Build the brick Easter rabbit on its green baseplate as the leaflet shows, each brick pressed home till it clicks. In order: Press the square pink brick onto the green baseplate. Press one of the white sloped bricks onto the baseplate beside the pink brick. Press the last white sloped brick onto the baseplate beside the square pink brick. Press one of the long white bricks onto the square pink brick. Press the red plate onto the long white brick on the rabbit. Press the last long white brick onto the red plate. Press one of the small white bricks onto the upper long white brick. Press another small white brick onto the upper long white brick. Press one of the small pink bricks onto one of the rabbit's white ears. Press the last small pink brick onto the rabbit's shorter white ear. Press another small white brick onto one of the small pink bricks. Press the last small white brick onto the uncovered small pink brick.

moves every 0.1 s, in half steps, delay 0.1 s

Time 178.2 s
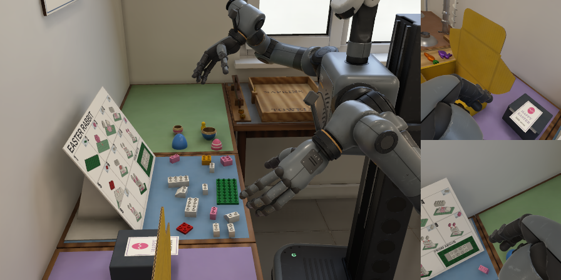C527 R498597563478567429423532555096t517487622i529606624m506607625r482607621e556602654 L524612426436565541543486589096t517513622i529394624m506393625r482393621e631640433

hold
Lm500502500
Lm500519499r501511502
Lm500544486r504542495
Li500501500m500555464r505563468
Lm500541457r504551450
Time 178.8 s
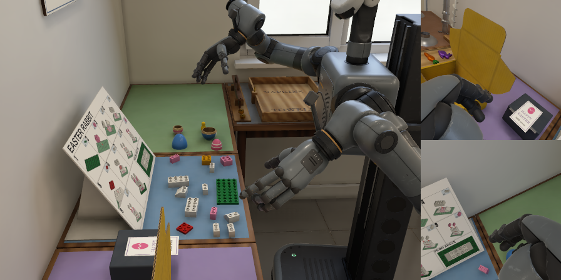C527 R498597563478567429423533555096t517487622i529606624m506607625r482607621e556602654 L524612426436565541543486589085t517513622i529394624m506427617r485423620e631640433

Lm500518469r501524457
hold
Lm500501494r500501493
Lm500500496r500499495
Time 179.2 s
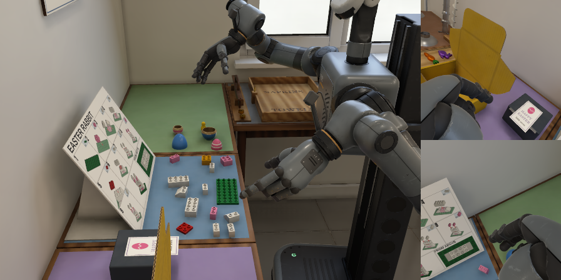C527 R498597563478567429423532555096t517487622i529606624m506607625r482607621e556602654 L524612426436565541543486589071t517513622i529395624m506456579r487461571e631640433

R500496500 L500496500m500500497
R500488500e500490500 L500488500e500490500
R500478500e500478500 L500478500e501478502
R500470500e501468502 L500470500e501468502
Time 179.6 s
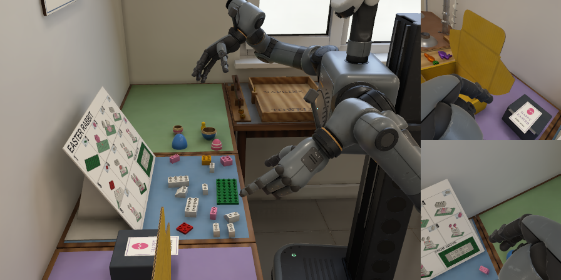C527 R498596563478567429423533555096t517487622i529606624m506607625r482607621e556601654 L524611426436565542543486589071t517513622i529395624m506456575r487460567e631639433

R500460500e500460500 L501460502e500460500
R500450500e499454498 L500450500e498454497
R502446499e497450499 L500446500e497450495
R500450500e499452498 L500450500e497452495
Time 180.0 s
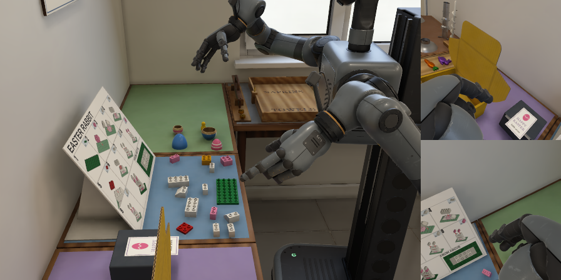C527 R498585563478567429423533555096t517487622i529606624m506607625r482607621e556593654 L524601426436565542543486589071t517513622i529395624m506456575r487460567e630630433

R501458502e500458500 L500458500e500458500
R501458502e500460500 L500458500e500458500
R500460500e500460500 L500458500e501458502
R500458500e500458500 L500458500e501458502
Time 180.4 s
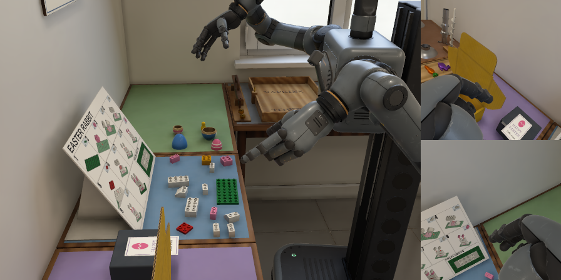C527 R499577563478567429423533555096t517487622i529606624m506607625r482607621e556583654 L524592426436565542543486589071t517513622i529395624m506456575r487460567e630620432

R500458500e501456502 L500458500e501458502
R500456500e501456502 L500456500e500456500
R500456500e500456500 L500456500e500456500
R500454500e500456500 L500454500e499456498
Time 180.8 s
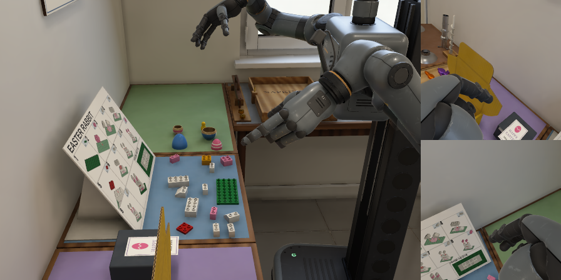C527 R498566563478567429423533555096t517487622i529606624m506607625r482607621e556573654 L524582426436565542543486589071t517513622i529395624m506456575r487460567e630611432

R500456500e500456500 L501456502e500458500
R500460500e500458500 L501458502e501458502
R500460500e501458502 L500458500e501458502
R500456500e500458500 L500458500e500456500
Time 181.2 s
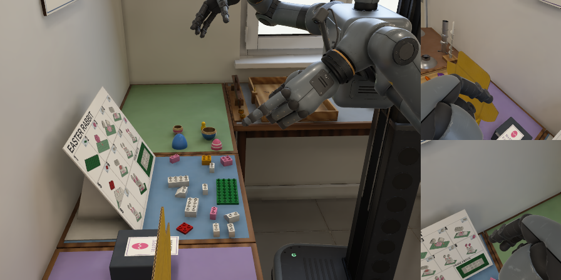C527 R498558563478567429423533555096t517487622i529606624m506607625r482607621e556564654 L524573426436565542543486589071t517513622i529395624m506456575r487460567e630601432

R500458500e500458500 L500458500e500458500
R500458500e500458500 L500458500e500458500
R500462500e501460502 L500462500e502460503
R501470502e505464504 L500470500e505466508
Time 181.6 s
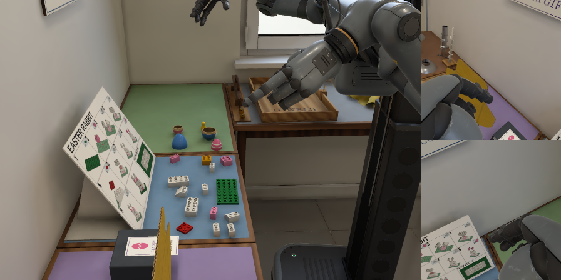C527 R498547563478567429423533555096t517487622i529606624m506607625r482607621e556555654 L524563426436565542543486589071t517513622i529395624m506456575r487460567e630592432

R501482502e504476502 L500482500e504478507
hold
L500498500
R499498498
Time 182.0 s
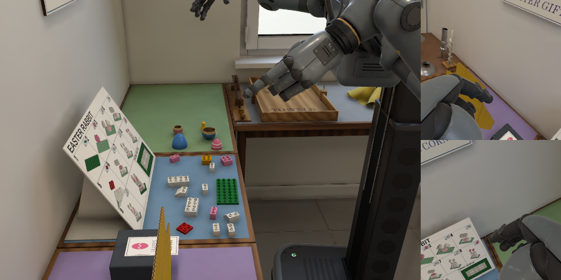C527 R499545563478567429423532555096t517487622i529606624m506607625r482607621e557550654 L524560426436565542543486589071t517513622i529395624m506456575r487460567e631587433

hold
hold
B499500500
B491500500
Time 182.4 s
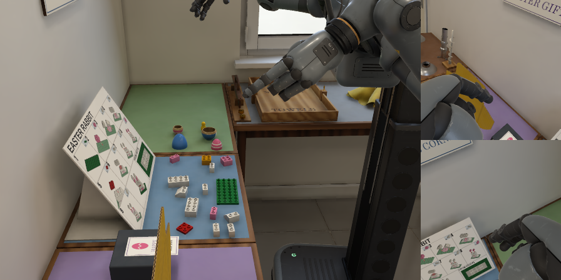C527 R498544563478567429423533555096t517487622i529606624m506607625r482607621e556550654 L524560426436565542543486589071t517513622i529395624m506456575r487460567e631587433

B476500500
B461500500
B452500500
B451500500
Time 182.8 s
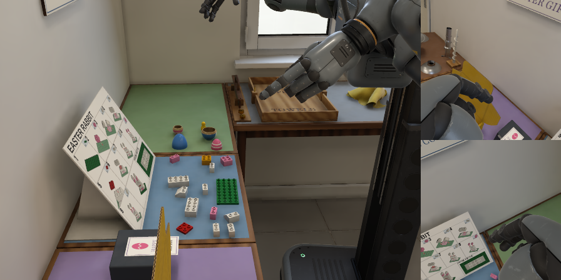C527 R509545562479567429423533555096t517487622i529606623m506607625r482607621e566550653 L535560425437565542543486589071t517513622i529395624m506456575r487460567e640587432

B459500500
B473500500
B489500500
hold
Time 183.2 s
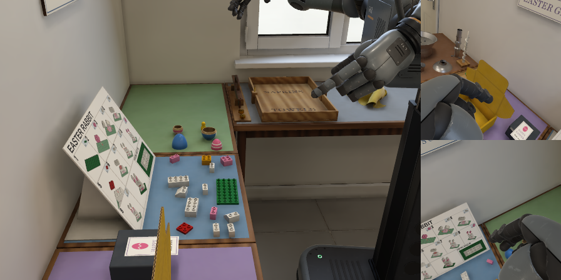C527 R527544560478567429423532555096t517487622i529606623m506607625r482607621e583550652 L553560424436564542543486589071t517513622i529395624m506456575r487460567e657587431

hold
L500500500
hold
hold
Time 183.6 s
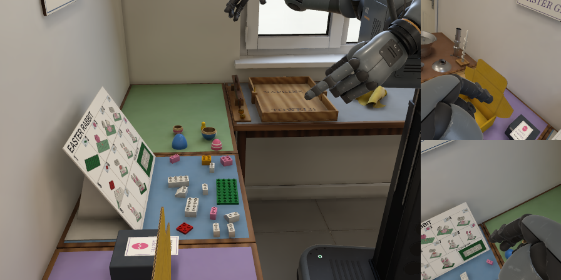C527 R524545561478567429423533555096t517487622i529606623m506607625r482607621e583550652 L550560424436565542543486589071t517513622i529395624m506456575r487460567e658587431

hold
hold
hold
hold
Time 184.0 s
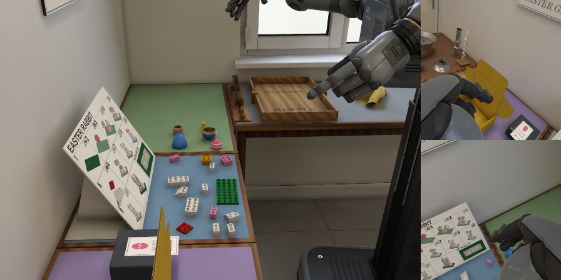C527 R525544560478567429423533555096t517487622i529606623m506607625r482607621e583550652 L551560424436565542543486589071t517513622i529395624m506456575r487460567e658587431

L503498501t500497501i499508501
L502496499t500492502i499514502
L500496500t500488502i499515501
Lt500490501i499513500
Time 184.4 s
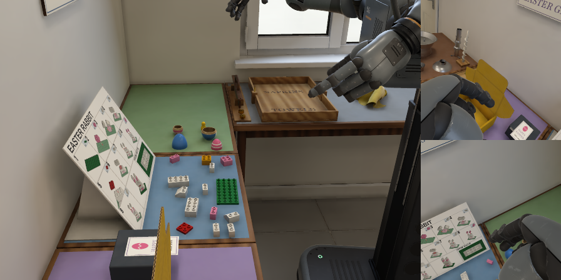C527 R526544560478567429423532555096t517487622i529606623m506607625r482607621e583550652 L551560424436565541543486589060t517508623i528406625m506456575r487460567e658587431

Lt500489500i499511500
Lt500491500i500505500
Lt500490500i500505500
Lt500501500i500501500
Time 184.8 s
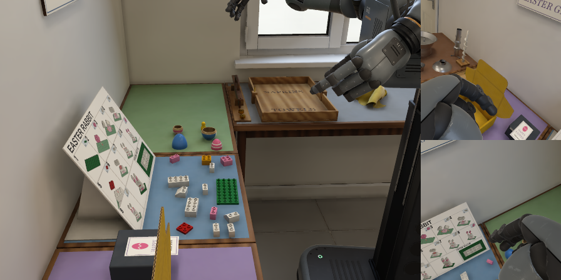C527 R525544560478567429423533555096t517487622i529606623m506607625r482607621e583550652 L551560424436565542543486589041t517494624i527418625m506456575r487460567e658587430

L497500502503500501500t500494500i499510499m500500498r500500498
L491500508508500505500t500501500i500502500m500500499r500500499
L485500517514500508500t500499499e497506502
L477498524524500511500t500499499m500500501r500500501e497506502
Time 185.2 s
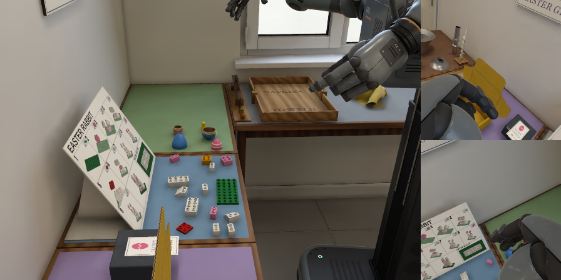C527 R525544560478567429423533555096t517487622i529606623m506607625r482607621e583550652 L550559425435562544544483588035t517491624i526423625m506456574r487460566e657588431

L470498531533502515500t500497500e492508503
L465496538543502516500t500499500i500501500e489514505
L459492544553500516500t500488499i499512498m500500498r500500498e486518504
L456488551564500519500t500498500i500499500m500501500r500500499e485520507
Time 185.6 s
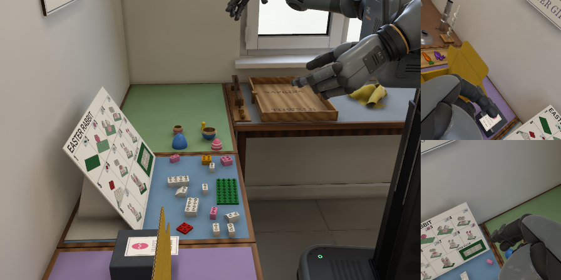C527 R525544560478567429423532555096t517487622i529606623m506607625r482607621e583550652 L543558433430540558547465581034t517489624i526422625m506456575r487460567e655589431

L454486555573500518500t500499500r500500501e484522508
L454482555583500516500m500500501r500500501e480524510
L455480552593500513500i500498500e480526513
L455478549602500509500e478528514
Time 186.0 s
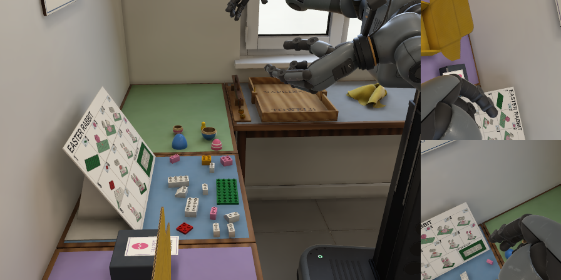C527 R525544560478567429423532555096t517487622i529606623m506607625r482607621e583550652 L534554443427500568553437557031t517486623i526421625m506457575r487460567e651594432

L455480545613502503500e475528516
L453486539620506496500e473528517
L452496533627506489500e471528518
L449508527633508483500e471530521
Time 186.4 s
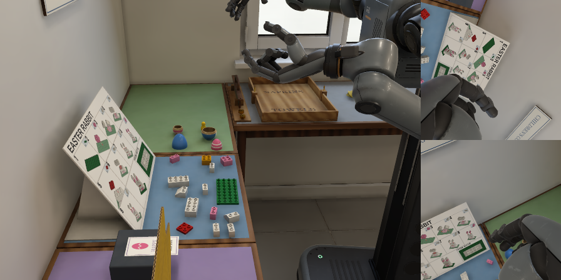C527 R525544560478567429423532555096t517487622i529606623m506607625r482607621e583549652 L522548453428443539555418482031t517486623i526421625m506456575r487460567e646599435

L447520524636510476500e471528521
L445538525639512469500e469526522
L444556528639514465500
L445572537638514461500
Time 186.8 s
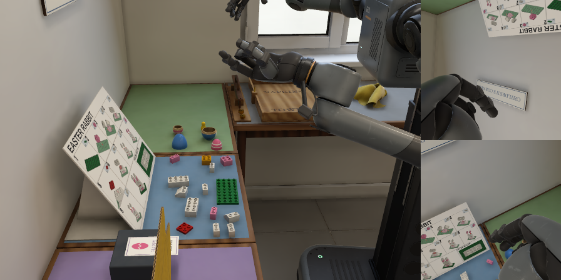C527 R525544560478567429423532555096t517487622i529606623m506607625r482607621e583550652 L510554456418446481540469414031t517486623i526421625m506456575r487460567e639605440

L447584547636514457500
L453596558633512452500
L462606571627510451500e472516520
L470612585622506450500e472516523
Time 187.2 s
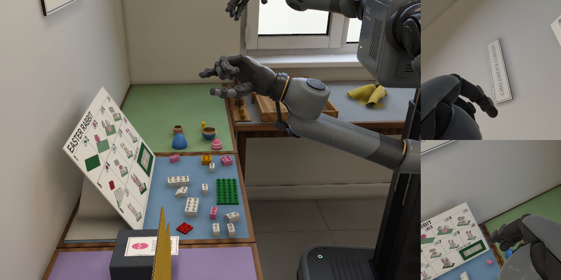C527 R525544561478567429423532555096t517487622i529606623m506607625r482607621e583550652 L498576467407508463536549421031t517486623i526421625m506456575r487460567e632611445

L481612594616502448500e472514523
L493612601610498445500e474512519
L506610607601494446500e475510520
L518604607591490445500e476510518
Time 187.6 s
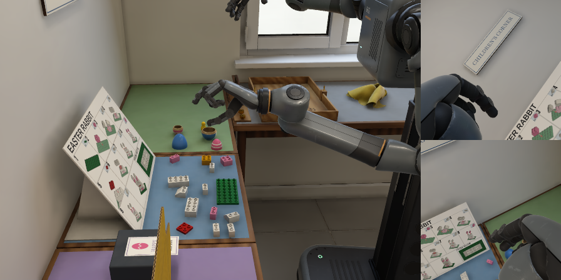C527 R525544560478567429423532555096t517487622i529606623m506607625r482607621e583550652 L495603489422562495561576480031t517486623i526421625m506456575r487460567e626614451

L528596605580488447500e477508517
L538590601569486448500e479506516
L544584593560484448500e479506516
L548574583550482452500e481506514
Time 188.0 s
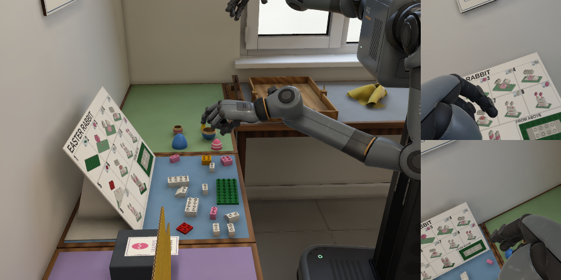C527 R525544560478567429423532555096t517487622i529606623m506607625r482607621e583550652 L503624513448580530585546525031t517486623i526421625m506456575r487460567e622617455

L550566575542482457500e482504513
L549556566533482463500e484504512
L546550554524484466500e486504511
L541540543518486472500e488502510
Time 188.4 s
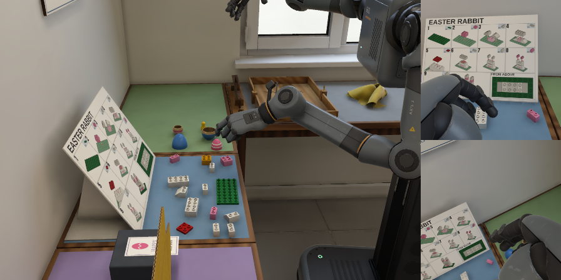C527 R525544561478567429423532555096t517487622i529606623m506607625r482607621e583550652 L514638530467581548588509547031t517486623i526421625m506456575r487460567e618618458

L536532534514488477500e493500507
L528524525510492482500e494500506
L520514516507496489500e495502503
L510506508503498493500e496502500
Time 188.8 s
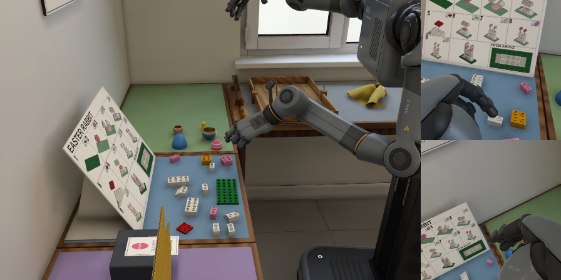C527 R525544561478567429423533555096t517487622i529606623m506607625r482607621e583549652 L521645537475581553584491554031t517486623i526421625m506456575r487460567e616618460

hold
hold
L497496502t500498500i500501500
L493494504t500496500i500503500
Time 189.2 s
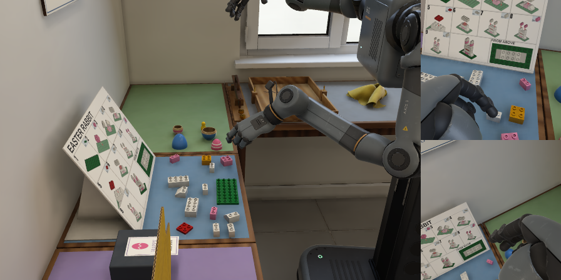C527 R525544561478567429423533555096t517487622i529606623m506607625r482607621e583550652 L522645537476581554583489554031t517486623i526421625m506456575r487460567e616618460

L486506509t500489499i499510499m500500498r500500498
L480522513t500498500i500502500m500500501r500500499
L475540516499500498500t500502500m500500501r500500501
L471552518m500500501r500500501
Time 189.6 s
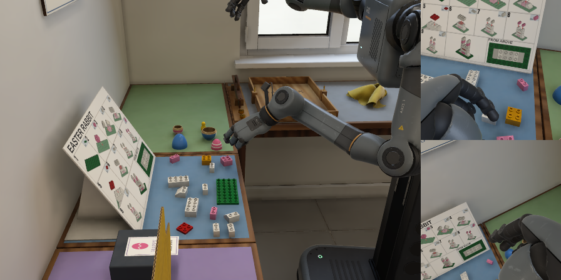C527 R525544560478567429423532555096t517487622i529606623m506607625r482607621e583550652 L518648539476581554583489554022t517480623i526427625m506456575r487460566e614619462

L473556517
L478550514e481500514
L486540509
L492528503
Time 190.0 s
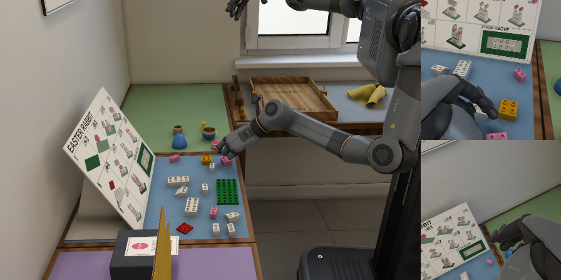C527 R525544561478567429423533555096t517487622i529606623m506607625r482607621e583550652 L513659543477581553583488554027t517484623i526424625m506456575r487460567e610619467

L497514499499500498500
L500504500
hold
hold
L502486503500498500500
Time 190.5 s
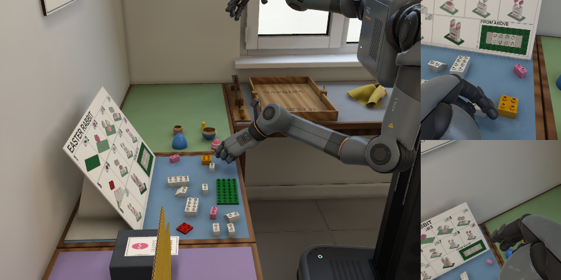C527 R525544561478567429423533555096t517487622i529606623m506607625r482607621e583550652 L513662543477582553583488554027t517484623i526424625m506456575r487460567e609619468

L505476511
L510482524501496502500
L514498534501494502500
L512512530500494500500
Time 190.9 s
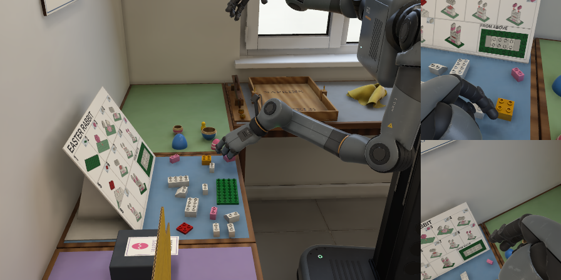C527 R525544560478567429423533555096t517487622i529606623m506607625r482607621e583550652 L514659546476581553582488555027t517484623i526424625m506456575r487460567e609620470

L507520519500496500500
L503516508500498500500
hold
hold
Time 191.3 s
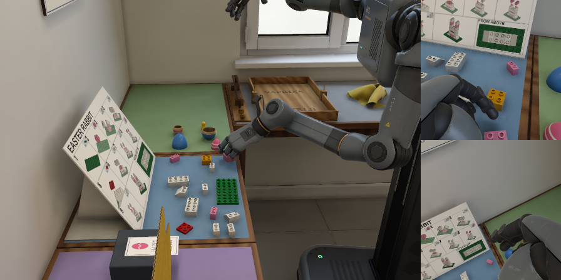C527 R525544561478567429423533555096t517487622i529606623m506607625r482607621e583550652 L515662550474581552581489558027t517484623i526424625m506456575r487460567e610621474

hold
L501504502
L503510501
L502516499e496498498
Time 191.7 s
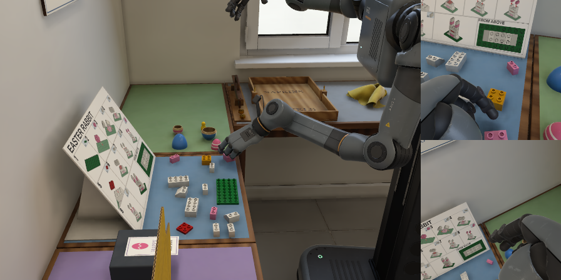C527 R525544561478567429423533555096t517487622i529606623m506607625r482607621e583550652 L515662550474582552581488558027t517484623i526424625m506456575r487460567e610621475

L500518500t500497500i500502500e495498496
L500518500t500495500i500505500
L500516500t500495500
L500510500t500496500i500505500
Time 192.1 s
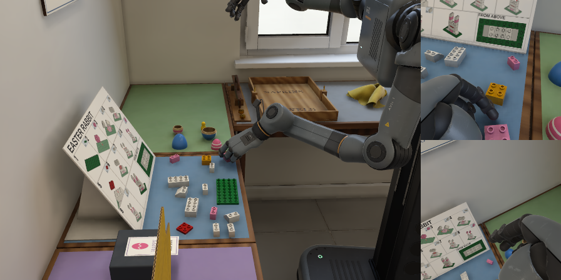C527 R525544560478567429423533555096t517487622i529606623m506607625r482607621e583550652 L515666550474582552581488558024t517481623i526426625m506456575r487460567e609621474

L500506500t500496500i500505500
Li500505500
Lt500497500i500505500
Li500504499
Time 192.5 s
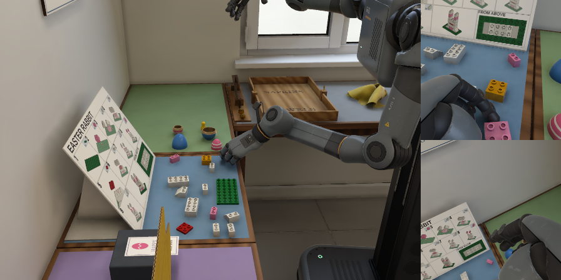C527 R525544561478567429423533555096t517487622i529606623m506607625r482607621e583550652 L515667550474581552581488558017t517477624i525432625m506456575r487460567e609621474

Lt501488497i499511496m500500497r500500498
Lt502479494i499519493r500500497
Lt502477493i498520492m500500497r500500497
L501500497t503477493i498521492m500500497r500500497
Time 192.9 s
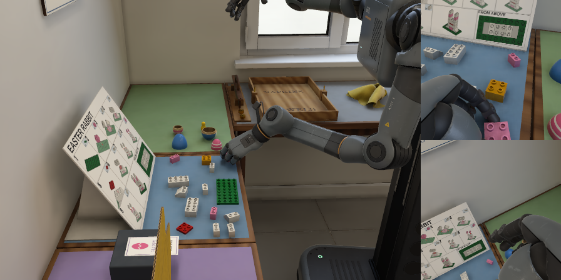C527 R525544561478567429423533555096t517487622i529606623m506607625r482607621e583550652 L515667550474581552581488558014t516475623i525434624m506456572r487460564e609621474

L500490488500502500500t504478494m500500497r500500497
L498482478500506500500i498522492m500500497r500500497
L495478458500510500500m500500497r500500497
L495476439500514500500
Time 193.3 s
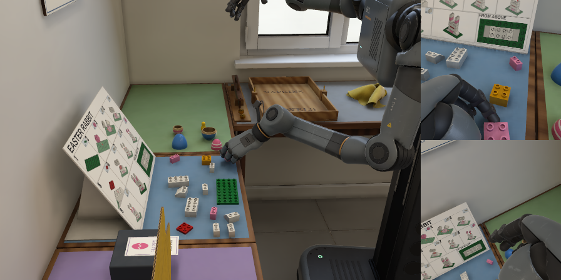C527 R525544561478567429423533555096t517487622i529606623m506607625r482607621e583550652 L515665547476581553582488556013t514475623i525434624m506456569r487460561e610620472

L492476420500518500500t506478494m500500497r500499497e503476418
L492480408500522500500e499466404
L490484402502522499500m500500497e499456401
L489488400501524497500m500499498r500499499
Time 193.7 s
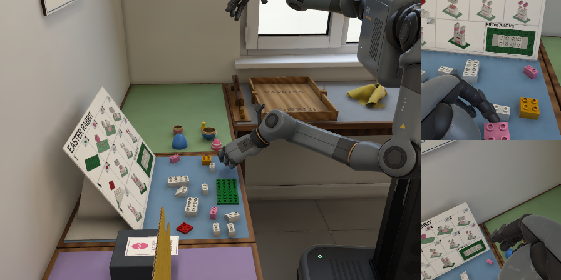C527 R525544561478567429423533555096t517487622i529606623m506607625r482607621e583550652 L514661529484582556589488544013t515475623i525434624m506456566r487459557e611616455

L490492402499524498500
L491498407500522500500
L491506418500518500500
L494512433500516500500
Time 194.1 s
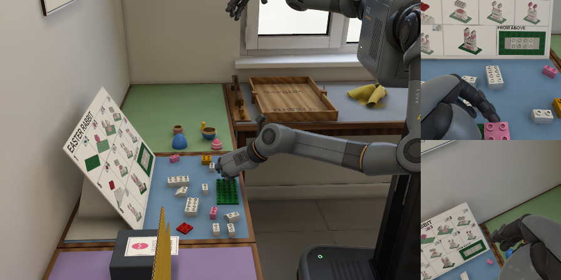C527 R525544560478567429423533555096t517487622i529606623m506607625r482607621e583550652 L513659511493581558595487530014t515475623i525434624m506455564r487458557e611603436

L496518455500510500500
L497520476500506500500
L499514491
L501504497499500498500
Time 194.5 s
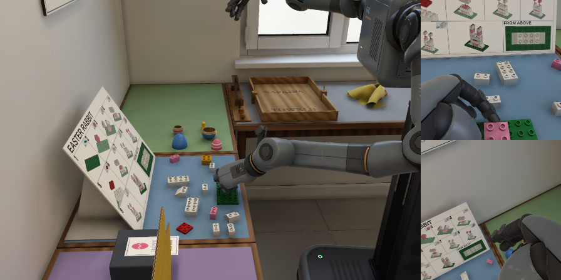C527 R525544560478567429423532555096t517487622i529606623m506607625r482607621e583550652 L512663500498581558597487521014t515475623i525434624m506455564r487458557e609596430

hold
hold
L497504499500496500500
L494508501500494500500t506477493r500499500
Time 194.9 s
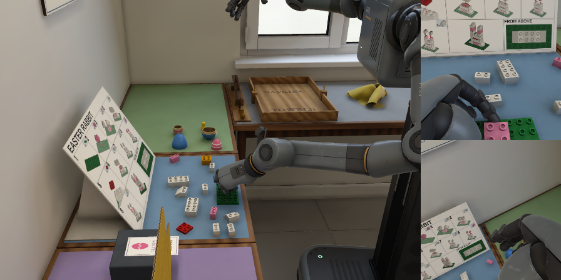C527 R525544560478567429423532555096t517487622i529606623m506607625r482607621e583550652 L512663500498581558597487522014t515475623i525434624m506455564r487458557e609596430

L495510503
L497508502500498500500
L499506498
hold
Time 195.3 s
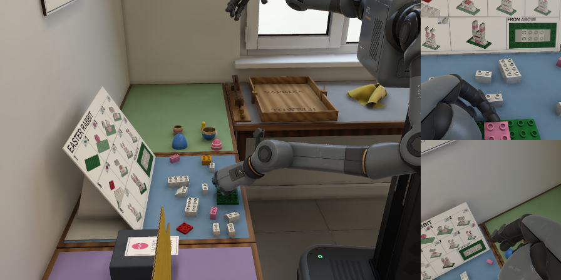C527 R525544561478567429423533555096t517487622i529606623m506607625r482607621e583550652 L511665500497581558596487524014t516475623i525434624m506455564r486457557e609598432

L502502499
L503502501e495496496
L501502502e495496496
L499502503e497500502
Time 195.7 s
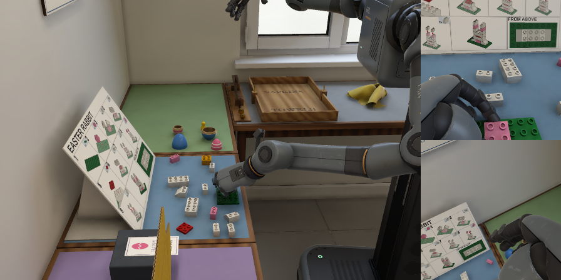C527 R525544561478567429423533555096t517487622i529606623m506607625r482607621e583550652 L511665500496581558596487525014t517475623i525434624m506455564r486457557e609598431

L498508501
L499514498
L499518498500500496500
L498520497
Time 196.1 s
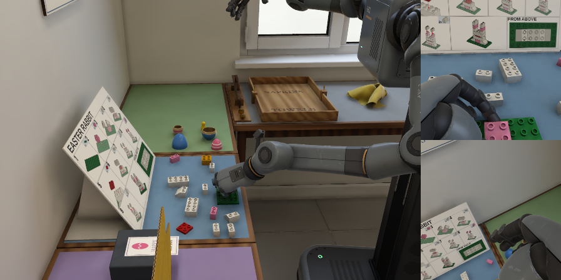C527 R526544561478567429423532555096t517487622i529606623m506607625r482607621e583550652 L511666500497581558596487524014t517475623i525434624m506455564r486457557e609598431

L501518497499500498500
L503516498499500503500
hold
hold
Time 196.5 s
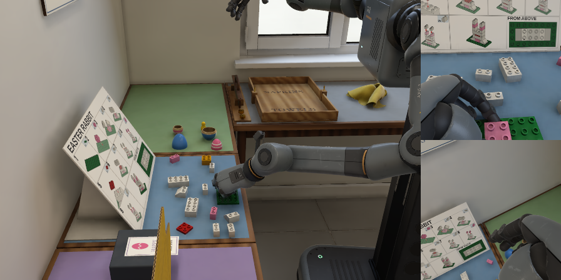C527 R526544561478567429423532555096t517487622i529606623m506607625r482607621e583550652 L511666500496581559596487524014t518476623i525435624m506455564r486457557e609598432

L502508499t503482496i499516495
L500502500500500500500t501494499i500505499
L500502500t500501500i500500499
L500502500t500501500i500499500
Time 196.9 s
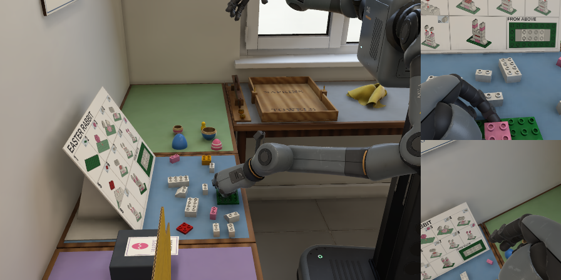C527 R526544561478567429423532555096t517487622i529606623m506607625r482607621e583550652 L511666500496581559596487524015t517476623i525434624m506455564r486457557e609598431

Lt500502500i500499500
L499498498t500502500i500498500
L500488493498496501500t500505500i500494500m500500502r500501501
L503478482497494499500t500505500i501492500m500501505r500501505
L507472465494488499500m500500506r500503507
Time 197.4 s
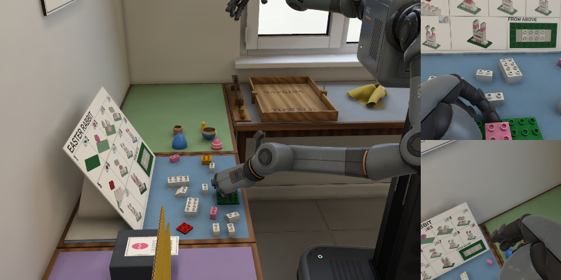C527 R525544561478567429423533555096t517487622i529606623m506607625r482607621e583550652 L511665499495581559596488525021t517480623i526430624m506455564r486457557e610598431

L509472450493482500500m500500506r500502507
L509474435490476499500m500500505r500501505
L509478424487472499500m500501504e535488485
L508486422486470497500m500501503e532488487
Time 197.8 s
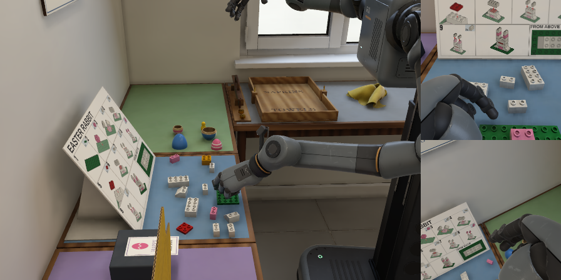C527 R525544560478567429423533555096t517487622i529606623m506607625r482607621e583550652 L512660489489584553592489538027t517484623i526424624m506456572r487460565e616596428

L508494426486472497500m500500502r500500501e526492493
L507504436489476497500e521498496
L506512446492480498500
L504518465493486497500
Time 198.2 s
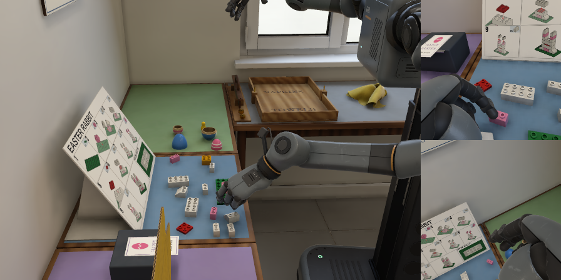C527 R525544560478567429423533555096t517487622i529606623m506607625r482607621e583550652 L514658474481588543583491555027t517484623i526424624m506456575r487460566e622594426

L501520483
L500514496500498500500
L500506500500498500500
hold
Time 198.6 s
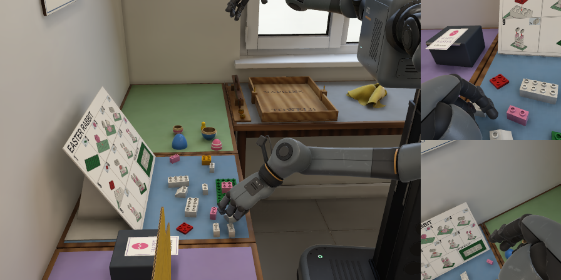C527 R525544560478567429423533555096t517487622i529606623m506607625r482607621e583550652 L514662467479590538578492562027t517484623i526424624m506456575r487460567e623595427

hold
L500504500
L500510500
L500514500
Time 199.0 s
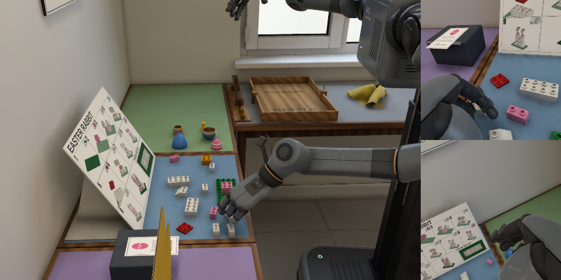C527 R525544560478567429423532555096t517487622i529606623m506607625r482607621e583550652 L514662467479590538578492562027t517484623i526424624m506456575r487460567e623596427

L500518500t500497500i500502500
L502518499t500495500i500504500
L502516499
L500510500t500496500i500503500
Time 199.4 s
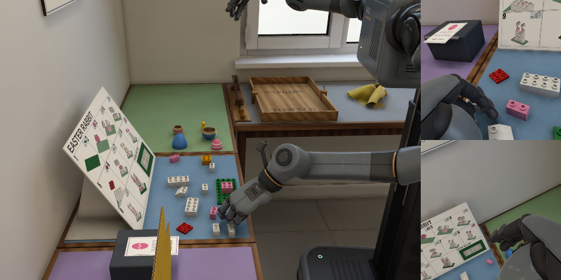C527 R525544560478567429423533555096t517487622i529606623m506607625r482607621e583550652 L514665467479590538578492562025t517483623i526425624m506456575r487460567e624597429

L500506500t500497500i500504500
Lt500497500
Lt500497500i500503500
Lt500497500i500503500
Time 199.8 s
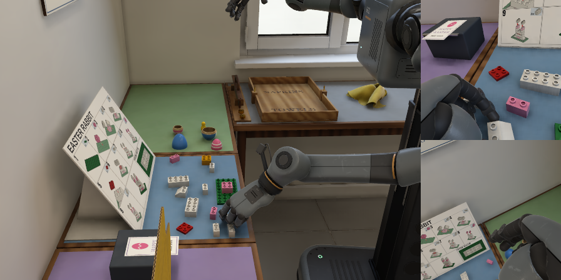C527 R525544560478567429423533555096t517487622i529606623m506607625r482607621e583550652 L515667467479590538578492562018t517477623i526430624m506456575r487460567e624598429

Lt499500500i500503500
Lt500494499i499506499m500500499r500500499
Lt501484496i499514496m500500497r500500497
L498498501t503477493i499520493
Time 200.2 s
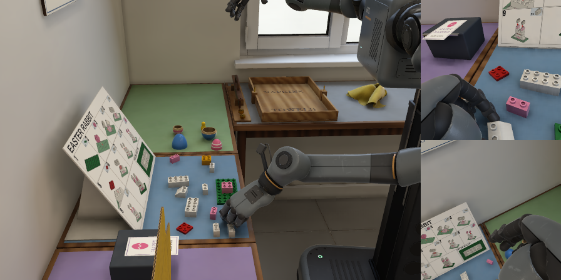C527 R525544560478567429423533555096t517487622i529606623m506607625r482607621e583550652 L515667467479590538578492562016t516477623i525432625m506456575r487460567e624598429

L499488510500502500500m500500497r500500497
L498476523500506500500t504478494i498522492m500500497r500500497
L497468544500514500500m500500497r500500497e482488490
L495464567500520500500m500500497r500500497e472490494
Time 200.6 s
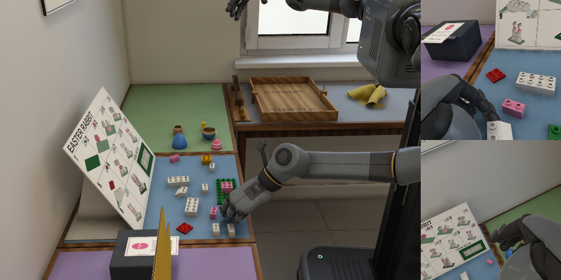C527 R525544560478567429423533555096t517487622i529606623m506607625r482607621e583550652 L514665470480590538579492561013t515474623i525433624m506456571r487460563e623598429

L495466586500526500500t505478494m500500497r500500497e463498502
L493470599500528500500e456504509
L492480604500530500500m500500497r500499498
L493492601500530500500
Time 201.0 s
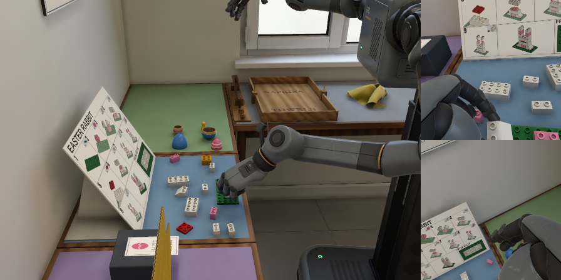C527 R525544560478567429423532555096t517487622i529606623m506607625r482607621e583550652 L513658487487590541588492546013t515474623i525433624m506456567r487460559e616597429

L494508584500526500500
L494522563500520500500t506478493m500499498r500499499
L497530537
L499528517502504499500
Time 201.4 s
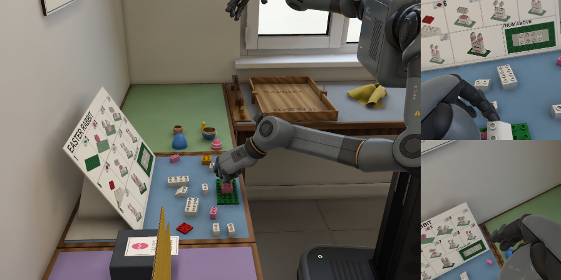C527 R525544561478567429423533555096t517487622i529606623m506607625r482607621e583550652 L512659506495590543596492528013t515474623i525433624m506456565r487459558e607601435

L500518504
L500508500
hold
hold
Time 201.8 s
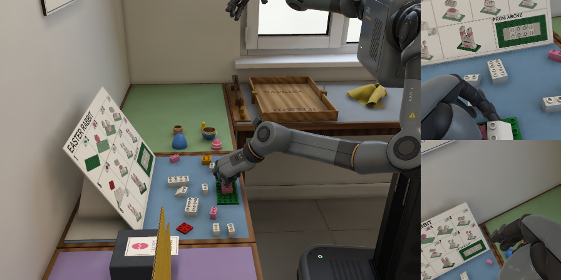C527 R525544560478567429423532555096t517487622i529606623m506607625r482607621e583550652 L511663508497590543596491526013t516474623i525433624m506455564r487458557e606603437

L500502496501496502500
L500506493501494502500
L499510494
L496508498
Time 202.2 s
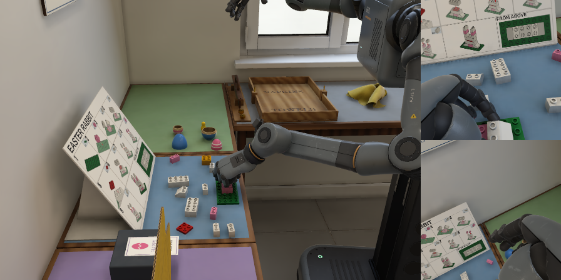C527 R525544561478567429423533555096t517487622i529606623m506607625r482607621e583550652 L511664507495590544595492529013t516474623i525433624m506455564r487458557e607604437

L498504501
L501504502
L503502501
L504504500
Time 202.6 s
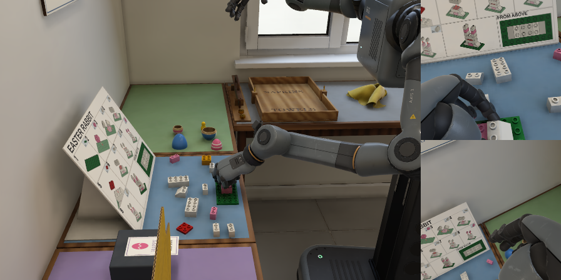C527 R525544560478567429423533555096t517487622i529606623m506607625r482607621e583550652 L511665507495590544595492529013t516474623i525433624m506455564r487458557e607604438

L502508499t506478494r500499499e497498499
L498514501e495500503
L498518501498500497500e493502504
L498522501500498496500
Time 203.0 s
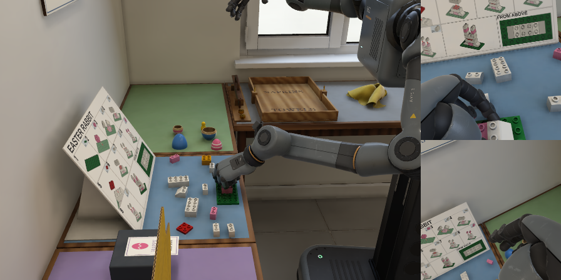C527 R526544560478567429423532555096t517487622i529606623m506607625r482607621e583550652 L511666507495590544595492529013t517474623i525433624m506455564r486457556e607604438

L500520500499498498500
L503518501499500503500t502478493
hold
hold
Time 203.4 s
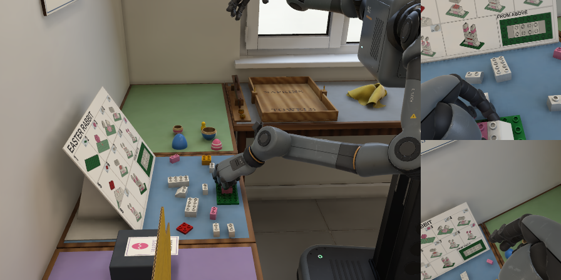C527 R526544560478567429423532555096t517487622i529606623m506607625r482607621e583550652 L511666507494590544596492529014t517474623i525433624m506455564r486457556e607604438

hold
L500510500t502483496i499516495
L500502500500500500500t501494499i500506499
L500500500t500501500i500499500
L500500500t500501500i500499500
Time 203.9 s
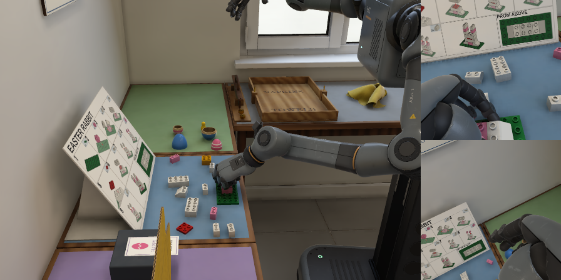C527 R526544561478567429423532555096t517487622i529606623m506607625r482607621e583550652 L511666507495590544595492529014t516475623i525433625m506455564r486457556e607604438

Lt500502500i500498500
L500498500i500498500
L497486499498506501500t501506500i501495500m500500502r500501502
L490472499496514500500t501506500i501494500m500501505r500501505
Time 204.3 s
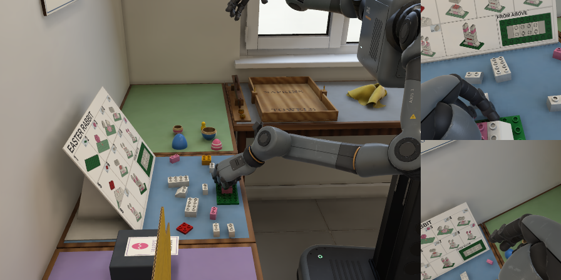C527 R525544561478567429423532555096t517487622i529606623m506607625r482607621e583550652 L511666507494590544596492528018t516477623i526430625m506455564r486457556e607604438

L479468497493528500500m500502507r500501505
L472470496488540500500m500501507r500501505
L465476493485550502500m500500506r500501505
L461480494483558503500r500501505
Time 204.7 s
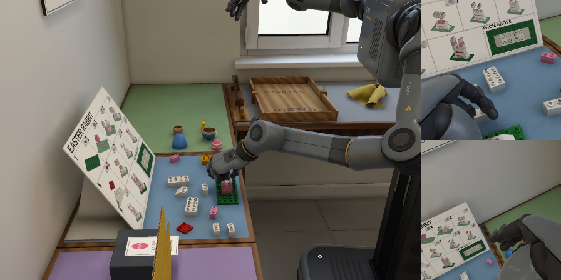C527 R526544560478567429423532555096t517487622i529606623m506607625r482607621e583550652 L508661507501591541599493514025t517482623i526425625m506457570r487458561e599596433

L460482492484562505500
L459484491485562507500m500500501
L459488491485560510500
L459492491486560511500
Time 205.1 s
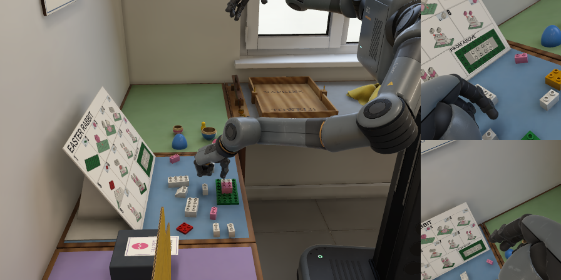C527 R525544560478567429423532555096t517487622i529606623m506607625r482607621e583550652 L499656504513596525594496466026t517483623i526424625m506456574r487459566e583581431

L459496491487560513500
L460498492490562514500
L462500493490562514500
L464500495491562515500
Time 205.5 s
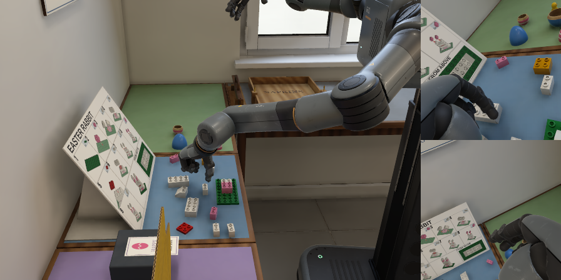C527 R525544560478567429423532555096t517487622i529606623m506607625r482607621e583550652 L491655502513599511574498433026t517483623i526424625m506456575r487459566e571573437

L464504492495562518500
L464508492496560517500
L469514491498552515500
L472516494499544513500
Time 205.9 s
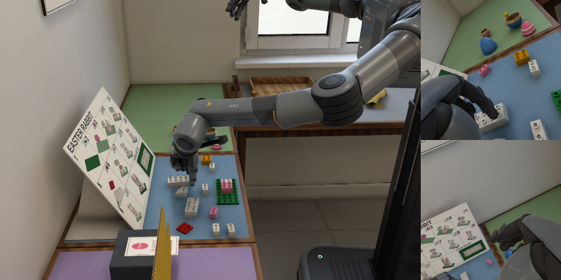C527 R525544560478567429423532555096t517487622i529606623m506607625r482607621e583550652 L482656500503600502532501405026t517483623i526424625m506456575r487459566e563576448

L480520494499530510500
L488518496500518507500
L495514496499508503500
hold
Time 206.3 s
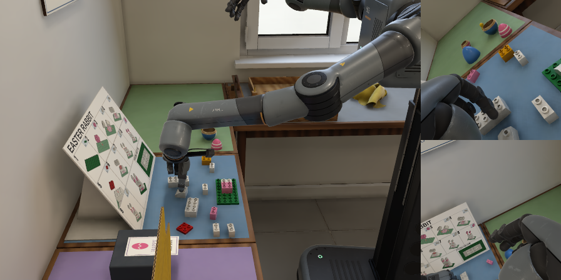C527 R525544561478567429423533555096t517487622i529606623m506607625r482607621e583550652 L477660499497600502508503400026t517483623i526424625m506456575r487459566e558578461

hold
hold
L500506500
L500510500500502500500
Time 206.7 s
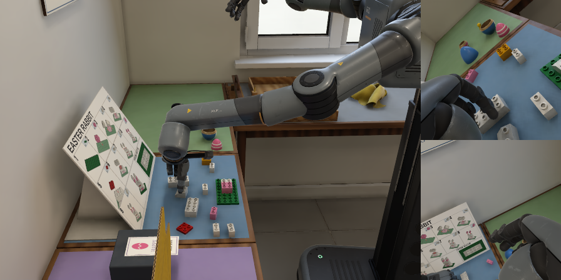C527 R525544560478567429423533555096t517487622i529606623m506607625r482607621e583550652 L477661499497600502507503400026t517483623i526424625m506456575r487459566e557578462

L499514503
L499518503501500502500t500498500i500502500
L499518503t500496500i499505500
L500514500
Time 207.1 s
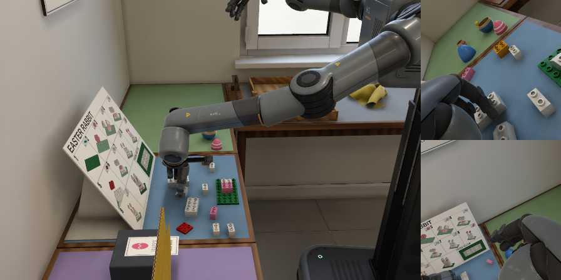C527 R525544561478567429423533555096t517487622i529606623m506607625r482607621e583550652 L477664499496600503506503400025t517482623i526425625m506456575r487459566e556579466

L500510500t500496500i499504500
Lt500497500i500504500
L500502500t500497500i500504500
Lt500497500i500504500
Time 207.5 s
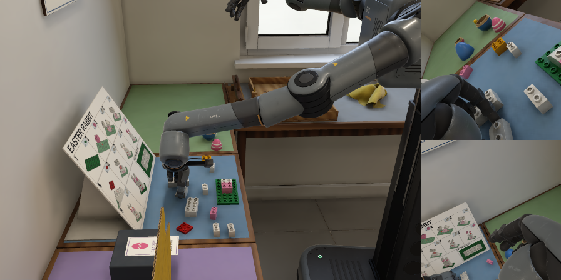C527 R525544561478567429423533555096t517487622i529606623m506607625r482607621e583550652 L477666499496600503506503400018t517478623i526431625m506456575r487459566e556580469

Lt500497500i500499500
Li500504499
Lt501488497i499513496m500500497r500500498
Lt502480495i498522493r500500497
L500498500t502479494i498521492m500500497
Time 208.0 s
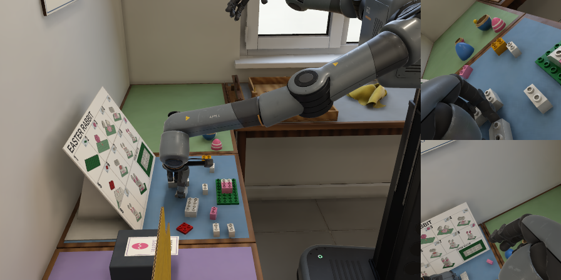C527 R525544560478567429423533555096t517487622i529606623m506607625r482607621e583550652 L477666499496600503506503400016t517476623i525432625m506456575r487459566e556580469

L503484498500492500500t503478494i498522492m500500497r500500497
L510472496500484500500t505478494m500500497r500500497
L524470492500470500500m500500497e539486393
L533472493500458500500m500500497r500500497
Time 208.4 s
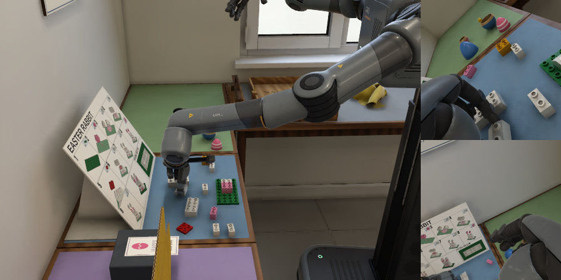C527 R525544561478567429423533555096t517487622i529606623m506607625r482607621e583550652 L477664499496600502510503401013t514475623i525435624m506456570r487459563e559580460

L540478496500450500500
L542482499502448499500m500500497r500499497
L542486499502446499500e545480436
L542490499502446499500e551502449
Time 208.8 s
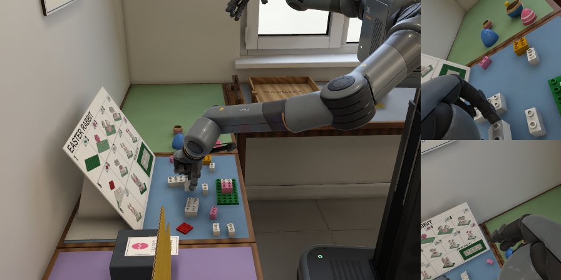C527 R525544560478567429423533555096t517487622i529606623m506607625r482607621e583550652 L485658497495600499546501411013t514475623i525435624m506456566r487459559e569574439

L542492499504444500500t506477493m500499498r500499498e560528460
L543494497503440501500e567550472
L543496494500436500500
L542498492500432500500
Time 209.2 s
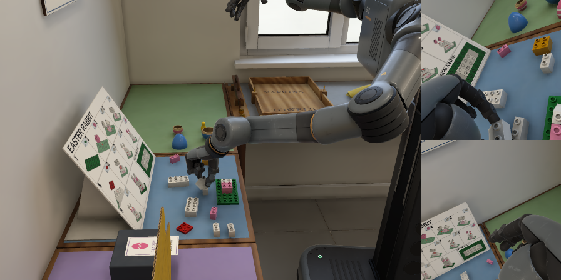C527 R525544560478567429423533555096t517487622i529606623m506607625r482607621e583550652 L494657496496600498578502438014t515475623i525434624m506455564r486458556e581578430

L542502492498430501500
L541506491498430501500
L543510490498430501500
L539514490498436501500
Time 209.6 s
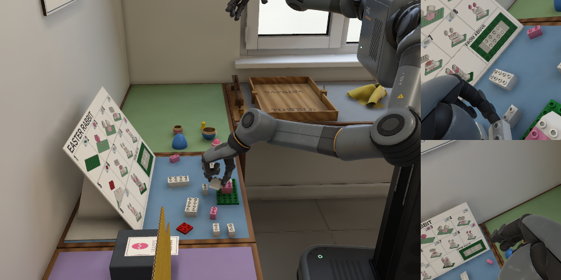C527 R525544561478567429423533555096t517487622i529606623m506607625r482607621e583550652 L504657495497600495598502483014t515475623i525434624m506455564r486458556e594591431

L532518491497446499500e521540529
L524522492499460498500e510528524
L516526495499474498500t507478494
L508518497
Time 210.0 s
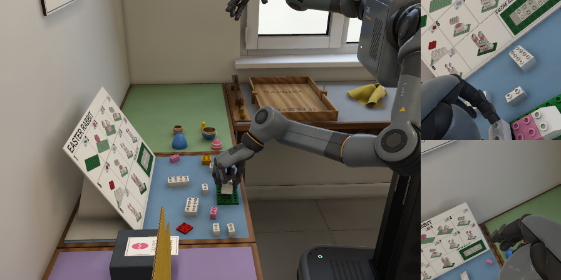C527 R525544560478567429423532555096t517487622i529606623m506607625r482607621e583550652 L511659493498600494598503519014t515475623i525434624m506455564r486458556e599600437

hold
hold
hold
L495502503
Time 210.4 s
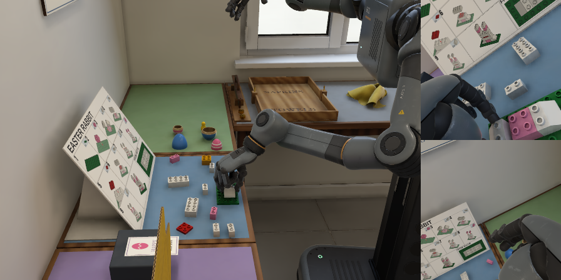C527 R525544560478567429423533555096t517487622i529606623m506607625r482607621e583550652 L512662493499600493596503527014t517475623i525434624m506455564r486458556e600602438

L492506505500502500500
L493508504
L497508502
L498506501
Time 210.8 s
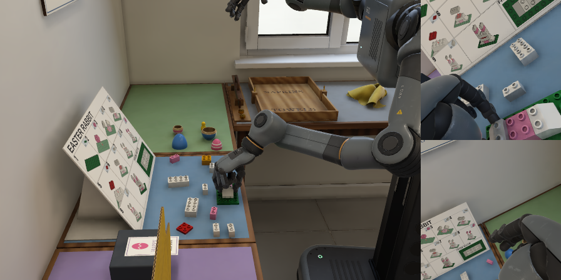C527 R525544561478567429423533555096t517487622i529606623m506607625r482607621e583550652 L511663494499600493597503526014t517476623i525434624m506455564r486458556e599602439

L503504501
hold
L502504499
L502508499
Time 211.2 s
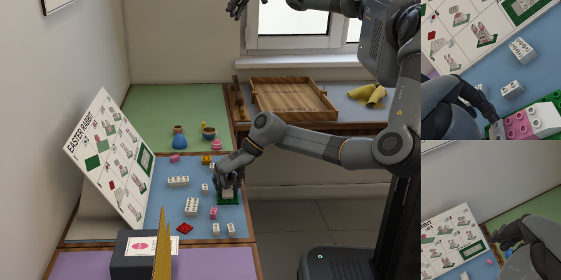C527 R525544561478567429423532555096t517487622i529606623m506607625r482607621e583550652 L511664494499600493597503526014t517475623i525434624m506455564r486458556e599602439

L501514497t503477493
L498518497499500498500
L498522497500500496500
L500518496499500498500
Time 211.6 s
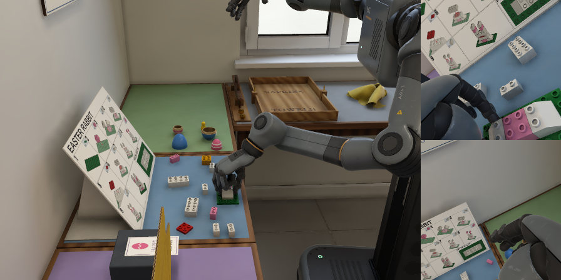C527 R526544561478567429423532555096t517487622i529606623m506607625r482607621e583550652 L511665494499600493597503526014t517475623i525434624m506455564r486458556e599603440

L502518496499500503500
hold
hold
Lt502478494
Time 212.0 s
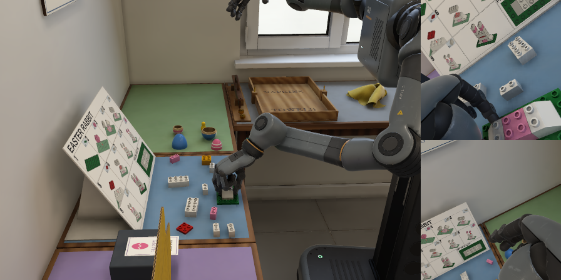C527 R526544561478567429423532555096t517487622i529606623m506607625r482607621e583550652 L511665494498600494597504526014t516475623i525435624m506455564r486458556e599603440

hold
L500516496t502483496i499516495
L501508497t501494499i500506499
L501502497500500500500t500501500i500499500
L499502498t500501500i500499500
Lt500502500i500499500
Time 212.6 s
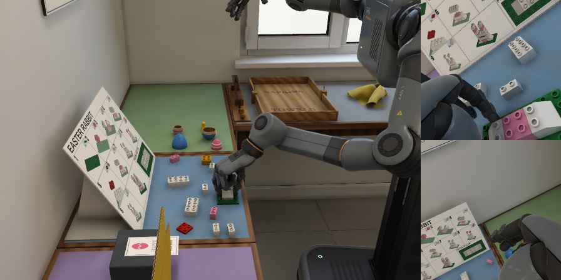C527 R526544561478567429423532555096t517487622i529606623m506607625r482607621e583550652 L511665494498600494596504526015t516476623i525433625m506455564r486458556e599603440

L500500500t500502500i500498500
L500496500t501505500i501494500m500500502r500501502
L496486498501500502500t501507500i501492500m500501505r500501505
L491474494506502501500t501505500m500502507r500501505
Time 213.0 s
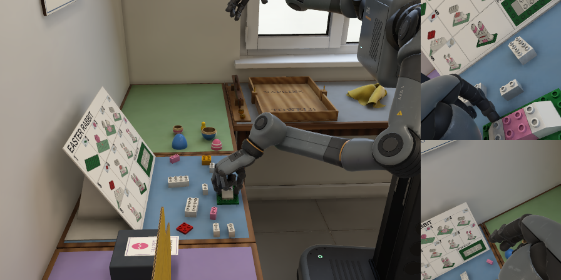C527 R525544561478567429423533555096t517487622i529606623m506607625r482607621e583550652 L511665494498600494597504526022t516480623i526429625m506455565r487458557e599603440

L482466486513502499500i500497500m500501507r500501506
L470464479521504499500m500500506r500501505e496472472
L460470471526506500500r500501505
L453478466531506500500
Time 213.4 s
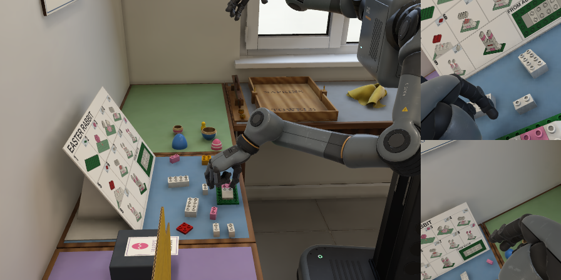C527 R525544561478567429423533555096t517487622i529606623m506607625r482607621e583550652 L506658491498600505597501524027t517484623i526424625m506457573r487460564e599599436

L450488465534506498500
L449496464535506499500m500500501
L450502465535506499500
L452508464532506499500
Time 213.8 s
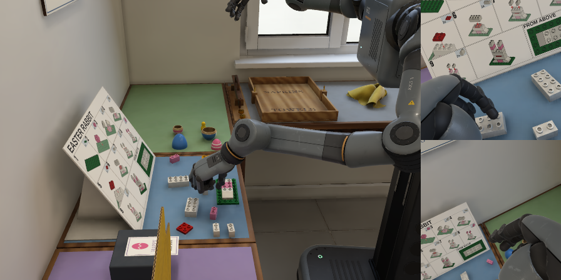C527 R525544560478567429423533555096t517487622i529606623m506607625r482607621e583550652 L495656484500595530598495519027t517484623i526424625m506457575r487460567e598594431

L458514470527504497500
L465522475522502498500
L476524484516502499500
L487522491509500499500
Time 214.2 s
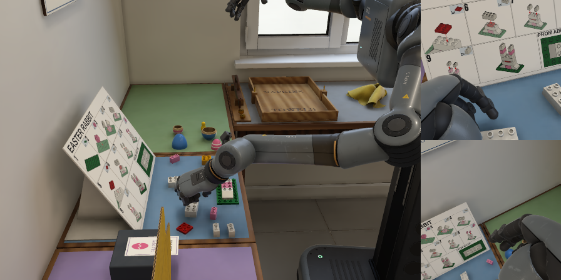C527 R525544560478567429423532555096t517487622i529606623m506607625r482607621e583550652 L487659478502588548598490514027t517484623i526424625m506457575r487460567e593590430

L496514498
L499504498500500500500
hold
hold
L501506502
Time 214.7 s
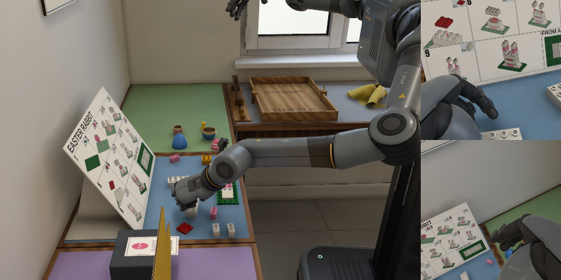C527 R525544561478567429423532555096t517487622i529606623m506607625r482607621e583550652 L486661478502586550598490514027t517484623i526424625m506457575r487460567e591590432

L501512502
L501518502
L500520500t500497500i500502500
L500520500t500495500i500504500
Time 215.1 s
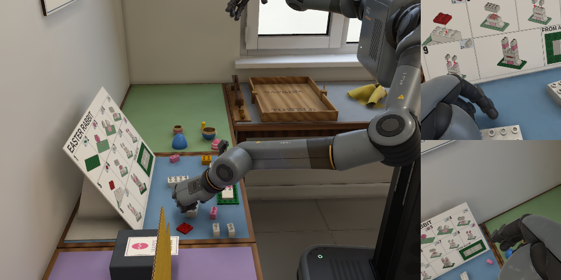C527 R525544560478567429423533555096t517487622i529606623m506607625r482607621e583550652 L486664478502587550598489514027t517484623i526424625m506457575r487460567e591591433

L500516500i500504500
L500512500t500496500i500504500
L501506502i500504500
Lt500497500i500504500
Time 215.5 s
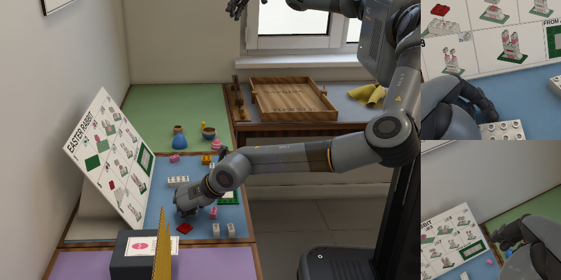C527 R525544560478567429423533555096t517487622i529606623m506607625r482607621e583550652 L486667478502587550598489514021t517480623i526428625m506457575r487460567e590592434

Li500504500
L500500500t500497500i500504500
Lt500501500i500499500
Lt501493499i500507498m500500499r500500499
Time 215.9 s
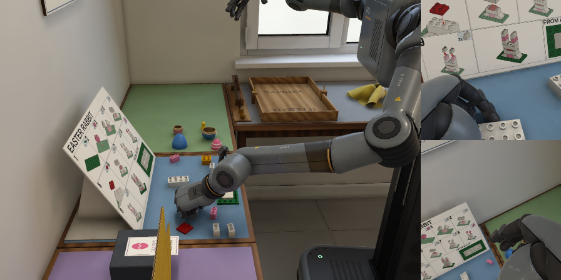C527 R525544560478567429423533555096t517487622i529606623m506607625r482607621e583550652 L486668478502587550598489514017t517478623i525432625m506457575r487460567e591593434

Lt502484497i499516495m500500497r500500497
L502498499t502477494i498522492
L505488504m500500497r500500497
L514478510t503478494i498521493m500500497r500500497
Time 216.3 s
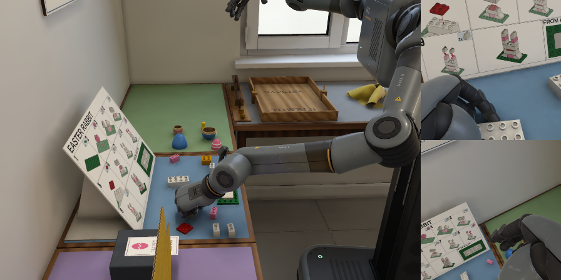C527 R525544560478567429423533555096t517487622i529606623m506607625r482607621e583550652 L486667478502587550598489514014t516476623i525434624m506456573r487460564e591593434

L525470522500498500500i498521492m500500497r500500497
L539466532500494500500t505478494m500500497r500500497
L555466546500492500500m500500497r500500497
L565466554500492500500e550514490
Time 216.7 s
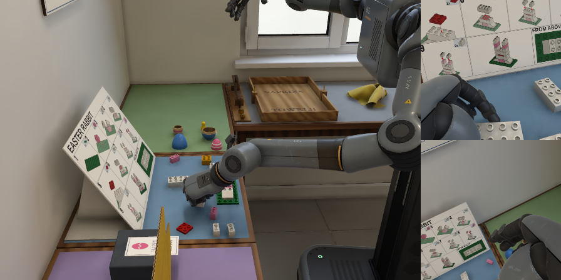C527 R525544560478567429423533555096t517487622i529606623m506607625r482607621e583550652 L492661483501587550598490517013t514475623i525435624m506456568r487460560e596593432

L567472557500492500500m500500497r500499498
L565482554502494499500
L556494548502494499500
L543504539t506477493m500499498r500499499
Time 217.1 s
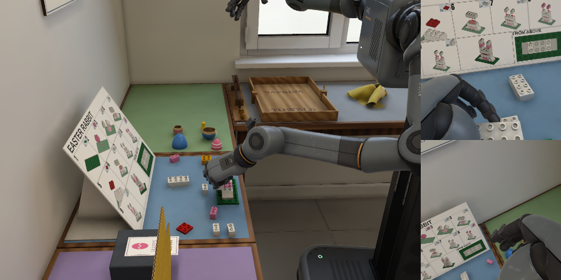C527 R525544561478567429423533555096t517487622i529606623m506607625r482607621e583550652 L506656495498587550597490523013t514475623i525435624m506456565r487459558e607597431

L528514525500498500500
L515520512500498500500
Lt506478494r500499499
hold
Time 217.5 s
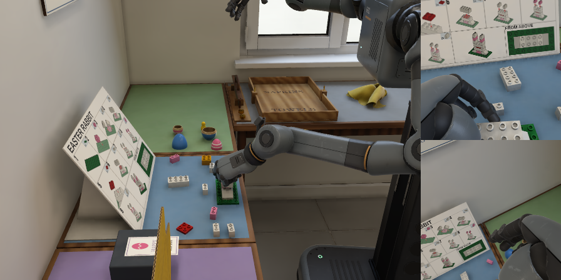C527 R525544561478567429423533555096t517487622i529606623m506607625r482607621e583550652 L511658500497587550596490525014t515475623i525435624m506455564r487458557e612602434

L500500500
hold
hold
L498504501500496500500
L498508501
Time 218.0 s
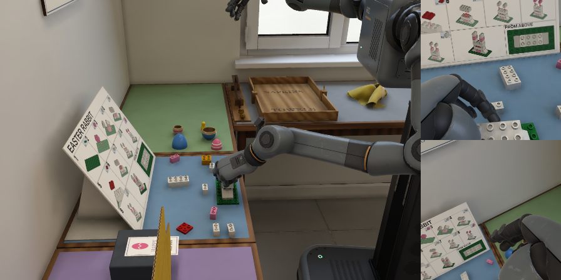C527 R525544560478567429423533555096t517487622i529606623m506607625r482607621e583550652 L511659500497587550596490525014t516475623i525435624m506455564r486457556e613602434

L496510500501500497500
L496508500499504498500
L499504498500496500500
L502504496500488500500
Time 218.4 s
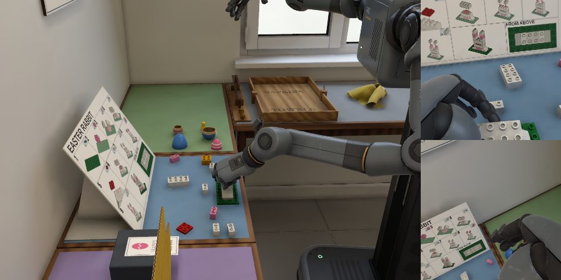C527 R525544561478567429423532555096t517487622i529606623m506607625r482607621e583550652 L511660500497587550596489525014t516475623i525435624m506455564r486457556e612603435

L502502499500498500500
L503502501500510500500
L501504502500502500500
L499504503500490500500
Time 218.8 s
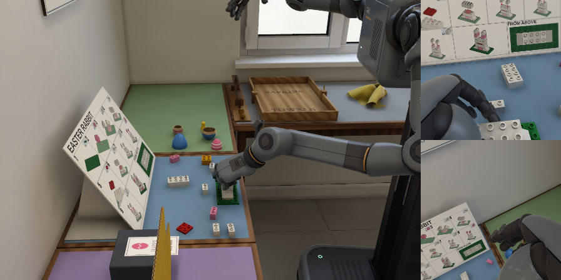C527 R526544561478567429423532555096t517487622i529606623m506607625r482607621e583550652 L511660500497587550596489526014t516476623i525435624m506455564r486457556e612603435

L498502501500498500500
L497504499500510500500
L498512497500506500500
L501518497499496498500
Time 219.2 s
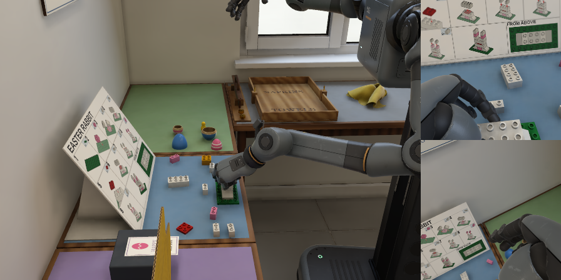C527 R526544561478567429423532555096t517487622i529606623m506607625r482607621e583550652 L511661500497587550596489525014t516476623i525435624m506455564r486457556e612603436

L501526497500494496500
L501532497
L501532497499498498500
L502528496498498501500t502477494
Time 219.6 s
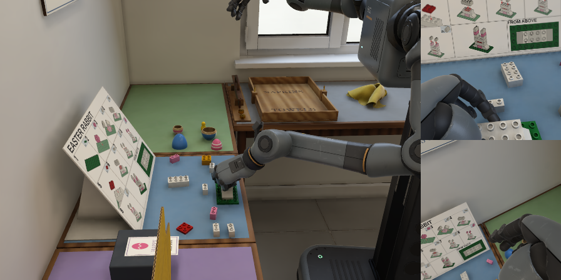C527 R526544561478567429423532555096t517487622i529606623m506607625r482607621e583550652 L510662500496586551596489527014t517476623i525435624m506455564r486457556e612604437

hold
hold
L502514499499500498500t502482496i499515495
L500504500500500500500t501494499i500505499
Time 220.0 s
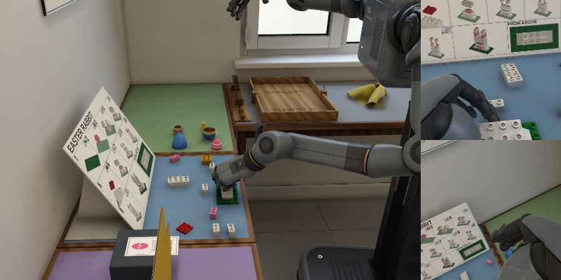C527 R526544561478567429423532555096t517487622i529606623m506607625r482607621e583550652 L510662500495586551596490527014t516477623i525436624m506455564r486457556e613605437

L500502500t500501500i500499500
Lt501501500
Lt500501500i500498500
L500498500t500502500i500498500e498494497
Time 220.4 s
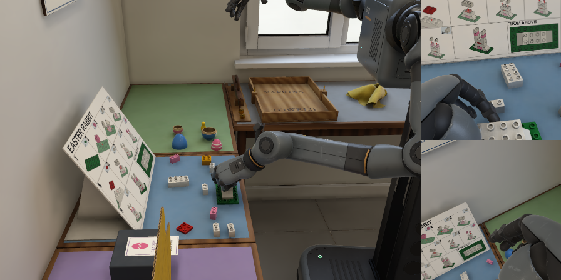C527 R525544560478567429423533555096t517487622i529606623m506607625r482607621e583550652 L510662500495586551596490527018t517479623i525434624m506455564r486457556e614605437

L500488500t500505500i500494500m500500502r500501502
L500476500i501492501m500501506r500501505
L500466500m500500506r500501505
L500464500m500500506r500501506
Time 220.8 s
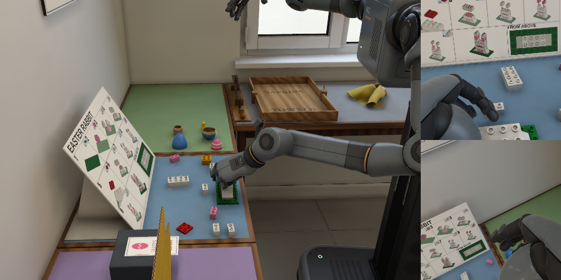C527 R525544560478567429423533555096t517487622i529606623m506607625r482607621e583550652 L510659500495586551596490527025t516483623i526427625m506456567r487458560e613603436

L501476502m500500506r500501505
Li500499500r500501504
hold
Lr500500501
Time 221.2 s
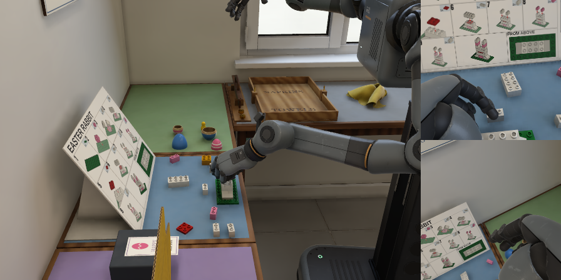C527 R525544560478567429423533555096t517487622i529606623m506607625r482607621e583550652 L511655500495586551596490527027t516484623i526424625m506456574r487460566e613602434

Lr500500501
Lt500503501i500496501
Lt500512502i501486502
Lt500521500i502480500
Lt500524498i502477498
Lt501517497i502484497
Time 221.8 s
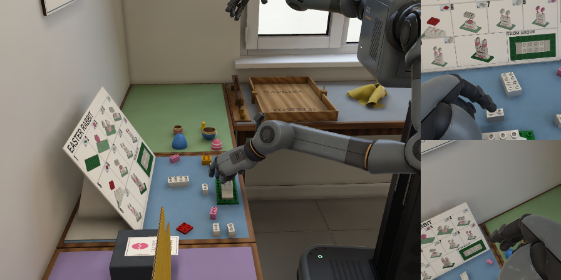C527 R525544560478567429423533555096t517487622i529606623m506607625r482607621e583550652 L510655500495586551596490527051t516500625i528407626m506456574r487460567e613602434

hold
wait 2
Lt500501500
hold
hold
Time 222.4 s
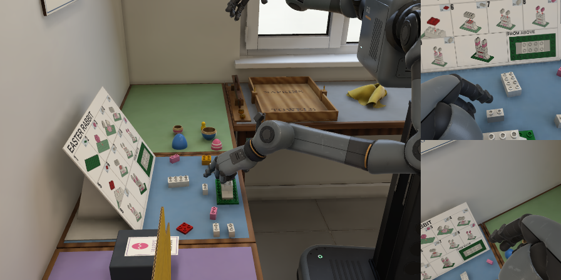C527 R525544560478567429423533555096t517487622i529606623m506607625r482607621e583550652 L510655500495586551596490527071t517513622i529395624m506456574r487460567e613602434

L494492490500496500500t500498501i500502501
L487486480497488499500t500493502i499507501
L475490464493480500500t500488501i499511501
L466498450490470499500t500490501i499512500
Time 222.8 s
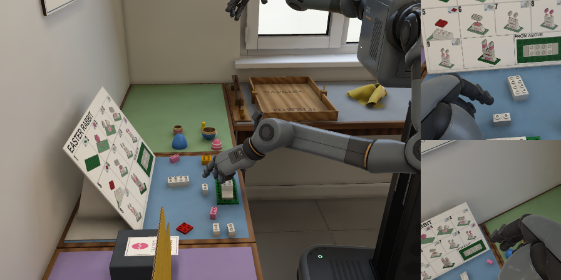C527 R525544560478567429423533555096t517487622i529606623m506607625r482607621e583550652 L508653497492587549594490533064t517508623i528400625m506456574r487460567e613602434

L454504434488462496500t500490498i499512494e483512518
L449512426487456494500t500490493i499512489e473512521
L446516421487454494500t500488486i499512485e465514527
L446522421487454494500t500488486i500506491e459514533
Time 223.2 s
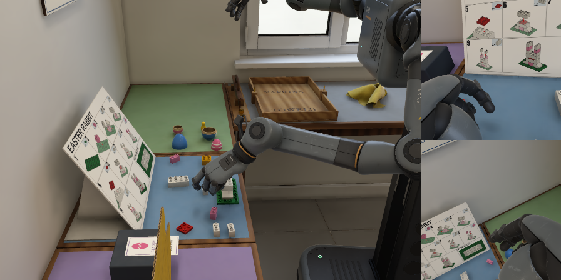C527 R525544561478567429423532555096t517487622i529606623m506607625r482607621e583550652 L500654484483590539583492555043t517495622i527416619m506456574r487460567e609604438

L444526422487454494500t500497493i500503495e451512535
L446530425489456493500t500496496i500502498e445508537
L453532437490462492500t500499501e447504536
L464534450493470493500t500499499i500501500e455500533
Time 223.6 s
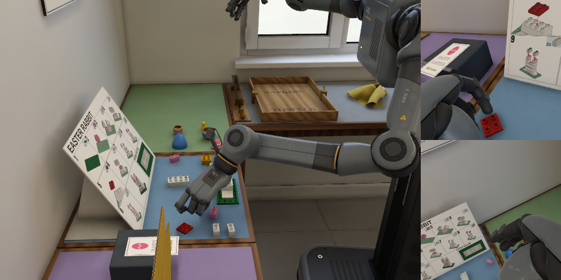C527 R525544561478567429423532555096t517487622i529606623m506607625r482607621e583550652 L487661465477595523556494582029t517485609i527423609m506456574r487460567e599607445

L477530467495480496500t500499500i500502500e468500525
L489524483496488498500t500496499i500504499m500500498r500500498
L496514493t500500499i500499500m500500501r500500501
Lt500500499i500498500m500500501r500500501
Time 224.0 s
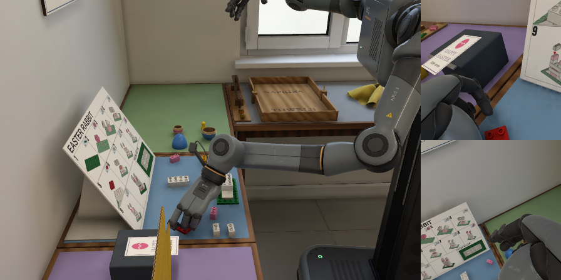C527 R525544560478567429423533555096t517487622i529606623m506607625r482607621e583550652 L483667459478596517545495589025t518483608i526426608m506456574r487460566e592607450

Lr500500501
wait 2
L501506502
L502512503
L502518503
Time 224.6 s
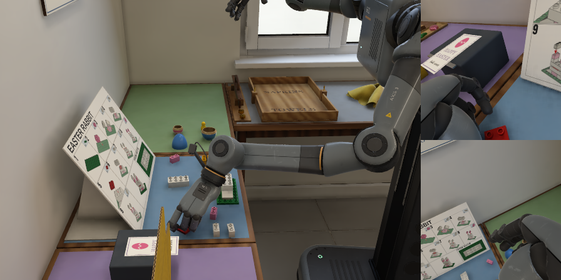C527 R525544560478567429423533555096t517487622i529606623m506607625r482607621e583550652 L483667459478596516545495589027t517483608i527424609m506456575r487460567e592607451

L503520501
L501520502
L500518500t500497500i500502500
L500512500t500495500i500505500
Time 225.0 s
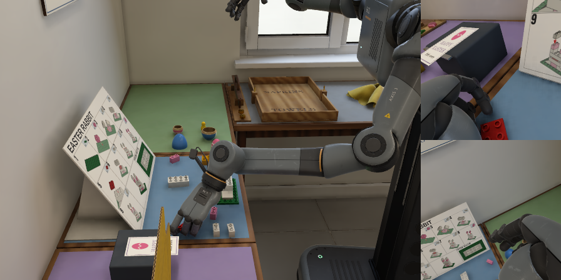C527 R525544560478567429423533555096t517487622i529606623m506607625r482607621e583550652 L483672459478596516545495589027t517483608i527424609m506456575r487460567e592608452

L500506500
Lt500497500i500504501
Li500504501
Lt500498500i500504500
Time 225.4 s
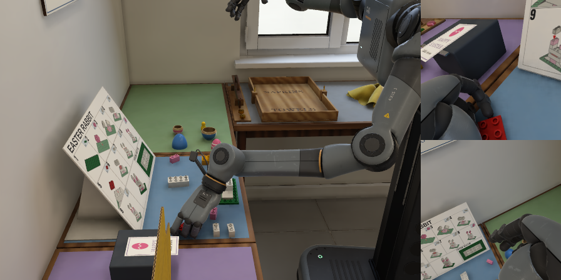C527 R526544561478567429423532555096t517487622i529606623m506607625r482607621e583550652 L483673459478596516545495589020t518479608i526428608m506456575r487460567e592608453

Lt500498500i500505500
Lt500497500i500505500
Lt500497500i500502500
Lt500499500m500500499r500500499
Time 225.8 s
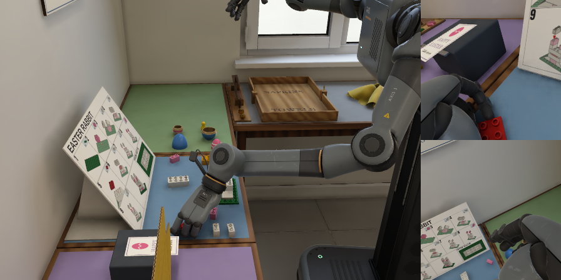C527 R526544561478567429423532555096t517487622i529606623m506607625r482607621e583550652 L483673459478596517545495589015t518477607i526433609m506456575r487460567e592608453

Lt500496499i500504498m500500497r500500497
Lt500494498i499506497
Lt500495499i500505498m500500497r500500497
L502502499t500494499i499507498m500500497r500500497
L506492506500504500500t500493498i499508497m500500497r500500497
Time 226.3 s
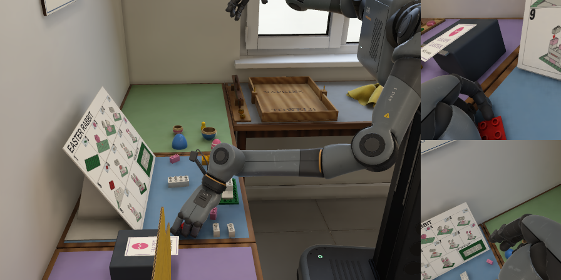C527 R526544561478567429423532555096t517487622i529606623m506607625r482607621e583550652 L483673459478596517545495589014t518476607i526433608m506456572r487460564e592608453

L512480516500510500500m500500497r500500497
L524468535500522500500
L535462551500530500500t501496498i499505498m500500497r500500497
L546460566500538500500m500500497e538492462
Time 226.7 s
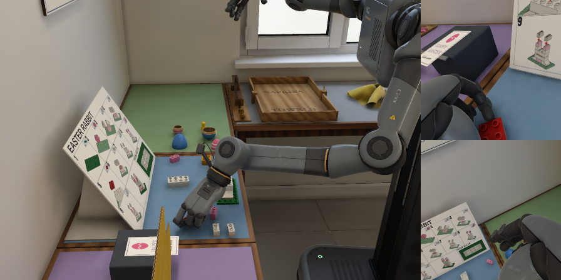C527 R525544560478567429423533555096t517487622i529606623m506607625r482607621e583550652 L487668465480596519555495583014t516475608i526434609m506456568r487460560e595608450

L552460576502546499500m500500497r500499498
L555462581502550499500t502495498i500507497m500500497
L555466581500550500500m500499498r500499499
L555472584500550500500t501494498i499508497r500499499e520482471
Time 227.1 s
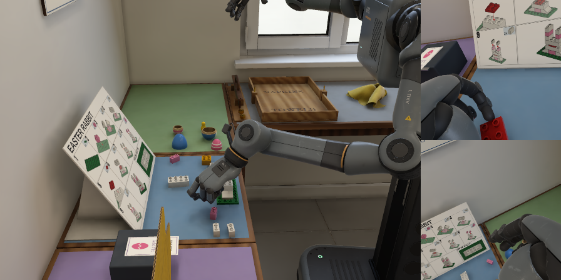C527 R525544560478567429423533555096t517487622i529606623m506607625r482607621e583550652 L498659481487596525579495561014t517475608i526434609m506456564r487459558e603606443

L554478582502550499500r500499499e512482474
L547486572502544499500r500499499e506486480
L539496558502536499500e503490486
L526506541502524499500
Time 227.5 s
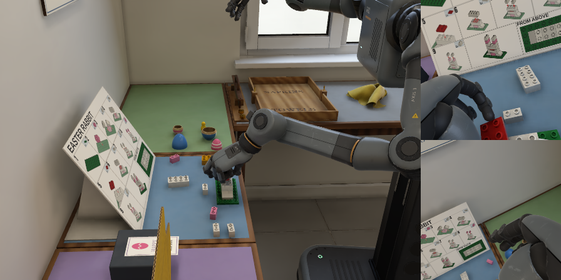C527 R525544561478567429423533555096t517487622i529606623m506607625r482607621e583550652 L508656496496596528594495533014t517475608i526434609m506455563r486458557e606603437

L515514524502514499500t502495498i500507497
L505510508t502497499i500505498
Lt501498499i499504498m500500501r500500501
L500500500
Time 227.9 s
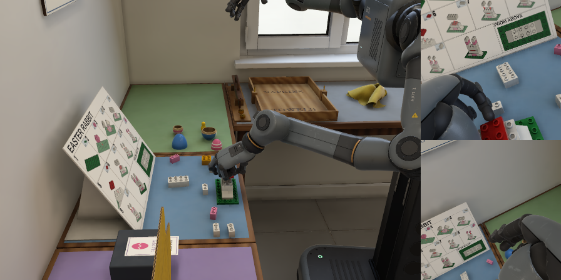C527 R525544561478567429423533555096t517487622i529606623m506607625r482607621e583550652 L511657502500596529597494521014t518475608i526434609m506455563r486457556e607603437

Lm500501502r500500502
L500500500498500501500
L500504500491504501500
L497506499483508499500
L494506499483506499500
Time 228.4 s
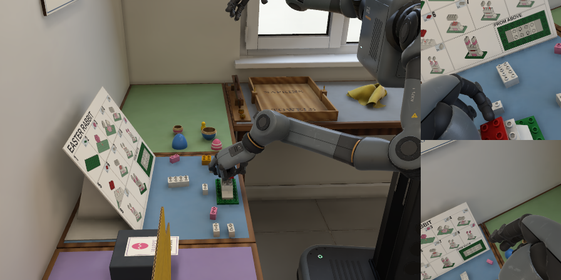C527 R525544560478567429423532555096t517487622i529606623m506607625r482607621e583550652 L512658502500597526598495521014t517475608i526434609m506456565r487457558e606603437

L496506498487504499500
L498508497
L495506496498502501500
L499504498
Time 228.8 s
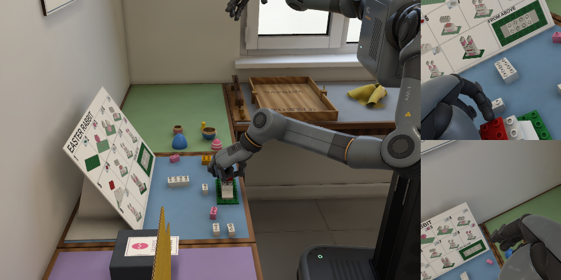C527 R525544561478567429423533555096t517487622i529606623m506607625r482607621e583550652 L511659501501599517598495518014t517475608i526434609m506456565r487457558e603603438

L502504499
L503504501
L501504502t501497498
L499504503t501496498i500505498m500499499r500500499
Li499506498
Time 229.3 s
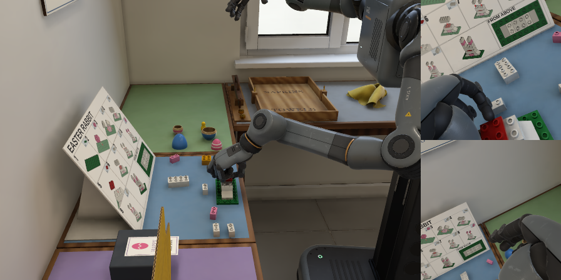C527 R525544561478567429423532555096t517487622i529606623m506607625r482607621e583550652 L510660501501599517598496517014t517475608i526434609m506456565r487457558e603603438

L500510500t501495498i499507497m500499498
L500514500t501494498i499508497r500500499
L501518497500498496500t501493498
L501520497499498491500
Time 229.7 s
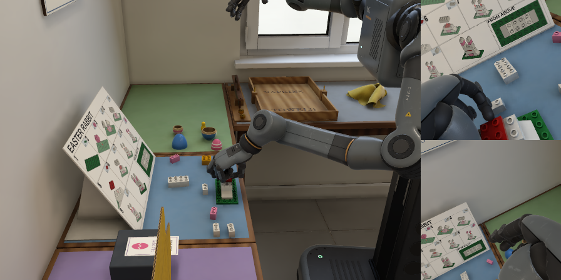C527 R526544561478567429423532555096t517487622i529606623m506607625r482607621e583550652 L510660501500599517599497517014t517475608i526434609m506455564r486457557e603603439

L501518497501500497500
L503516498500500504500
hold
L501516497498500501500
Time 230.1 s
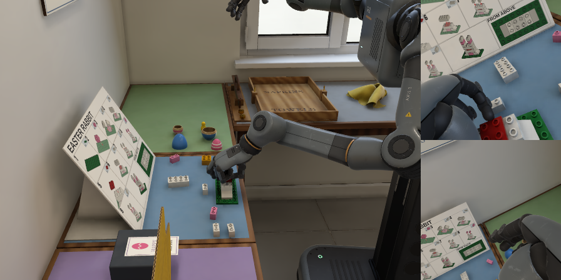C527 R526544561478567429423532555096t517487622i529606623m506607625r482607621e583550652 L510661501500598517598497517015t518475607i526433609m506455563r486457557e603603439

hold
L501516497
hold
L502508499
L500502500500500500500
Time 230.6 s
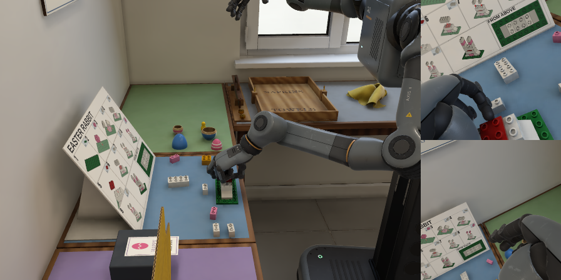C527 R526544561478567429423532555096t517487622i529606623m506607625r482607621e583550652 L510661501499599517598498517015t518475607i526433609m506455563r486457557e604604439

L500502500
hold
hold
Lt501494499i499507499
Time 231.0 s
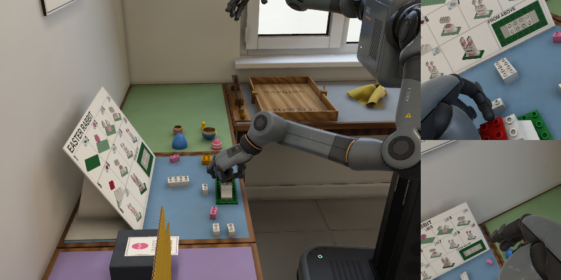C527 R525544560478567429423533555096t517487622i529606623m506607625r482607621e583550652 L510661501499599517598498517014t517475608i526434609m506455563r486457557e604604439

Lt501499506i500498509m500501502
Lt500514514i501480516m500501505r500501503
Lt498531514i503467514m500499507r500502506
Lt499534508i503470505m500499507r500502508
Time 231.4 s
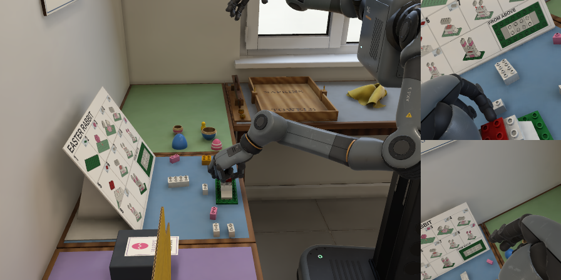C527 R526544560478567429423532555096t517487622i529606623m506607625r482607621e583550652 L510660501499599517599498517015t518476611i526433615m506455564r486458557e604604439

Lm500500506r500501507
Li501493499m500501504
Lt501504499i501495499m500501503
hold
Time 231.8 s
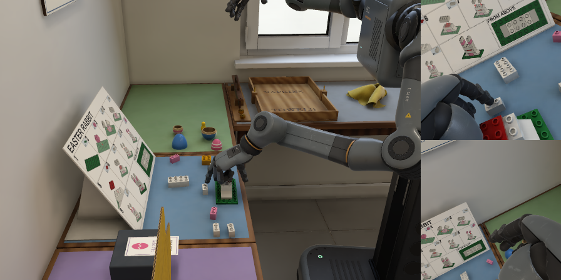C527 R525544561478567429423533555096t517487622i529606623m506607625r482607621e583550652 L510661501499599517598498517068t517511623i529398625m506456574r487460566e604604439

hold
L500484500t500495501i499509501
L498466501500502500500t500489502i499512501e490486488
L494444501500508500500i499511500e481476481
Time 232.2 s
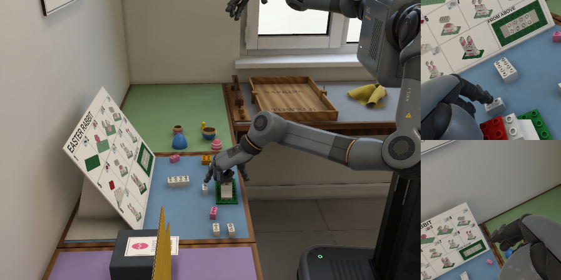C527 R525544560478567429423533555096t517487622i529606623m506607625r482607621e583550652 L510660501499599517598498517068t517512622i529398625m506456575r487460567e604603439

L489430505498514501500t500488501i499511500e474470481
L475428509496526500500t500489500i499512500
L461436513493540500500t500490500i499512500
L450454517492552503500t499490500i499510500
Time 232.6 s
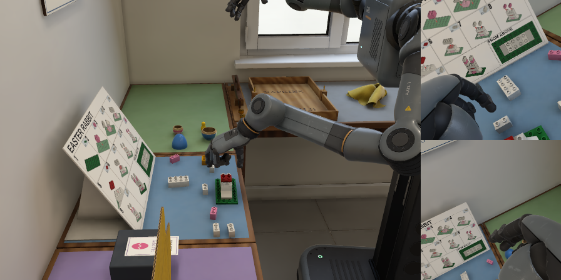C527 R526544560478567429423532555096t517487622i529606623m506607625r482607621e583550652 L507646502501599515600498506045t517497624i527414625m506456575r487460567e598597434

L443478519490560504500t500490500i500505500
L439498519492562505500t500499500i500503500m500500499
L439512519493562507500t500493499i499510498m500500498r500500498
L439526519493564507500t500500499i500501500m500501500r500500501
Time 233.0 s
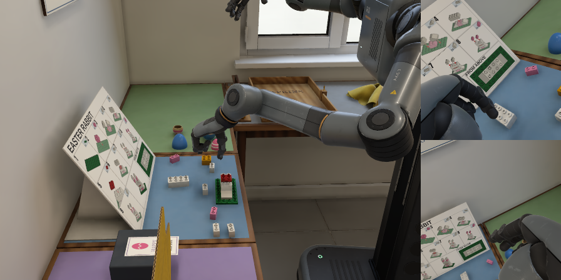C527 R525544560478567429423532555096t517487622i529606623m506607625r482607621e583550652 L497640506504600509595499470031t517487624i526423625m506456575r487460567e585588434

L439536519494564509500t500497499m500500501r500500501
L439544519495562508500t500499500m500500501r500500501
L441552518496560509500i500498500
L449554516496554509500
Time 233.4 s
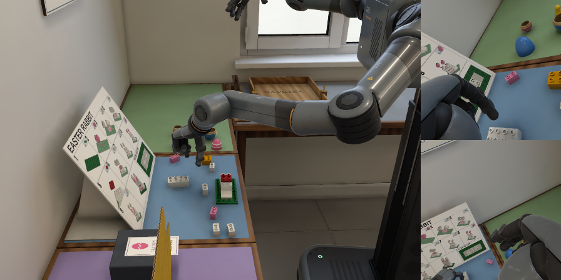C527 R525544560478567429423532555096t517487622i529606623m506607625r482607621e583549652 L484646509502600502571500429027t517485623i526425625m506456575r487460567e571582443

L459552514498544508500
L475542509500528507500
L489532505499516506500
L497518499
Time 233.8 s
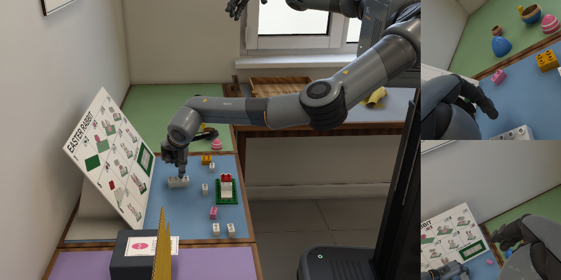C527 R525544561478567429423532555096t517487622i529606623m506607625r482607621e583549652 L474657513497600502541503409027t517483623i526424625m506456575r487460567e561583460

hold
hold
hold
L499506498
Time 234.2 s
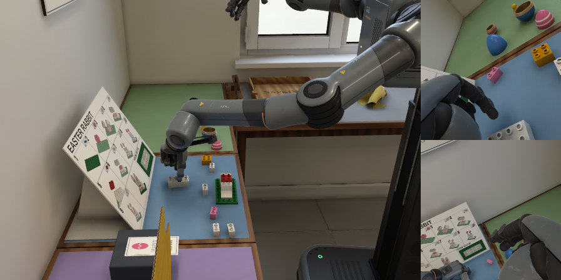C527 R525544560478567429423532555096t517487622i529606623m506607625r482607621e583550652 L473660513496600501536503407027t517483623i526424625m506456575r487460567e560584462

L499512498
L500516500
L499518498t500497500i500503500
L500518500t500495500i500505500
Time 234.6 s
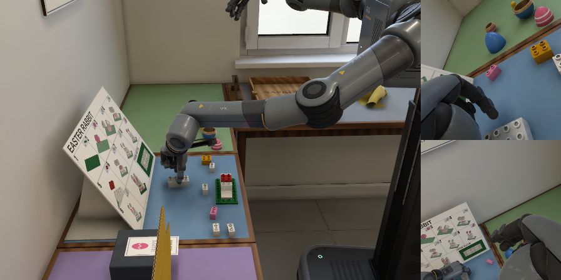C527 R525544560478567429423533555096t517487622i529606623m506607625r482607621e583550652 L473662513496600501536503407027t517483623i526424625m506456575r487460567e560584464

L500516500
L500512500t500496500i500505500
L500506500t500497500i500505500
L500502500t500497500i500505500
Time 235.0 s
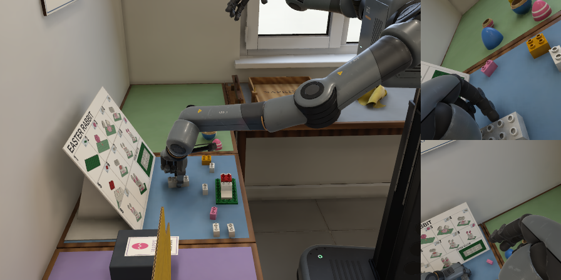C527 R525544561478567429423533555096t517487622i529606623m506607625r482607621e583550652 L473666513496600501537503407020t517479623i526429625m506456575r487460567e560585466

Lt500496500i500505500
Li500504499
Lt501488497i499512496m500500497r500500498
Lt502480494i499519493r500500497
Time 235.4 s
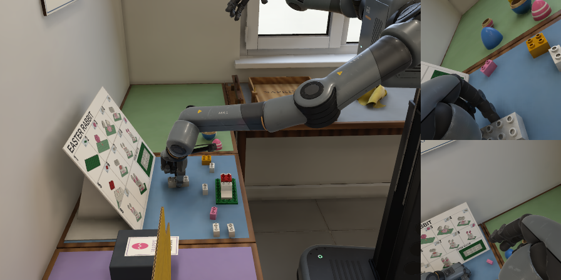C527 R525544561478567429423532555096t517487622i529606623m506607625r482607621e583550652 L473667513496600501536503407016t517477624i525433625m506456575r487460567e560586467

Lt502477493i498521492m500500497r500500497
L502498499500498500500t503477493i498522492m500500497r500500497
L508486497500492500500m500500497r500500497
L516476495500482500500t506478494m500500497r500500497
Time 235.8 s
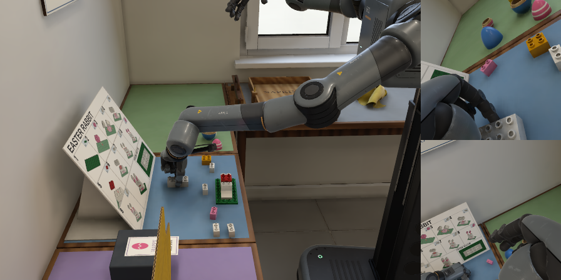C527 R525544561478567429423533555096t517487622i529606623m506607625r482607621e583550652 L473667513496600501537503407013t515475623i525434624m506456572r487460564e560586466

L531470490499468498500m500500497r500500497
L545468488499456498500
L556466488502446499500m500500497r500499497e567524422
L562466489503440501500e580544443
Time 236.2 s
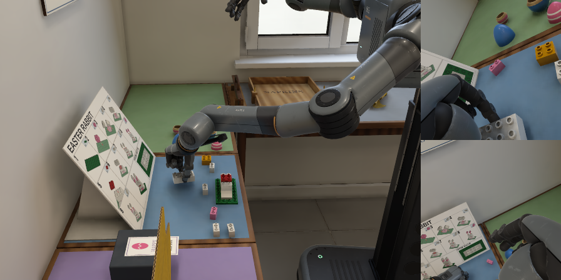C527 R525544560478567429423533555096t517487622i529606623m506607625r482607621e583550652 L478661510496600498557501418013t515475623i525434624m506456567r487460560e567585451

L560468486500434500500m500500497
L559470484500432500500m500499498r500499499
L558474483500432500500
L558476483498432501500
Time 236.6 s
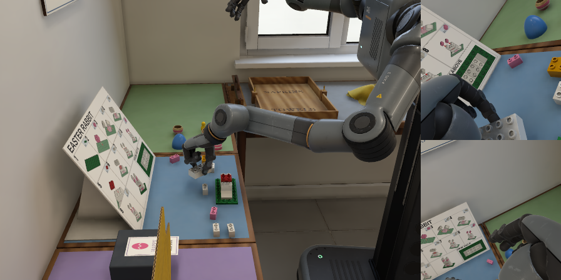C527 R525544560478567429423533555096t517487622i529606623m506607625r482607621e583550652 L490654508497600497585501447013t515475623i525434624m506456565r487459558e584595441

L557480481498434501500
L557486481499436498500
L549494484499442498500
L539502487499452498500
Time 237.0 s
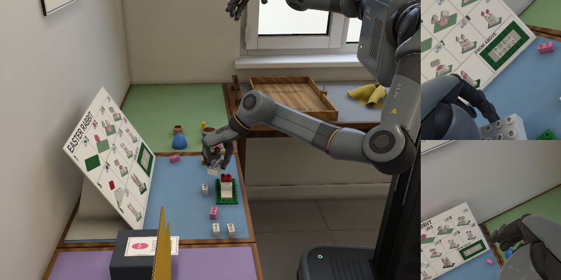C527 R525544560478567429423533555096t517487622i529606623m506607625r482607621e583550652 L504649504497600495600502499014t515475623i525434624m506455564r487458557e596604443

L527512490499468498500t506477494r500499499e512518516
L517518494499480498500e505510508
Le501504506
hold
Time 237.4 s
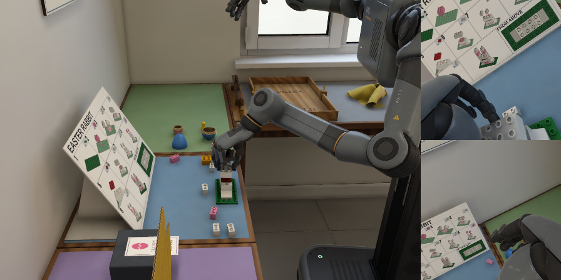C527 R525544561478567429423533555096t517487622i529606623m506607625r482607621e583550652 L511650502499600495597503525014t516475623i525434625m506455564r486457556e599608447

L502502499499500498500
hold
hold
L499504498500498500500
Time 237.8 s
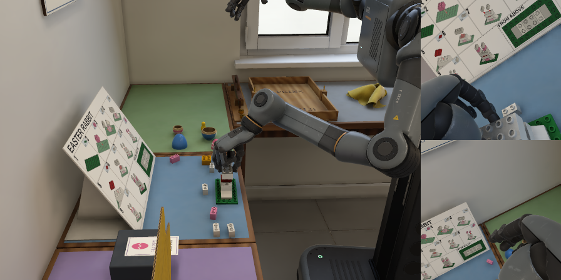C527 R525544560478567429423533555096t517487622i529606623m506607625r482607621e583550652 L511651502499600494597502526014t516475623i525434625m506455564r486457556e600608447

L498510497500496500500
L497510495
L497508495
L499506498
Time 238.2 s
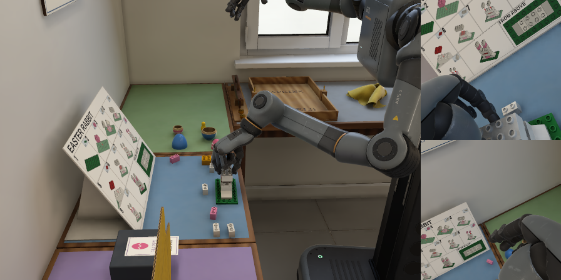C527 R525544560478567429423533555096t517487622i529606623m506607625r482607621e583550652 L511653501500600494596502527014t516475623i525434625m506455564r486457556e600608448

Lt506477493
hold
L501502502
hold
L498504501
L498508501
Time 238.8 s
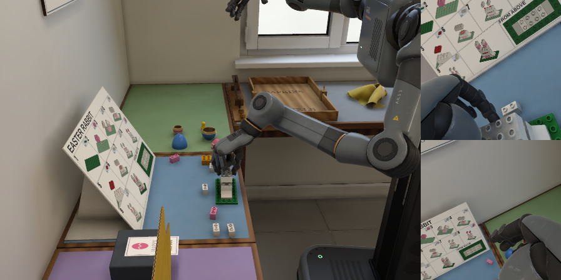C527 R525544560478567429423532555096t517487622i529606623m506607625r482607621e583550652 L510653501500600494596502527014t516475623i525434625m506455564r486457556e600609448

L500514500
L500520500500500496500
L499522498
L500518500
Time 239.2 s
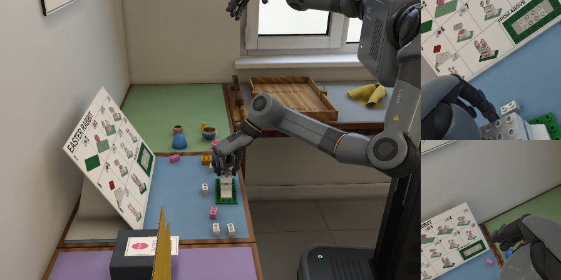C527 R526544561478567429423532555096t517487622i529606623m506607625r482607621e583550652 L510654501500600494596502527014t516475623i525434624m506455564r486457556e599609448

L502518499499500503500
hold
hold
L500510500t505483496i498517495
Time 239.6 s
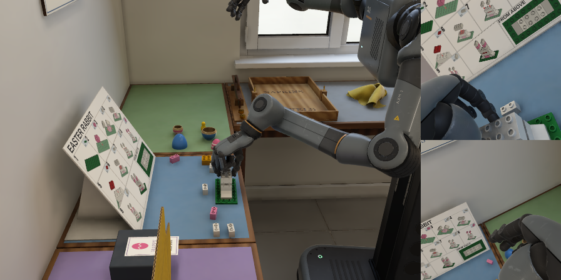C527 R526544561478567429423532555096t517487622i529606623m506607625r482607621e583550652 L510654501498600494596503527014t516475623i525434624m506455564r486457556e600609448

L500502500500500500500t502494499i500506499
L500502500t500501500i500499500
L500502500t500501500
Lt500501500i500498500
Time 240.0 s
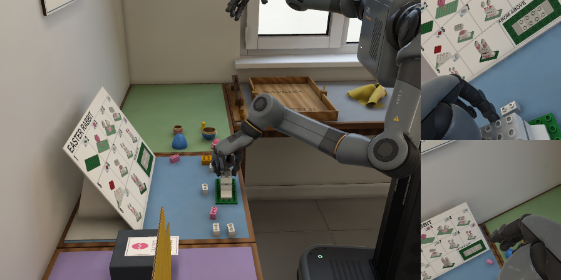C527 R525544560478567429423533555096t517487622i529606623m506607625r482607621e583550652 L510654501498600494596503527015t516476623i525433625m506455564r486457556e600609448

L500498500t500502500i500498500
L497484499500506500500t501506500i501495500m500500502r500501502
L494470499503514501500t501507500i501493500m500501505r500501505
L490466499507528500500t501505500m500500506r500501505
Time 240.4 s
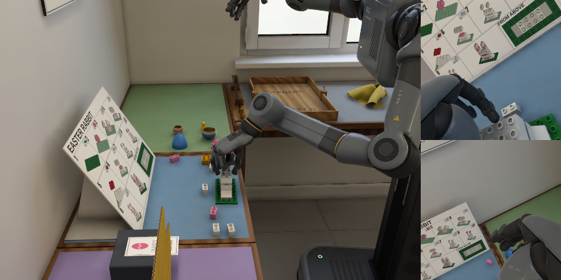C527 R525544561478567429423533555096t517487622i529606623m506607625r482607621e583550652 L510653501499600494597503526020t516479623i526430625m506455564r486457556e600609447

L486468500511540498500m500500506r500501505
L480472498514552496500m500500506r500501505e489454448
L476478499516560495500r500501504
L474486500515562493500r500501503
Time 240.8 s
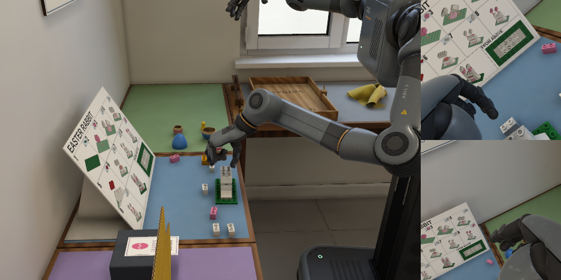C527 R526544561478567429423532555096t517487622i529606623m506607625r482607621e583550652 L506646501500600503600500492027t517484623i526424625m506456573r487459564e599602439

L474490500515562493500m500500501
L474496500514564491500r500500501
L473502498511564488500
L470510498510562486500
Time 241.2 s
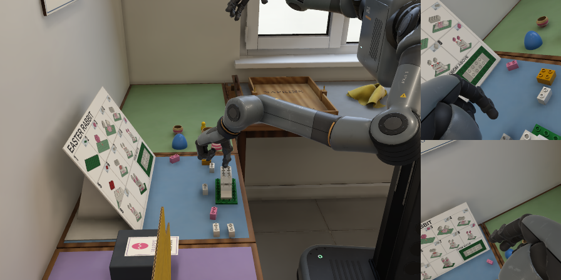C527 R525544560478567429423532555096t517487622i529606623m506607625r482607621e583550652 L502645502508599511588498452027t517484623i526424625m506456574r487460566e591590432

L468516499510562486500
L469526503508562486500
L473536505506560487500
L478550507504550488500
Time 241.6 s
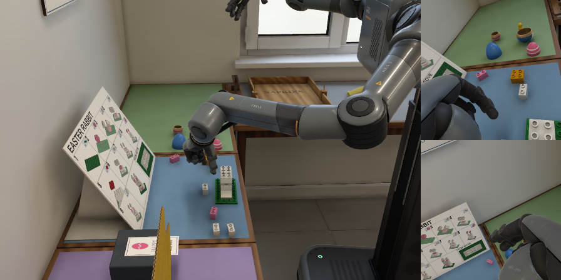C527 R525544560478567429423532555096t517487622i529606623m506607625r482607621e583550652 L495649502526596510552495415027t517484623i526424625m506456574r487460566e576584439

L483558503502538492500
L491550501500522496500
L499536498499510498500
L500520496
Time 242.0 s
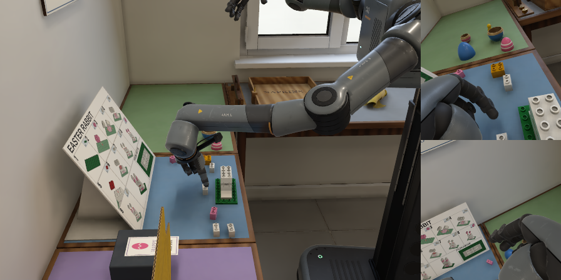C527 R525544561478567429423533555096t517487622i529606623m506607625r482607621e583550652 L493660503534594505530495405027t517484623i526424625m506456574r487460566e563585457

L501506497
hold
hold
L499504498
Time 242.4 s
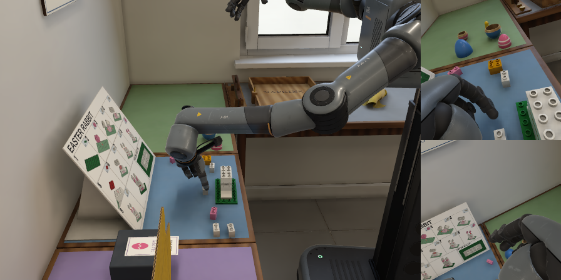C527 R525544560478567429423532555096t517487622i529606623m506607625r482607621e583550652 L493661502533594504529494404027t517484623i526424625m506456574r487460566e563586459

L499510498
L500516500
L501520502498500501500t500497500i500503500
L500518500t500495500i500505500
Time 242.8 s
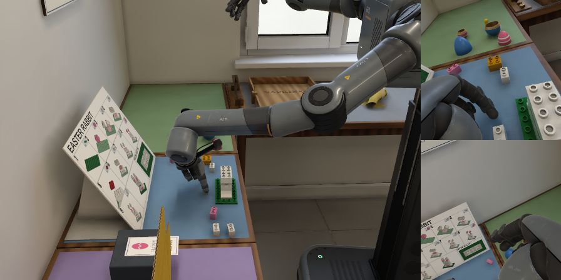C527 R525544560478567429423533555096t517487622i529606623m506607625r482607621e583550652 L493663502533594504529494404027t517484623i526424625m506456574r487460566e562586461

L500514500
L500510500t500496500i500505500
L500508500t500496500i500505500
Li500505500
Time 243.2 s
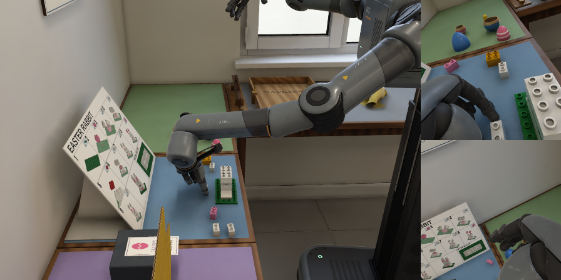C527 R525544561478567429423533555096t517487622i529606623m506607625r482607621e583550652 L493667502533594504529494405020t517479623i526429625m506456574r487460566e562587463

Lt500496500i500505500
Lt500499500i500502500
L500500500t501493499i500507498m500500499r500500499
Lt501487497i499513496m500500497r500500497
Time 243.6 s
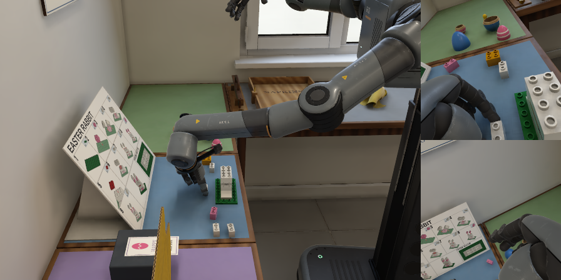C527 R525544561478567429423533555096t517487622i529606623m506607625r482607621e583550652 L493667502533594504529494405016t517477624i525433625m506456574r487459566e562587464

Lt501484496i499514495
L500498500t502483496i499515495m500500497r500500497
L503484501500498500500m500500497r500500497
L503468501500496500500m500500497
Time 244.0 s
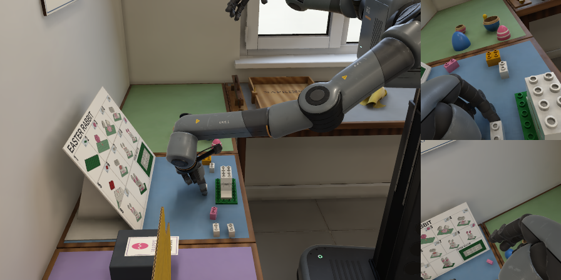C527 R525544561478567429423533555096t517487622i529606623m506607625r482607621e583550652 L493667502533594504529494405014t515476623i525434624m506456571r487459563e561587464

L506448499500488500500m500500497r500500497
L511434498500476500500
L519432500500458500500m500500497r500499497
L527438505502444499500
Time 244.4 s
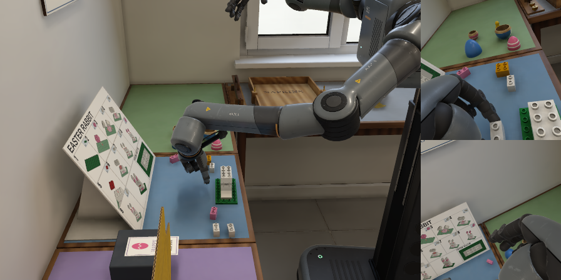C527 R525544561478567429423533555096t517487622i529606623m506607625r482607621e583550652 L494655502532595507542493410014t515476623i525434624m506456567r487459560e567586452

L530452507502438499500
L529466508502438499500t504484496m500499498r500499498
L529478508502438499500
L529484508502438499500
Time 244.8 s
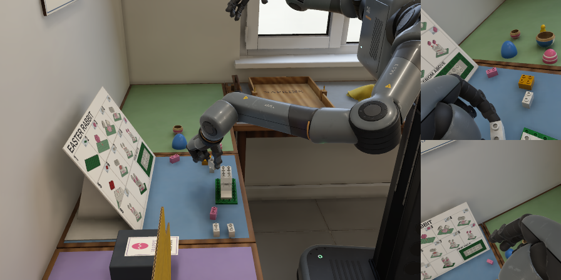C527 R525544560478567429423533555096t517487622i529606623m506607625r482607621e583550652 L500646503525595520578493437014t515476623i525434625m506455565r487458557e581585435

L529490508502436499500
L529496508500436500500
L529502508500438500500
L526504507500438500500
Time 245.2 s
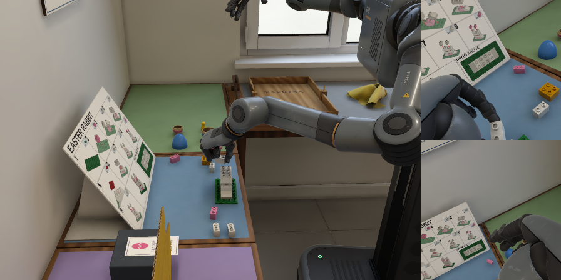C527 R525544560478567429423533555096t517487622i529606623m506607625r482607621e583550652 L506644505513595529598493479014t516476623i525434625m506455564r486458556e593589430

L522506505500444500500
L518510503500454500500
L513514501500468500500
L508514502500480500500
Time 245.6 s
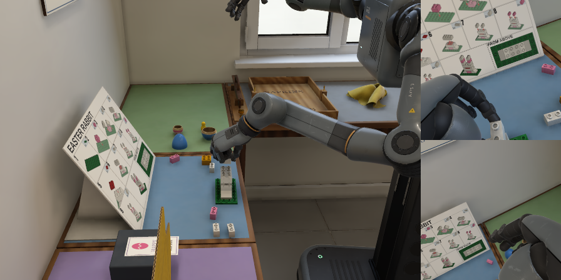C527 R525544561478567429423533555096t517487622i529606623m506607625r482607621e583550652 L510645506501595532598493517014t516476623i525434625m506455564r486458556e602600435

L504510502500490500500
hold
hold
hold
L500504500500498500500t505484496m500500499
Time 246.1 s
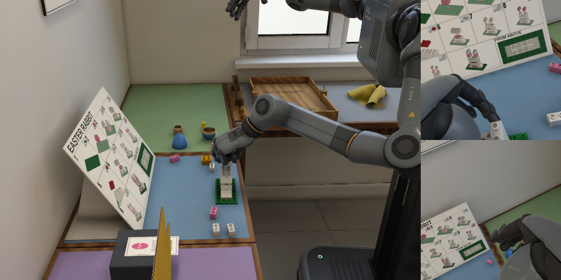C527 R525544560478567429423533555096t517487622i529606623m506607625r482607621e583550652 L511647507499595532597493524014t516476623i525434625m506455564r486458556e604603438

L497508499500496500500
L497510499500496500500
L496510498
hold
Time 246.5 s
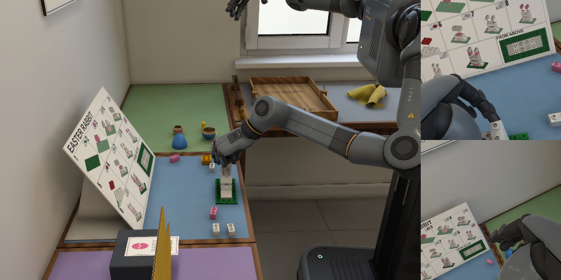C527 R525544561478567429423533555096t517487622i529606623m506607625r482607621e583550652 L510649507498595532596493526015t517476623i525434625m506455563r486458556e604604439

hold
L502504499
L501504502t502484496
hold
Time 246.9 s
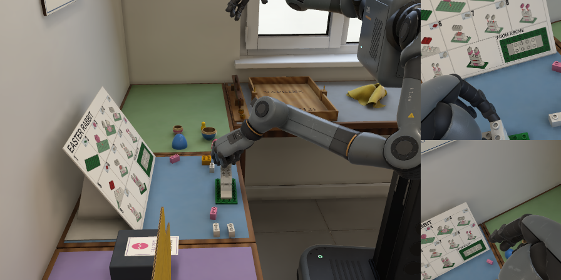C527 R526544561478567429423532555096t517487622i529606623m506607625r482607621e583550652 L510649507498595532596493526015t518476623i525434625m506455563r486458556e604604439

L498504501
L499508498
L501512497
L501516497499500498500
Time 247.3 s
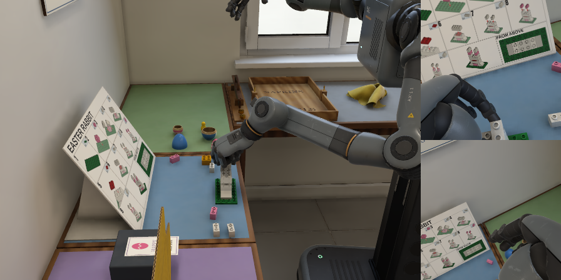C527 R526544561478567429423532555096t517487622i529606623m506607625r482607621e583550652 L510649507498595532596493526015t518476623i525434624m506455563r486458556e604604439

L500518496500500496500
L499512498499500498500
L501510497498500501500
hold
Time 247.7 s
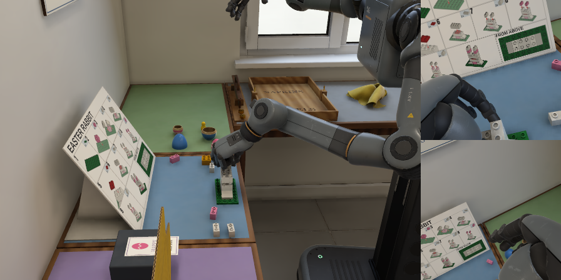C527 R526544561478567429423532555096t517487622i529606623m506607625r482607621e583550652 L510650507499595532596493526015t517476623i525435624m506455563r486458556e604604439

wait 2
L502506499t500492498i499507498
L500502500500500500500t500499500i500500501
L500500500t500501500i500499500
Lt500502500i500499500
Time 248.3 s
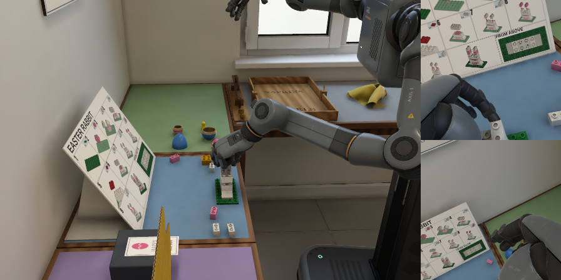C527 R526544561478567429423533555096t517487622i529606623m506607625r482607621e583550652 L510650507498595532596494525016t517477623i525434625m506455563r486458556e605604439

Lt500502500i500499499
L498498501500498500500t500503500i500498500e493496497
L499484506500492500500t500505500i501492500m500501504r500501504
L499472510500484500500m500502507r500502506
L496470519500468500500m500501508r500502508
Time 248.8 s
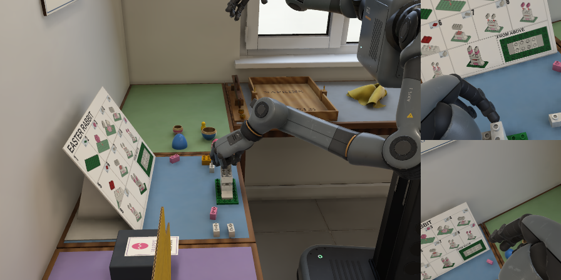C527 R525544560478567429423533555096t517487622i529606623m506607625r482607621e583550652 L510650507497595532596494527020t517480623i526431624m506455563r486458556e604604439

L492478529498452501500m500500506
L490490537498440501500m500500505r500500504
L489498542500434500500t500498500i500502500e466536597
L488504545500432500500t500495500i500503500e462528604
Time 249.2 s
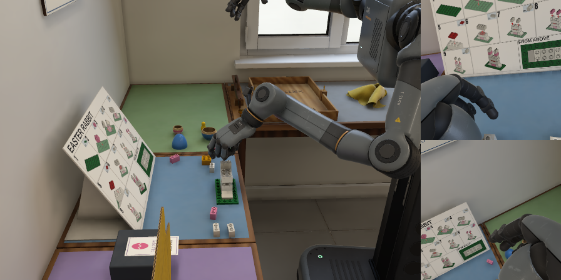C527 R525544560478567429423532555096t517487622i529606623m506607625r482607621e583550652 L508645512487595529582494557026t517483623i526424625m506456573r487460565e600611451

L488512545497430499500t500498500i500501500r500500501e460518610
L488518545497430499500t500496500i500503500
L487520543500430500500t500501500i500500501
L487528543500432500500i500499500
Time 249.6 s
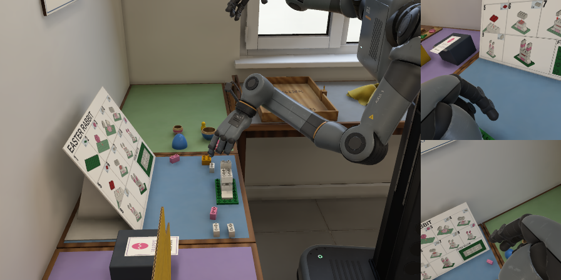C527 R525544560478567429423532555096t517487622i529606623m506607625r482607621e583549652 L505647522474595517543495590022t517480623i526426625m506457575r487460567e592615474

L487536543500434500500e463476606
L489544540500440500500e455464587
L491548531500450500500e456460565
L496544519498468501500e467468537
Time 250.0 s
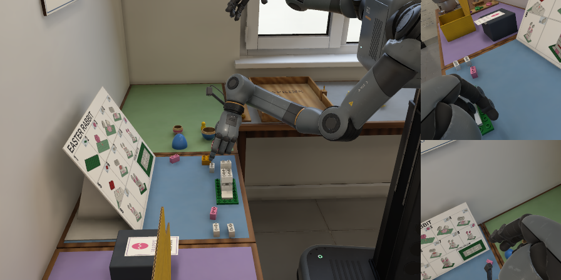C527 R525544561478567429423532555096t517487622i529606623m506607625r482607621e583550652 L502654530469595503495496600023t517481623i526426625m506457575r487460567e584610497

L498536508500484500500e478480514
L500520500
hold
hold
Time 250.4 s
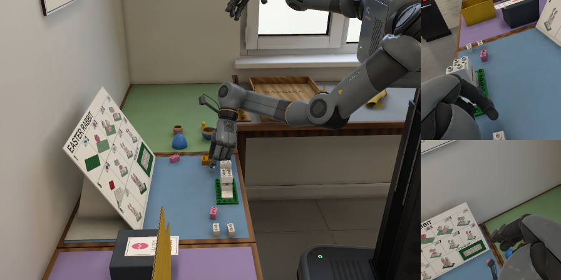C527 R525544561478567429423533555096t517487622i529606623m506607625r482607621e583550652 L501661533468595497479496598023t517481623i526426625m506457575r487460567e578605502

hold
L501506502
L502512503e496498498
L504516502e492496495
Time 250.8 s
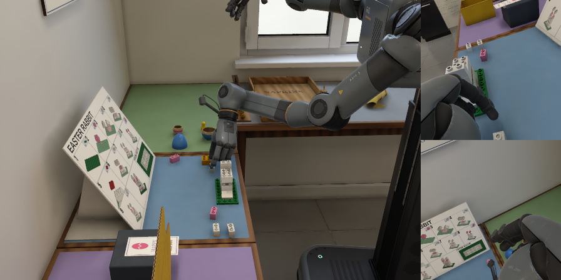C527 R525544561478567429423533555096t517487622i529606623m506607625r482607621e583550652 L501662533469595497479496598023t517481623i526426625m506457575r487460567e578606502

L503516501t500498500i500502500e494496494
L500516500t500496500i500504500e495496496
L500514500t500496500e494498499
L500510500t500496500i500504500e495498496
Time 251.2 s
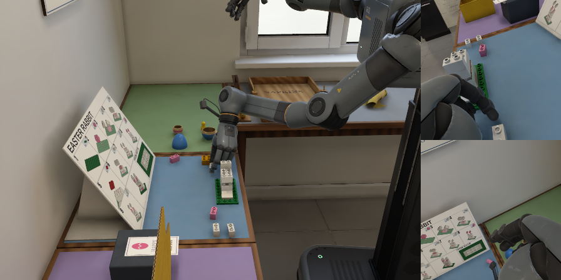C527 R525544560478567429423533555096t517487622i529606623m506607625r482607621e583550652 L502665533469595497480496598022t517480623i526427625m506457575r487460567e577605501

L500506500t500497500i500504500e495496496
L500502500t500497500e496498498
Lt500501500i500499500e499500498
Lt500495499i500505499m500500499r500500499
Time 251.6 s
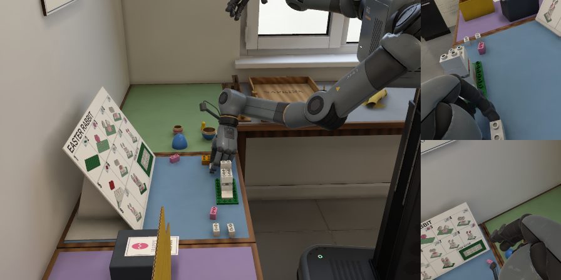C527 R525544561478567429423533555096t517487622i529606623m506607625r482607621e583550652 L502667533468595497480496598016t517476623i526431625m506457575r487460567e576604501

Lt500489497i499511497m500500497r500500497
Lt501485497i499514496
Lm500500497r500500497
L500498500t503486497i499514496m500500497r500500497
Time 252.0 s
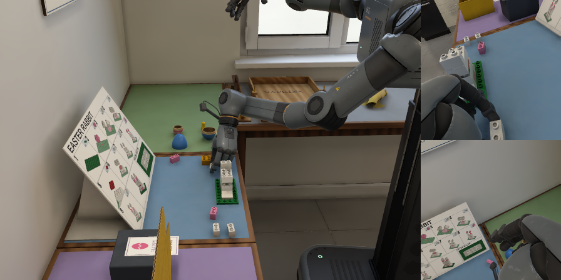C527 R525544561478567429423533555096t517487622i529606623m506607625r482607621e583550652 L502667533468595497480496598013t516475623i525432624m506457572r487460564e576604501

L502486499m500500497r500500497
L501468494500504500500m500500497r500500497
L501448487500512500500m500500497r500500497
L505432478500522500500
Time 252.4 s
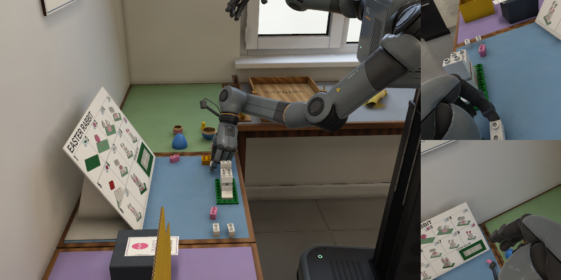C527 R525544561478567429423533555096t517487622i529606623m506607625r482607621e583550652 L502663533468595498481496598013t516474623i525433624m506457569r487460561e576605499

L508424464499538498500m500500497r500499498e506514411
L513426449499552498500e509510386
L515438441499562498500e517502373
L516452438498566497500m500499498r500499499e523492372
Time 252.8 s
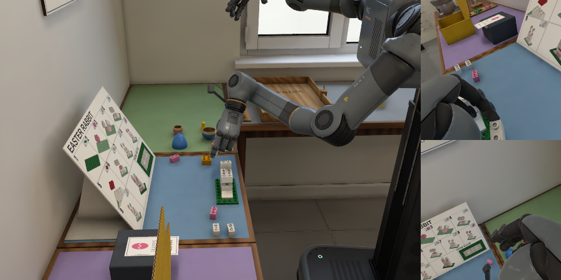C527 R525544561478567429423533555096t517487622i529606623m506607625r482607621e583550652 L503648526469595506507496600013t516474623i525433624m506456565r487459558e578608481

L514466439498566497500e528482376
L513476442499564498500e535472379
L513482442499564498500e542460382
L514490444499564498500e546450389
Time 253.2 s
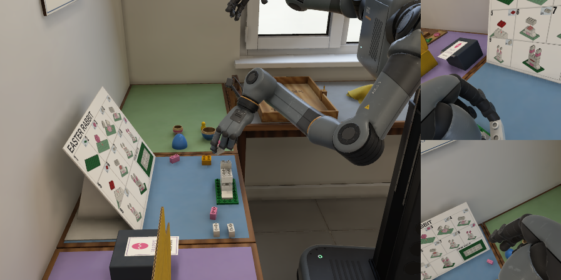C527 R525544560478567429423533555096t517487622i529606623m506607625r482607621e583550652 L506641515477596517548496588014t516474623i525433624m506456563r487458557e584604454

L514498444499564498500e548442396
L513508445499562498500e549436408
L510518451500554500500e542440428
L509528461500544500500
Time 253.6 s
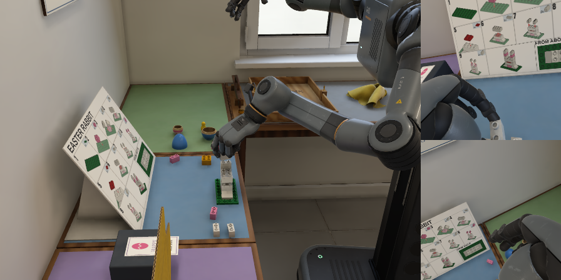C527 R525544560478567429423533555096t517487622i529606623m506607625r482607621e583550652 L510640502490596526586495551014t516474623i525433624m506456563r487458557e595592432

L506532475500530500500
L501530487500514500500
L500520496
hold
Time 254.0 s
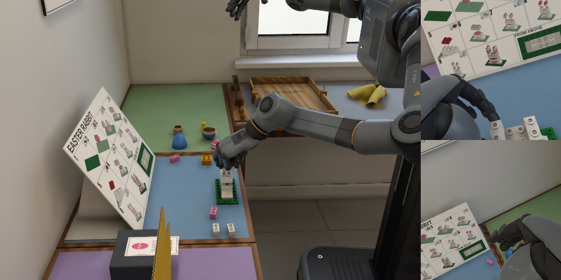C527 R525544560478567429423533555096t517487622i529606623m506607625r482607621e583550652 L512646496497596527596495529014t516474623i525433624m506456563r487458557e600586425

L500500500500500500500
Lt504486497r500499499
L499500498
L496504498
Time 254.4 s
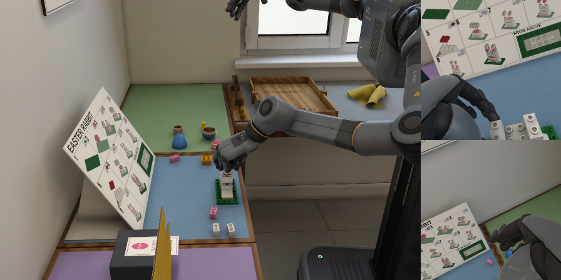C527 R525544560478567429423533555096t517487622i529606623m506607625r482607621e583550652 L512647496497596527596495529014t516474623i525433624m506456563r486457557e600586425

L493506497500502500500
L494508499
L496508498
hold
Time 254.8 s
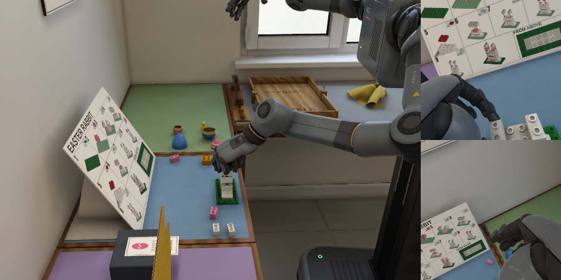C527 R525544560478567429423533555096t517487622i529606623m506607625r482607621e583550652 L511648495497596527596495528014t517474623i525433624m506456563r486457556e600586425

L502502499
hold
L501504502
hold
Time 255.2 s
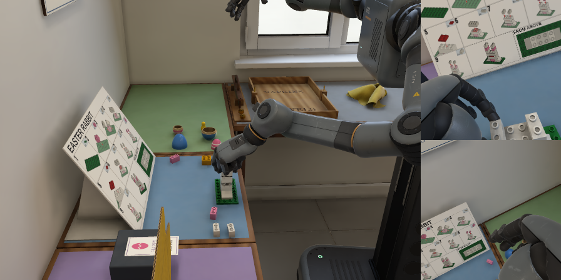C527 R525544561478567429423533555096t517487622i529606623m506607625r482607621e583550652 L511648495497596527596495528014t517474623i525432624m506456563r486457556e600586425

L498504501
L499508498502500499500
L501512497504500500500
L501514497506500499500
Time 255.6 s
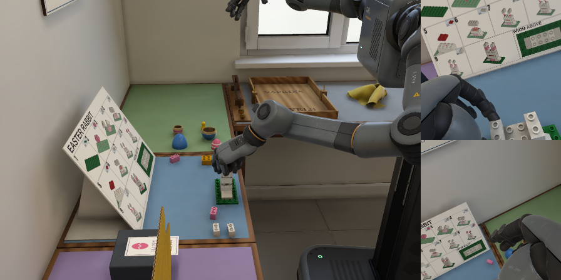C527 R526544561478567429423532555096t517487622i529606623m506607625r482607621e583550652 L510649495497596528596495528014t517474623i525433624m506456563r486457556e600587425

L499514498506500499500
L500512500504500500500
L501510502501500502500
L501510502
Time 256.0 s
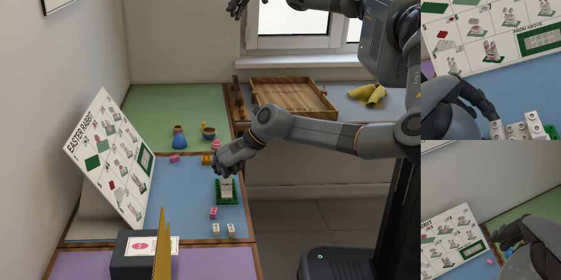C527 R526544560478567429423532555096t517487622i529606623m506607625r482607621e583550652 L510650494497595532596494527014t517474623i525433624m506456563r486457556e601587425

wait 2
L500506500t501493499i499507499
L500502500500500500500t500501500i500501500
L500500500i500499500
Lt500501500i500499500
Lt500502500i500498500
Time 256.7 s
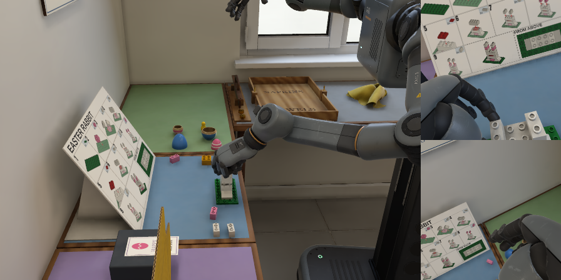C527 R525544561478567429423533555096t517487622i529606623m506607625r482607621e583550652 L510650494496595531596495527016t517476623i525431625m506456563r486457556e602587425

L500498500t500502500i500497500
L498484504t500507500i500493500m500501504r500501504
L494472509501496502500i500495500m500501507r500503506
L483466522503492501500m500501509r500503507
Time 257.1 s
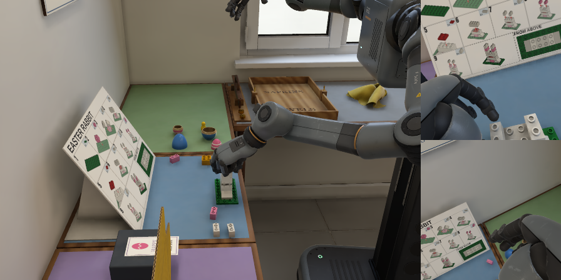C527 R525544560478567429423532555096t517487622i529606623m506607625r482607621e583550652 L510648495496595532596495528023t517480623i526426625m506456565r487458558e601586425

L472468539507486500500m500500506r500501505e468516525
L456478558510480501500m500499504r500500504e455534545
L446492569513474501500m500499503r500500503e449548565
L440504578514472503500
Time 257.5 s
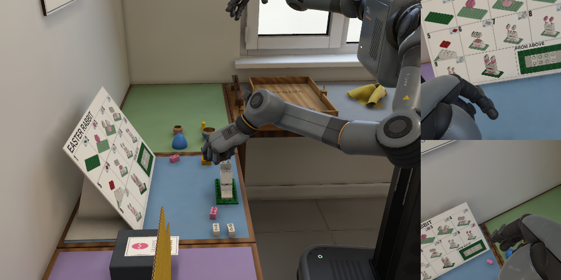C527 R526544560478567429423532555096t517487622i529606623m506607625r482607621e583550652 L503642504491593536592494539026t517484623i526425625m506456573r487460565e595590430

L440512578514470503500
L441520579513470506500
L443526578513472506500
L443530578513472506500e459524597
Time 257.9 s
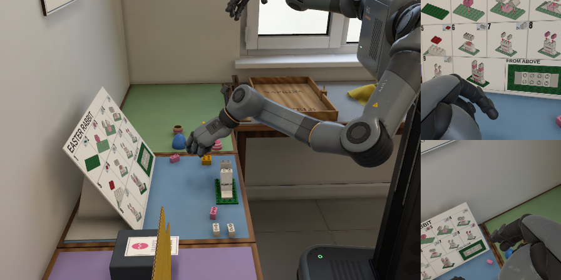C527 R525544560478567429423532555096t517487622i529606623m506607625r482607621e583550652 L489645522480588542581491557027t517484623i526424625m506456575r487460566e584601449

L444534576511472507500e461514600
L444538573511472507500e466508604
L448542571511474507500e471500604
L457542560509478506500
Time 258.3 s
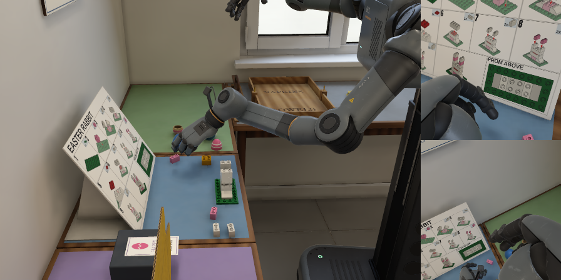C527 R525544561478567429423532555096t517487622i529606623m506607625r482607621e583550652 L476653538467583544568489572027t517484623i526424625m506456575r487460566e576605470

L466540547507482507500
L478534528503488505500
L488528515502494503500
L495516503
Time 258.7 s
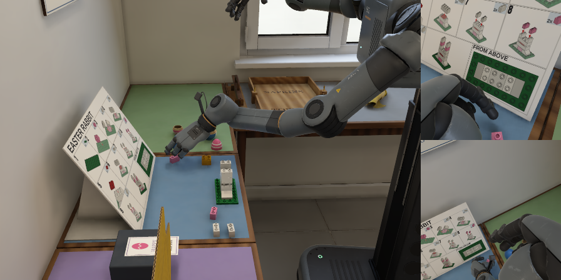C527 R525544561478567429423533555096t517487622i529606623m506607625r482607621e583550652 L469660547459581543560488579027t517484623i526424625m506456575r487460566e572603488

hold
hold
hold
L500506500
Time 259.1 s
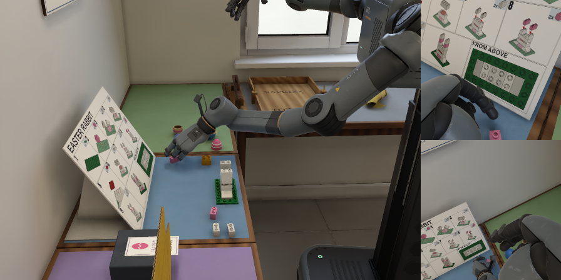C527 R525544560478567429423532555096t517487622i529606623m506607625r482607621e583550652 L469662547459580543560488579027t517484623i526424625m506456575r487460566e572603490

L500512500500498500500
L500516500
L500518500t500497500i500502500
L502520499t500495500i500504500
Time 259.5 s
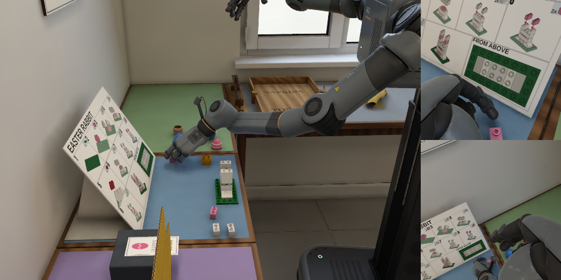C527 R525544561478567429423533555096t517487622i529606623m506607625r482607621e583550652 L469664547458580543559488580027t517484623i526424625m506456575r487460566e572603491

L500516500
L500512500t500496500i500504500
L500506500t500496500i500504500
Li500504500
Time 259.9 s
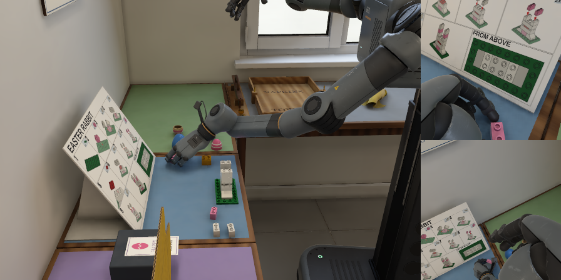C527 R525544561478567429423533555096t517487622i529606623m506607625r482607621e583550652 L469668547458580543559488580019t517478623i526429625m506456575r487460566e572603493

Lt500496500i500504500
Lt500499500i500499500
Lt501495499i500504499m500500499
Lt501490497i499510497m500500497r500500497
Lt501486497i499515496
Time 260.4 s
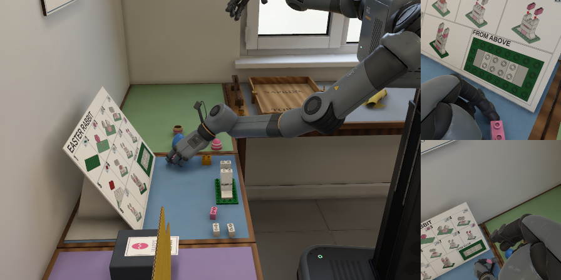C527 R525544561478567429423533555096t517487622i529606623m506607625r482607621e583550652 L469668547458580543559488580016t517476624i526431625m506456575r487460566e572603493

L502498499m500500497r500500497
L507488493500504500500t502486497i499515496m500500497r500500497
L514476484500508500500m500500497r500500497
L526466470500512500500m500500497r500500497e514516425
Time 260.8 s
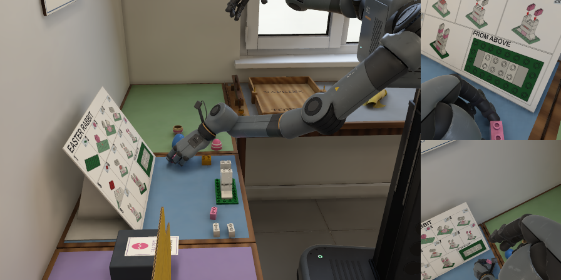C527 R525544561478567429423533555096t517487622i529606623m506607625r482607621e583550652 L470667547459580544560488579014t515475623i525433624m506456571r487460563e572603491

L539458457500518500500m500500497r500500497
L552456444502524499500
L559452437503528501500t504485497m500500497r500499498
L563452432501532502500e546490377
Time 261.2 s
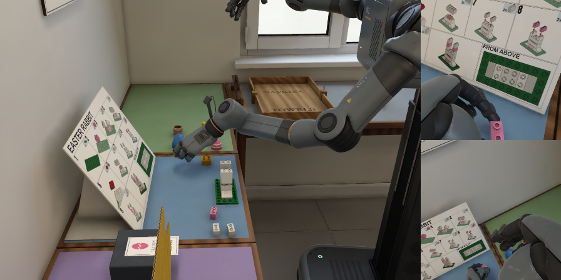C527 R525544561478567429423533555096t517487622i529606623m506607625r482607621e583550652 L476660540463580548568488572014t515475623i525433624m506456567r487460559e578607472

L565454431500532500500m500500497r500499499e545474380
L565456431502532499500e546462386
L566460432502534499500m500499498r500499499e549450389
L566464432502534499500e547438398
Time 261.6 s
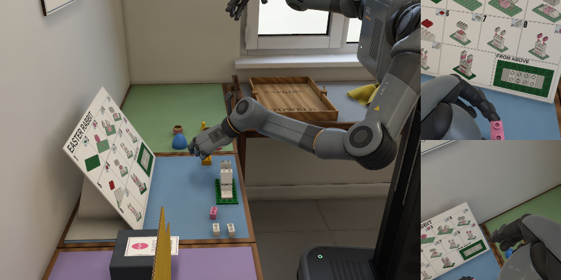C527 R525544560478567429423533555096t517487622i529606623m506607625r482607621e583550652 L492648524476579556584488553014t516475623i525433625m506456564r487459558e589602447

L565470434502532499500e545426406
L555478442502528499500
L546488452502522499500
L529500468500516500500
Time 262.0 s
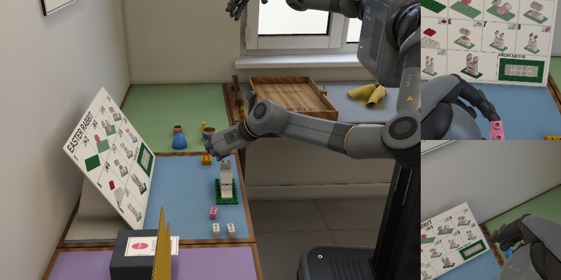C527 R525544560478567429423533555096t517487622i529606623m506607625r482607621e583550652 L506642511490579561594487532014t516475623i525433625m506455563r487458557e599588427

L516510480499510498500
L506510491
hold
hold
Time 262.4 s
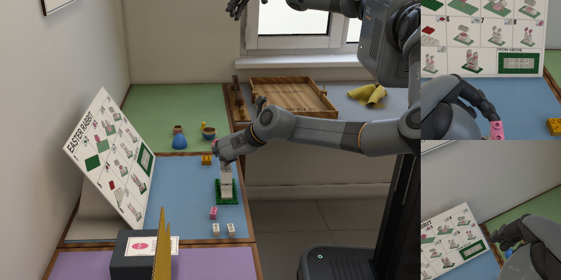C527 R525544560478567429423533555096t517487622i529606623m506607625r482607621e583550652 L511643506495579561596486525014t516475623i525433625m506455563r487458557e602583422

hold
L498504501
L496506500
L494508501
L494508501
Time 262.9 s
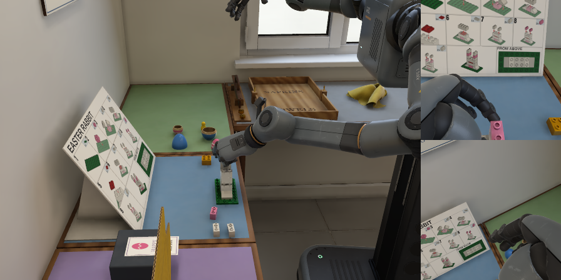C527 R525544561478567429423532555096t517487622i529606623m506607625r482607621e583550652 L510643506496579561596486525014t516475623i525433625m506455563r487458557e601583423

L498506501
L502502499
hold
L503502501
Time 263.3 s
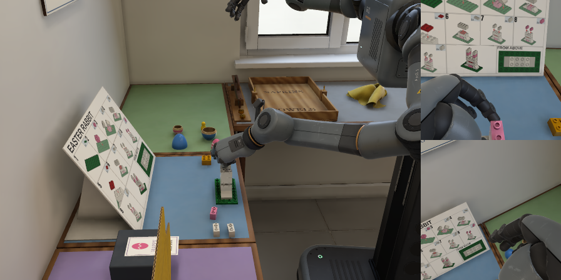C527 R525544561478567429423532555096t517487622i529606623m506607625r482607621e583550652 L510645506495579561596486525014t516475623i525433625m506455563r487458557e601584423

L501502502
L501504502
L500506500
L499510498497500499500
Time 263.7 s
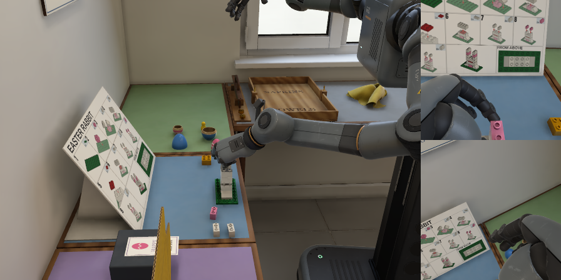C527 R525544560478567429423532555096t517487622i529606623m506607625r482607621e583550652 L510645506495579561596486525014t516475623i525433625m506455563r487458557e601584423

L499512498
L499512498498500497500
L501510497499500498500
L501510497498500501500
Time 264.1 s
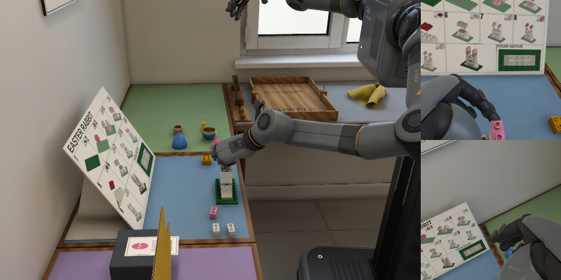C527 R526544561478567429423532555096t517487622i529606623m506607625r482607621e583550652 L510646506496579561596487525014t517475624i525433625m506455563r487458557e601584424

hold
hold
L501504497500500500500t501489497i499511497r500499500
L502500499t501496499i500504499r500499500
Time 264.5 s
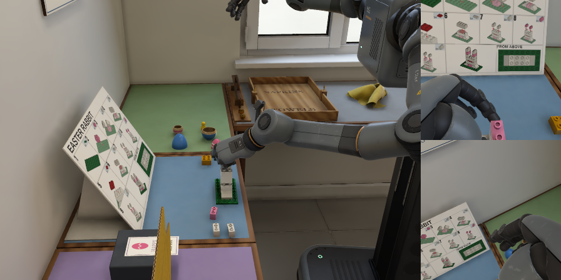C527 R526544561478567429423532555096t517487622i529606623m506607625r482607621e583550652 L510646506495580560596487524014t517475624i525433625m506455563r487458557e601585424

Lt500501500i500499500r500501500
L500500500t500501500i500499500r500501500
Lt500502500i500498500
L500496500t500502500i500498500
L500484496500494500500t500506500i500495500m500501502r500500502
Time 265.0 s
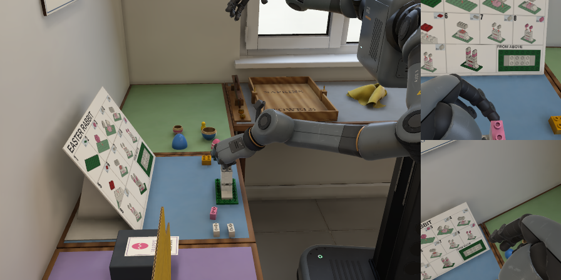C527 R525544560478567429423533555096t517487622i529606623m506607625r482607621e583550652 L510646506495580560596487524018t517477623i526431625m506455563r487458557e601585424

L498472489500486500500t500506500i501494500m500501506r500501505
L498470475500470500500m500502507r500502506
L495476463498456501500m500501507r500501506e525518503
L495486454497444499500m500500506r500500505
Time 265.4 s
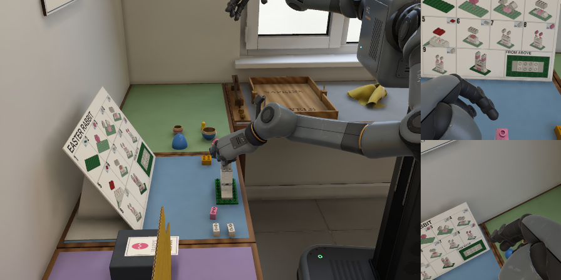C527 R525544560478567429423533555096t517487622i529606623m506607625r482607621e583550652 L509641503488580559593487536026t517483623i526425625m506456568r487459561e604585423

L492494450497436499500
L490504447497434499500m500499503r500500502
L489512445498432501500e505550537
L490522447497432499500e494548544
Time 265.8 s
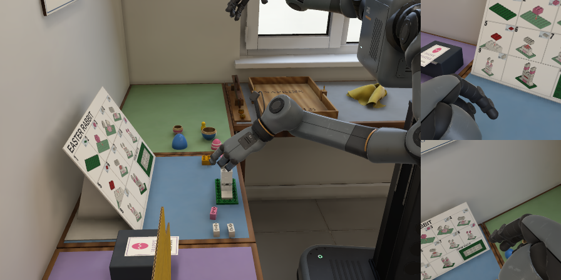C527 R525544560478567429423533555096t517487622i529606623m506607625r482607621e583550652 L507639492464581547568488572027t517483623i526424625m506456574r487460566e609594428

L489530448497432499500e488550552
L487546449499432498500e482548558
L488558451499436498500e479544560
L491566463499450498500e482536554
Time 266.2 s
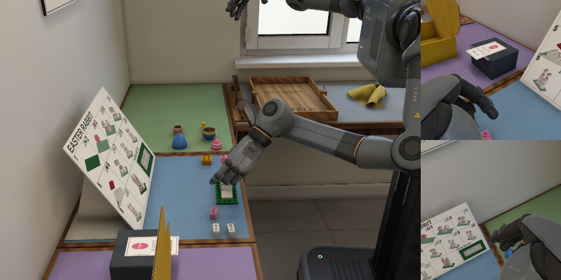C527 R525544560478567429423532555096t517487622i529606623m506607625r482607621e583550652 L505646479447581523524489596027t517483623i526424625m506456575r487460567e607604438

L494568475499464498500e484526543
L496554486497480499500
L499538494500492500500
L499520498500498500500
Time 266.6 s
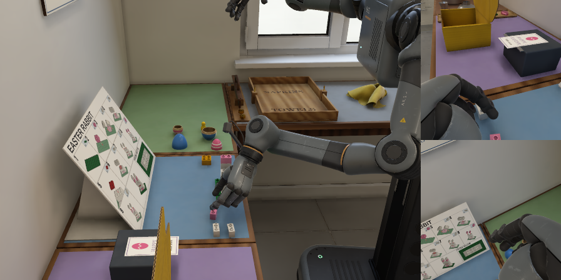C527 R525544561478567429423533555096t517487622i529606623m506607625r482607621e583550652 L503659473443582506497490599027t517483623i526424625m506456575r487460567e604609447

hold
hold
L501504502
L501510502
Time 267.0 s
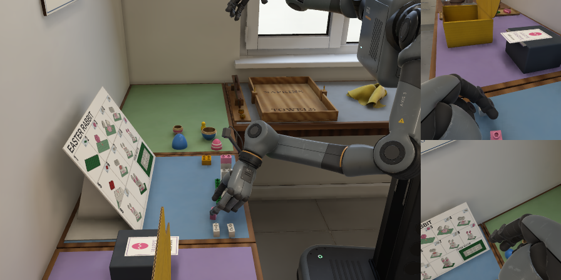C527 R525544561478567429423532555096t517487622i529606623m506607625r482607621e583550652 L503662473443582506496490599027t517483623i526424625m506456575r487460567e604610448

L501516502
L501518502t500497500i500502500
L501518502t500495500i500505500
L500516500e505508511
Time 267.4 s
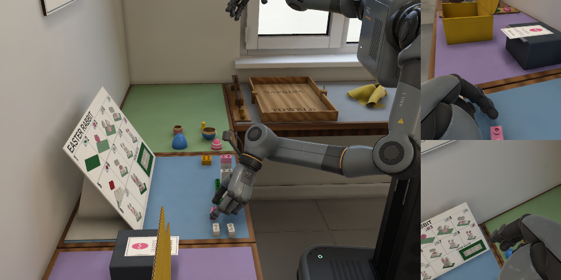C527 R525544560478567429423533555096t517487622i529606623m506607625r482607621e583550652 L503665473443582506496490599026t517483623i526424625m506456575r487460567e604611449

L498510501t500496500i500504500e507510515
L500506500t500496500i500504500e509510514
Li500504500
Lt500496500i500504500
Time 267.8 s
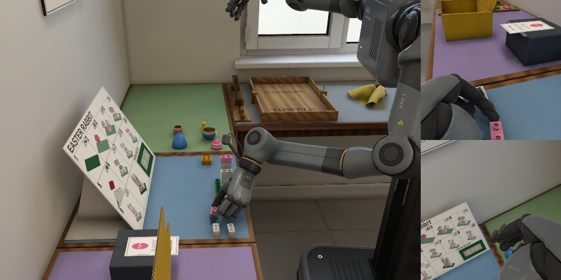C527 R525544561478567429423533555096t517487622i529606623m506607625r482607621e583550652 L503667473443582506496490599018t517478624i526430625m506456575r487460567e605612451

Lt499500500i500501500
Lt500494499i499505499m500500499r500500499
Lt501488497i499511497m500500497r500500497
Lt502485496i499515495
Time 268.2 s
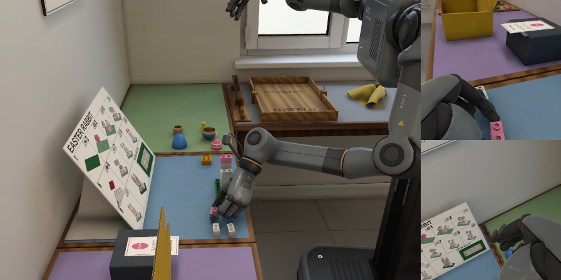C527 R525544560478567429423533555096t517487622i529606623m506607625r482607621e583550652 L503667473443582506496490599016t517477624i525432625m506456575r487460567e605612451

L500498500m500500497r500500497
L501484502500504500500t503485497i499515496m500500497r500500497
L502470503500510500500m500500497r500500497
L506456510500524500500m500500497r500500497
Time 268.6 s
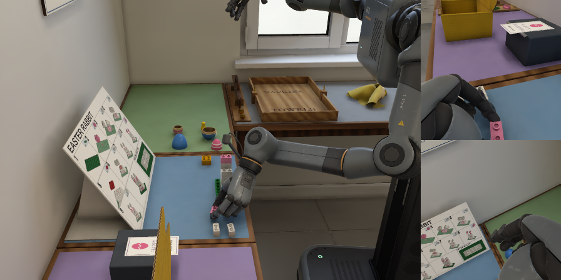C527 R525544561478567429423533555096t517487622i529606623m506607625r482607621e583550652 L503666473443582507497490599014t516475623i525433624m506456571r487460563e606612451

L509446518500540500500t503485496m500500497r500500497
L510444524500552500500e523462436
L511446529500560500500i499515495m500500497r500499498e520450431
L513452532502564499500e519444432
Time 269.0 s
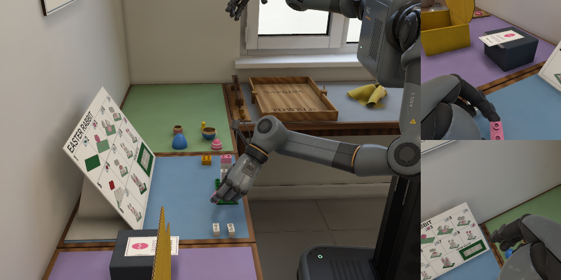C527 R525544561478567429423533555096t517487622i529606623m506607625r482607621e583550652 L505655477447582521523490597013t516474623i525433625m506456567r487460559e610607441

L513456532502564499500m500500497r500499499e515440437
L510462531502564499500e506436442
L510466531500566500500m500499498r500499499e497432446
L510472531500564500500e487430454
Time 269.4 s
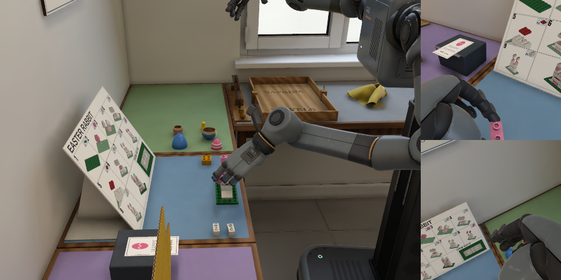C527 R525544560478567429423533555096t517487622i529606623m506607625r482607621e583550652 L508646485464582544565489575014t516475623i525433625m506456564r487459558e612595428

L509476530502562499500e478428462
L507484526502554499500e475436471
L505494523502544499500e472450482
L502506515502530499500
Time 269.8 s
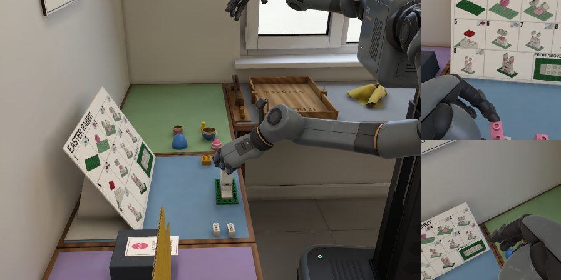C527 R525544560478567429423532555096t517487622i529606623m506607625r482607621e583550652 L510641491484582555589488543014t516475623i525433625m506455563r487458557e609580419

L500512507500518500500
L499510503500510500500
hold
hold
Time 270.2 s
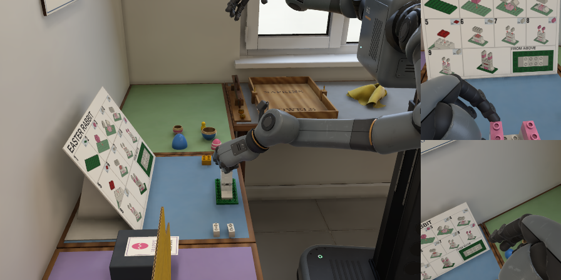C527 R525544560478567429423533555096t517487622i529606623m506607625r482607621e583550652 L511643494496582557596488524014t516475623i525433625m506455563r487458557e605576418

Lt505485496
hold
L498502501498496501500
L497506502498494501500
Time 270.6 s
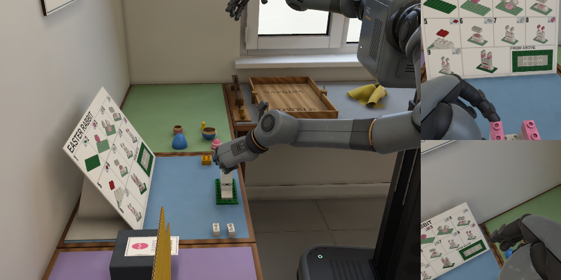C527 R525544561478567429423533555096t517487622i529606623m506607625r482607621e583550652 L511643494497582557596488523014t517475623i525433625m506455563r487458557e605576418

L496510500
L496508500
L497506499
L501504497t502484496
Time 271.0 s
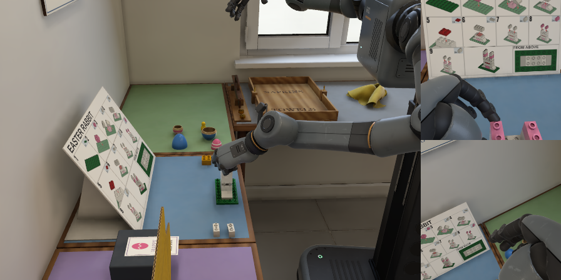C527 R525544560478567429423533555096t517487622i529606623m506607625r482607621e583550652 L510644494495582556596488526015t518475623i525433625m506455563r487458557e605579420

L503504498
L503504501
L501504502
hold
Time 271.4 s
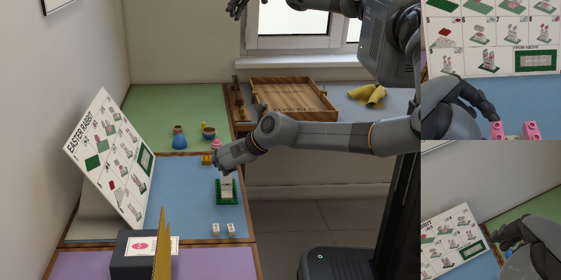C527 R525544561478567429423533555096t517487622i529606623m506607625r482607621e583550652 L510644494495582556596489526015t517475623i525433625m506455563r487458557e605579420

L500506500
L500510500
L499514498502498499500
L499514498502498496500
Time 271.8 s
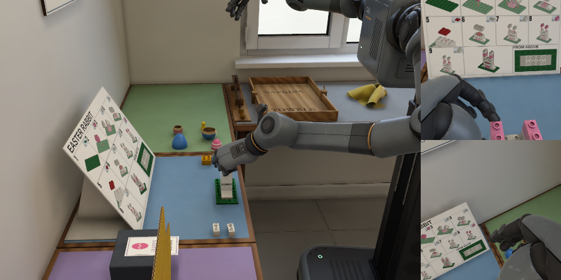C527 R526544561478567429423532555096t517487622i529606623m506607625r482607621e583550652 L510645494494582556596489526014t517475623i525434624m506455563r487458557e605580420

L500510500502500499500
L502510499
L502510499498500501500
hold
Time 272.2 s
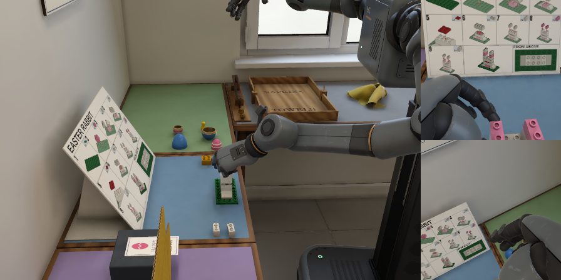C527 R526544560478567429423532555096t517487622i529606623m506607625r482607621e583550652 L510645494494581558596488526014t517475623i525434624m506455563r486458557e606580420

hold
L500504500t501488497i499511497
L500500500500500500500t501496499i500504499
Lt500501500i500499500
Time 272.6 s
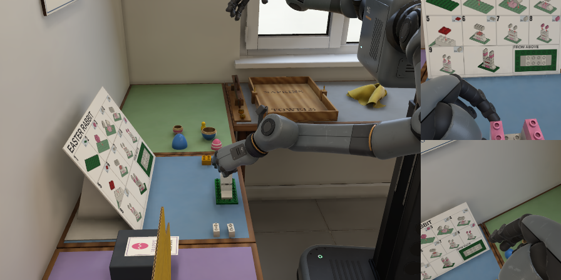C527 R526544561478567429423532555096t517487622i529606623m506607625r482607621e583550652 L510645494494582557596489526015t517475623i525433624m506455563r486458557e606580420

Lt500501500i500499500
L501500502t500501500i500498500
L500498500500498500500t500502500i500498500
L501486494500492500500t500506500i500494500m500501502r500501502
L503476489500486500500i501494500m500501506r500501505
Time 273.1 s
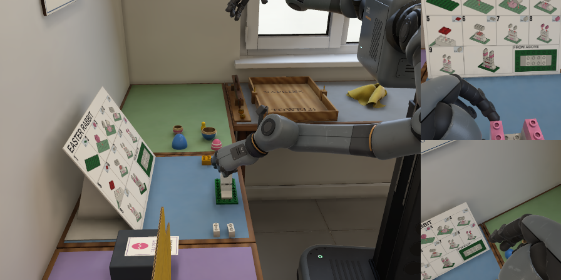C527 R525544560478567429423532555096t517487622i529606623m506607625r482607621e583550652 L510645494494582557596489526018t517477623i526431625m506455563r486458557e606580420

L505480478500472500500m500502507r500502506
L508488467500458500500m500501507r500501506e534524505
L508500457500448500500i500499500m500500506r500501505e539536513
L508506452498440501500e537548522
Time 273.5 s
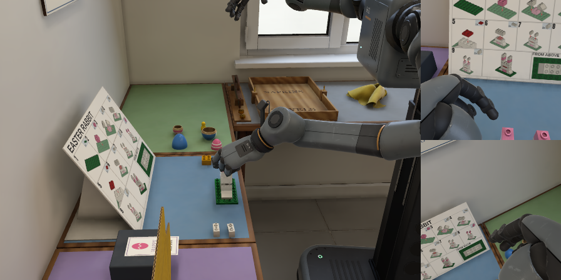C527 R525544561478567429423533555096t517487622i529606623m506607625r482607621e583550652 L511641489482582555589489545025t517483623i526425625m506457570r487460563e611582420

L509514450497436499500r500500502
L507518451500436500500m500500501
L507522451500436500500m500500501
L507526451499436498500e503552546
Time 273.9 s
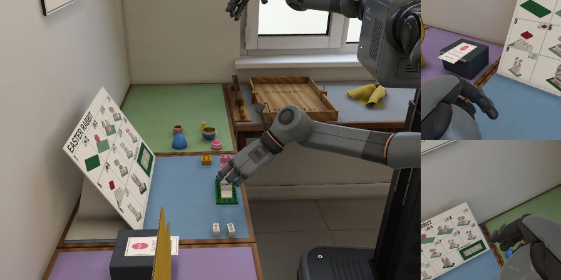C527 R525544560478567429423533555096t517487622i529606623m506607625r482607621e583550652 L512644478460582541559489580026t517483623i526424625m506456574r487460566e619593426

L506530454499434498500e494548546
L505534455500434500500e487546551
L505536455500436500500e484546553
L505538455499438498500e479540553
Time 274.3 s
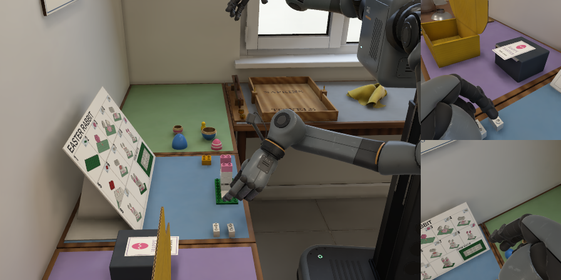C527 R525544560478567429423532555096t517487622i529606623m506607625r482607621e583550652 L513650467446582517515489598026t517483623i526424625m506456575r487460567e618604435

L501538460499446498500e481538557
L500538467500456500500e490540563
L502534477500468500500e499536559
L504528488499482498500e504524547
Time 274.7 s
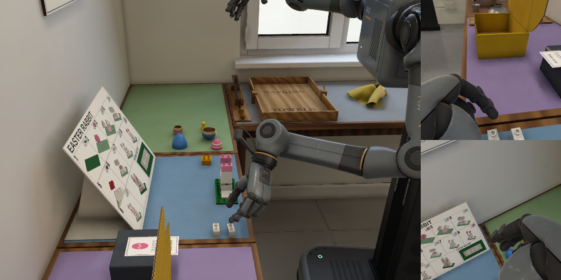C527 R525544560478567429423532555096t517487622i529606623m506607625r482607621e583550652 L514658457444582495476490596026t517483623i526424625m506456575r487460567e615612448

L501516494497492499500e503512527
hold
hold
hold
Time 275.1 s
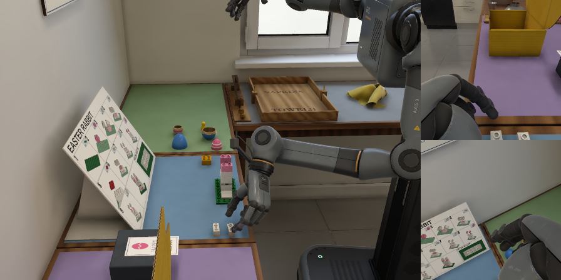C527 R525544561478567429423533555096t517487622i529606623m506607625r482607621e583550652 L515662456445582489467491594026t517483623i526424625m506456575r487460567e616616454

L501504502
L501510502
L501518502
L498520501t500498500i500502500
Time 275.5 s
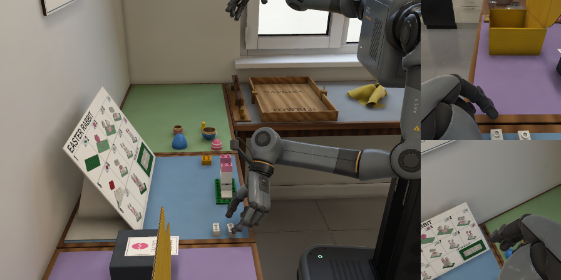C527 R525544561478567429423533555096t517487622i529606623m506607625r482607621e583550652 L515663456445582489467491594026t517483623i526424625m506456575r487460567e616616454

L498520501t500495500i500504500
L500516500i500504500
L502512499t500496500i500504500
L500506500t500497500i500504500
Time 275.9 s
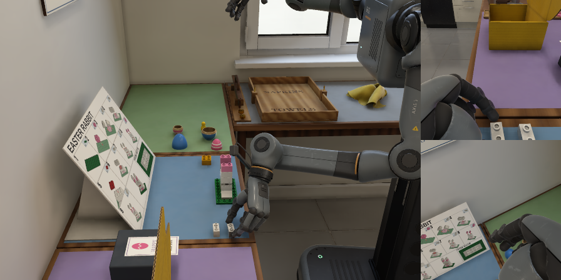C527 R525544560478567429423533555096t517487622i529606623m506607625r482607621e583550652 L515667456445582489467491594020t517479623i526428625m506456575r487460567e615616455

Lt500497500i500504500
L500500500t500497500i500504500
Lt500497500i500504500
Li500502500
Lt500492498i499508498m500500497r500500498
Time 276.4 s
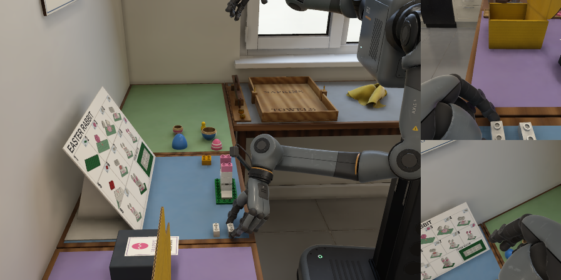C527 R525544560478567429423533555096t517487622i529606623m506607625r482607621e583550652 L515668456444582489467491594016t517477624i525432625m506456575r487460567e615616455

Lt501486497i499513496r500500497
L500498500t501486497i499514496m500500497
L499484503500502500500t502485497i499515496m500500497r500500497
L500466507501508502500m500500497r500500497
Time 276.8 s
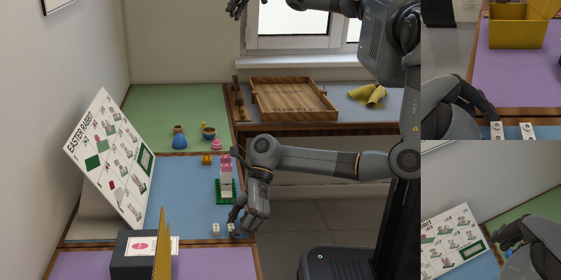C527 R525544560478567429423533555096t517487622i529606623m506607625r482607621e583550652 L515667456445583489468491594014t516475623i525433625m506456572r487460564e615616455

L500446519501520502500m500500497r500500497
L500432533500534500500i499515495m500500497r500500497e515484464
L497426552500552500500e517476452
L497430563500564500500t504485496m500500497r500499497e516470447
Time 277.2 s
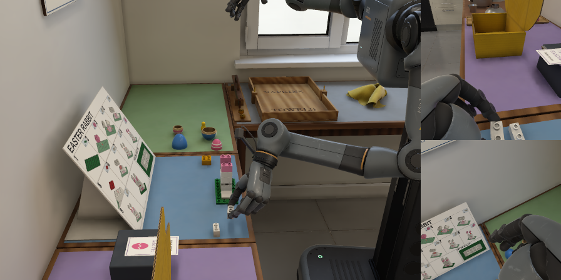C527 R525544561478567429423533555096t517487622i529606623m506607625r482607621e583550652 L514655462443582500486490599014t515475623i525433625m506456568r487460560e618614451

L497436566500568500500e512468448
L496446569500568500500e506464449
L494452570500568500500m500499498r500499499e498462452
L493458568500570500500e492460453
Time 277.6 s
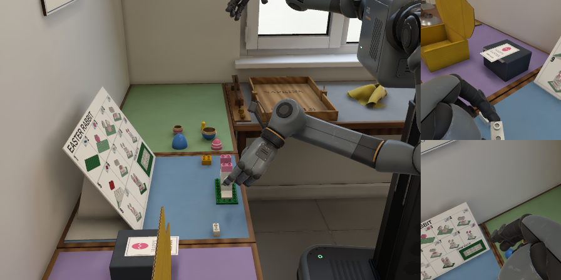C527 R525544560478567429423533555096t517487622i529606623m506607625r482607621e583550652 L513642477451583528536490593014t516475623i525434625m506456565r487459557e621608440

L491464569500570500500e484458456
L490468567503568501500e473456460
L490476567503566501500e465456463
L492486566502564499500
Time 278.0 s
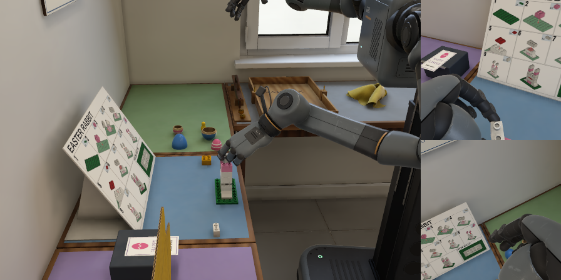C527 R525544560478567429423532555096t517487622i529606623m506607625r482607621e583550652 L512635493471583549577489563014t516475623i525434625m506455564r487458557e617599431

L491498557502556499500
L491508546503546501500
L492520529501530502500
L494524513500516500500
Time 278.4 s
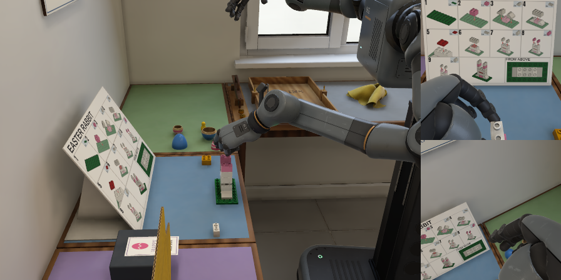C527 R525544561478567429423533555096t517487622i529606623m506607625r482607621e583550652 L511635505492582557595489530014t516475623i525434625m506455564r487458557e608592426

L499516506
L498506501502502499500
hold
hold
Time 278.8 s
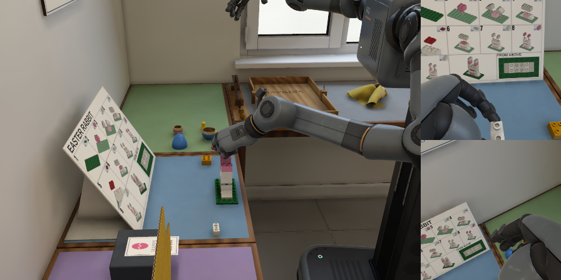C527 R525544560478567429423532555096t517487622i529606623m506607625r482607621e583550652 L510638506495582557596489525014t516475623i525434625m506455564r487458557e607592427

L498504501500498500500
L497508502500496500500
L497508502
L496508500
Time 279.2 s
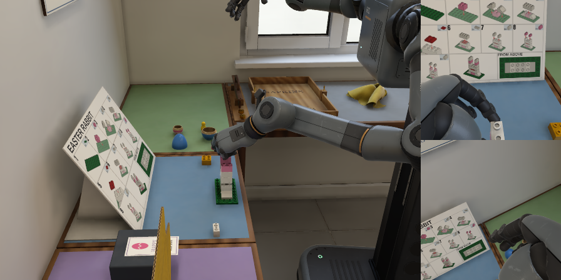C527 R525544560478567429423533555096t517487622i529606623m506607625r482607621e583550652 L510639506494582557596488526014t516475623i525434625m506455564r487458557e607593427

L497506499
hold
L502502499
L503502501
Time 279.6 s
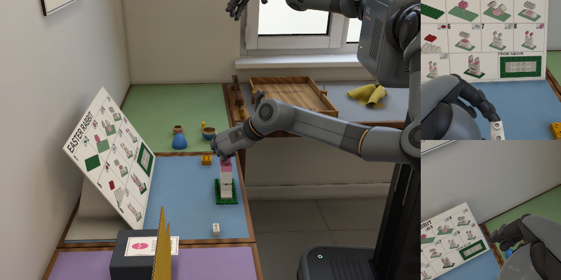C527 R525544560478567429423533555096t517487622i529606623m506607625r482607621e583550652 L509640506494582557596489526014t517475623i525434625m506455564r487458557e606593428

hold
L501502502
L500506500
L499510498499500498500
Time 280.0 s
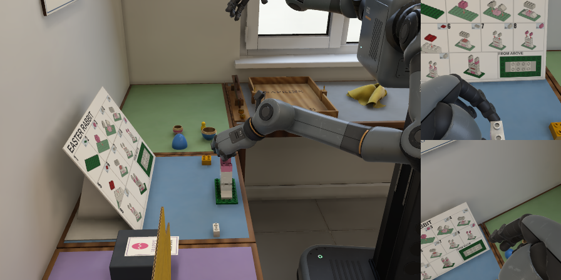C527 R525544560478567429423533555096t517487622i529606623m506607625r482607621e583550652 L510640506494582557596489526014t517475623i525434625m506455564r487458557e607593428

L499512498
L499510498498500497500
L499508498497500499500
L502508499498500501500
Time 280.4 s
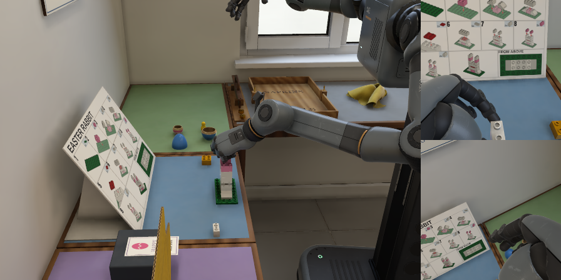C527 R526544561478567429423532555096t517487622i529606623m506607625r482607621e583550652 L510641506495582557596488526014t517475623i525434624m506455564r487458557e606594428

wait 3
L500504500500500500500t501492498i499507498
L500500500t500501500i500501500
Li500499500
L500500500t500502500i500499500
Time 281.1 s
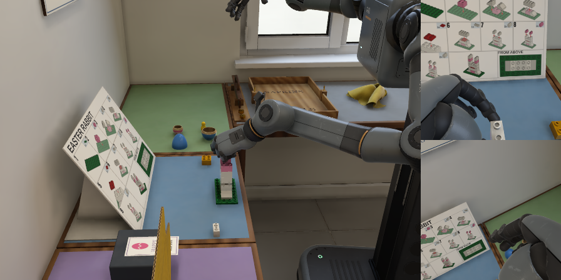C527 R525544560478567429423532555096t517487622i529606623m506607625r482607621e583550652 L510641506494582557596489526016t517476623i525432625m506455564r487458557e607594428

Lt500502500i500498500
L500496500t500502500i500498500
L501482497500496500500t500505500i501493500m500501504r500501504
L499470491500492500500t500505500m500500506r500501505e502488492
L500470477500480500500m500500506r500501505e513496494
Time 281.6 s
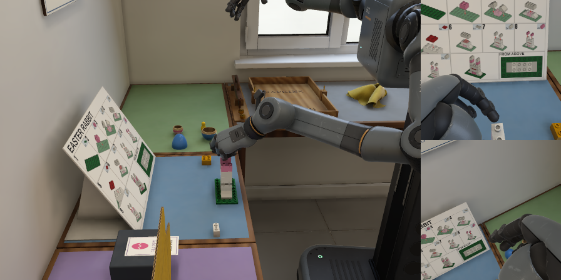C527 R525544560478567429423533555096t517487622i529606623m506607625r482607621e583550652 L510638506493582557595489528023t517480623i526427625m506456566r487459559e607594428

L500476462500466500500m500500506r500501505e524510501
L499490449500452500500m500501505r500501505e534526512
L497504438500442500500e535536523
L496516434500438500500m500500502e531542530
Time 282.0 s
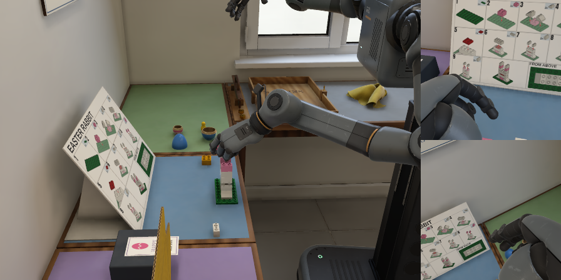C527 R525544560478567429423533555096t517487622i529606623m506607625r482607621e583550652 L509634498480582553586489549026t517483623i526424625m506456573r487460565e611595428

L494526430498434501500e523542537
L494534430498434501500e515542543
L495538432500434500500e507540545
L495542432500434500500e498538546
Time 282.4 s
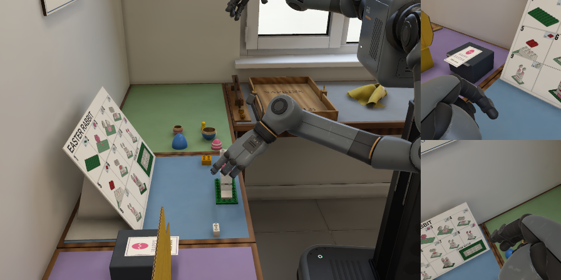C527 R525544560478567429423533555096t517487622i529606623m506607625r482607621e583550652 L508640481456582535549489586027t517483623i526424625m506456575r487460566e616604436

L492546432498434501500e489536550
L491552433498434501500e481532552
L491556437500436500500e474528552
L492554446500444500500e472522546
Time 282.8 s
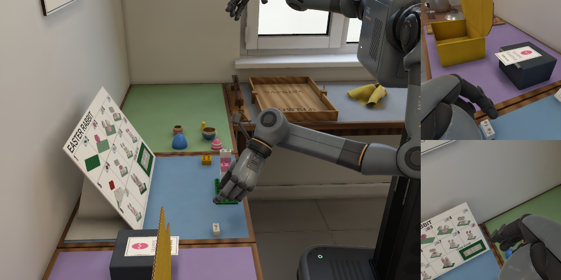C527 R525544560478567429423532555096t517487622i529606623m506607625r482607621e583550652 L506650466444582510503490599027t517483623i526424625m506456575r487460566e615611446

L493550455500454500500e472516539
L497542469500470500500
L498532482500484500500
L500516493500492500500
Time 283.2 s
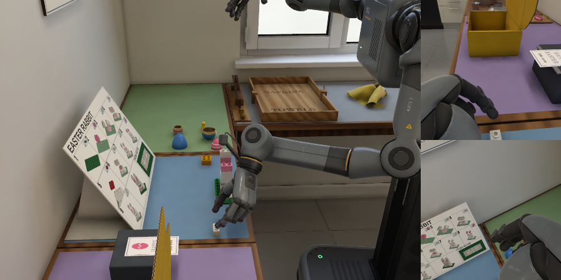C527 R525544561478567429423533555096t517487622i529606623m506607625r482607621e583550652 L505660456443582493474490596027t517483623i526424625m506456575r487460566e610615454

hold
hold
hold
L500506500
L500510500
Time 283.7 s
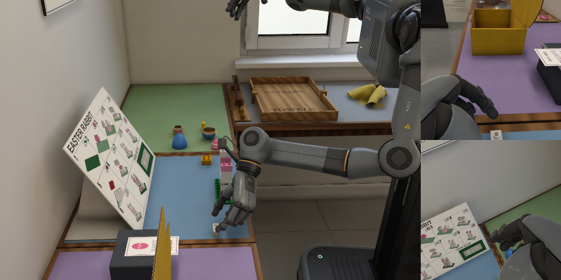C527 R525544561478567429423533555096t517487622i529606623m506607625r482607621e583550652 L505662456443582492472490595027t517483623i526424625m506456575r487460566e609615455

L499516503500502500500
L499520503t500498500i500502500
L500520500t500495500i500504500
L500516500i500504500
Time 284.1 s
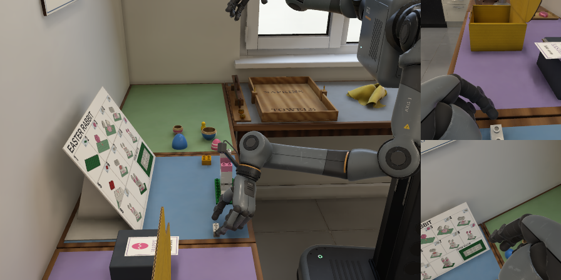C527 R525544561478567429423533555096t517487622i529606623m506607625r482607621e583550652 L505665456443582493473490596025t517482623i526425625m506456575r487460566e609615456

L500510500i500504500
L500506500t500497500i500504500
Li500504500
Lt500497500i500504500
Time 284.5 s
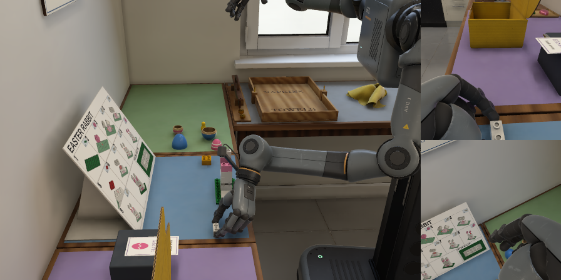C527 R525544560478567429423533555096t517487622i529606623m506607625r482607621e583550652 L505668456443582493473490596018t517478623i526430625m506456575r487460566e609616456

Lt500497500i500504500
Lt500501500i500501500
Lt501495499i500506498m500500499r500499499
Lt501489498i499511497m500500497r500500497
L500498500t501484497i499513496
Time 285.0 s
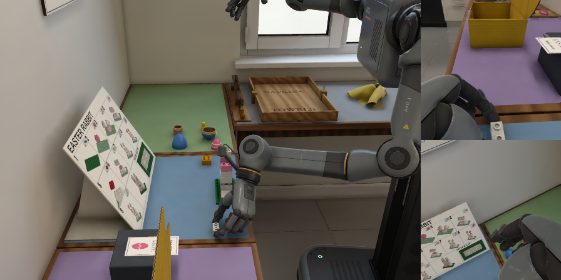C527 R525544560478567429423533555096t517487622i529606623m506607625r482607621e583550652 L505668456443582493473490596016t517477623i525433625m506456574r487460566e609616456

L501486506500508500500m500500497r500500497
L503474512500516500500t502485497i499514496m500500497r500500497
L507464522500530500500m500500497r500500497e521488466
L506456532500542500500t504485497m500500497r500500497e528480454
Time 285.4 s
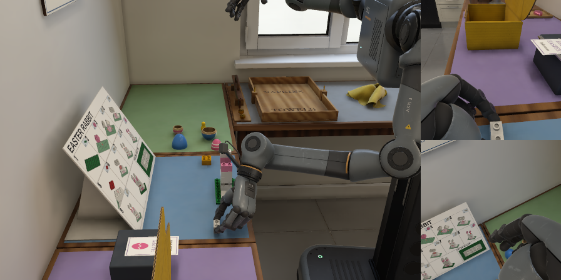C527 R525544561478567429423533555096t517487622i529606623m506607625r482607621e583550652 L505665458443582496478490597014t515475623i525434624m506456570r487460562e610615455

L507452538500552500500m500500497r500500497e531474448
L507450545500560500500e531470445
L509450549500564500500m500500497r500499498e527464441
L508452550502564499500e519458441
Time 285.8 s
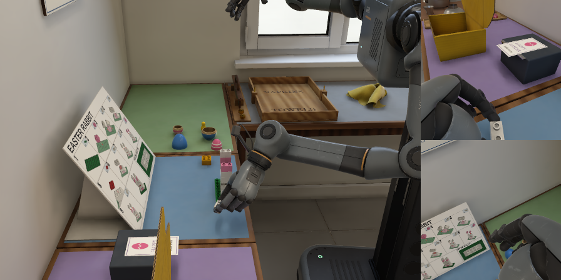C527 R525544560478567429423533555096t517487622i529606623m506607625r482607621e583550652 L506656465445582514509490599014t516475623i525433625m506456567r487460559e617610444

L508456550502564499500e512454443
L506456548502564499500m500499498r500499499e503448444
L505460549502564499500e492442446
L505462549503562501500e483438450
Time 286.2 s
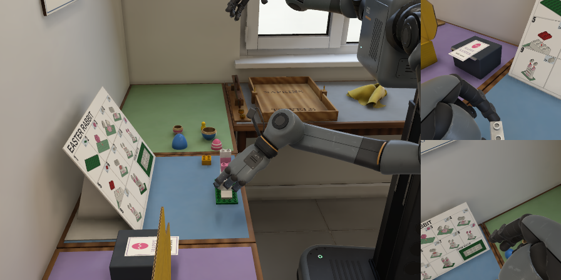C527 R525544560478567429423533555096t517487622i529606623m506607625r482607621e583550652 L508645478460582540558489580014t516475623i525433625m506456564r487459557e619600432

L505466549503562501500
L504472547502560499500
L501480539500550500500
L500488531500538500500
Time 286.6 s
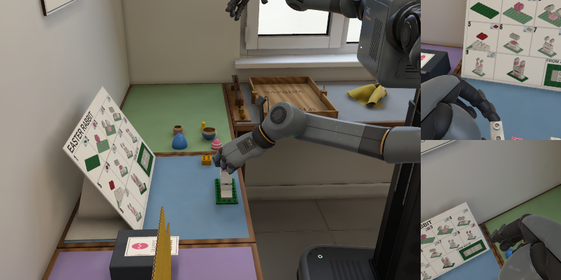C527 R525544560478567429423532555096t517487622i529606623m506607625r482607621e583550652 L510638489483582555588488546014t516475623i525433625m506455563r487458557e614587422

L501500521502528499500
L499506510502518499500
L499506506
hold
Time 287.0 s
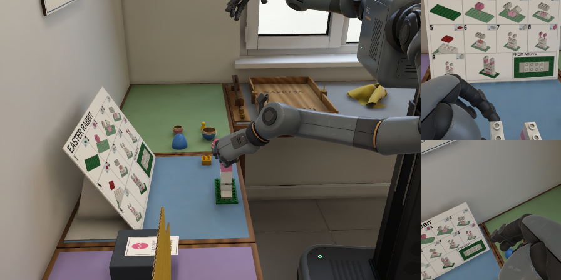C527 R525544561478567429423533555096t517487622i529606623m506607625r482607621e583550652 L511638494496582558596487525014t516475623i525433625m506455563r487458557e609581420

hold
hold
L499504498500496500500
L497510499499494498500
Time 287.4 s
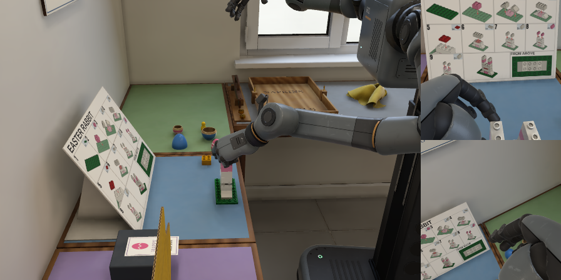C527 R525544561478567429423533555096t517487622i529606623m506607625r482607621e583550652 L510638494496582558596487525014t516475623i525433625m506455563r487458557e609581420

L497510502
L497508502
L497506499
hold
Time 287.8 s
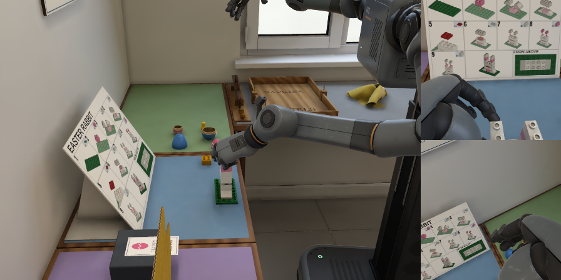C527 R525544560478567429423533555096t517487622i529606623m506607625r482607621e583550652 L510640494496582557595486527014t516475623i525433625m506455563r487458557e608583421

L502504499
L503504501
L501504502
hold
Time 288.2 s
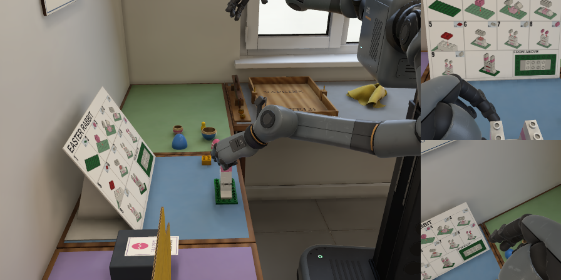C527 R525544561478567429423532555096t517487622i529606623m506607625r482607621e583550652 L510640494495582557595487527014t516475623i525433625m506455563r487458557e609583421

L500508500
L500512500
L500512500501500497500
L500512500
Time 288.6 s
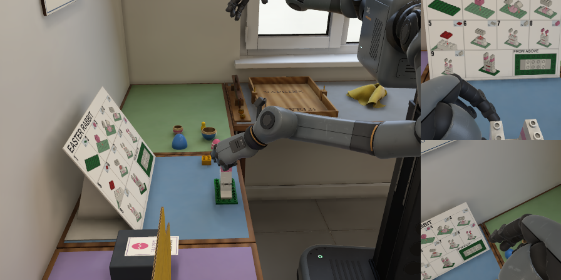C527 R526544561478567429423532555096t517487622i529606623m506607625r482607621e583550652 L510641495495582557595487527014t517475623i525433625m506455563r487458557e608584421

hold
L503512501498500501500
hold
hold
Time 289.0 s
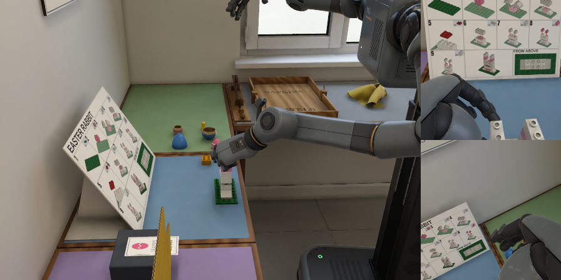C527 R526544560478567429423532555096t517487622i529606623m506607625r482607621e583550652 L510641494495582557596487527014t517475623i525433625m506455563r487458557e608584421

L500506500t502489497i499511497r500499500
L500502500500500500500t501496499i500504499
L500502500t500501500i500499500r500501500
Lt500501500r500501500
L500500500t500501500i500498500
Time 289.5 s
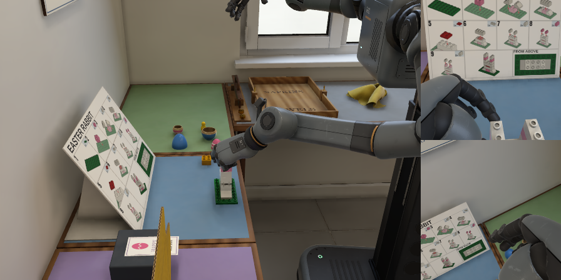C527 R525544561478567429423533555096t517487622i529606623m506607625r482607621e583550652 L510641494495582558596487527015t517476623i525433625m506455563r486457557e609584421

L502498499t500502500i500498500
L504488495t500506500i500494500m500500502r500500502
L507476489t500507500i500494500m500501505r500501505
L512464474t500505500m500500506r500502506e508450476
L518458458t500502500m500500506r500501506e516430469
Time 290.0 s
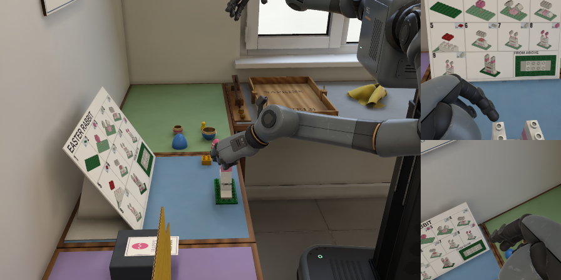C527 R525544561478567429423533555096t517487622i529606623m506607625r482607621e583550652 L510638493495582557596487527024t517482623i526426625m506455565r487459559e610582420

L526456444i500499500m500500506r500500505e533416465
L530454431m500501505
L533458428
L530468431r500500501
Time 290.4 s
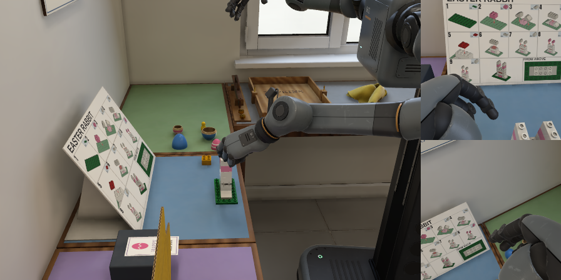C527 R525544560478567429423533555096t517487622i529606623m506607625r482607621e583550652 L515628481495582557595487527027t517484623i526424625m506456573r487460566e616564413

L527480441m500500501
L521492454
L514508470
L507516481
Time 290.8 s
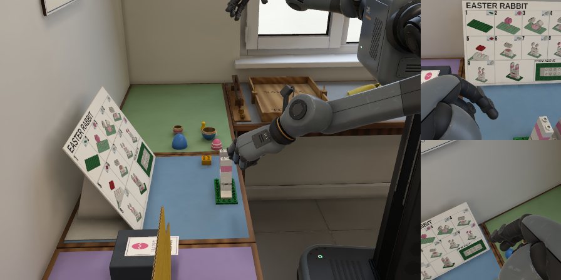C527 R525544560478567429423533555096t517487622i529606623m506607625r482607621e583550652 L521623469495582557596488527027t517484623i526424625m506456575r487460567e622544411

L504512491
hold
hold
hold
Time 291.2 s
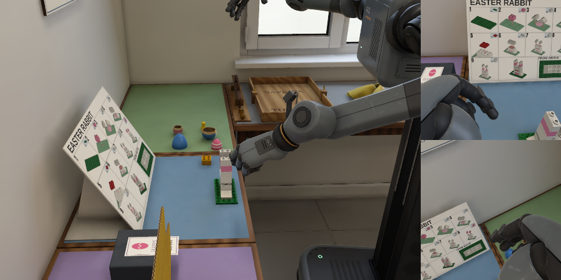C527 R525544560478567429423533555096t517487622i529606623m506607625r482607621e583550652 L522626466495582558596487527027t517484623i526424625m506456575r487460567e623544411

hold
hold
hold
hold
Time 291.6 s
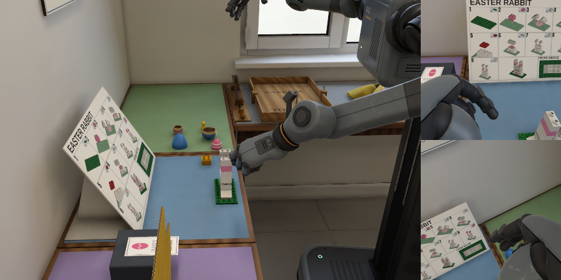C527 R525544561478567429423533555096t517487622i529606623m506607625r482607621e583550652 L523626466495582557596487527027t517484623i526424625m506456575r487460567e623544411

hold
hold
hold
hold
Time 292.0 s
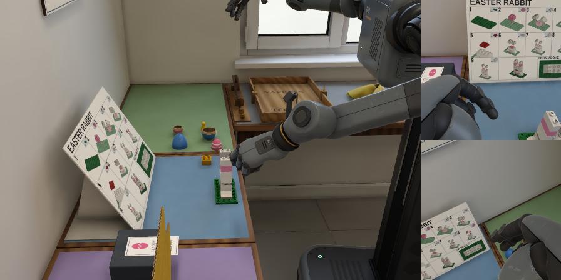C527 R525544561478567429423533555096t517487622i529606623m506607625r482607621e583550652 L523626466495582557596487527027t517484623i526424625m506456575r487460567e623544411

done
